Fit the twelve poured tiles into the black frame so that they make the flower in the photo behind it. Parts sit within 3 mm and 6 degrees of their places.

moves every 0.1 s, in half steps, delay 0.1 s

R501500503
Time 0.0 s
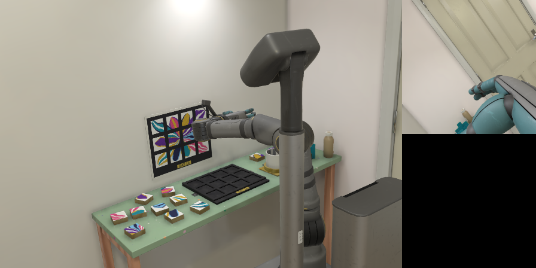C518 R525591587513509599599497488081t513490603i518589604m503590605e553586494

hold
R499500502501496498500
R495498502502492496500
R488498501504486495500
R482498500505480494500
R478498500505472494500e515500469
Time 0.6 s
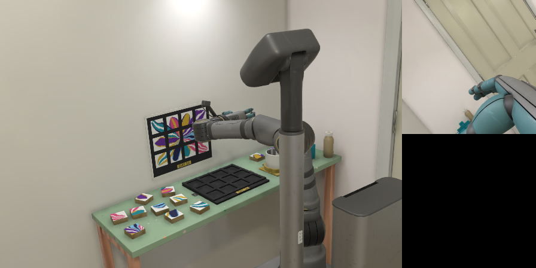C518 R524591587509508599599495491081t513490603i518589604m503590605e553586492

R471498502507462490500e522500462
R457498502504450486500e533500458
R435496502503436475500e538502458
R396494500502422459500e539502465
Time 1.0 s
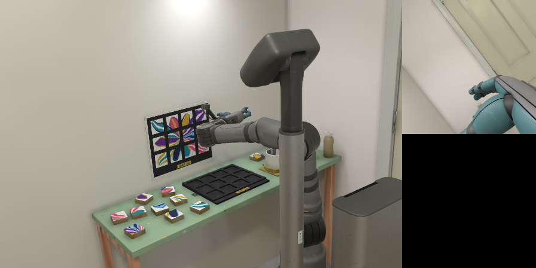C518 R519590587492504600599490509081t513490603i518589604m503590605e556586487

R349494491505408434500e532502480
R301498472510398403500e520502494
R267512445521394375500
R252536416533394354500
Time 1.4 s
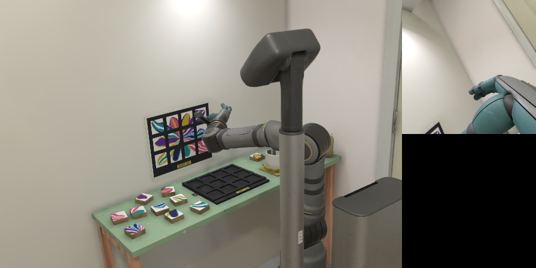C518 R498589586451511586578462549081t513490603i518589604m503590605e560586483

R261568392549396340500
R285600374562400330500
R326630367578402326500
R372652373589404325500
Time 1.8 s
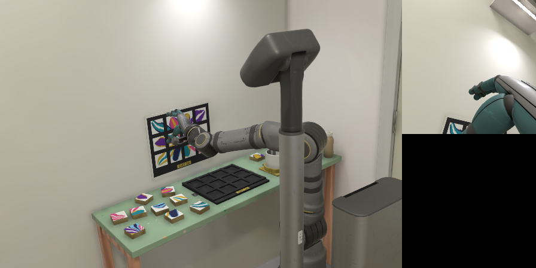C518 R460598571434547558493419558081t513490603i518589604m503590605e559586487

R421664392597406327500
R468666418604408328500
R508656455607412329500
R544638496604416330500
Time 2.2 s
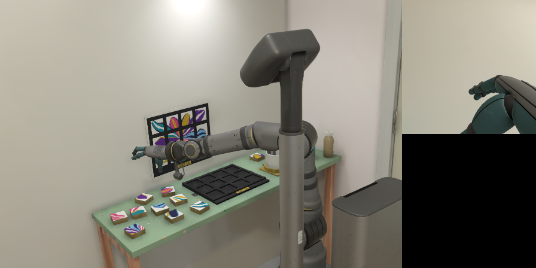C518 R444623553462569561411455496081t513490603i518589604m503590605e554586492

R573618537582428340500
R600606565535454364500
R605600563476490405500e459518573
R587588541432520448500
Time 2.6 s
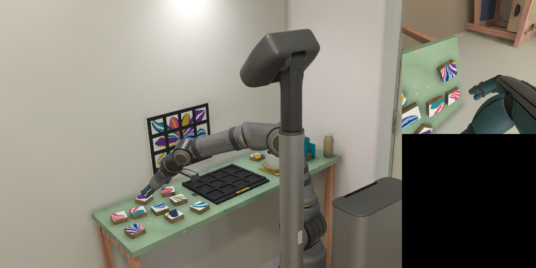C518 R454643555489556582422546458081t513490603i518589604m503590605e548587499

R556566513410538484500
R529542496408542507500
R507520490416542518500e492518549
R497504492425538522500e494516541
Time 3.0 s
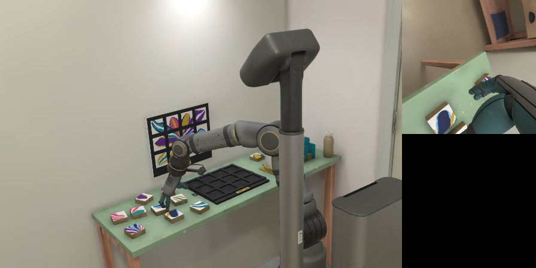C518 R465656558512583554426544449081t513490603i518589604m503590605e544590510

R489494495436532523500
R489488499445528523500
R488484503455522521500
R489486504465516517500
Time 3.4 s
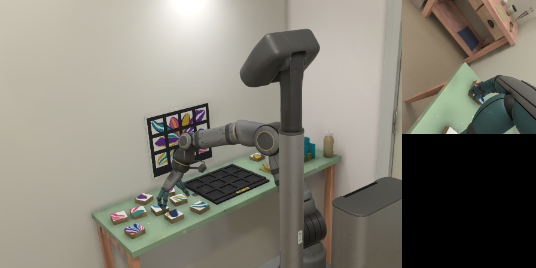C518 R464657556508598518413516454081t513490603i518589604m503590605e543592516

R492488503476512513500e497506512
R496492503485508508500
hold
hold
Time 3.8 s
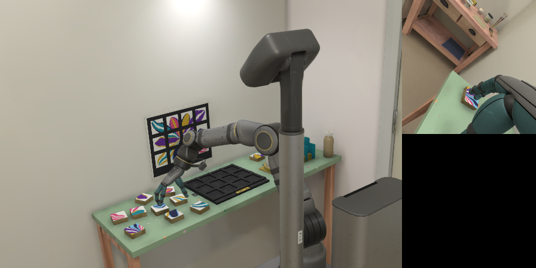C518 R462655556501600502409502459081t513490603i518589604m503590605e543593518

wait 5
R501498503
hold
hold
hold
B502499501
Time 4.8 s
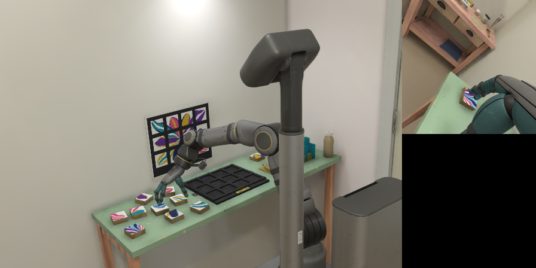C518 R462655556500600500408500460081t513490603i518589604m503590605e543594518

B511495504
B526489509
B540484514
B548481518
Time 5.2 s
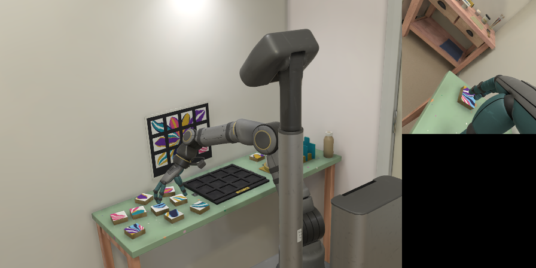C518 R461654559500600501409500459081t513490603i518589604m503590605e542594523

B552479519
B550480519
B543482516
B531487512
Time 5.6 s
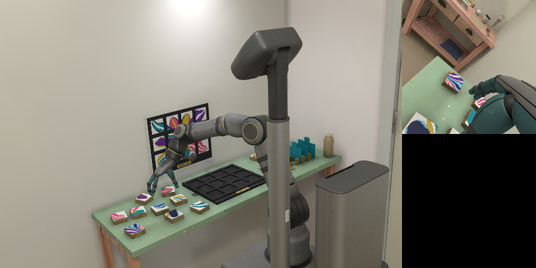C518 R452655577500600500411500454081t513490603i518589604m503590605e535593544

B517493506
hold
hold
hold
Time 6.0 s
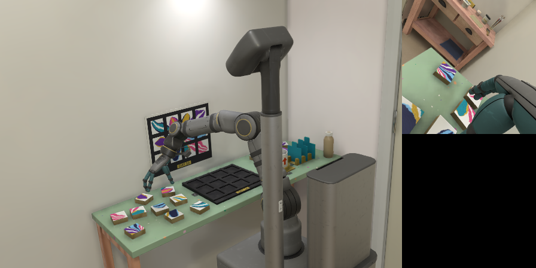C518 R449655584500600500412500452081t513490603i518589604m503590605e532593553

hold
R501502503
R497512505t500506501i500494501m500494500
R493526512t500510501i500490501m500489500
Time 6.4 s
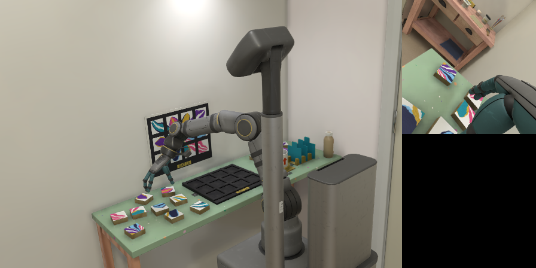C518 R449655583500600500412500452081t513490603i518589604m503590605e532594553

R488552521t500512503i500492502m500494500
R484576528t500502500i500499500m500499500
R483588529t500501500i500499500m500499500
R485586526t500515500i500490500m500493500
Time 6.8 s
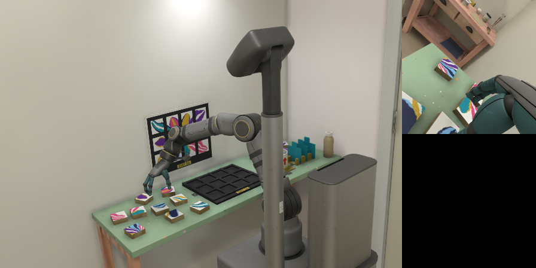C518 R447661585500600500412500452069t513500606i518580606m503582605e530596556

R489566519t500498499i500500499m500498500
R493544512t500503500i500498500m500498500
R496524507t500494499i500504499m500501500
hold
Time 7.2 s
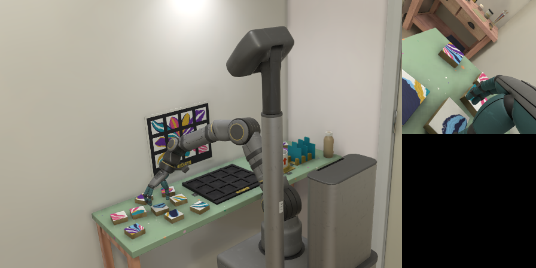C518 R445673589500600500412500452062t513503605i518577606m504578605e527600562

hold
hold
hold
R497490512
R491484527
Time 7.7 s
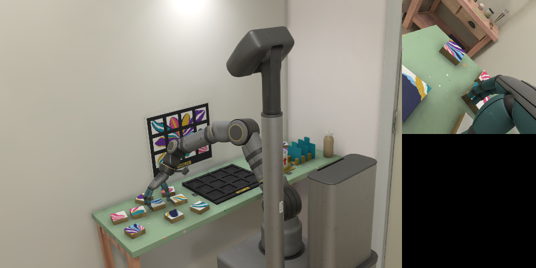C518 R445674589500600500412500452066t513500605i518579605m504578605e527601562

R485488542
R481496549497498501500
R484502544
R489506531
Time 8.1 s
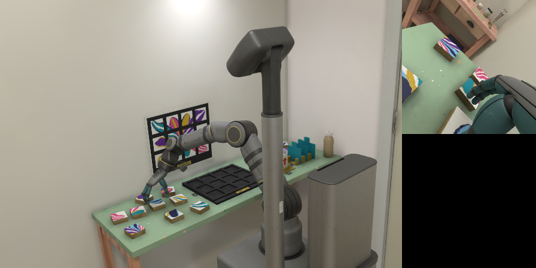C518 R443673594500600500412500452066t513500605i518579605m504578605e525604565

R494504518
hold
hold
R502500501
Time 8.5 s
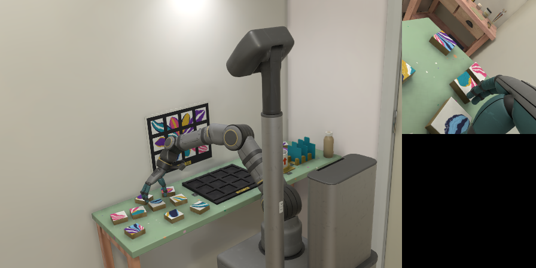C518 R441674598500600499413499451066t513500605i518579605m504578605e523607567

hold
hold
R500512500502500501500
R500524500
R500532500
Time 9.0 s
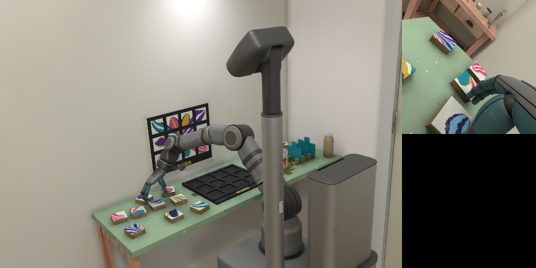C518 R441675598500600500413500451066t513500605i518579605m504578605e523607567

R501532503
R502526501
R502520501t500502500i500496500m500497500
R500512500t500507500i500490500m500492500
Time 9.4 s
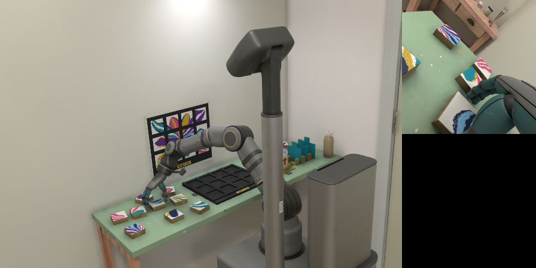C518 R441679598499600500413500451066t513500605i518579605m504578605e522609568

R500508500t500511500i500487500m500488500
Rt500511500i500489500m500488500
Rt500498500i500500501m500498500
Rt500505500i500497500
R503500502501500498500t501512499i500493499m500498499
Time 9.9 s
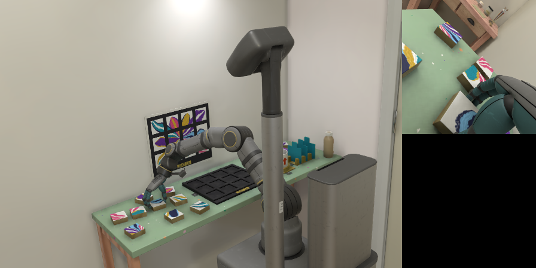C518 R441681598499600500413499451052t513505605i518570606m503570606e522609569

Rt501517499i500490499m500496499
R502500501t501515499m500495499
R499498502t501516499i499488499m500494499
R499492502
R501484503
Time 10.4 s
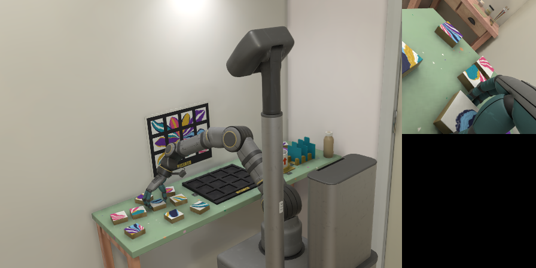C518 R441681598500600501413500451050t513507605i518569605m503570605e522609569

R502472501
R503464502500502500500
R512456507500510500500
R525452517500524500500
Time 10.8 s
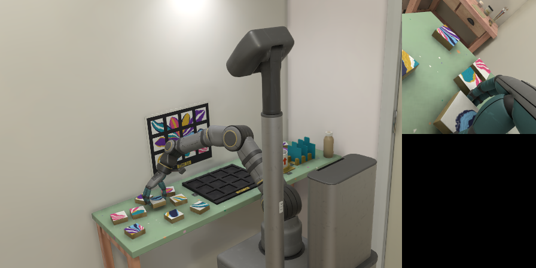C518 R441677598500600501412500452050t513507605i517569605m503569605e522608568

R546452532500544500500
R567456544500562500500
R582466555499574502500
R590476560499582502500
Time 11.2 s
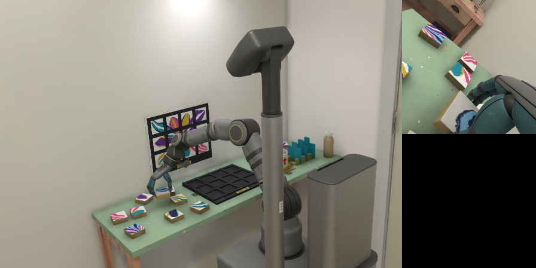C518 R448670603500600501404501474050t513507605i517569605m503569605e527602564

R592482561500584500500
R594486562500586500500
R594488562500588500500
R594490562500588500500
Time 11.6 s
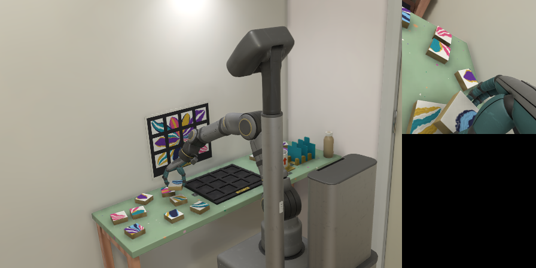C518 R462667612500600500402500519050t513507605i517569605m503569605e535594555

R594492562500588500500
R593494564500586500500
R593496564500586500500
R593496564500586500500
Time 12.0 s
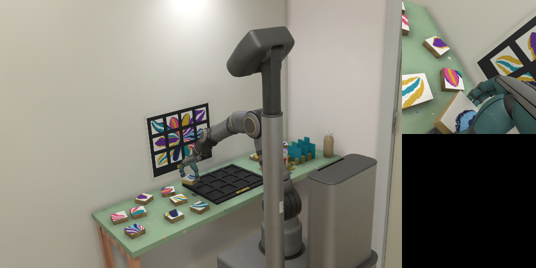C518 R477666622500600500421500561050t513507605i517569605m503569605e539590548

R591498563500588500500
R591498563502588501500t500516499i500489499
R591500563503588499500
R593502564503588499500
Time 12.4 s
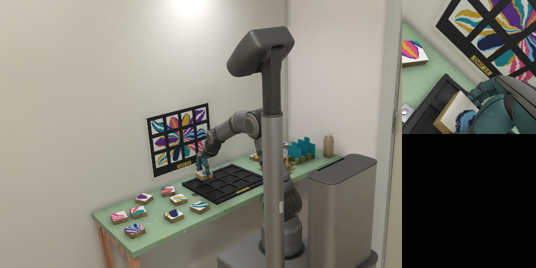C518 R491666631500600499457500591050t513507605i518569605m503569605e539589545

R593504564501588498500
R593506564501588498500
R593508564501588498500
R593508564501588498500
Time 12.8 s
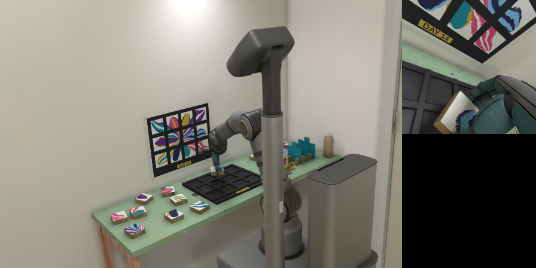C518 R505667641500600499503501600050t512507605i518569605m503569605e535591547

R593510564503588499500
R591512563503588499500
R588512559503586499500
R583514556500580500500
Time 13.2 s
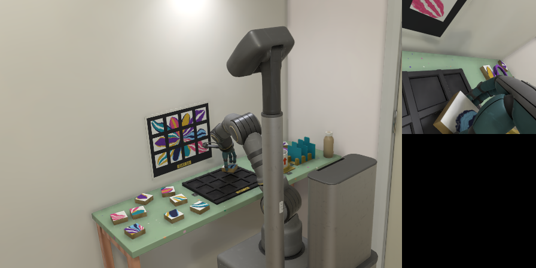C518 R520668651500600500548500587050t512507605i518569605m503569605e527595553

R572514547500568500500
R557512538500552500500
R539508525500536500500
R521506515
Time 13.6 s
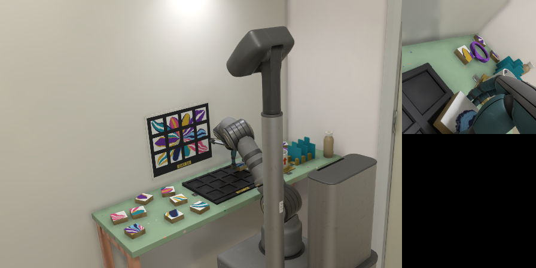C518 R530670658500600500576500565050t512507605i518569605m503569605e523603563

R512504507500510500500
hold
hold
hold
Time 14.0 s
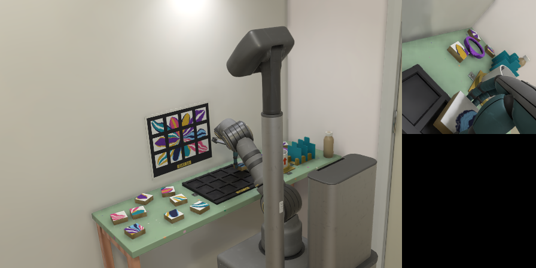C518 R533671659500600500580500560050t512507605i518569605m503569605e522606566

hold
R497508498500502500500
R494518494500504500500
R494526494
R496528495
R498526499
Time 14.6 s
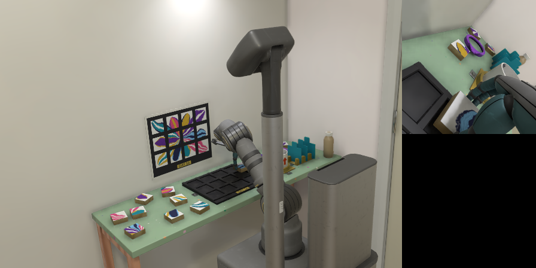C518 R532673659500600500581500558050t512507605i518569605m503569605e521607566

R500522500t501512499i500492499m500496500
R500518500t500504500i500497500m500499500
R500514500t500499500i500501500m500501500
Rt500499500i500501500m500501500
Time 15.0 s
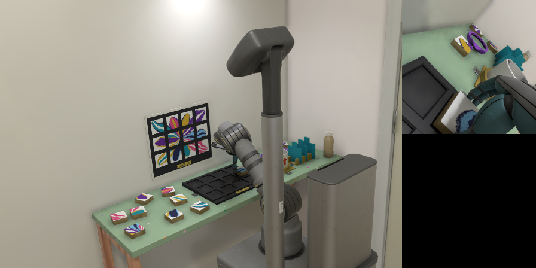C518 R532677658500600500581500558051t512506605i518569605m503570605e520608566

Rt500499500i500502500m500502500
Rt500498500i500502500m500503500
Rt500498500i500502500
Rt500499500i500503500m500503500
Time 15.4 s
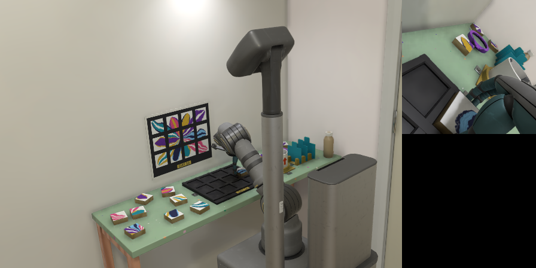C518 R532678658500600500581500558055t512504605i518571605m503572605e520608566

Rt500501500i500503500
hold
R500494500t501501500
R500486500
R502476501
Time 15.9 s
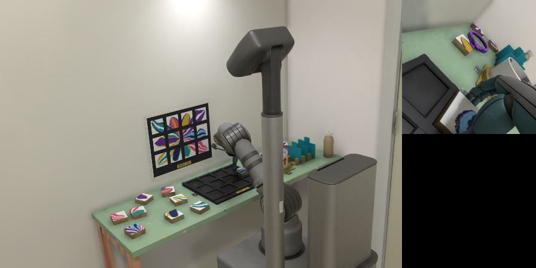C518 R532678658500600500581500558058t512504605i518575605m503575605e520608566

R498468499t500497500i500503500m500503500
R484464488501494503500i500504500
R462460473502488504500t500497500i500503500m500503500
R432460451506476506500
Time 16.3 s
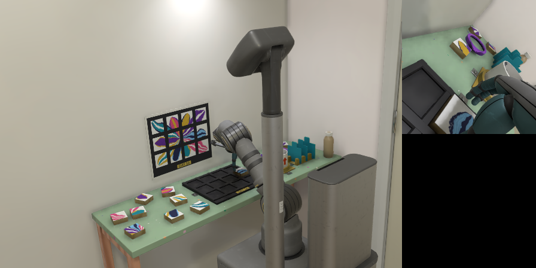C518 R530673658499600500581500559063t512502605i518578605m503577605e521606565

R403462432508466507500
R380470416508456510500
R369480407510452511500
R364486404509450512500
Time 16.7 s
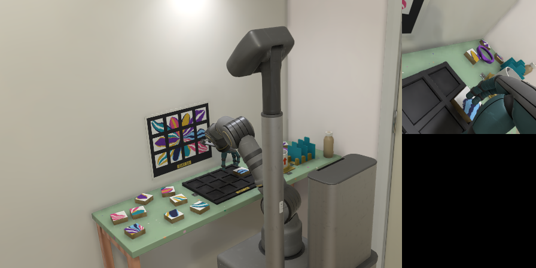C518 R515668648495600504569500573065t513501605i518578605m503578605e522599554

R362490403508450514500
R362494403506450513500
R362496403505450515500
R362500403505450515500
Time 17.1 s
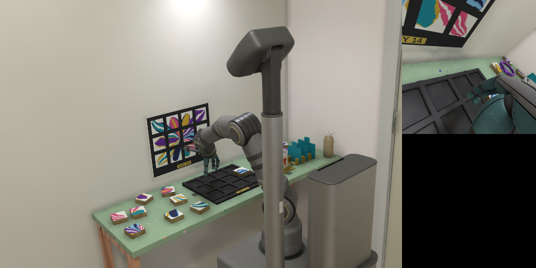C518 R494666633487599507547500589065t513501605i518578605m503578605e526592542

R361500405504450516500
R363504406503450515500
R361506405503450515500
R363508406502450517500
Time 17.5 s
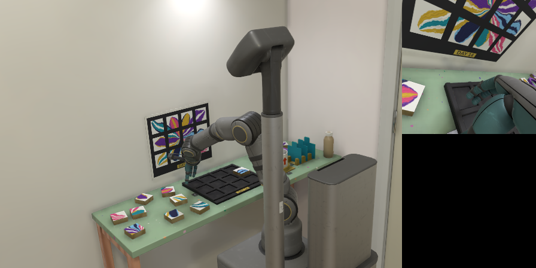C518 R472666618478597505521500598065t513501605i518578605m503578605e528590537

R363510406500450516500
R363514406500450516500
R363516406498450515500
R367518410497452517500
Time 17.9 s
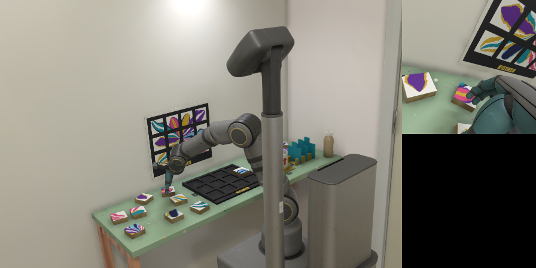C518 R449668603469595498494500600065t513501605i518578605m503578605e526591535

R375518417498454515500
R395518429496462514500
R417514444497470510500
R445510463498480508500
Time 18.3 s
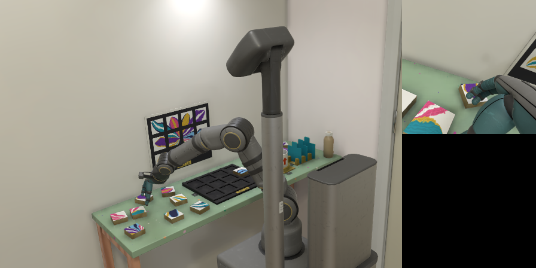C518 R430671590464593489471500596065t513501605i518578605m503578605e519594535

R467506478
R483504490498494503500
R494500499499496502500
R499500502
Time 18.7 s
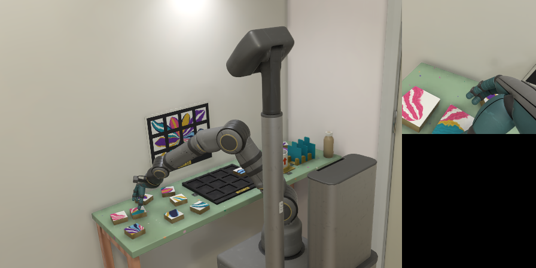C518 R424672585463592486464500593065t513501605i518578605m503578605e517596536

hold
hold
R503514499
R503530499
R503538499
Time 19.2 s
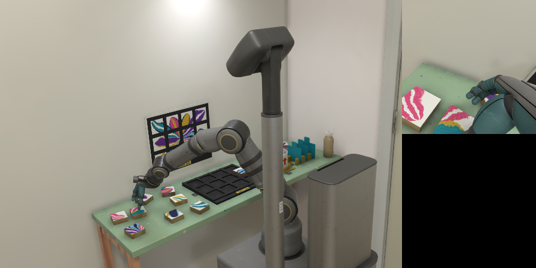C518 R424672586463592485464500593065t513501605i518578605m503578605e516596537

R503538499
R502528501
R502520501t500502500i500498500m500497500
R502512501t500508500i500492500m500492500
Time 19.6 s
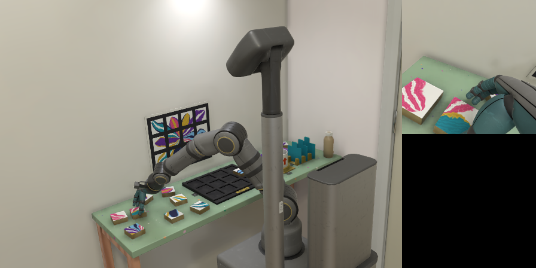C518 R424678585463592485464500593065t513501605i518578605m503578605e514597536

R502508501t500511500i500489500m500488500
Rt500511500i500489500m500488500
Rt500501500i499500500m500500499
Rt500507500i500498500m500500499
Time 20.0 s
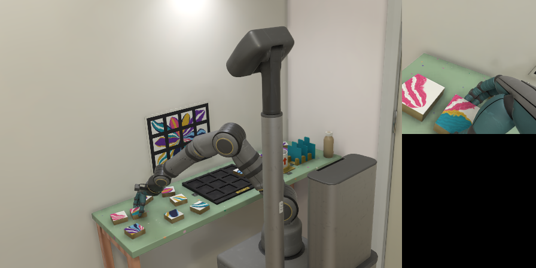C518 R424680585463592485464500593051t513506605i518570606m503570606e513598536

Rt500513499i500494499m500498499
Rt500515499i500492500m500496500
R501500503t501516498i500490499m500494499
Ri499489499m500493499
hold
hold
R501500503
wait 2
R502494504501500498500
R501486505
R501472505
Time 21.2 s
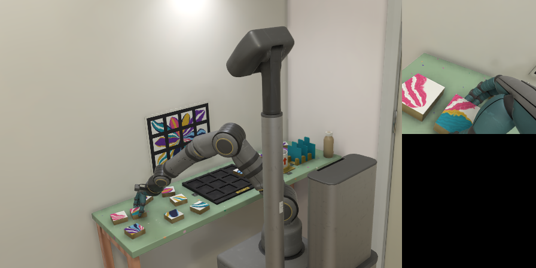C518 R424680585463592485464500593050t513507604i517570605m503570605e513598536

R504462505
R520454509500506500500
R543450518500514500500
R578450534500528500500
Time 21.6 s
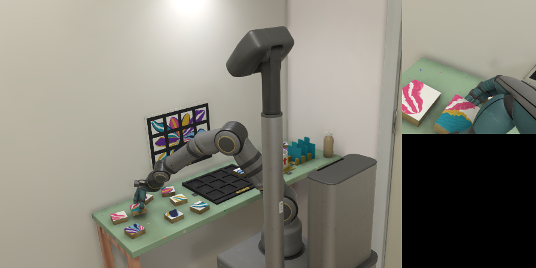C518 R425675586463592486464500593050t513507604i517570605m503570605e515596536

R609452548500540500500t500516498
R632462559500548500500
R645472564500552500500
R652482568500554500500
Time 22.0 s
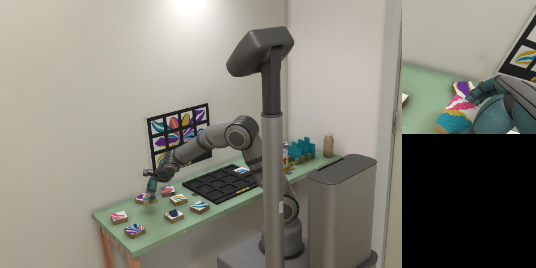C518 R439668592461592493481499598050t513507604i517570605m503570605e524591533

R654488569500556500500
R654492569500556500500
R654496569498556499500
R652498568498556499500
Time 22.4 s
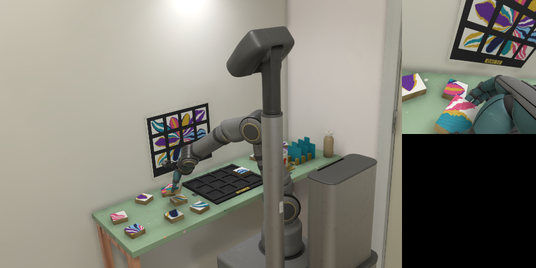C518 R462665603460592504510500599050t512508604i517570605m503570605e536587532

R652500568500556500500
R652504568501556498500
R651506570501556498500
R651510570501556498500
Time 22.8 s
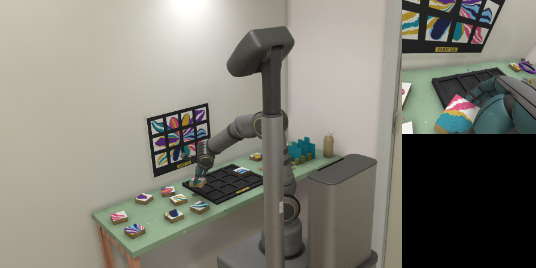C518 R486665614463592515539500592050t512508604i517570605m503570605e545586533

R650514569501556498500
R645516564500554500500
R636518561500550500500
R616516552500542500500
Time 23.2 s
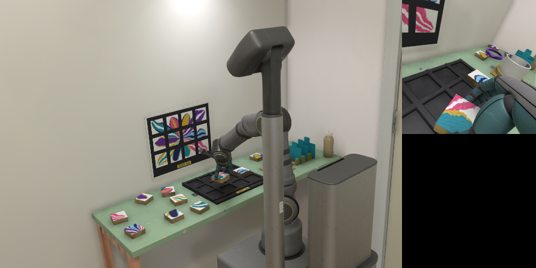C518 R510667625470592526564500576050t512508604i517570605m503570605e546586535

R593514543501534498500
R562510529501522498500
R538506518501514498500
hold
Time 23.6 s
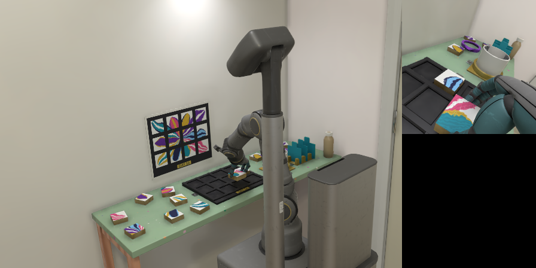C518 R526669632476592531578500562050t512508604i517570605m503570605e542587537

hold
hold
R501500503
hold
hold
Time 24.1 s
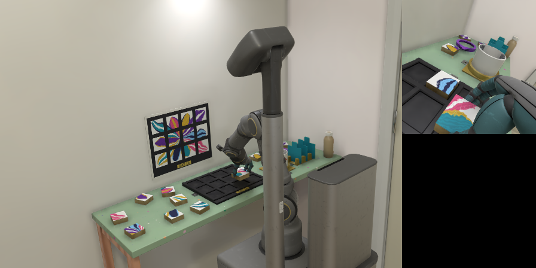C518 R528670633477592532580499560050t512508604i517570605m503570605e541587537

R500512500499500502500
R500524500
R500532500e469506505
R500532500e466508506
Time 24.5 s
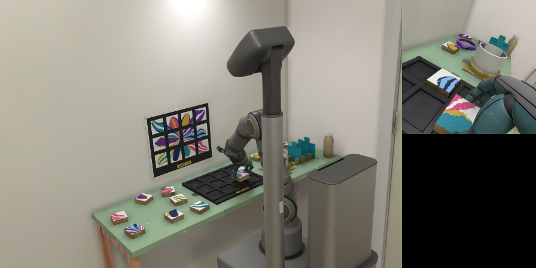C518 R528672633476592532580500560050t512508604i517570605m503570605e540587538

R500526500e470508503
R499522502t499512500i501493500m500496500
R501516503t500504500i500498500m500499500
R502514501t500499500i500501500m500501500
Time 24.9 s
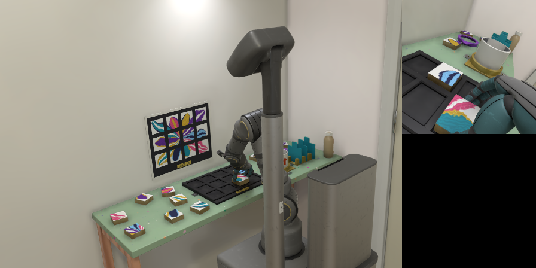C518 R528676633476592532580500560051t512507604i518570605m503571605e535589538

Rt501499500i499501500m500501500
R500504500t501498500i500502500m500502500
Rt500498500i500502500m500503500
Rt500497500i500503500m500504500
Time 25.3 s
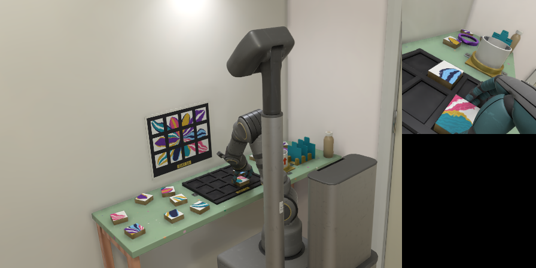C518 R528677633476592532580500560055t512505604i517572605m503572605e533589539

Rt500498500
Rm499504500
hold
R501496503m499503500
R502488501
R501478503
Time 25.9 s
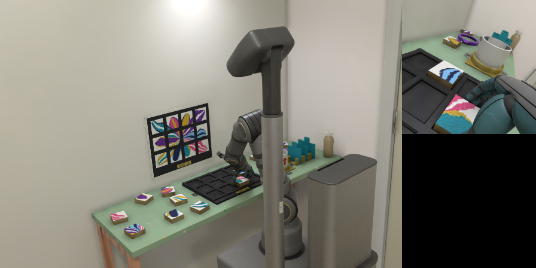C518 R528677633477592532580500560060t512503604i517574605m502576605e533589539

R497468501500498500500t500497500i500504500m501502500
R479462500495492497500
R453458498489480491500t500498500
R411460497481464482500
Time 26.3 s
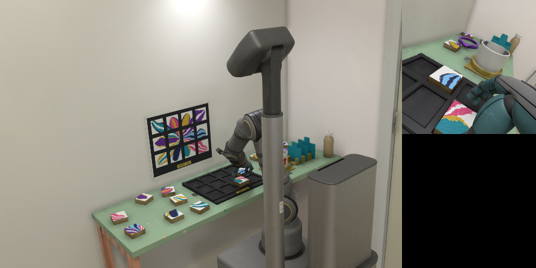C518 R527672633476592530579500561065t512500604i517578605m503578605e537588538

R374464493474450473500
R345474492471438467500
R329484488469432461500
R323494486472430456500
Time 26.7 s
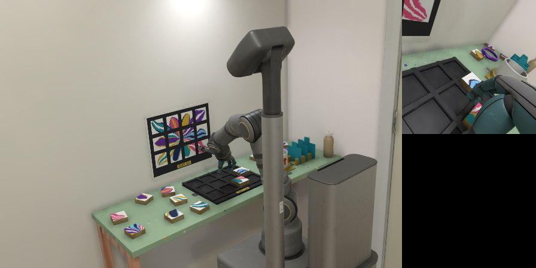C518 R508667632485598513561499580066t512500604i517578605m503578605e534589538

R319504484474428453500
R317512483481428449500
R318520482485428450500
R326524481490430450500
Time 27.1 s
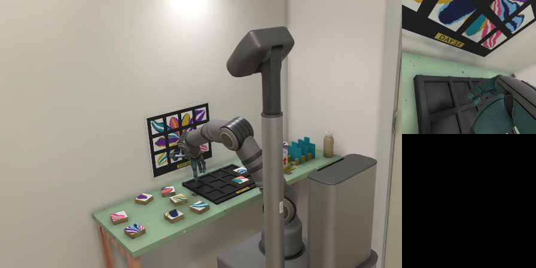C518 R481667629509600499526499597066t512500604i517578605m503578605e519596543

R336528483495436453500
R361526484500444461500
R390524486502456469500
R426518492502470480500
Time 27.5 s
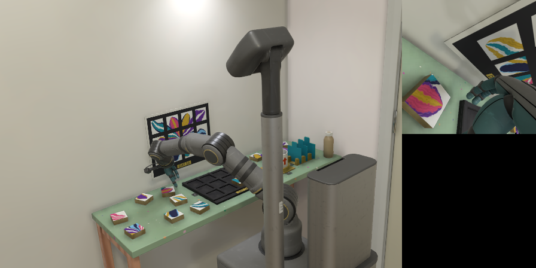C518 R457671626534594503492500600066t512500604i517578605m503578605e505609548

R456512495502482489500
hold
R493500500501496498500
hold
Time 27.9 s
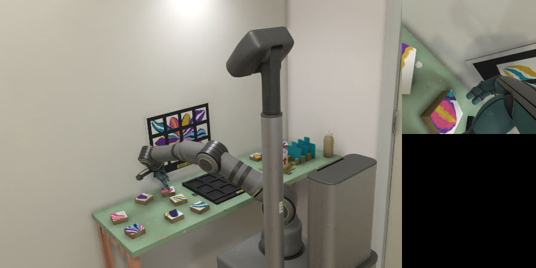C518 R450673626540591507482500598066t512500604i517578605m503578605e500616549

hold
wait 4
R503498499
hold
hold
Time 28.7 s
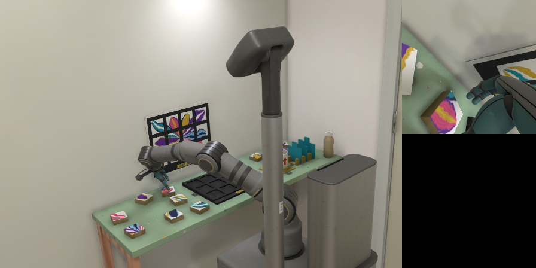C518 R449673626540591508482500598066t512500604i517578605m503578605e499616549

hold
R499514502
R499526502498500499500
R499536502
R501536503
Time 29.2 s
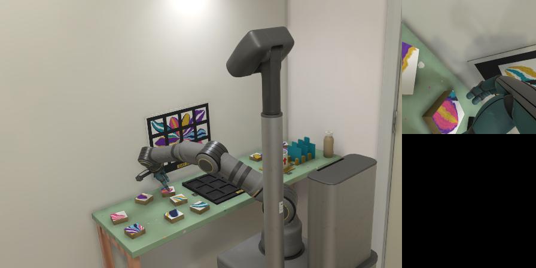C518 R449675625540591508482500598066t512500604i517578605m503578605e499617549

R502528501
R502520501t500503500i500498500m500497500
Rt500508500i500492500m500491500
R502506501t500512500i500489500m500488500
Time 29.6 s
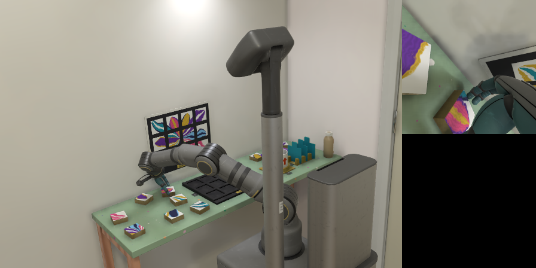C518 R449680626541591507482500598065t512501604i517578605m503578605e498619550

R502504501t500512500i500489500m500488500
Rt500502500i501500500m500501500
Rt501508500i500498500m500500499
Rt501515499i500494499m500498499
Rt501515499i500492500m500495500
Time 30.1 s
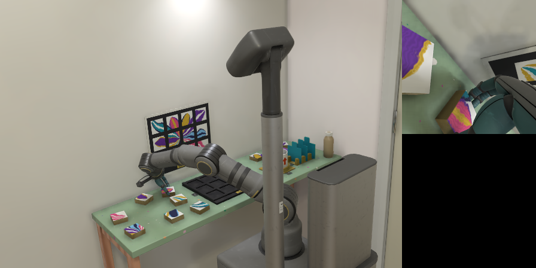C518 R449680625541591507482500598051t512507605i518571605m503571605e498619550

Rt501516498i500490499m500493499
R501498503
R501492503501502498500
R501484503
R502472501
R503462502500498500500
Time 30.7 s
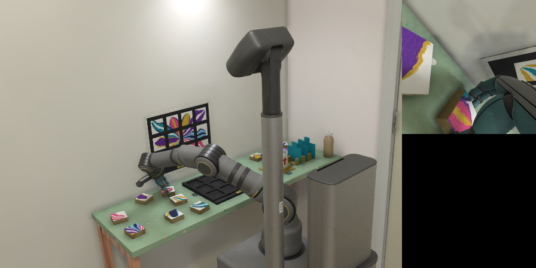C518 R449680626541591507482500598050t512508604i518570605m503570605e498619550

R509454505500490500500
R518452508500476500500
R534454517500458500500
R550460522500440500500
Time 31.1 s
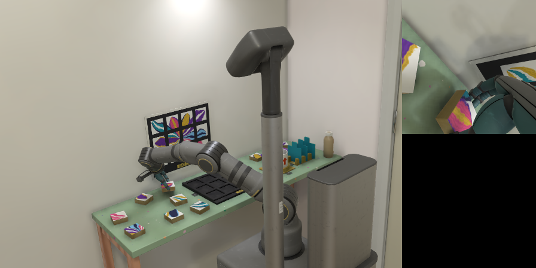C518 R450674626541591509478500598050t512508604i518570605m503570605e500616549

R560470528500428500500
R566478530500420500500
R568486531500416500500
R568492531499414502500
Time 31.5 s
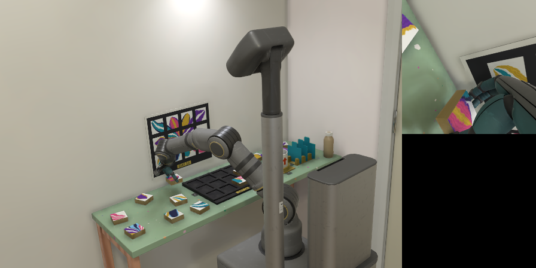C518 R458669631536591522446501584050t512508604i518570605m503570605e512602547

R567494532499416502500
R567494532502416501500
R568494535502418501500e608488557
R567494537502418501500e609502564
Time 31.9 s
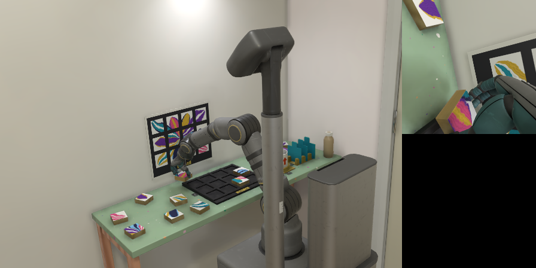C518 R468668635522591534414502552050t512508604i518570605m503570605e528595553

R567496539502418501500e606518572
R567498539501416503500e603534577
R567498539500414504500
R569500540500412504500
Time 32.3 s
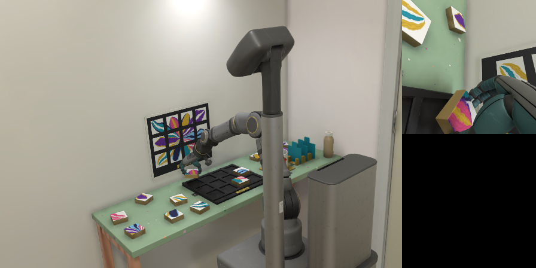C518 R478669641507591541401503510050t512508604i518570605m503570605e544596563

R567504539500414504500
R566508538500420504500
R558510532499430502500
R548510526499444502500
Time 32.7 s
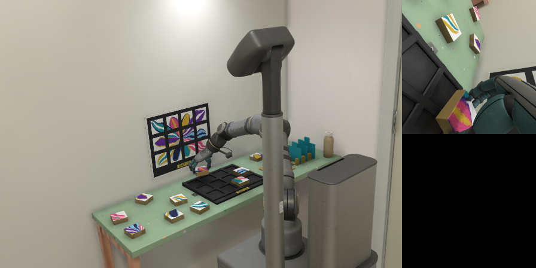C518 R487669647487591539406501465050t512508604i518570605m503570605e555606575

R534510517500462500500
R519506511500476500500
R509504505
hold
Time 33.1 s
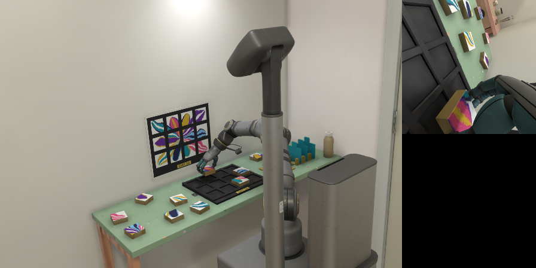C518 R493671650476591534418500443050t512508604i518570605m503570605e557615582

hold
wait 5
R498498499
hold
hold
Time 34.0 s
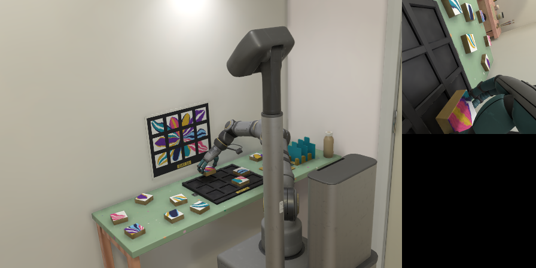C518 R493671650476591533419500441050t512508604i518570605m503570605e556616582

hold
R500500500
hold
R500504500
R500514500501496498500
R500522500
R500528500
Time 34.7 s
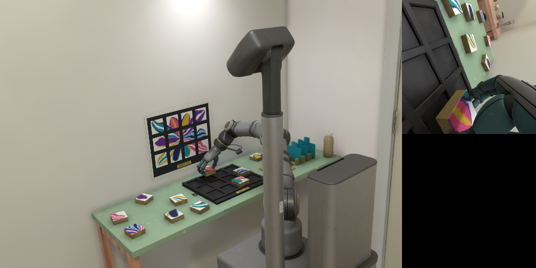C518 R493671650476591533420500441050t512508604i518570605m503570605e556616582

R502528501
R500524500
R500520500t501510500i499494500m501496500
R500516500t500502500i500499500m500499500
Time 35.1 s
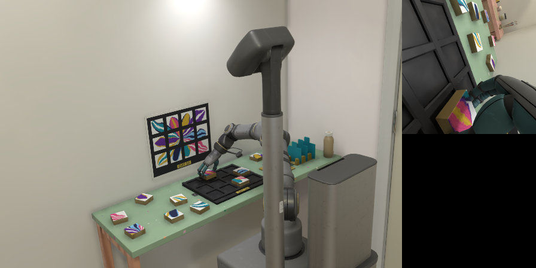C518 R493676650476591534420501439050t512508604i518570605m503570605e556617583

R500512500t500499500i500501500m500501500
Rt500499500i500502500m500502500
Rt500498500i500502500m500502500
Rt500498500i500503500m500503500
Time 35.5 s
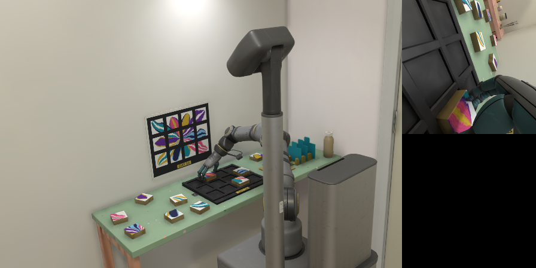C518 R493678650476591533420501439053t513506604i517571605m503572605e557618584

Rt500498500i501504500
Ri501504500
Ri501504500
R500500500i501504500
R500494500
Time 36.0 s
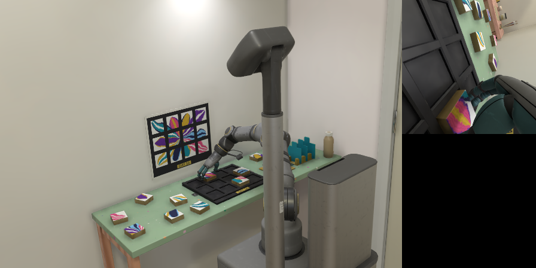C518 R493678650476591533420501439058t513503604i517574605m503574605e557618584

R500486500i501503500
R498476499
R493466496t500497500i500502500m500504500
R478460482
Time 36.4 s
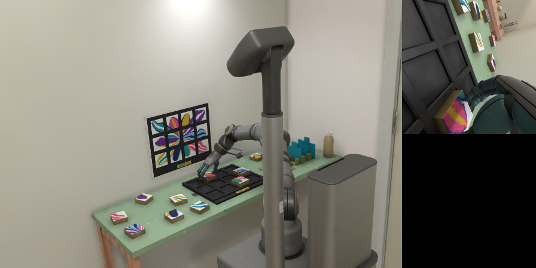C518 R493676650476591534420501439060t512503604i518577605m503575605e557617583

R457460463500502500500
R429462440500504500500
R405468417500506500500
R388474402500508500500
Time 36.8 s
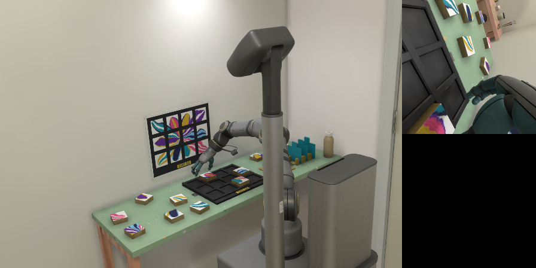C518 R486670644476591534420501440065t512501604i518578605m503578605e555613580

R381482395500510500500
R377490393500510500500
R375494392499510502500
R376498390499508502500
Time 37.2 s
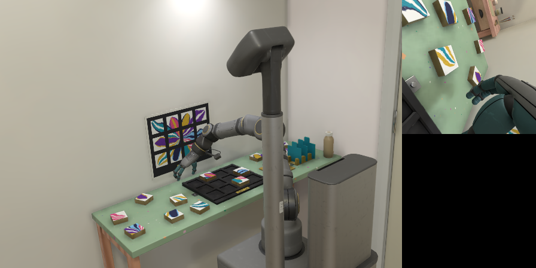C518 R468667628478591535417502445065t512501604i518578605m503578605e550605574

R376500390499508502500
R376504390499508502500
R375508392500508500500
R375510392500508500500
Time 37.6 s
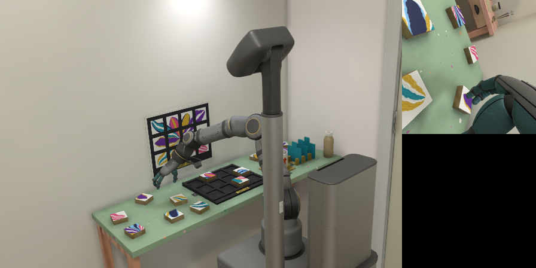C518 R448667612480591536414501449065t512501604i518578605m503578605e542601568

R374512391499510502500
R375516389499510502500
R377518393499510502500
R382520396
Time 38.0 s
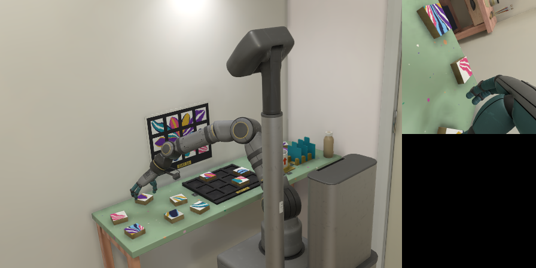C518 R429670595482591536412501453065t512501604i518578605m503578605e529601564

R392520404501506503500
R410520420501506503500
R431516439
R456510460
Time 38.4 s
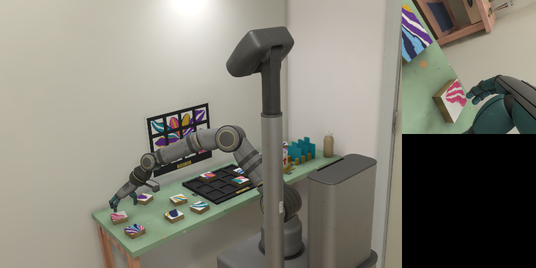C518 R412673580483591537410500457065t512501604i518578605m503578605e516604557

R476506477500502500500
hold
hold
hold
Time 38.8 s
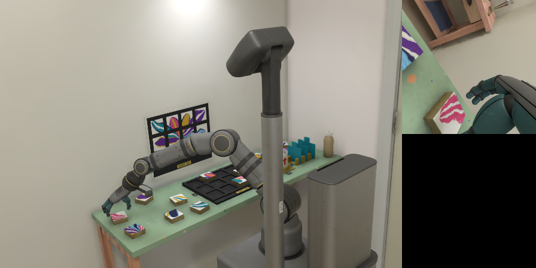C518 R408674576483591537409500458065t512501604i518578605m503578605e511606554

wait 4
R502498504
hold
hold
hold
R501510503
R500520504
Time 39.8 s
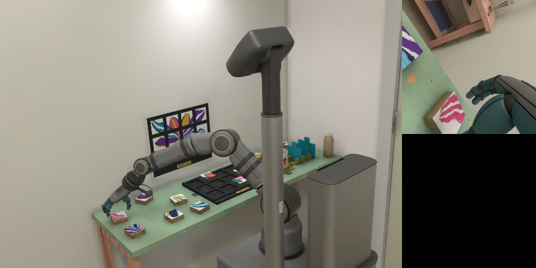C518 R408674577483591537409500458065t512501604i518578605m503578605e511606554

R500528504
R501530503
R502524501
R502518501t500503500i500497500m500497500
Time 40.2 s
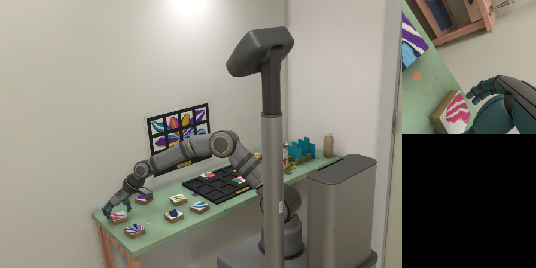C518 R408678577483591537409500458065t512501604i518578605m503578605e510608555

R502512501t500508500i500492500m500491500
R502508501t500512500i500488500m500488500
Rt500512500i500488500m500488500
Rt500502500i499500500m500501500
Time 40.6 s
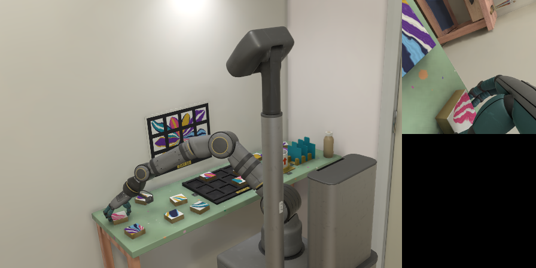C518 R408680577483591537409500458052t513507605i518571605m503571605e509609556

Rt501508500i499498500m500501500
Rt501515499i499494500m500498499
hold
Rt501516498i500490499m500493499
hold
R499494502499502502500
R499486502
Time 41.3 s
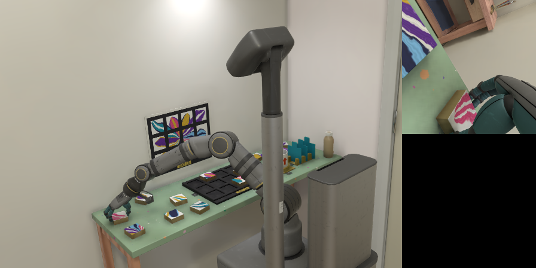C518 R408681577483591537409500458050t512508604i517570605m503571605e509609556

R499472502
R505462503
R522454510
R545450522500498500500
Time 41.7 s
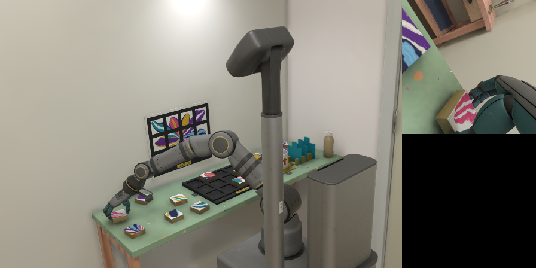C518 R407678577483591537409500458050t512508604i518570605m503571605e510608555

R582452541500496500500
R616454559500494500500
R642464570500494500500
R655474575500494500500
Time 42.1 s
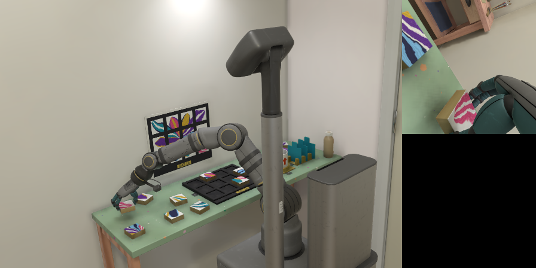C518 R417670582482591537410500457050t512508604i518570605m503571605e520602557

R662484576500492500500
R663490577500492500500
R665492578500492500500e603476491
R664494580500492500500
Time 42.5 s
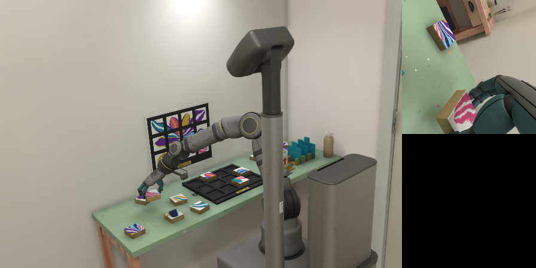C518 R442667594480591536411499454050t512508604i518570605m503571605e539595559

R664496580498492499500
R664498580498494499500
R664500580498494499500
R662502579500494500500
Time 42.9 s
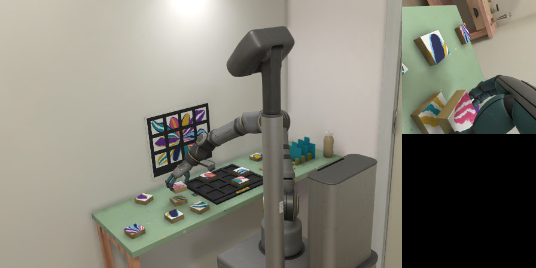C518 R467666606479591536413499450050t512508604i518570605m503571605e552593557

R664504580500492500500
R664504580500492500500
R664508580500492500500
R664510580498494499500
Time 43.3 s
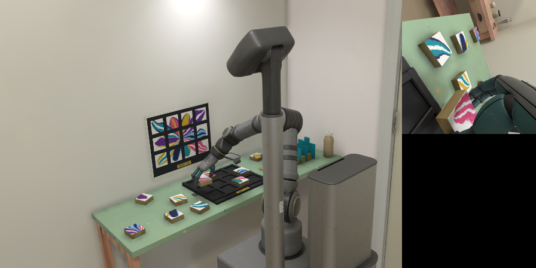C518 R492667618477591535415499447050t512508604i518570605m503571605e562594557

R662514579499494497500
R662516576499494497500
R656518573501494498500
R647518570500494500500
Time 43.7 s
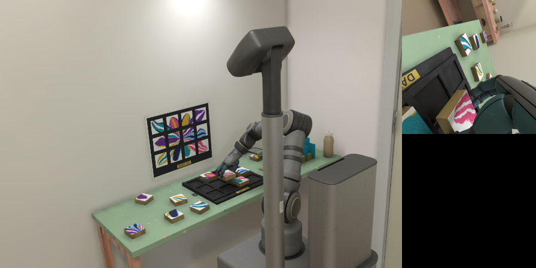C518 R517668630476591534417499444050t512508604i518570605m503571605e571599562

R625516559
R600516547500496500500
R567512532
R540508519
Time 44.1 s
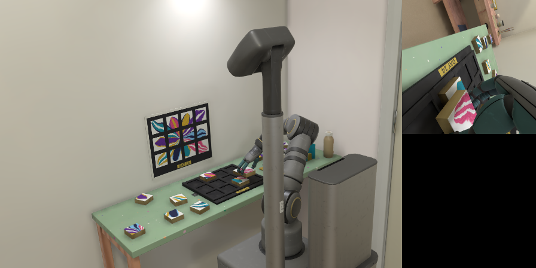C518 R538671640475591533419499441050t512508604i518570605m503571605e578607568

hold
R506500506501500498500
hold
hold
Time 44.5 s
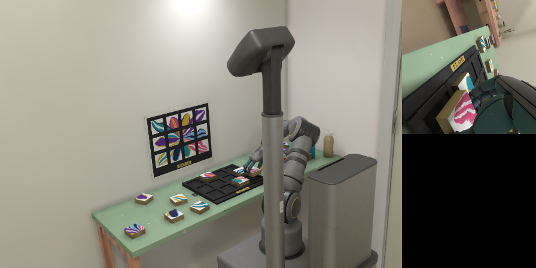C518 R543672643475591533419499441050t512508604i518570605m503571605e579610569

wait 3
R498500499
R497500498
hold
hold
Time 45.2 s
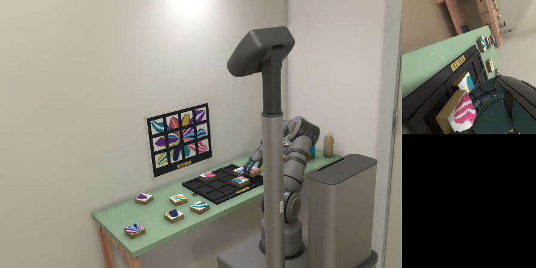C518 R543672643475591533419500441050t512508604i518570605m503571605e579610569

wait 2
R499506502499498497500
R498512503499496497500
R498520503
R499522502
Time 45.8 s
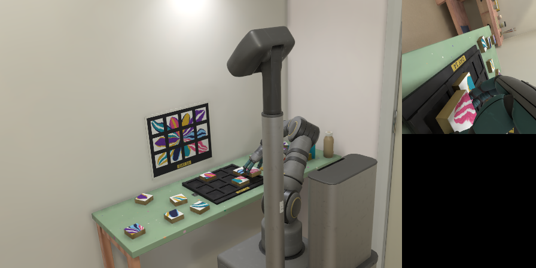C518 R542673643476591533420500440050t512508604i518570605m503571605e579610570

R500522500
R500520500t500512499i500493499m500496499
R500516500t500504500i500498500m500498500
R500514500t500499500i500501500m500501500
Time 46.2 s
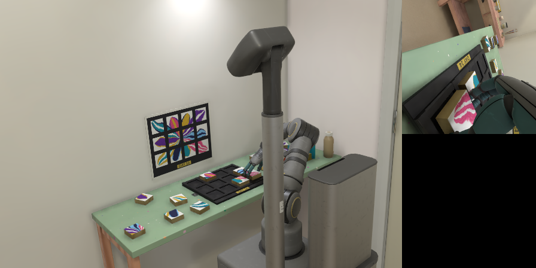C518 R542676643476591532420500439050t512508604i518570605m503571605e579611571

Rt500499500i500501500m500501500
Rt500498500i500502500m500502500
Rt500498500i500502500m500503500
Rt500497500i500503500
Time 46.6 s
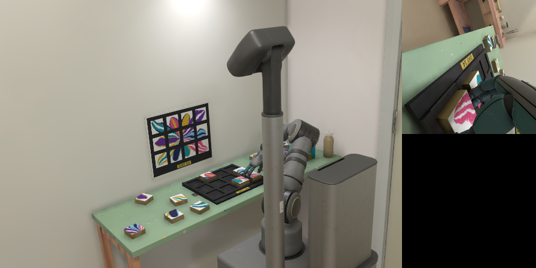C518 R543678643476591532420500439054t512506604i517572605m503572605e579612571

Rt500498500i500504500
Rt500499500
R499500502
R499494502
R499488502
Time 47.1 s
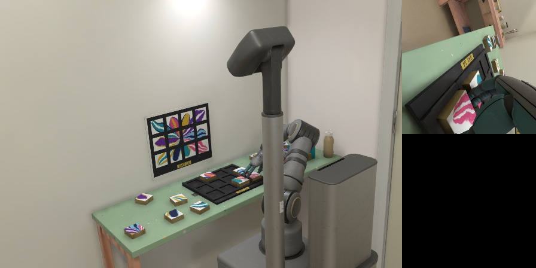C518 R543678643476591532420500439059t512504604i517575605m503575605e579612571

R497478501
R495470497t500497500i500502500m500503500
R483462485
R463458469
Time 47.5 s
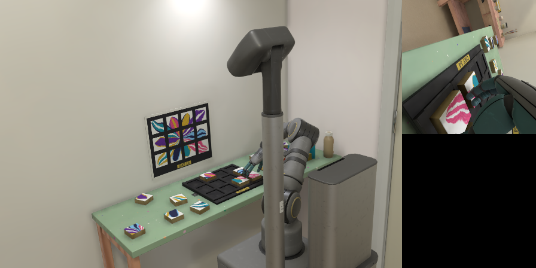C518 R542675643476591532420500439062t512502604i517577605m503576605e579611571

R431460443
R401464419498500499500
R380472400
R369480391497500498500
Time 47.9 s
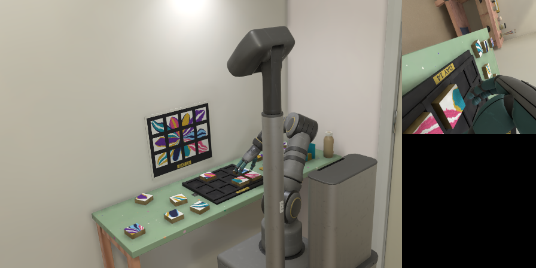C518 R532668634476591533420500440064t512501604i517578605m503578605e576603565

R365490386
R363496385
R364502383
R366506384498500499500
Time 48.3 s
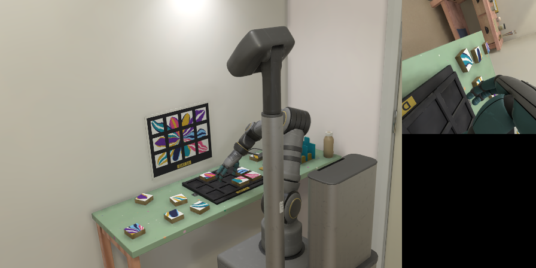C518 R510666616477592532420501440064t512501604i517578605m503578605e567593553

R366510384497500498500
R366514384
R364516383
R366520384497500501500
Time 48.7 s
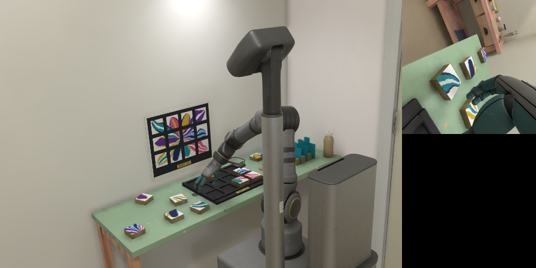C518 R489668598478593531420501440064t512501604i517578605m503578605e555588543

R370522389497500501500
R378524396
R396522413
R416518430
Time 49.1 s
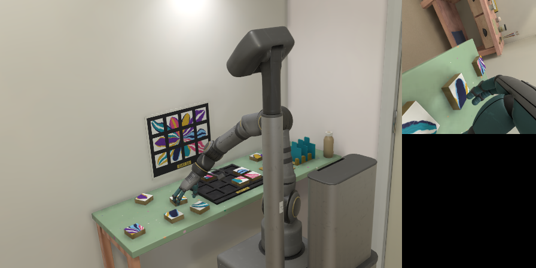C518 R469671581478593530420501440064t512501604i517578605m503578605e549587540

R443514455499500502500
R465508473
hold
hold
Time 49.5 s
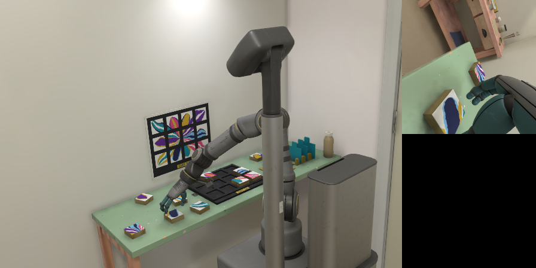C518 R460674574478593530420500440064t512501604i517578605m503578605e548588545

hold
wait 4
R502500504
hold
hold
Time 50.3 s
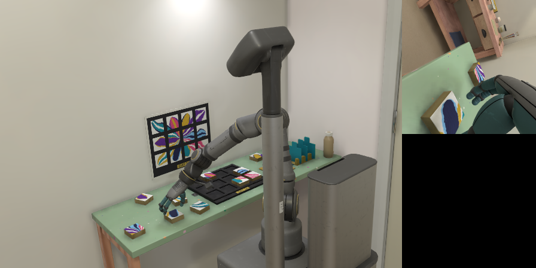C518 R460674573478593530420500440064t512501604i517578605m503578605e548588545

hold
hold
R500510500498502499500
R501522498
R501530498
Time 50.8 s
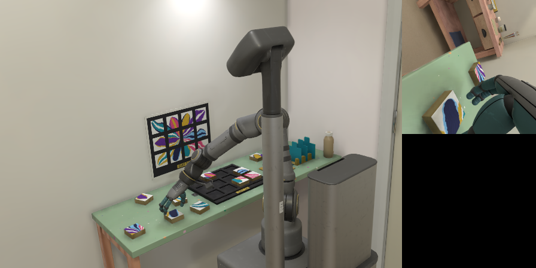C518 R460674573478593530420500440064t512501604i517578605m503578605e548588546

R501532498
R502526501
R502520501t501503500i500497500m501497500
R502512501t501508500i500491500m501491500
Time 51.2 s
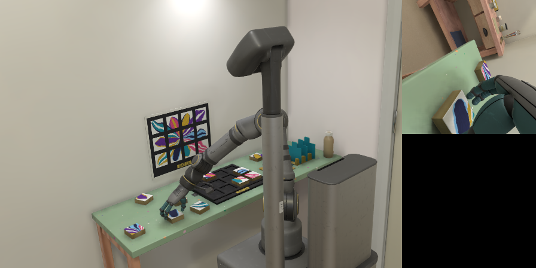C518 R460679573479593529420500441064t512501604i517578605m503577605e548590550

R500508500t500512500i500487500m500488500
Rt500512500i500489500m500489500
Rt500504500i500499500m500501500
Rt501510500i500497500m500500499
Rt501516499i500493500m500498499
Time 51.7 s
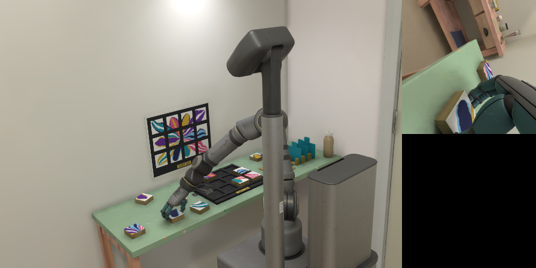C518 R460680573478593529420500441052t513506605i517570605m503571605e548590552

hold
Rt501516498i500490499m500494499
hold
R499494502
R499486502500498500500
R499474502
R502464504
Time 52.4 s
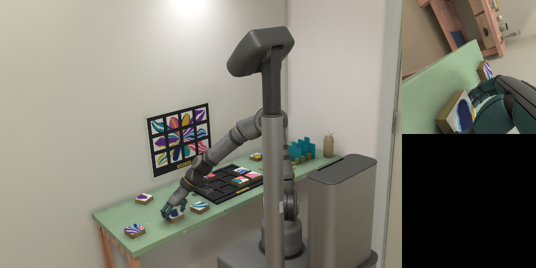C518 R460680573479593529420500440050t513508604i517570605m503570605e548590551

R515456514
R533450531
R562450557
R586454578
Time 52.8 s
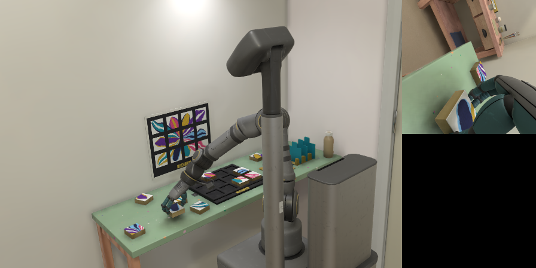C518 R462674575478593529420500440050t513508604i517570605m503570605e549588545

R604464596500500500500
R615476604
R619486609
R623494611
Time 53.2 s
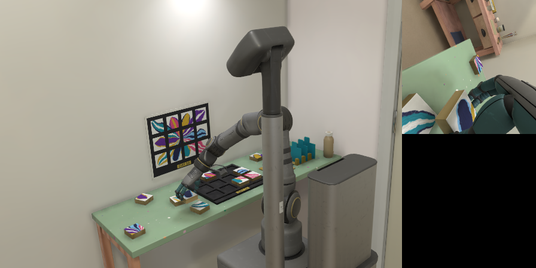C518 R476667588478593529420500440050t513508604i517570605m503570605e549587538

R623502611
R622510609
R618516606
R611520600
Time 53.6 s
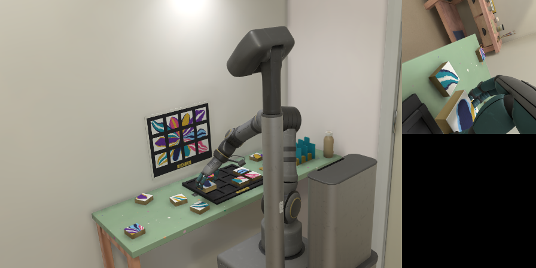C518 R495667605477593529420499440050t513508604i517570605m503570605e559589547

R594520585
R574518567
R551514544
R530510527
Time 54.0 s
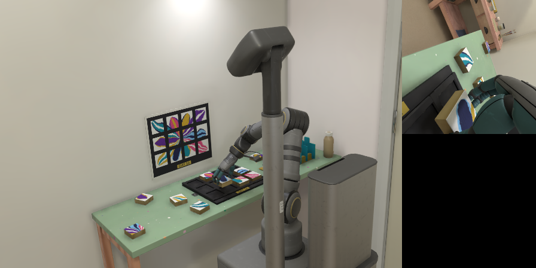C518 R510670619478593529420500440050t513508604i517570605m503570605e567595557

hold
hold
R501500503
hold
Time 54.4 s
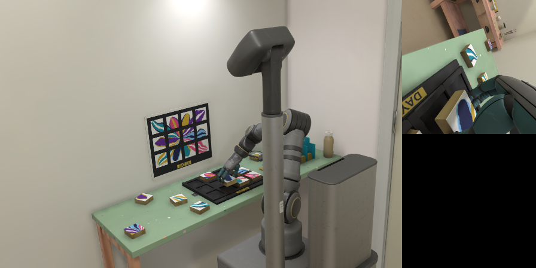C518 R514671622478593529420500440050t513508604i517570605m503570605e569597559

hold
R500508500498502499500
R498518499
R498526499
R498528499498502499500
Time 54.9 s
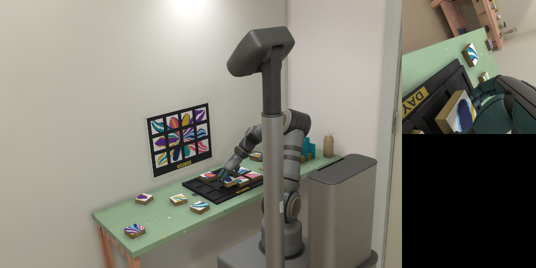C518 R514673622479593529420500441050t513508604i517570605m503570605e569597559

R500524500
R500522500t501512500i500493500m500496500
R500516500t500504500i500497500m500499500
R500514500t500499500i500501500m500501500
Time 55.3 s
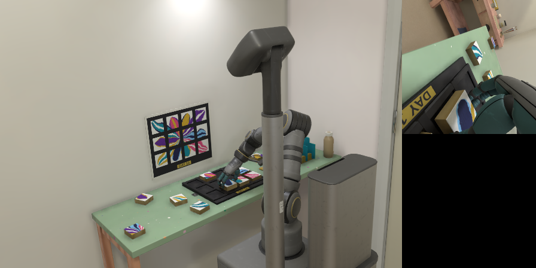C518 R514677622479594528419500441051t513507605i517570605m503571605e569598561

Rt500499500i500501500m500501500
Rt500499500i500502500m500502500
Rt500498500i500502500m500503500
Rt500497500i500503500
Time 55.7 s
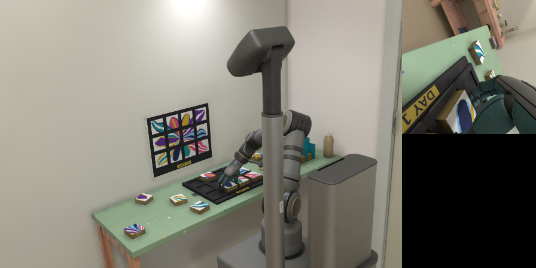C518 R514678622479594528419500441055t513505605i517572605m503573605e570598562

Rt500498500i500503500
Ri500503500
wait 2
R499494502i500499500
R499488502
R499478502
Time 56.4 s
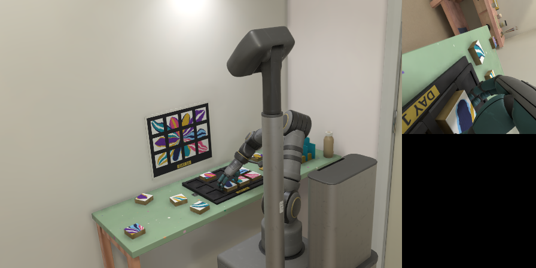C518 R514678622479594528419500441059t513503605i517576605m503575605e570598562

R497470498t500497500i500503500m500504500
R488462486500498500500
R474460466500496500500e487478467
R450464438502492501500
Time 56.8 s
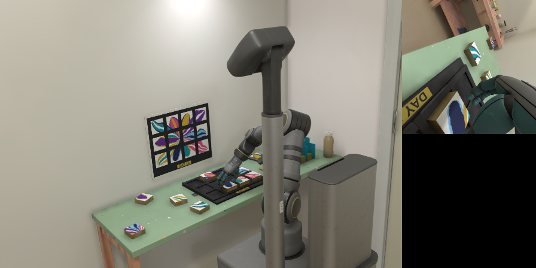C518 R514674622479594528419500441063t513501605i517577605m503577605e568597560

R428470414502488501500
R413484396502484501500
R406500384502484501500
R407514383502484501500
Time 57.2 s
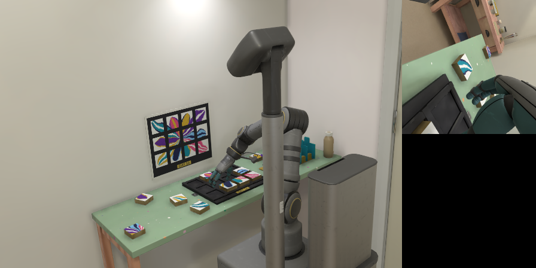C518 R504669610477593529422500437065t513500605i517578605m503578605e564592552

R411522390502486501500
R426526405499486502500
R441524426499490502500
R460518449499492502500
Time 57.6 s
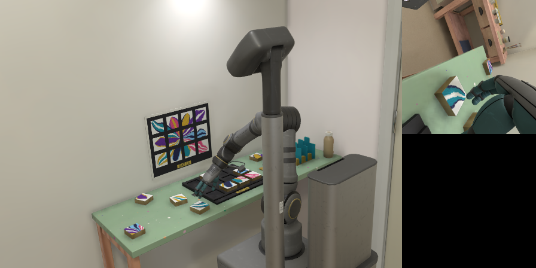C518 R490671593475593528428501431065t513500605i517578605m503578605e555588543

R476512470
R488506486
hold
hold
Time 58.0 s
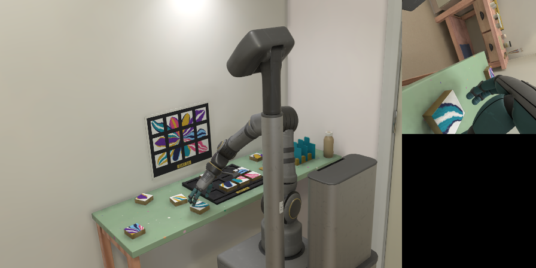C518 R485674586473593527430500428065t513500605i517578605m503578605e554587542

hold
hold
R502510501
R502522501
R500532500
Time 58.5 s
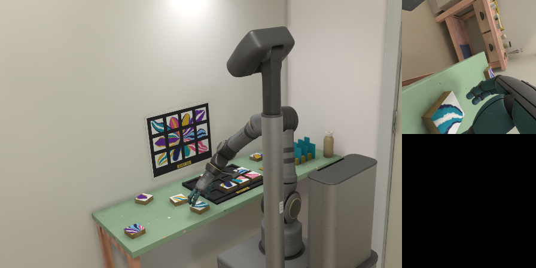C518 R484674586473593527430500428065t513500605i517578605m503578605e554588542

R499534502
R499528502
R500520500t500502500i500498500m500497500
R502512501t500508500i500492500m500491500
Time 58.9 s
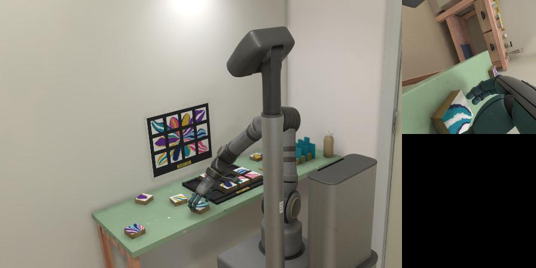C518 R484679586473593526430500428065t513500605i517578605m503578605e557589548

Rt500512500i500489500m500488500
Rt500511500i500489500m500488500
R500502500t500501500i501500500m500501500
Rt501507500i500498500m500500499
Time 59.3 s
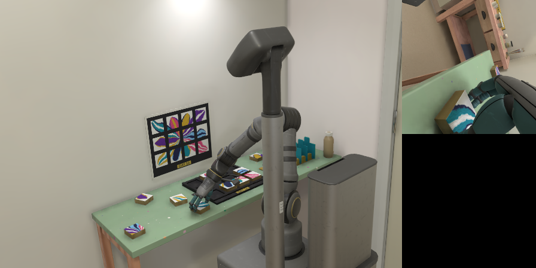C518 R484680586473593526430500428051t513506605i517570606m503569606e558590549

Rt501514499i500494499m500498499
Rt501515499i500492499m501496499
Rt501516498i500490499m501494499
R499500502m500493499
R499494502499500502500
R499486502
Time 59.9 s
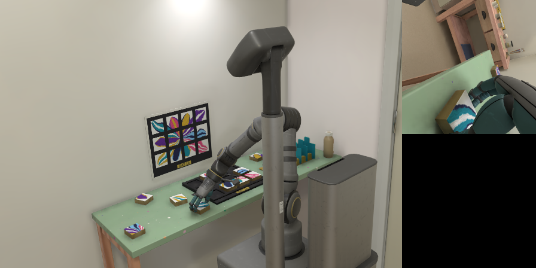C518 R484680586473593527430500428050t512508604i518570605m504570605e558590549

R501474503
R500464504
R499454518
R496450539500502500500
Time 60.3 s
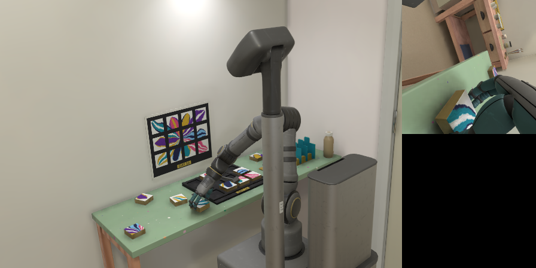C518 R484677586472592526430500428050t513508604i518570605m503570605e557589547

R493448575500506500500
R489454605500510500500
R488466627500512500500
R487482641500512500500
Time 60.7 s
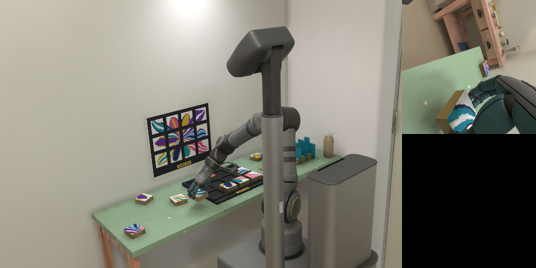C518 R483669595473592527429499430050t513508604i518570605m503570605e557590549

R487496645500512500500
R487506645500514500500
R487514641500514500500
R488518632503512499500
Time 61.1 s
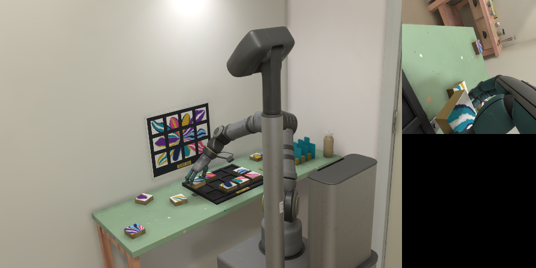C518 R481667617474593528425499434050t513508604i518570605m503570605e558598565

R490518612503510499500
R491516590503508499500
R495512560
R498508536502504501500
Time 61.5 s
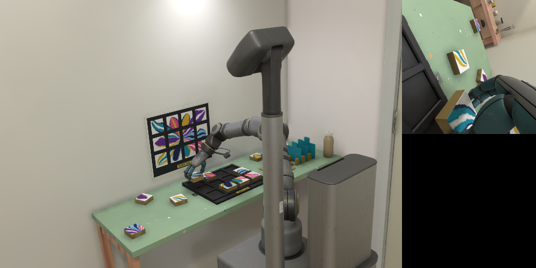C518 R480670635477593530421500439050t513508604i518570605m503570605e553609577

R499504518
hold
hold
hold
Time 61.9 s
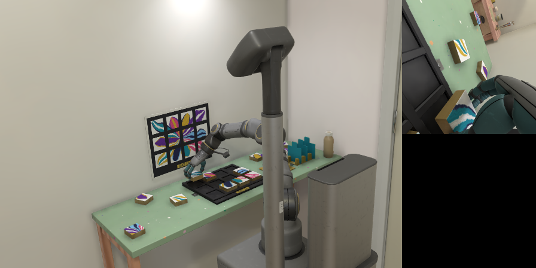C518 R479671640477592530420500440050t513508604i518570605m503570605e552612580

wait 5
R499508497498500499500
R499518497498500496500
R499526497
R500528500
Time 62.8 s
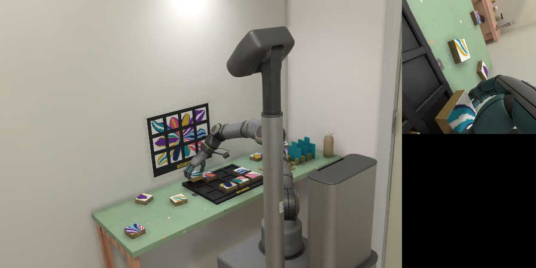C518 R479672640477593530420500440050t513508604i518570605m503570605e552612580

R500526500
R502522501t501512500i499492500m501495500
R500518500t500504500i500497500m500498500
R502512501t500499500i500501500m500501500
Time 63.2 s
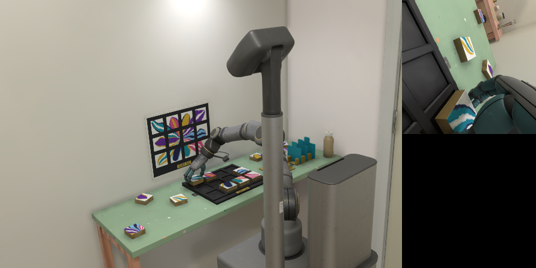C518 R479676640478593530420500440050t513507604i518570605m503570605e551613581

R500508500t500499500i500502500
Rt500499500i500502500m500502500
Rt500498500i500502500m500503500
Rt500497500i500504500m500503500
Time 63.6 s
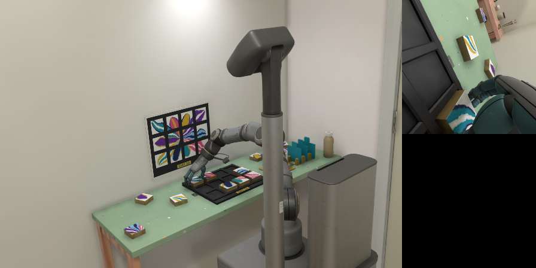C518 R479678640478593530420500440054t513505604i518572605m503572605e551614581

Rt500498500
hold
Ri501502500
R500494500
R500488500
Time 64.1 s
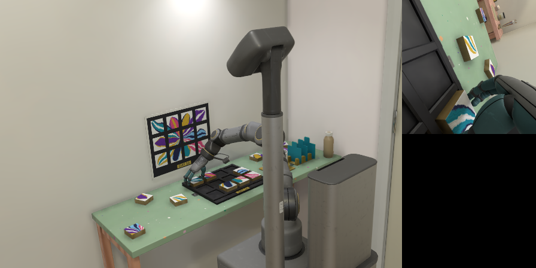C518 R479678640478593530420500440059t513503604i518575605m503575605e551614581

R500478500
R498468499t500497500i500503500m500503500
R483462493502498501500m500504500
R463458480502492501500t500498500m500503500
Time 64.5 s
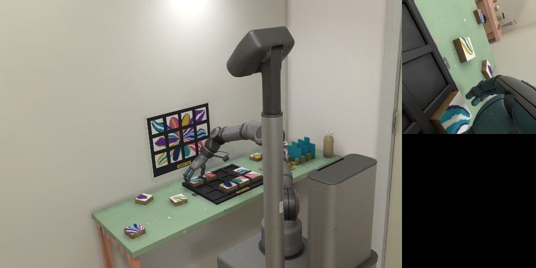C518 R479675639478593530420500440063t513501605i518577605m503576605e551613581

R431462464502484501500
R400466449501478503500
R379478438501472503500
R369490430501470503500
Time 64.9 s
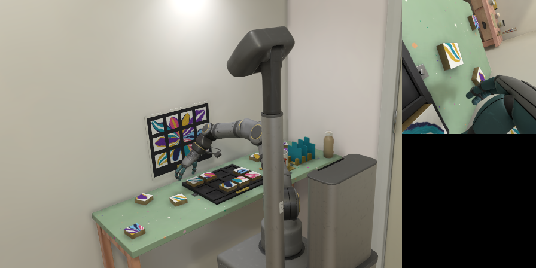C518 R468669634475593529425500434065t513500605i518579605m503578605e547612580

R364502427502468504500
R364510427502468504500
R368516429502470504500
R374522433502472504500
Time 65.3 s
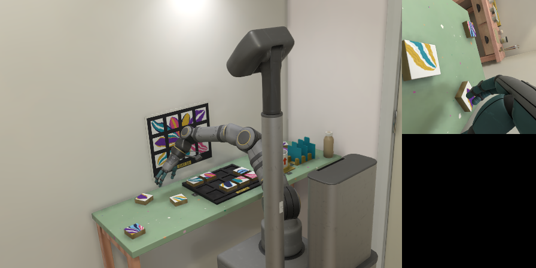C518 R447669623469592525438500422065t513500605i518579605m503578605e535617581

R393524442501476503500
R415522455501480503500
R443516471
R468510484502492501500
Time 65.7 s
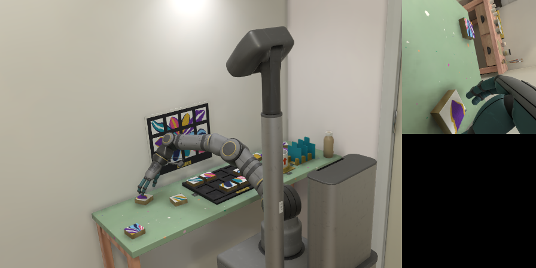C518 R430672614465591521448500414065t513500605i518579605m503578605e520626580

R485504494
R495502497
hold
hold
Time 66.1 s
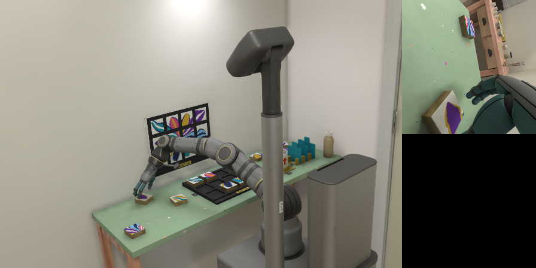C518 R427674612464591521450500413065t513500605i518579605m503578605e515629578

hold
R501510498
R501522498498500499500
R501530498
R502532501
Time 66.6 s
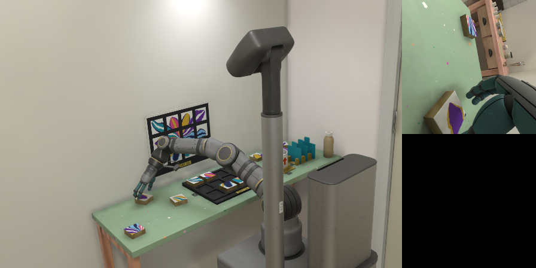C518 R427676612465591520450500413065t513500605i518579605m503578605e516630579

R502526501
R502520501t500503500i499497500m500497500
Rt500508500i499492500m500491500
R502506501t500512500i500488500m500488500
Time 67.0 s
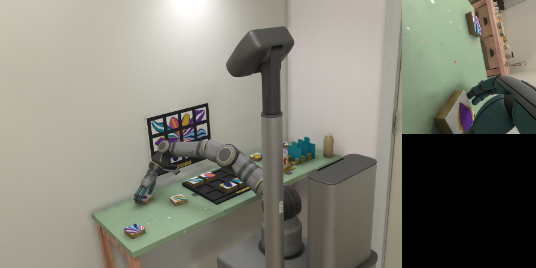C518 R427680612465591520450500413062t513502605i518577605m503576605e516631579

Rt500512500i500489500m500488500
Rt500502500i500501500m500501500
Rt501508500i500498500m500500499
Rt501515499i500494500m500498499
R500500500i500492500m500496500
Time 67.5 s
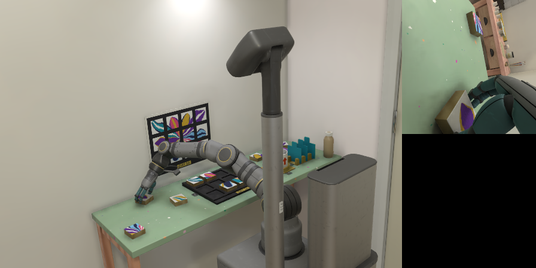C518 R427680612465591520450500413052t513507605i518571606m503571605e516631579

Rt501515498i500490499m501493499
hold
R500494500
R500488500502502501500t501516498
R500476500
R503464499
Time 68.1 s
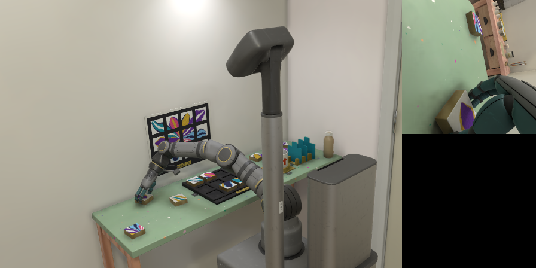C518 R427680612465591520450500413050t513508604i518570605m504570605e516631579

R512454503500510500500
R525450505500522500500
R546450508499542502500
R566456511499558502500
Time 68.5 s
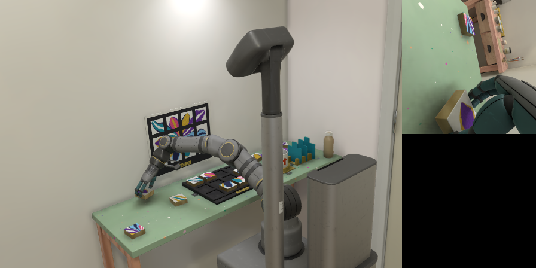C518 R429673613466591523444500417050t513508604i518570605m504570605e518626579

R578468513500572500500
R587480514498578499500
R590490516498582499500
R592494517498582499500
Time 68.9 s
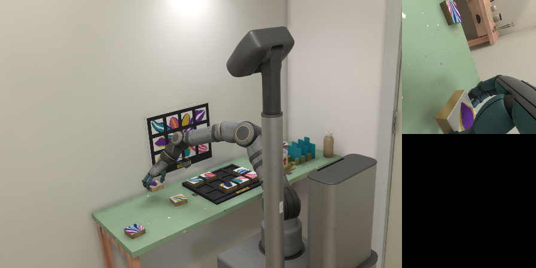C518 R440668615476591534418500443050t513508604i518570605m504570605e533609574

R591496519500584500500
R589498518500584500500
R588500519500584500500
R588502519500584500500
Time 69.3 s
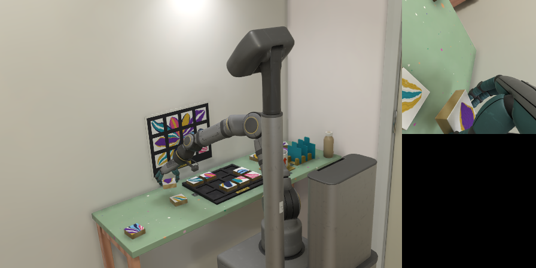C518 R455667618494591540401500485050t513508604i518570605m504570605e540596562

R587502521500584500500
R587502521500584500500
R587504521500584500500
R586506523500582500500
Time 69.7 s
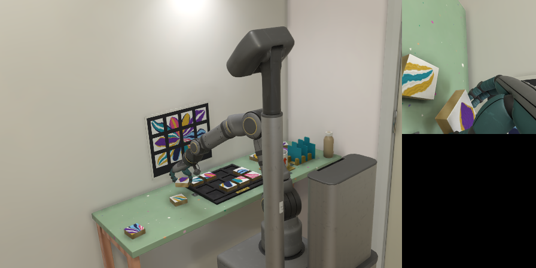C518 R469669621513591539405500530050t513508604i518570605m504570605e538590548

R584508523500580500500
R579508523500576500500
R567508521503566499500
R554508518503552499500
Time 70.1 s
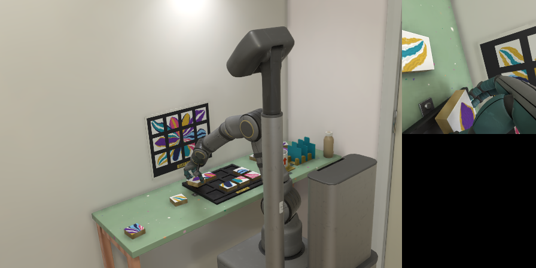C518 R482670624527592529425500566050t513508604i518570605m504570605e535589541

R537506512503536499500
R523504509501522498500
hold
hold
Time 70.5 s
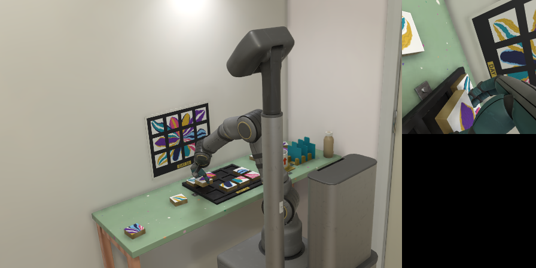C518 R488671625532591525440500580050t513508604i518570605m504570605e533589540

R502500501500502500500
hold
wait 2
R500508504
R499516506
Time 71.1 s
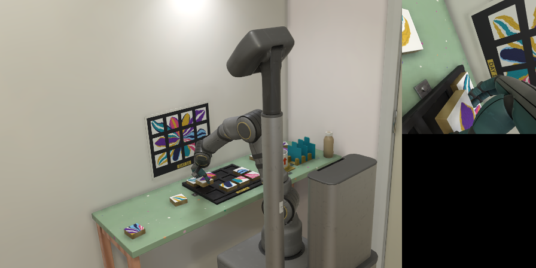C518 R489671625533591524441500581050t513508604i518570605m504570605e533589540

R499524506
R500526504t502516498i499491499m499494499
R500526500
R500522500t501512500i499493500m500496500
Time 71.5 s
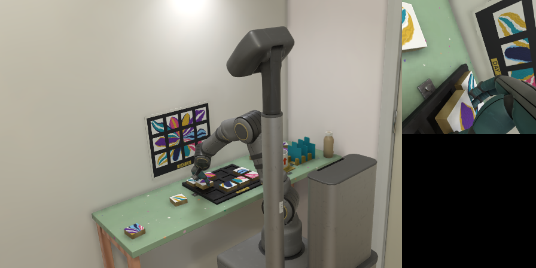C518 R489675626533591524441500581050t514508604i518570605m503570605e531590541

R500518500t500504500i500497500m501499500
R502514501t499499500i501500500m501500500
Rt499499500i501501500m501501500
Rt500498500i500502500m500502500
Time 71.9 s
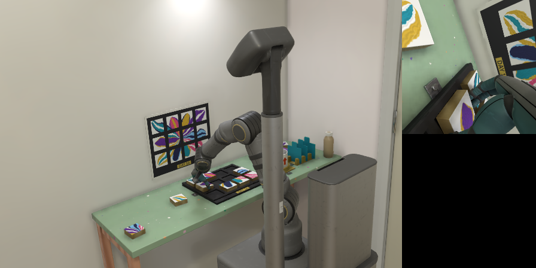C518 R489678626533591524441500581053t513506604i518571605m504571605e529591541

Rt500498500i500502500m500503500
Rt500497500i500503500m500503500
Ri500502500
Rm500501500
hold
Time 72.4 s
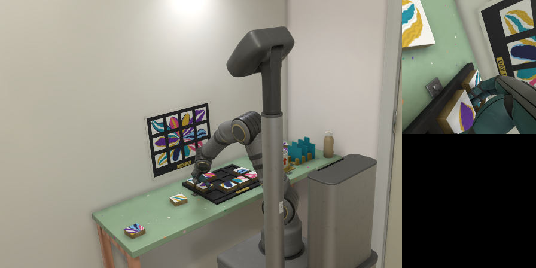C518 R489678626533591524441500581059t513503604i518574605m504575605e529591541

hold
R501494503
R499488502
R499476502t500501500
R498468499t500498500i500503500m500503500
R485462489500502500500i500504500m500504500
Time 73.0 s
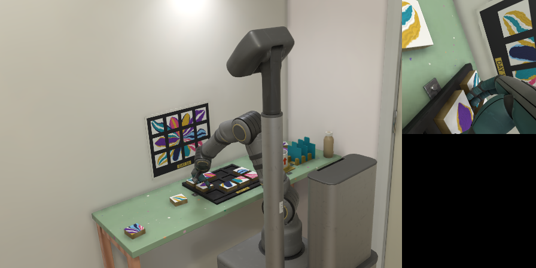C518 R488676626533591524441500580059t513503604i518575605m504575605e529591541

R469462475500504500500
R438466452499508502500
R412476432498514503500t500499500
R396492420498516503500
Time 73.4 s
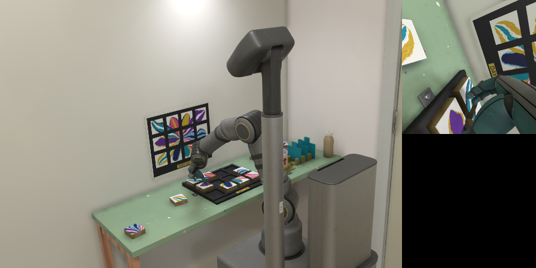C518 R484671623533591524442500582065t513501604i518578605m504578605e531590539

R394510417496516502500
R408520428498514503500
R426524440499512502500
R449520461499508502500
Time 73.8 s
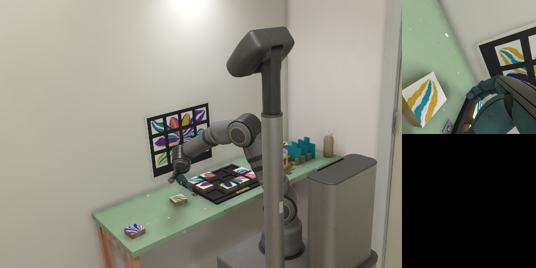C518 R468671610533592520449500586066t513500604i518578605m504578605e525592537

R469514477
R485506489
hold
hold
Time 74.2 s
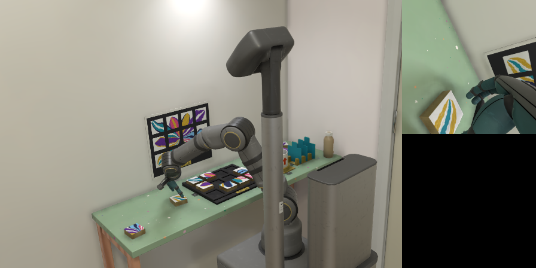C518 R462673605534592518452500588066t513500604i518578605m504578605e520594536

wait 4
R502500504
hold
hold
hold
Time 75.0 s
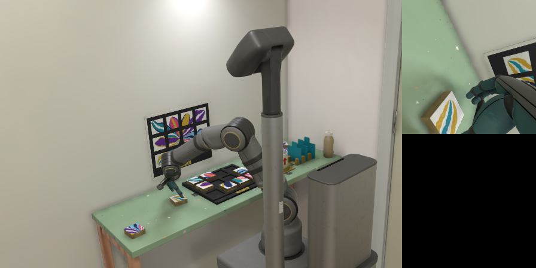C518 R462673605533593518452500588066t513500604i518578605m504578605e520594536

hold
R500512500
R500524500499500502500
R500532500
R500532500
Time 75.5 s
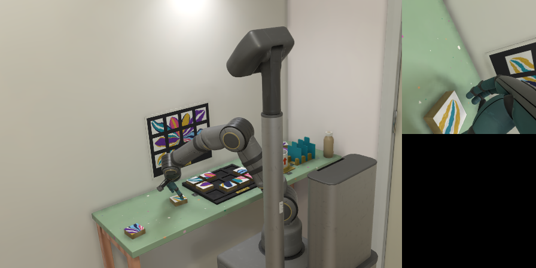C518 R462676605533593518452500588066t513500604i518578605m504578605e519594537

R502526501
R502520501t500503500i500497500m500497500
Rt500509500i500492500m500491500
R502508501t500512500i500488500m500488500
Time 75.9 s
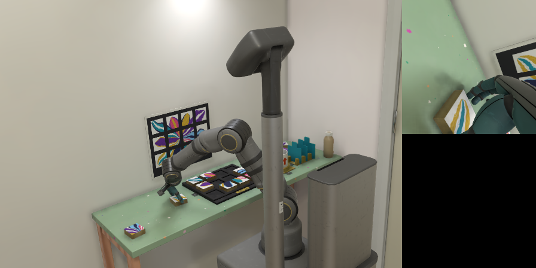C518 R462680605533593518452500588062t513502604i518577605m504577605e517595537

Rt500512500i500488500m500488500
Rt500502500i499500500m500501500
Rt500509500i499498500m500500499
Rt501515499i500494500m500498499
Ri500492500
Rt501516498i500490499m500494499
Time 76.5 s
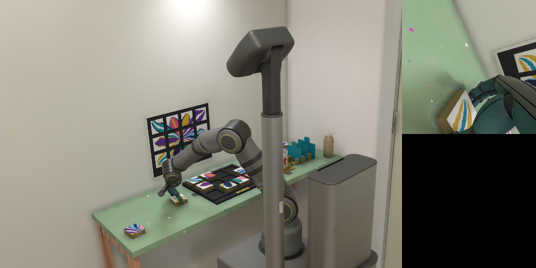C518 R462680605533593518452500588050t512508605i518571606m504571605e517596537

hold
R499494502
R498486503
R498474503
R502464504
R510456503500490500500
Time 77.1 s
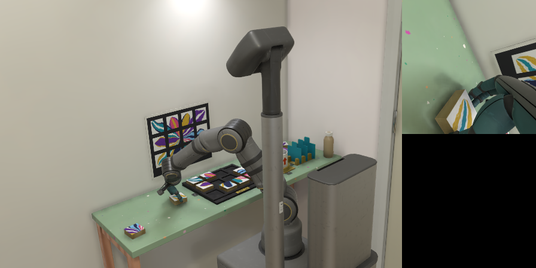C518 R461678605533593518452500588050t513508604i518571605m504571605e518595537

R520452502500478500500
R535454504500460500500
R547460507500444500500
R558470508500430500500
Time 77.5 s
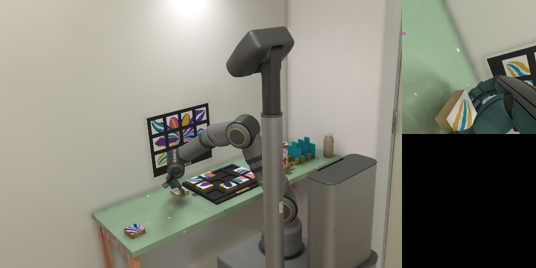C518 R464671605530593522441500581050t513508604i518571605m504571605e524592536

R564480510500426500500
R558488508500430500500
R551492509500440500500
R543494509503448499500
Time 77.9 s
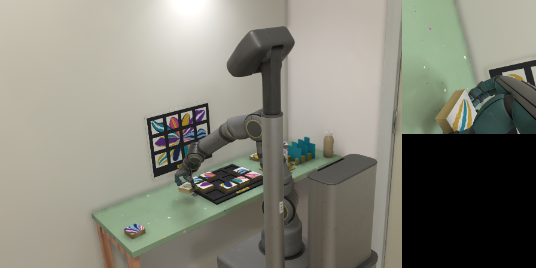C518 R473668607520593531415501553050t513508604i518571605m504571605e538587535

R541496510503454499500
R539498509503454499500
R539498509500454500500
R539498509500452500500
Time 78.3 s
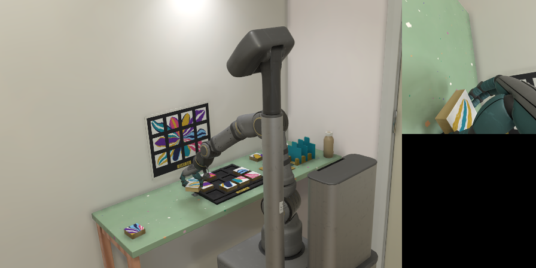C518 R480668608512593535405501530050t513508604i518571605m504571605e544586534

R545500510501442503500
R551500511501432503500
R557502513502422504500
R561504515502420504500
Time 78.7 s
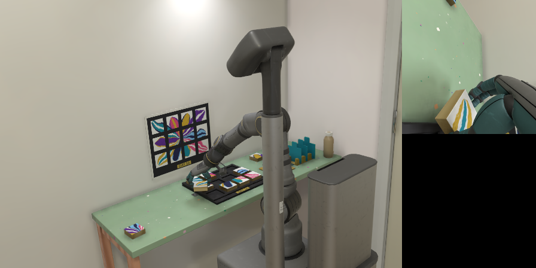C518 R487669609501593536400501500050t513508604i518571605m504571605e546586535

R563506516501420503500
R561510515502424501500
R551510511500434500500
R543510509500448500500
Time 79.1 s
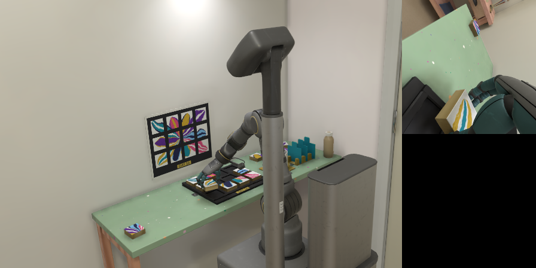C518 R496670611485593534409500459050t513508604i518571605m504571605e543588541

R529508506500464500500
R519506504500478500500
hold
hold
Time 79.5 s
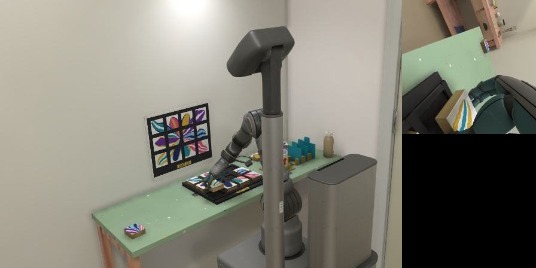C518 R500671612478593531419500442050t513508604i518571605m504571605e540589547

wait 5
R498500499
hold
hold
hold
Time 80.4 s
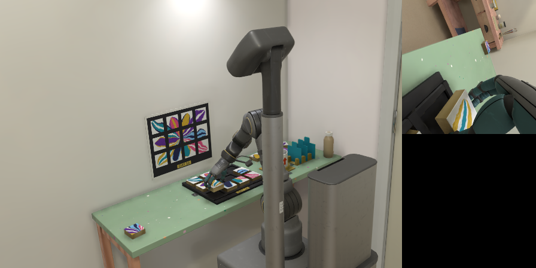C518 R500671612478593531419500441050t513508604i518571605m504571605e540590547

hold
R502508501498500499500
R502518501497498498500
R502524501
R502528501
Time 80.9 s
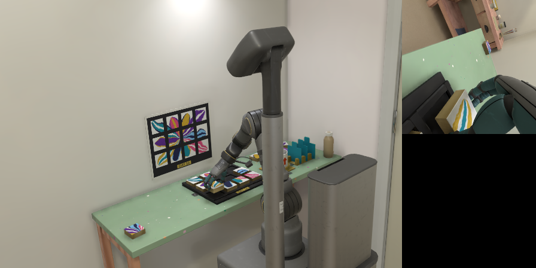C518 R500673612478593530420500440050t513508604i518571605m504571605e540590548

R502524501
R502522501t501511499i500493500m500496500
R500518500t500504500i500497500m500499500
R500514500t500499500i500501500m500501500
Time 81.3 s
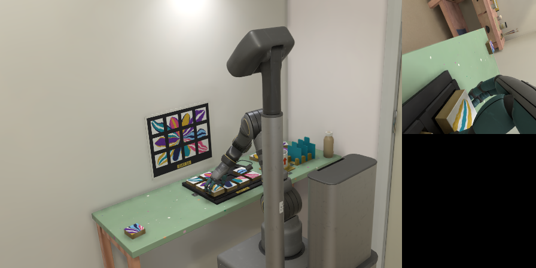C518 R500676612479593529420500440050t513508604i518571605m504571605e538591550

Rt500499500i500501500m500501500
Rt500499500i500502500m500502500
Rt500498500i500502500m500503500
Rt500498500i500503500
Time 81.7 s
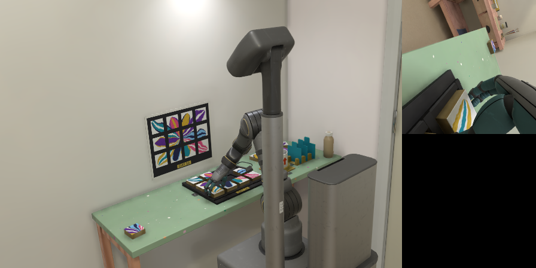C518 R500678612478593529420500440054t513506604i518573605m504573605e538591551

Rt500498500i500503500m500501500
hold
Ri500502500
R499494502
R499488502
R499478502i500499500
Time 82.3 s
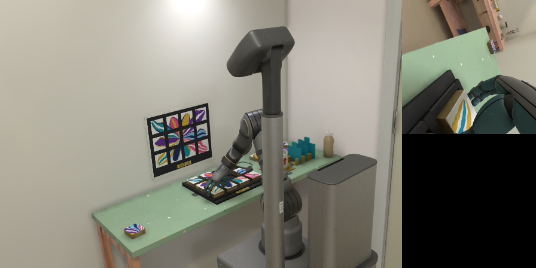C518 R500678612478593529420500440059t513504604i518576605m504575605e538591551

R498468499t500496500i500502500m500503500
R484462488
R463458472t500497500
R430460445
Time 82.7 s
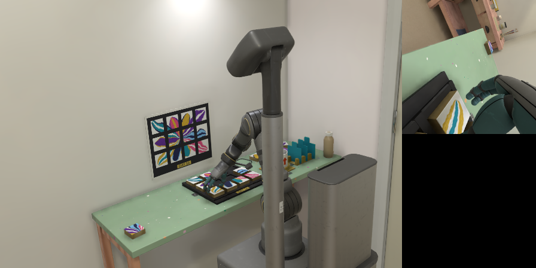C518 R500674611479593529420500440063t512501605i518577606m504577605e539590549

R400462421500498500500
R379472401501496503500
R368480393
R364490388501496503500
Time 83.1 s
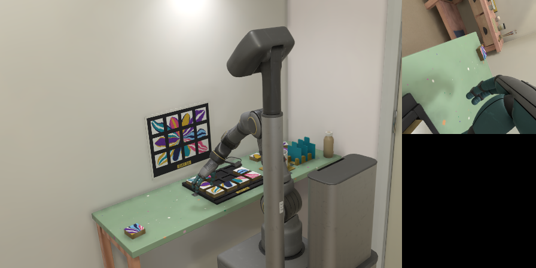C518 R486668601478593529420500439065t512500605i518578606m504578605e542588541

R362496387
R362502387501496503500
R362506387501496503500
R362512387502496504500
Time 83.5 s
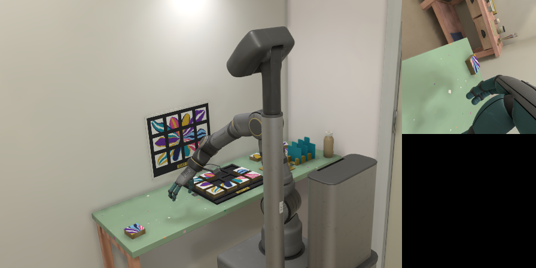C518 R465667584477593529421500438065t512500605i518578606m504578605e541587537

R362516387
R366520389501496503500
R375522397e428522497
R393522414501498503500e432522493
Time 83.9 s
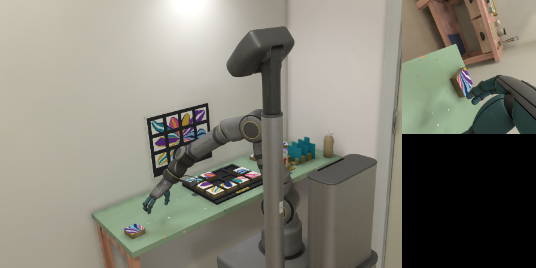C518 R444669566476592530423500437065t512500605i518578606m504578605e533589536

R415522432501498503500
R443516455
R467510474
R484504488
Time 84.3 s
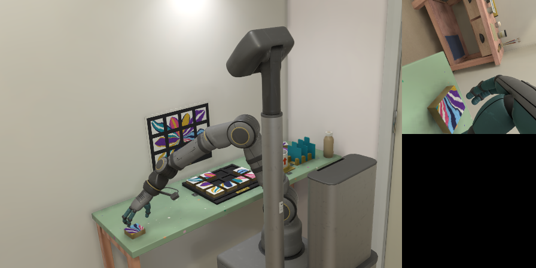C518 R429673554475592530423500436065t512500605i518578606m504578605e524592536

hold
hold
hold
R502500501
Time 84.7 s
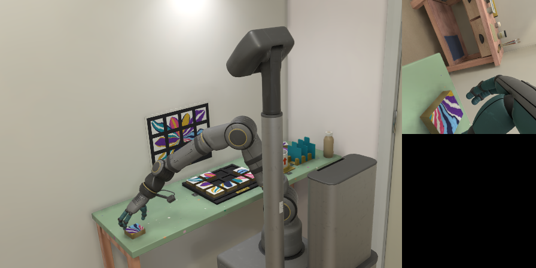C518 R426673552475592530423500436065t512500605i518578606m504578605e522593535

hold
R502502501
R503512502
R504526500502498501500
R504534500
R502534501
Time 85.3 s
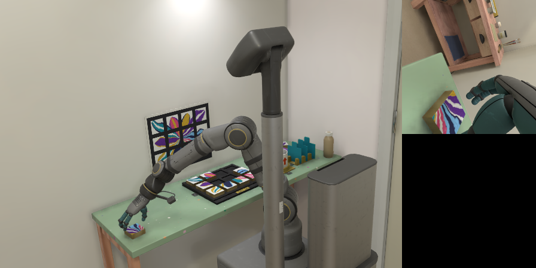C518 R427675552474592530424500435065t512500605i518578606m504578605e522593536

R502526501
R502520501t500503500i500498500m500497500
Rt500508500i500492500m500491500
R502506501t500512500i500489500m500488500
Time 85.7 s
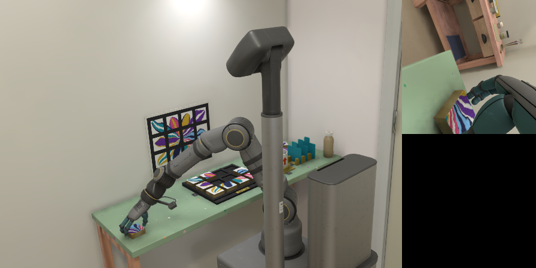C518 R427680552474592530424500435064t512501605i518578605m504577605e520594537

Rt500511500i500489500m500489500
Rt500501500i500501500m499500500
Rt501508500i500498500m500499500
R501500503t501514499i500494499m500497499
Rt501516499i500492499m500495499
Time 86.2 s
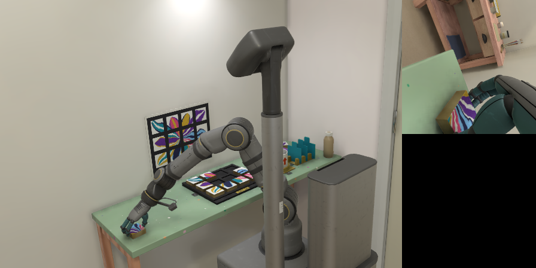C518 R427681552474592530424500435051t512507605i518570605m503571605e520594537

Rt501516498i500490499m500493499
hold
R499492502
R499484502498502499500
R499472502
R502464504
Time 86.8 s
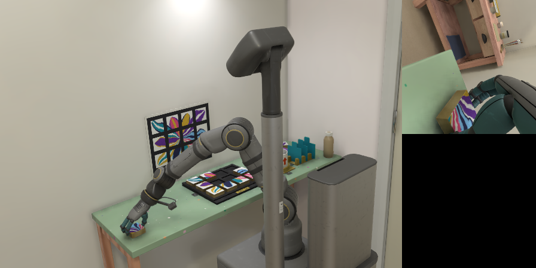C518 R427679552474592530424500435050t513508604i518570605m503570605e520594537

R516456516500508500500
R534450534500516500500
R560450563500532500500
R583454588500544500500
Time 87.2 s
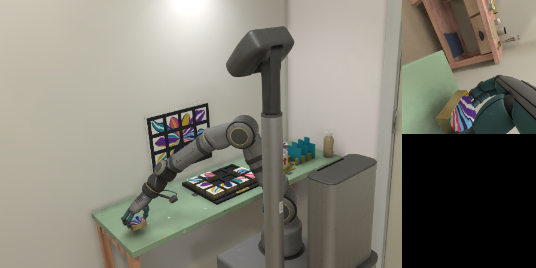C518 R429673555476592531421500439050t513508604i518570605m503570605e524592536

R601464608500554500500
R611474619500558500500
R615482623500562500500
R617486624500562500500
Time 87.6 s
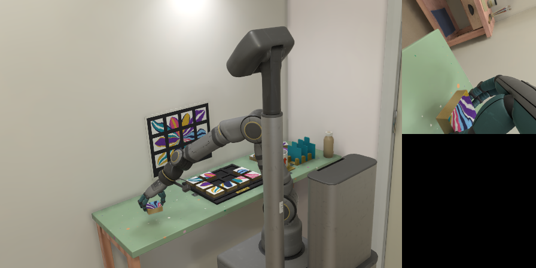C518 R445667571485592537407500463050t513508604i518570605m503570605e535588534

R617490624501562498500
R617492624501562498500
R616496626501562498500
R618498627500562500500
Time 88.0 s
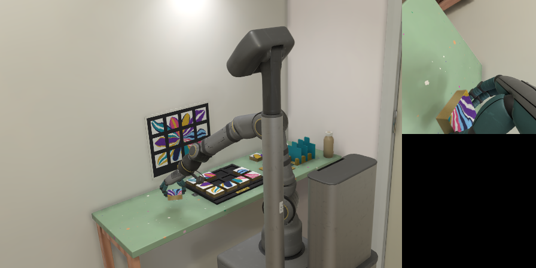C518 R463666590499592540400500496050t513508604i518570605m503570605e544586532

R617502629500562500500
R618504627500562500500
R618508627501562498500
R618510627501562498500
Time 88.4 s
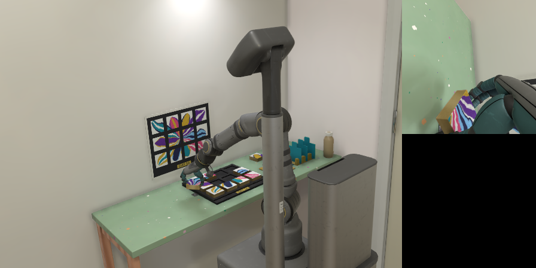C518 R482666610511592538404500529050t513508604i518570605m503570605e547586533

R617512629501562498500
R617514629500562500500
R614516625500560500500
R608516617500556500500
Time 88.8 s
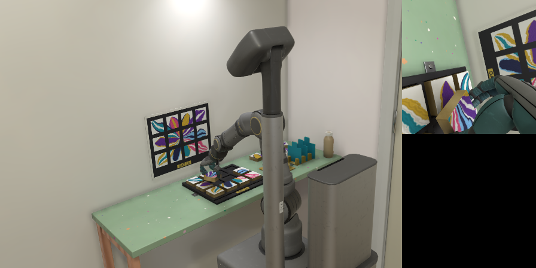C518 R500668629523592531419500559050t513508604i518570605m503570605e543587538

R592516600503548499500
R574514580503538499500e455520541
R549510554501526498500e465516528
R527506532501516498500t500516499m501493499
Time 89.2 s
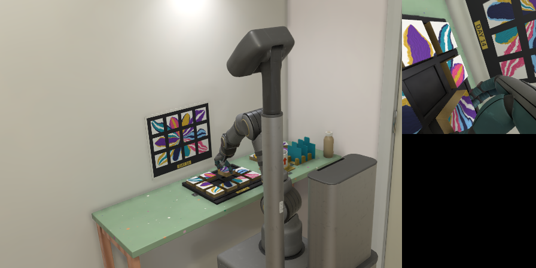C518 R514670644531592525437500577050t513508604i518570605m503570605e536590546

R514502515
hold
R502500504
hold
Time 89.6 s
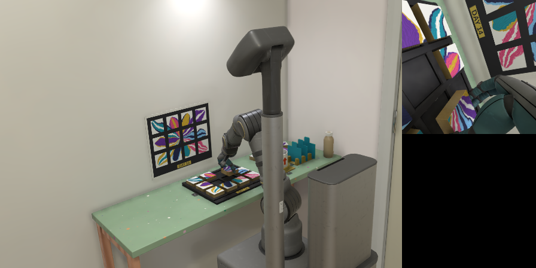C518 R517671647532592523441500580050t512507605i518570605m504570605e533591548

hold
hold
R499510502501498498500
R497520501
R497528501
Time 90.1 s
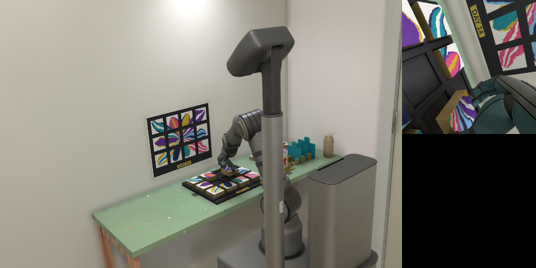C518 R517671647533591524440500580050t512508605i518570605m504570605e533591548

R497530501
R499526502
R502522501t500512499i499493500m500495499
R500518500t500504500i500498500m500498500
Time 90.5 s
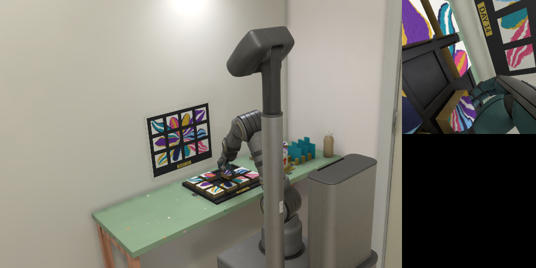C518 R517676647533591524440501580050t512507605i518570605m504570605e532592550

R500514500t500499500i500501500m500501500
Rt500499500i500501500m500501500
Rt500499500i500502500m500502500
Rt500498500i500503500m500503500
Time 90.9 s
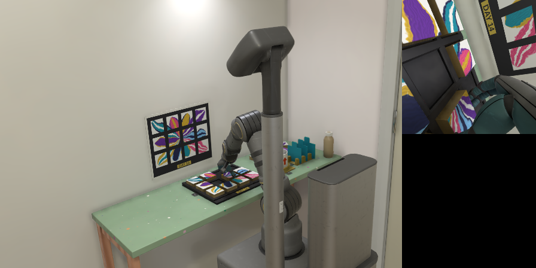C518 R517678647533591524440500580053t512505605i518571605m504571605e532593551

Rt500497500i500503500
Rt500498500i500503500
Ri500503500
hold
Ri501502500
R499496502
R499488502
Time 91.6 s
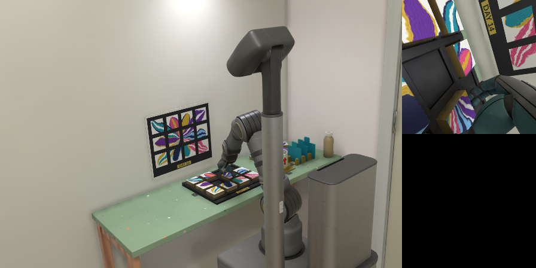C518 R517678647533591524440500580059t512503605i518575605m504574605e532593551

R500478500
R502468501t500497500i500503500m500504500
R503458499494500506500
R503446499488498516500i499502500
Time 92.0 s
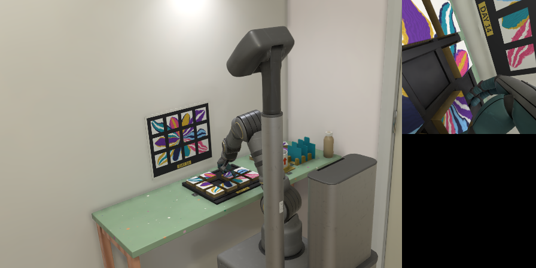C518 R517675647533591524440500580061t512502605i519577605m504575605e532592550

R508436498475498531500
R511426497467496545500
R511428497458494556500
R508432498455494562500m499500500
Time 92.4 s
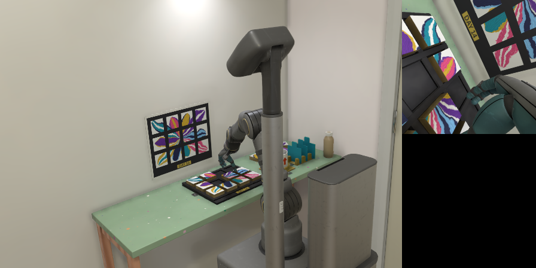C518 R517667646521597514440501580066t512500605i518579605m504578605e539590549

R506442497454494563500
R506450497456494560500
R506462497462494549500
R506472497470494540500
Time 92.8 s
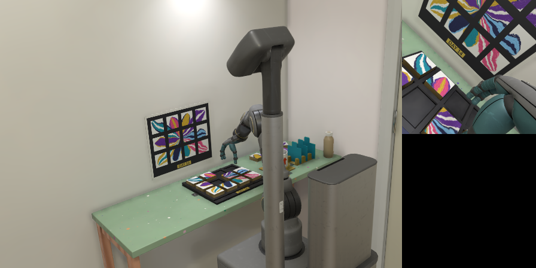C518 R517658645489599490437501578066t512500605i518579605m503578605e544592555

R505484499479496527500
R503492499485498517500
hold
hold
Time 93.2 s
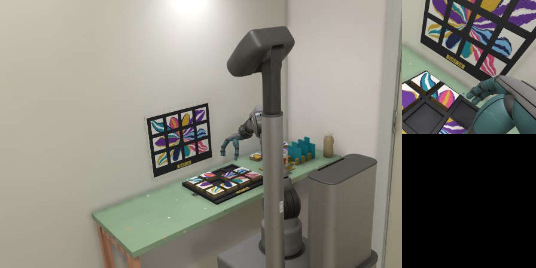C518 R518654644472593477435500576066t512500605i518579605m503578605e546595560

hold
hold
hold
B502494500
B506484500
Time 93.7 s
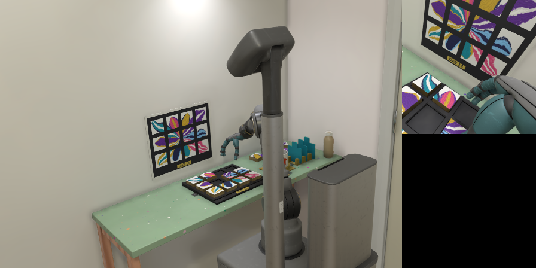C518 R518654644471592475435500576066t512500605i518579605m503578605e546595561

B510471500
B513460500
B516451500
B519445500
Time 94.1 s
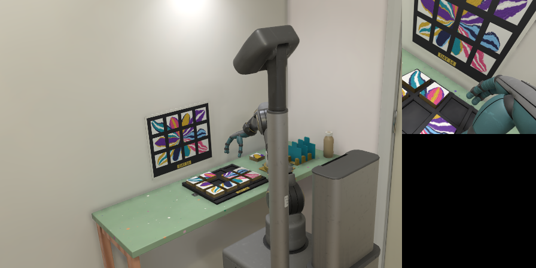C518 R524654653471592475435500576066t512500605i518579605m503578605e552595571

B521441500
B522438500
B521438500
B520441500
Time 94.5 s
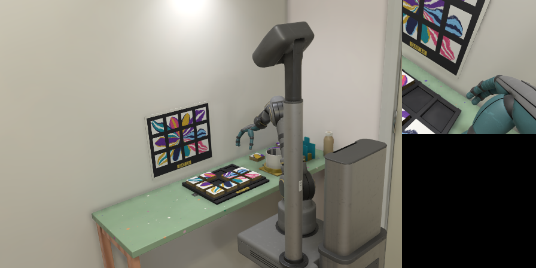C518 R539654675471592475435500576066t512500605i518579605m503578605e567595592

B518447500
B516454500
B513463500
B509474500
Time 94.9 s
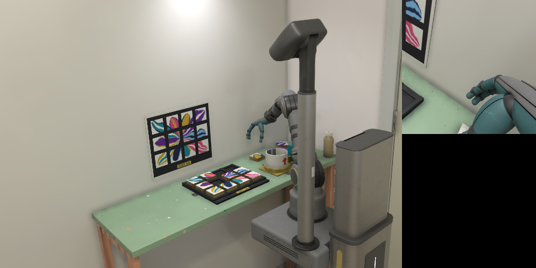C518 R553654695471592475435500576066t512500605i518579605m503578605e581595612

B505486500
hold
hold
hold
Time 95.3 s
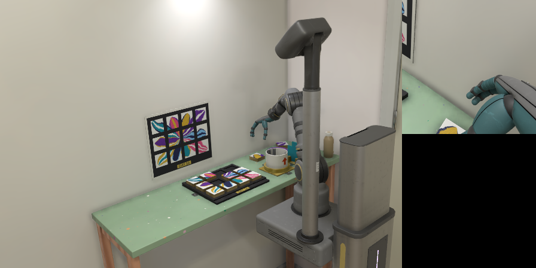C518 R557654702471592475435500576066t512500605i518579605m503578605e585595619

hold
hold
R498516503
R496536507
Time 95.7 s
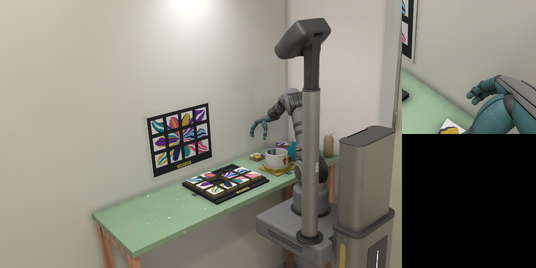C518 R557654701471592475435500576066t512500605i518579605m503578605e585595619

R496562511
R495582513
R496586511
R497580510500502500500
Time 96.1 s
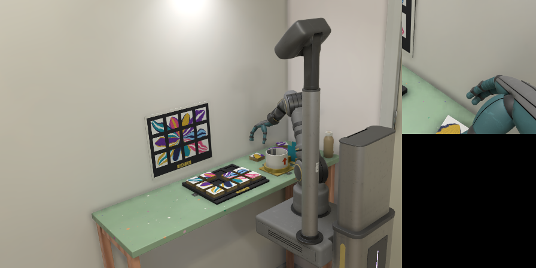C518 R556661703471592475435500576066t512500605i518579605m503578605e585597622

R496558507
R498536503
R499518502
hold
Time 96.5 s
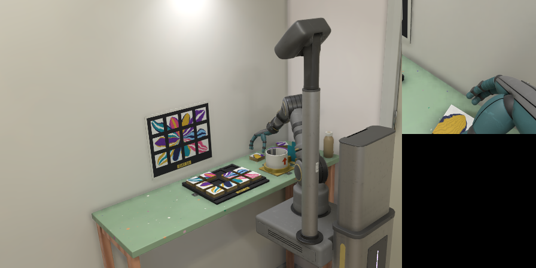C518 R556672704471592475436500577066t512500605i518579605m503578605e584600625

hold
hold
hold
R501514503499500502500
R501526503
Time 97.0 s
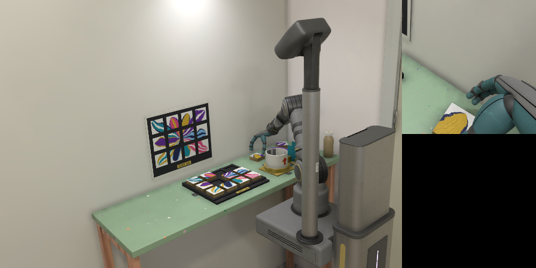C518 R556673704471592475436500577066t512500605i518579605m503578605e584600626

R501534503
R500534500
R500526500
R498520499t500502500i500498500m500497500
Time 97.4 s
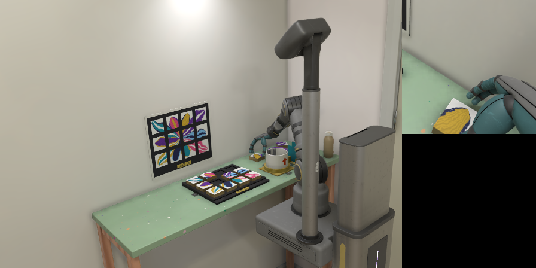C518 R556677704470592475436500577066t512500605i518579605m503578605e585601627

R500512500t500508500i500492500m500492500
R500508500502500501500t500511500i500488500m500488500
Rt500511500i500489500m500488500
Rt500499500i500501500m501500500
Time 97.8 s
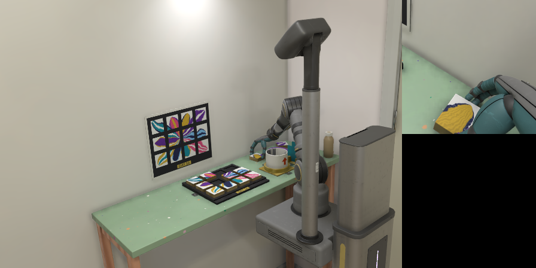C518 R556680704470592475436500577053t513506605i518571605m503571605e585602628

Rt500506500i500499500m500500499
Rt500512500i500495500m500498499
Rt501516499i500491499m500495499
hold
Ri500490499m500493499
R499492502498500499500t500515498
R497484501
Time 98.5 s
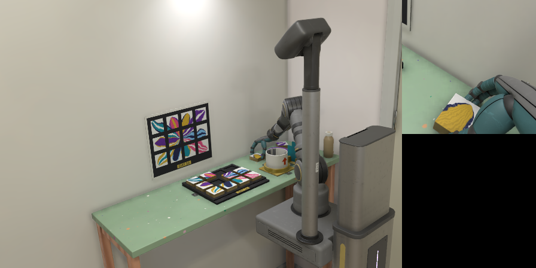C518 R556680704470592475436499577050t513508605i518570605m503570605e585602628

R497472501
R497464498
R483458485
R464456470
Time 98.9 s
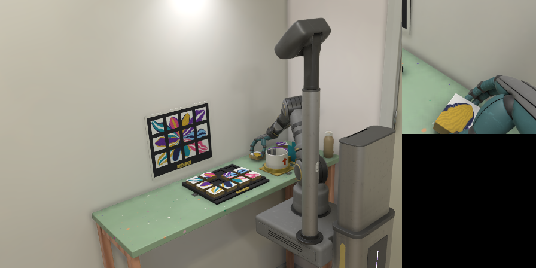C518 R556677704470592475436500577050t513508604i518570605m503570605e585601627

R434458443500502500500
R409464419
R387474399500504500500
R376486390500504500500
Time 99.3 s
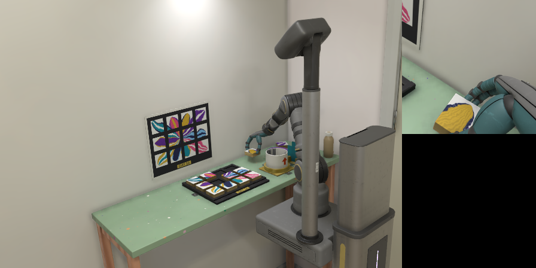C518 R547670697470592475436500577050t512508604i518570605m503570605e583596620

R372494386500504500500
R372500386498504499500
R377504389498504499500
R385506396500504500500
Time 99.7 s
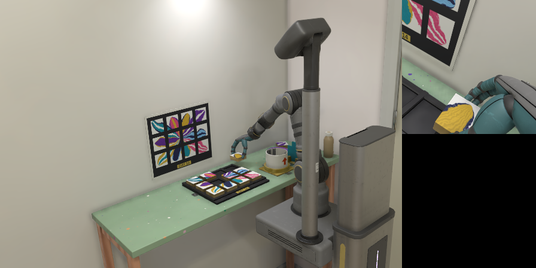C518 R528669680469592476438500579050t512508604i518570605m503570605e581590607

R402506410
R423506429500502500500
R447504453
R468502472
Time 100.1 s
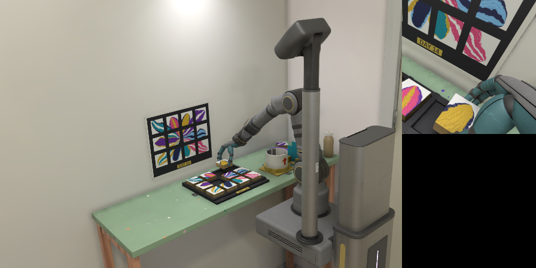C518 R512670665469592476440500580050t512508604i518570605m503570605e580588600

hold
hold
hold
hold
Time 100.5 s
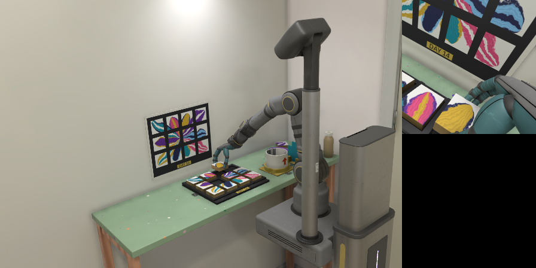C518 R508670662469592476440500580050t512508604i518570605m503570605e580588599

R499512502500502500500
R498522503
R498530503t502515499i499491499
R500528504
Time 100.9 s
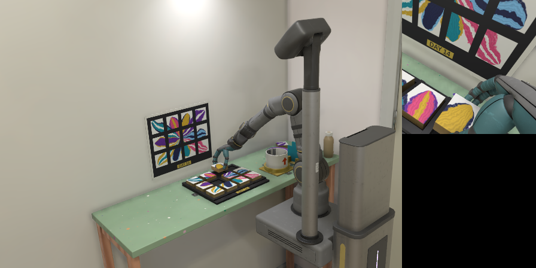C518 R507672662469592476440501580050t512508604i518570605m503570605e579588600

R501526503
R502522501t501511499i500493499m500496499
R500518500t500504500i500498500m500499500
R500512500t499500500i500501500m500501500
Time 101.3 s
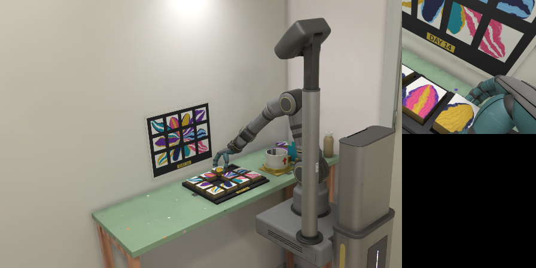C518 R507676662469592477441500580050t514507605i517570605m503570605e578589602

Rt499499500i500501500m500502500
R502504501t500498500i500502500m500502500
Rt500498500i500502500m500503500
R501502503t500497500i500503500m500503500
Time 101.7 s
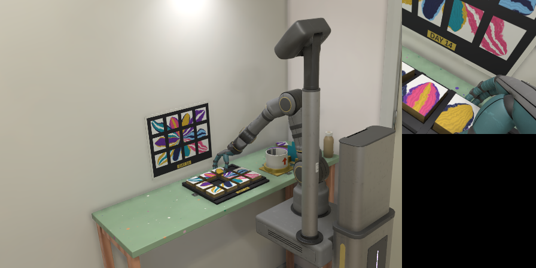C518 R507677662469592477440500580055t513505605i517572605m503572605e578589603

Rt500498500i500502500m500504500
Rt500499500
hold
R500496500m500503501
R500488500
R500478500
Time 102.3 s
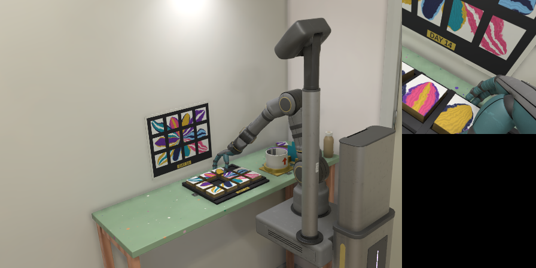C518 R507677662469592477441500580059t513503605i517574605m503575605e578589603

R502470504t500497500i500504500m500503500
R516466516500502500500
R534466534500506500500m500501500
R565470559500512500500
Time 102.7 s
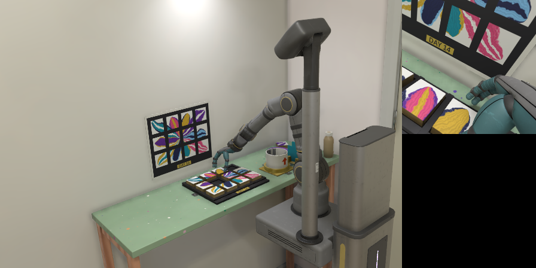C518 R508674662469592477441500580064t513501605i517577605m503578606e579589601

R590476583500518500500
R614484599500522500500
R625492608500522500500
R633498610500524500500
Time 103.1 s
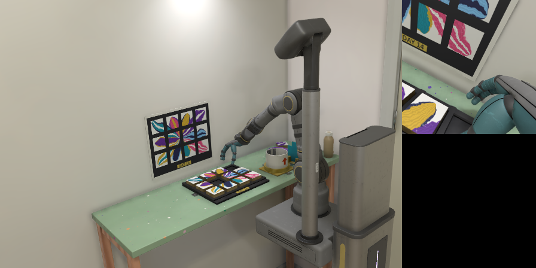C518 R519670673467592479447500585065t513500605i517578605m503578606e581588601

R634500611500524500500
R634502611500524500500
R634504611500524500500
R634506611500524500500
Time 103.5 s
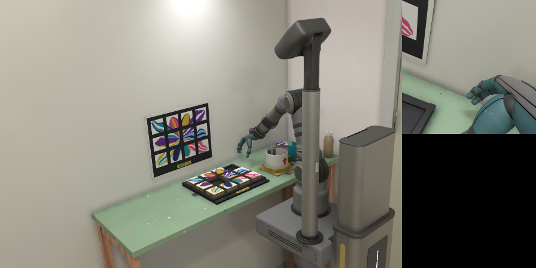C518 R540669690465592483458500591065t513500605i517578605m503578606e583590608

R634506611502524501500
R634508611502524501500e510540573
R632508612500524500500
R630510614501524498500
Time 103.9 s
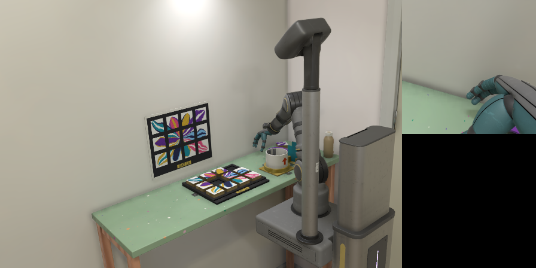C518 R560670708462592488470500595065t513500605i517578605m503578606e585595619

R628510614501524498500
R623510611501524498500
R612510605502522501500
R595510591502520501500
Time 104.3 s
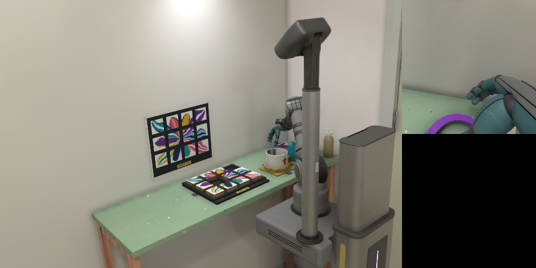C518 R580672726462592492482501598065t513500605i517578605m503578606e588605632

R573508573502516501500
R548506549
R527504530
R514502515501504498500
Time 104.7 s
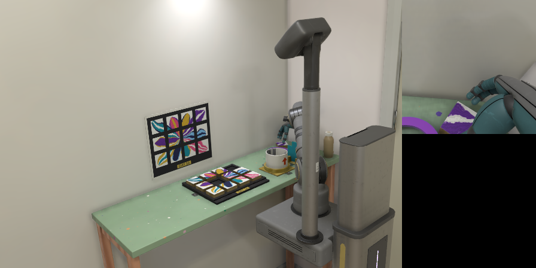C518 R593673738461592496491501600065t513500605i517578605m503578606e594617641

R505500507
hold
hold
hold
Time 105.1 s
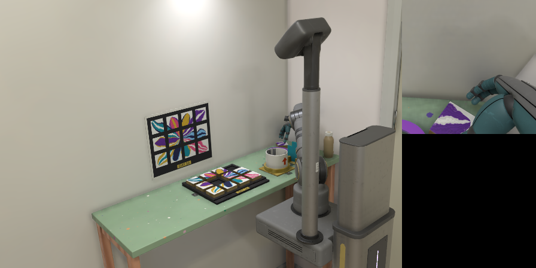C518 R595673740461592497493500600065t513500605i517578605m503578606e595619642

R501510498
R501520498502502501500
R501528498
R501530498
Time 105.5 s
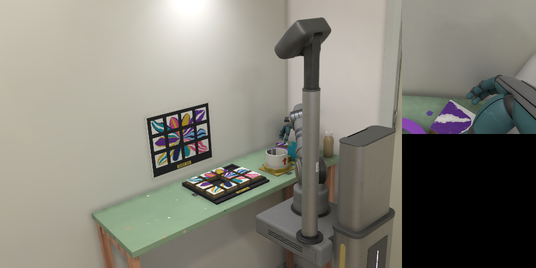C518 R595675740461592498493500600065t513500605i517578605m503578606e595619642

R500526500
R500520500t500503500i500496500m500498500
R500512500t500508500i500491500m500492500
R500508500t500512500i500487500m500489500
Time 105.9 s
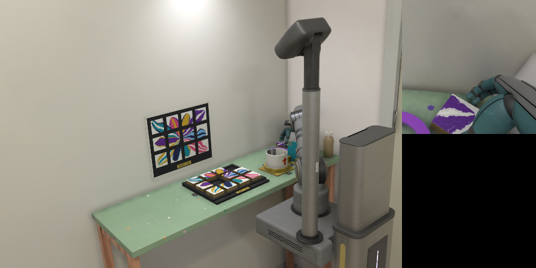C518 R595679740461592498494500600062t513502605i517576605m503577606e595620642

Rt500511500i500489500m500488500
Rt500499500i500501500m500498500
Rt500505500i500497500
Rt500512500i500493500m500498499
Rt500517498i500489499m500495498
Rt500516499
Rm500494499
R498494499
R498486499498498499500
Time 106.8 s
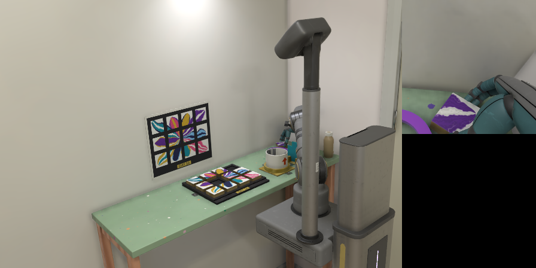C518 R595680740461592498494500600050t513507605i518569605m503570605e595620643

R498474499
R497464498
R485458486500496500500
R467456469500492500500
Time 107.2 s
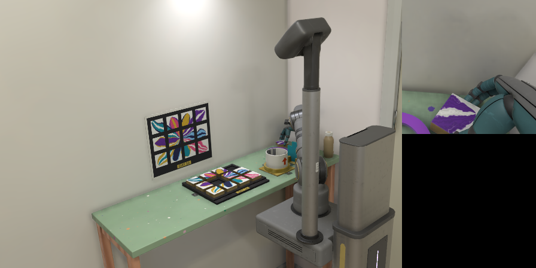C518 R595677740461592497493500600050t512507605i518569605m503570605e595619642

R440458444500486500500
R414464422500480500500t502516498m500495499
R396474404500476500500
R386484394500474500500
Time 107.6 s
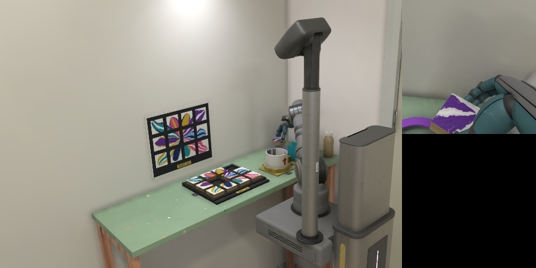C518 R588671733461592495487500599050t513507605i518569605m503570605e591610637

R382492389498474499500e463432420
R380496388498472499500
R378498387497472501500
R377500389497472501500
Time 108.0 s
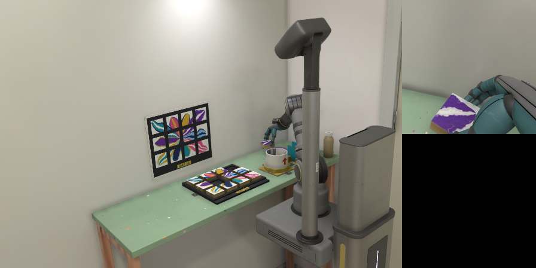C518 R570669717463592490474500597050t513507604i518569605m503570605e586599624

R377500389497472501500
R377502389500472500500
R379502390500472500500
R381504391500472500500
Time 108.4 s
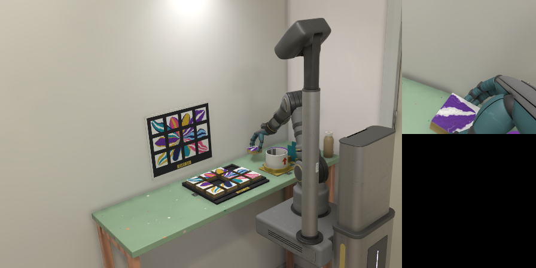C518 R551669699464592484460500592050t513507604i518569605m503570605e583592613

R384506393498472499500
R392506400497474501500
R409506414499478502500
R428504432499484502500
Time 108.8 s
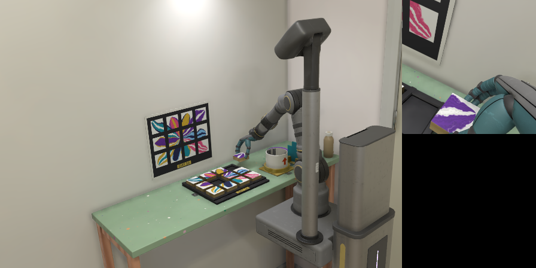C518 R533670682467592479447500585050t513507604i518569605m503570605e582589605

R452502456500488500500
R469502475
hold
hold
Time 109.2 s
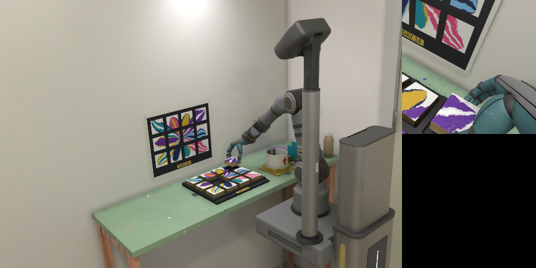C518 R523670673469592477441500581050t513507604i518569605m503570605e582588602

R498500499
hold
hold
R501510503498500503500
R500520504496500507500
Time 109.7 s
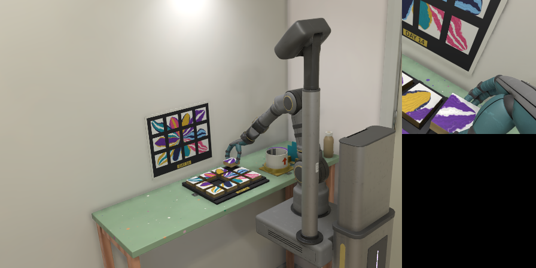C518 R522670673469592477440500580050t513507604i518569605m503570605e581588602

R500528504
R500528504t500516499m500495500
R501524503
R501522503t500512499i499492499m500496499
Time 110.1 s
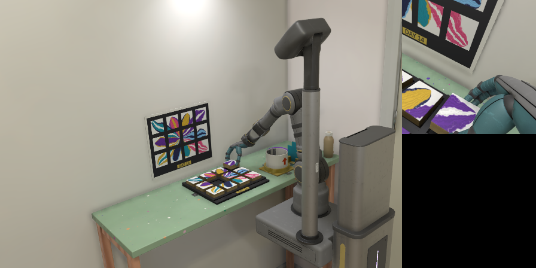C518 R522674673466591475440500580050t513507604i518569605m503570605e581589605

R502516501t500504500i500497500m500499500
R502514501t501500500i500501500m500501500
Rt501499500i500501500m500501500
Rt500498500i500502500m500502500
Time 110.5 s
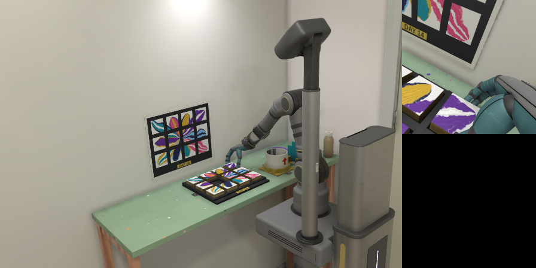C518 R522677673466591475440500580052t513506604i518570605m503571606e580590606

Rt500498500i500502500m500502500
Rt500497500i500503500m500504500
R499500502t500498500
Rm500504500
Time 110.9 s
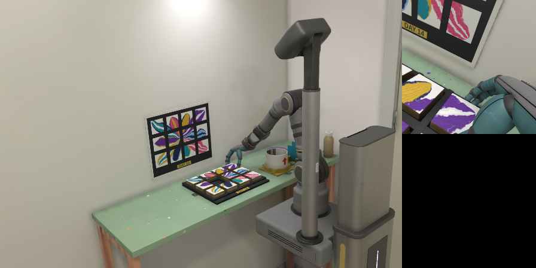C518 R523677673466591475440500580056t513504604i518573605m504572605e580590607

hold
hold
R500494500
R500488500
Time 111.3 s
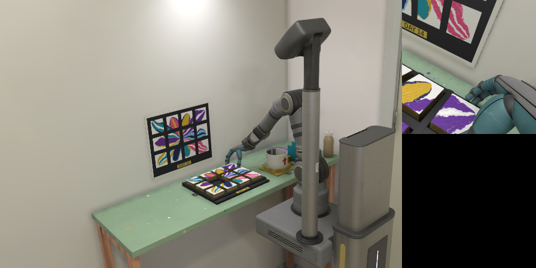C518 R522677673466591475440500580060t513503604i518574605m504576605e580590607

R500478500i500501500
R502470504501502498500t500497500i500504500m500502500
R516466516505510496500
R534464534508520491500t500498500
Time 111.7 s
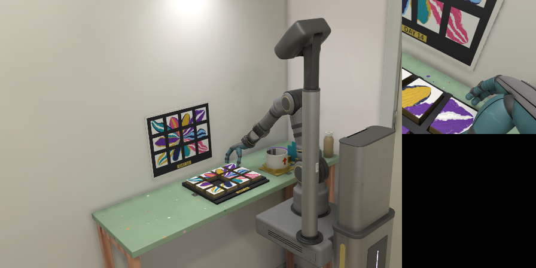C518 R522674673466591476441500581063t513501604i518576605m504577605e580590605

R562470560511538481500
R589476582514552471500
R611484600516562465500
R625490608515568462500
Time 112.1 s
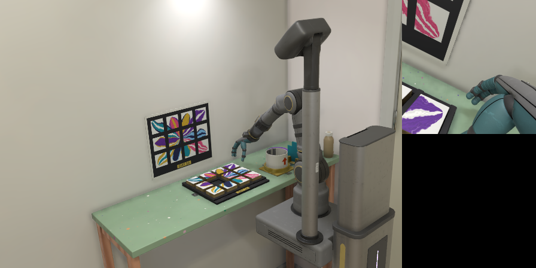C518 R533670682473595487458501591065t513500604i518578605m503578605e582588602

R631496609512568460500
R637500606509566461500
R645502601504564461500e437526540
R651504595502562462500
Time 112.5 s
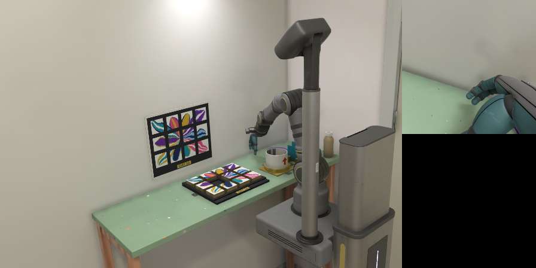C518 R553670699490599498492501600065t513500604i518578605m503578605e579589604

R655504588499560462500
R657506580496558463500
R663508570492554465500
R665512562491552467500
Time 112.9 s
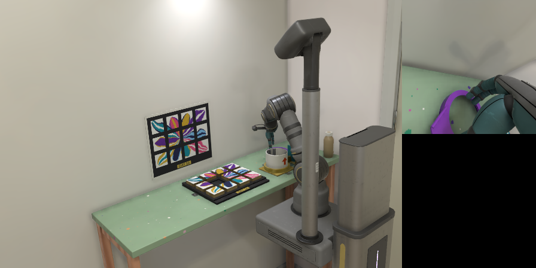C518 R577671713508600497524501597065t513500604i518578605m503578605e569595613

R662514551489548471500
R654514542489542475500
R633512529491534481500
R607510519492526486500
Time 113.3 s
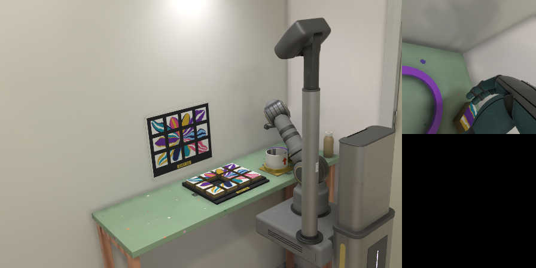C518 R603672720521597488548500588065t513500604i518578605m503578605e567605626

R573508510496516491500
R543504506499510495500
R521502503
hold
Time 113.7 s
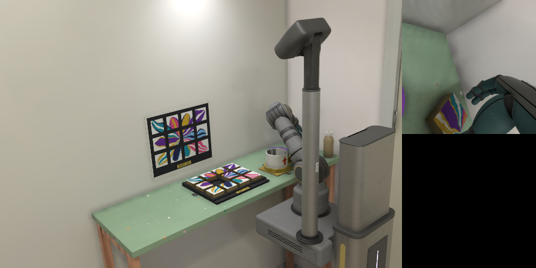C518 R614674722525595483556500583065t513500604i518578605m503578605e570611633

hold
hold
hold
R498512499498498499500
R498524499
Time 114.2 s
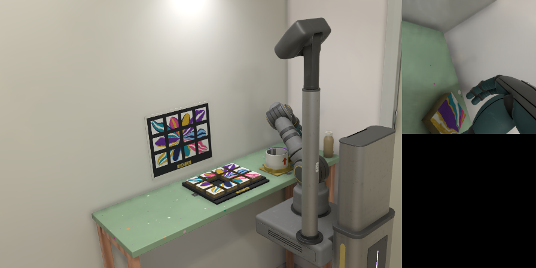C518 R615674722525595483557500582065t513500604i518578605m503578605e570611633

R498532499498496499500
R500532500
R500526500
R500520500500500500500t499503500i500497500m500497500
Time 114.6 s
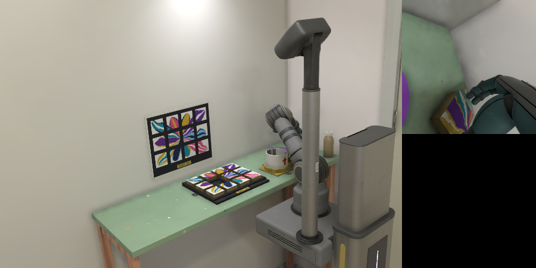C518 R615678722526595483555500583065t513500604i518578605m503578605e569612634

R500512500t499509500i500492500m500492500
R500508500t500512500i500488500m500488500
Rt500512500i500489500m500488500
Rt500502500i500499500m500501500
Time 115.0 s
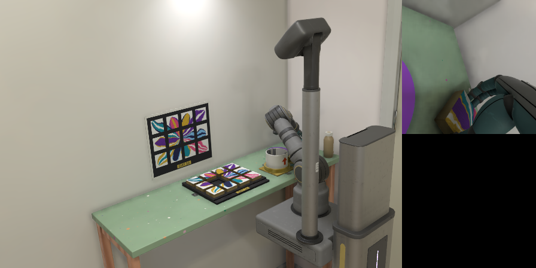C518 R615680722526595483555500583051t513506605i518570605m503570606e569613634

Rt501509500i500497500m500500499
Rt501515499i500493500m500498499
Rt501515499m500496499
Rt501516498i500490499m500494499
R501500503i500489499
R501494503
R502486504
R502474501
R497464501
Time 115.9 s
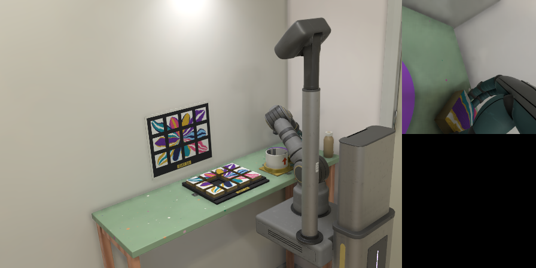C518 R615680722526595483555500583050t513508604i518570605m503570605e569613635

R479456504500492500500
R452452507500482500500
R413454507500466500500
R374458501500452500500
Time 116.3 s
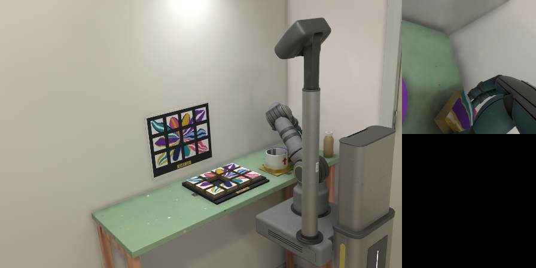C518 R613674723526595484552500585050t513508604i518570605m503570605e569611633

R350468484500444500500
R336478467500440500500
R336486443500440500500
R340492425500442500500
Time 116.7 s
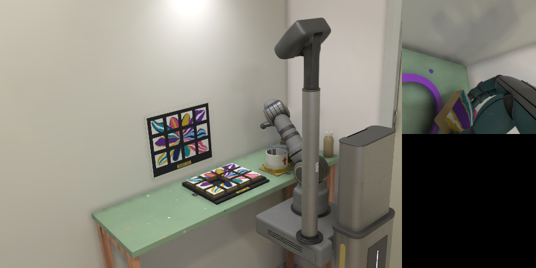C518 R592668722530595491528500596050t513508604i518570605m503570605e566604624

R347496408499444502500
R355498396499448502500
R363500385499450502500
R370502378497452501500
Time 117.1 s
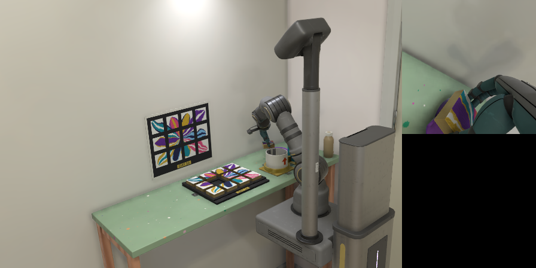C518 R568667709531595501497499600050t513508604i518570605m503570605e565596609

R376504372497456501500
R381506367497458501500
R384508365497462501500
R388508363500464500500
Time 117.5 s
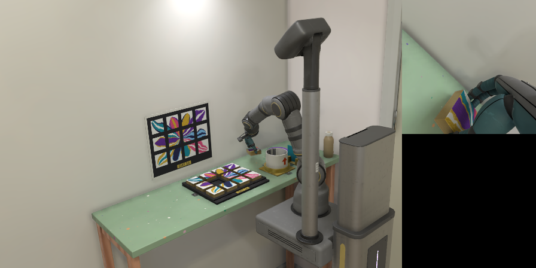C518 R547668690530595509473500596050t513508604i518570605m503570605e570589596

R391508362500468500500
R392508360500470500500
R392508360497472501500
R393508363497474501500
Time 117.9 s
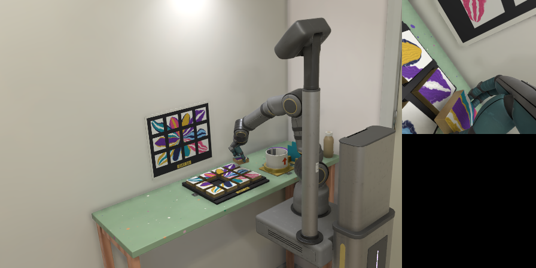C518 R530669669528595514455500590050t513508604i518570605m503570605e579587590

R397508368498478499500
R401508377500482500500
R413506396500486500500
R430506417499490502500
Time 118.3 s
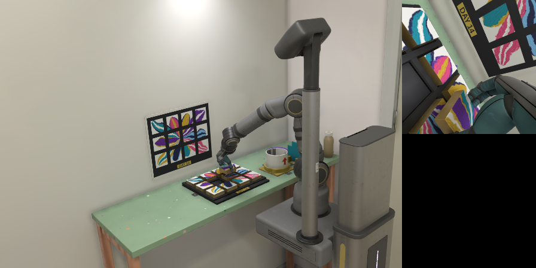C518 R513670648526595517444500583050t513508604i518570605m503570605e578587588

R452504447
R472502469
hold
hold
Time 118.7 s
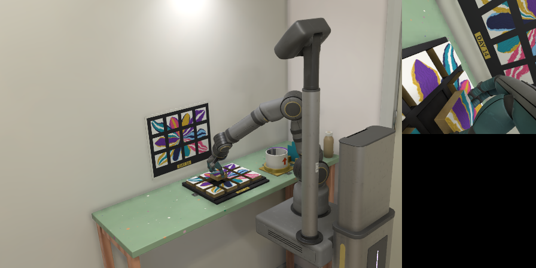C518 R504671637525595518441500581050t513508604i518570605m503570605e574587585

hold
hold
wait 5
R501510503498498499500
R501518503497498501500e487504490
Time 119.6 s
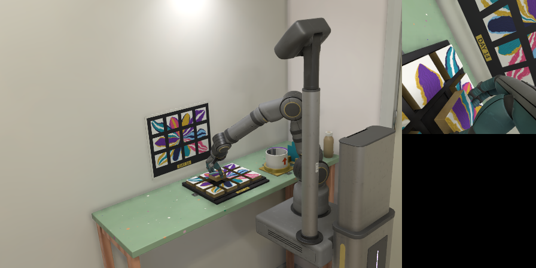C518 R503671637525595518441500581050t513508604i518570605m503570605e574588585

R501526503
R501528503
R501524503
R501522503t500512499i499492499m501496500
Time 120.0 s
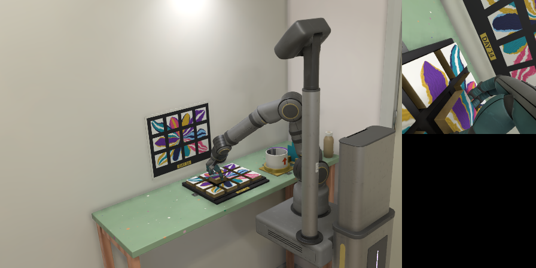C518 R503674637525595517440501580050t513508604i518570605m503570605e572588583

R501516503t500504500i500497500m500499500
R501514503t500499500i500501500m500501500
Rt500499500i500501500
Rt500499500i500502500m500502500
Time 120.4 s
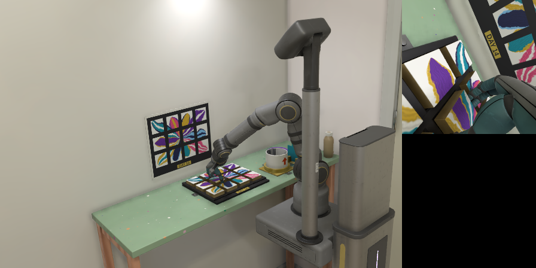C518 R503677637524595517440501580052t513506604i518571605m504571605e569589582

Rt500498500i500502500m500503500
Rt500497500i500503500m500504500
Ri500503500m500504500
Rt500499500i500504500
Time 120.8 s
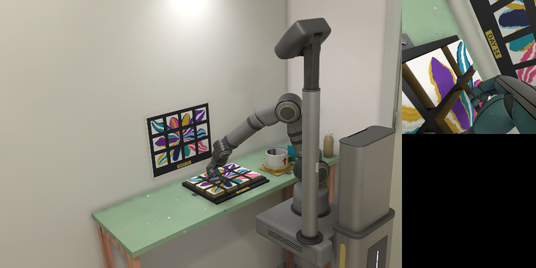C518 R503678637524595518440500580056t513504604i518572605m504573605e569589582

Rm500503500
R501500503i501502500
R501494503
R501488503m500503500
R501478503i500499500m500503500
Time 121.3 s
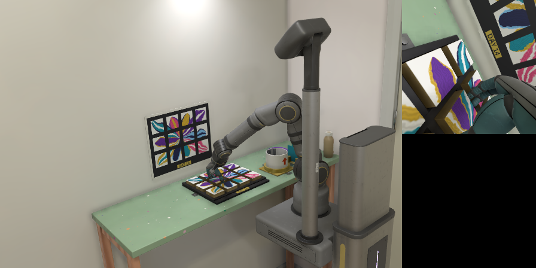C518 R503678637524595518440500580059t513503604i518576605m504574605e569589582

R502468504t500497500i500502500m500504500
R515450514500506500500i499502500m500502500
R534430529500512500500
R563410555500524500500
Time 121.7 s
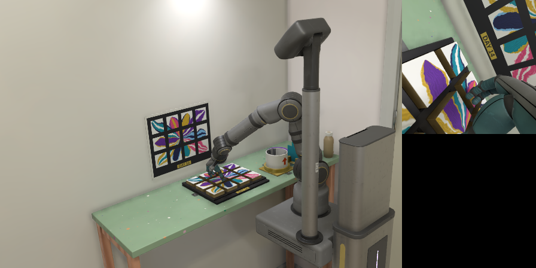C518 R503674637524595517441501580064t512501604i518577606m503579605e572588584

R588396575500532500500i500501500
R603402588500538500500
R608416589500540500500
R595438579501536498500
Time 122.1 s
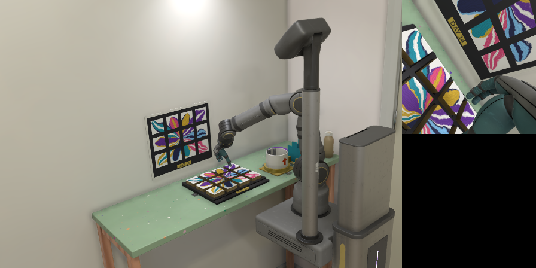C518 R515659647526596514453500588065t512500604i518578606m503579605e585586590

R576456563501530498500
R553474545501520498500
R532486528
R515494514500506500500
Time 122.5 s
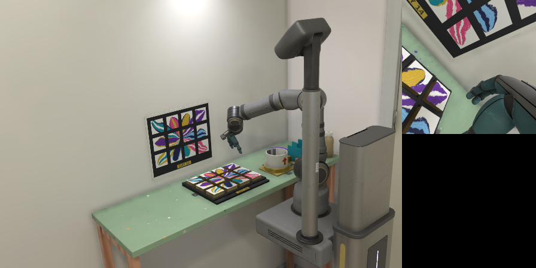C518 R528651657528595509469500595065t512500604i518578606m503579605e592586592

hold
hold
hold
hold
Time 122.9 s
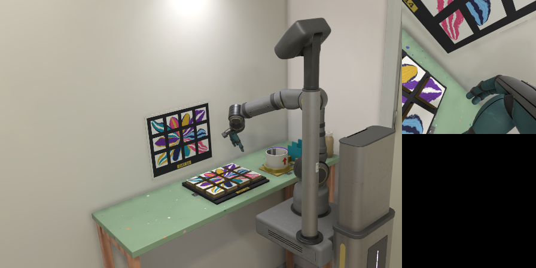C518 R530650659529595508471500596065t512500604i518578606m503579605e593586592

hold
hold
hold
hold
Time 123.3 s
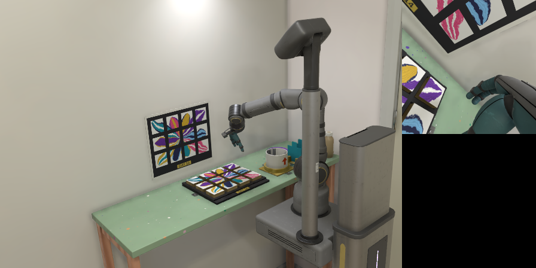C518 R530650659529595508471500596065t512500604i518578606m503579605e593586592

hold
hold
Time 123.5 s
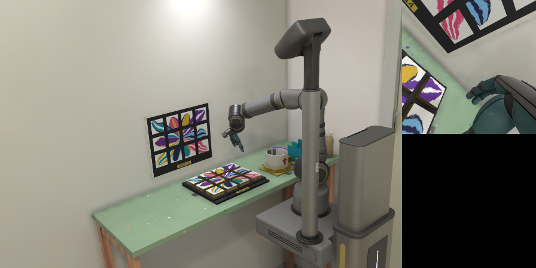C518 R530650659529595509471500596065t512500604i518578606m503579605e593586592

hold
R501498503
done
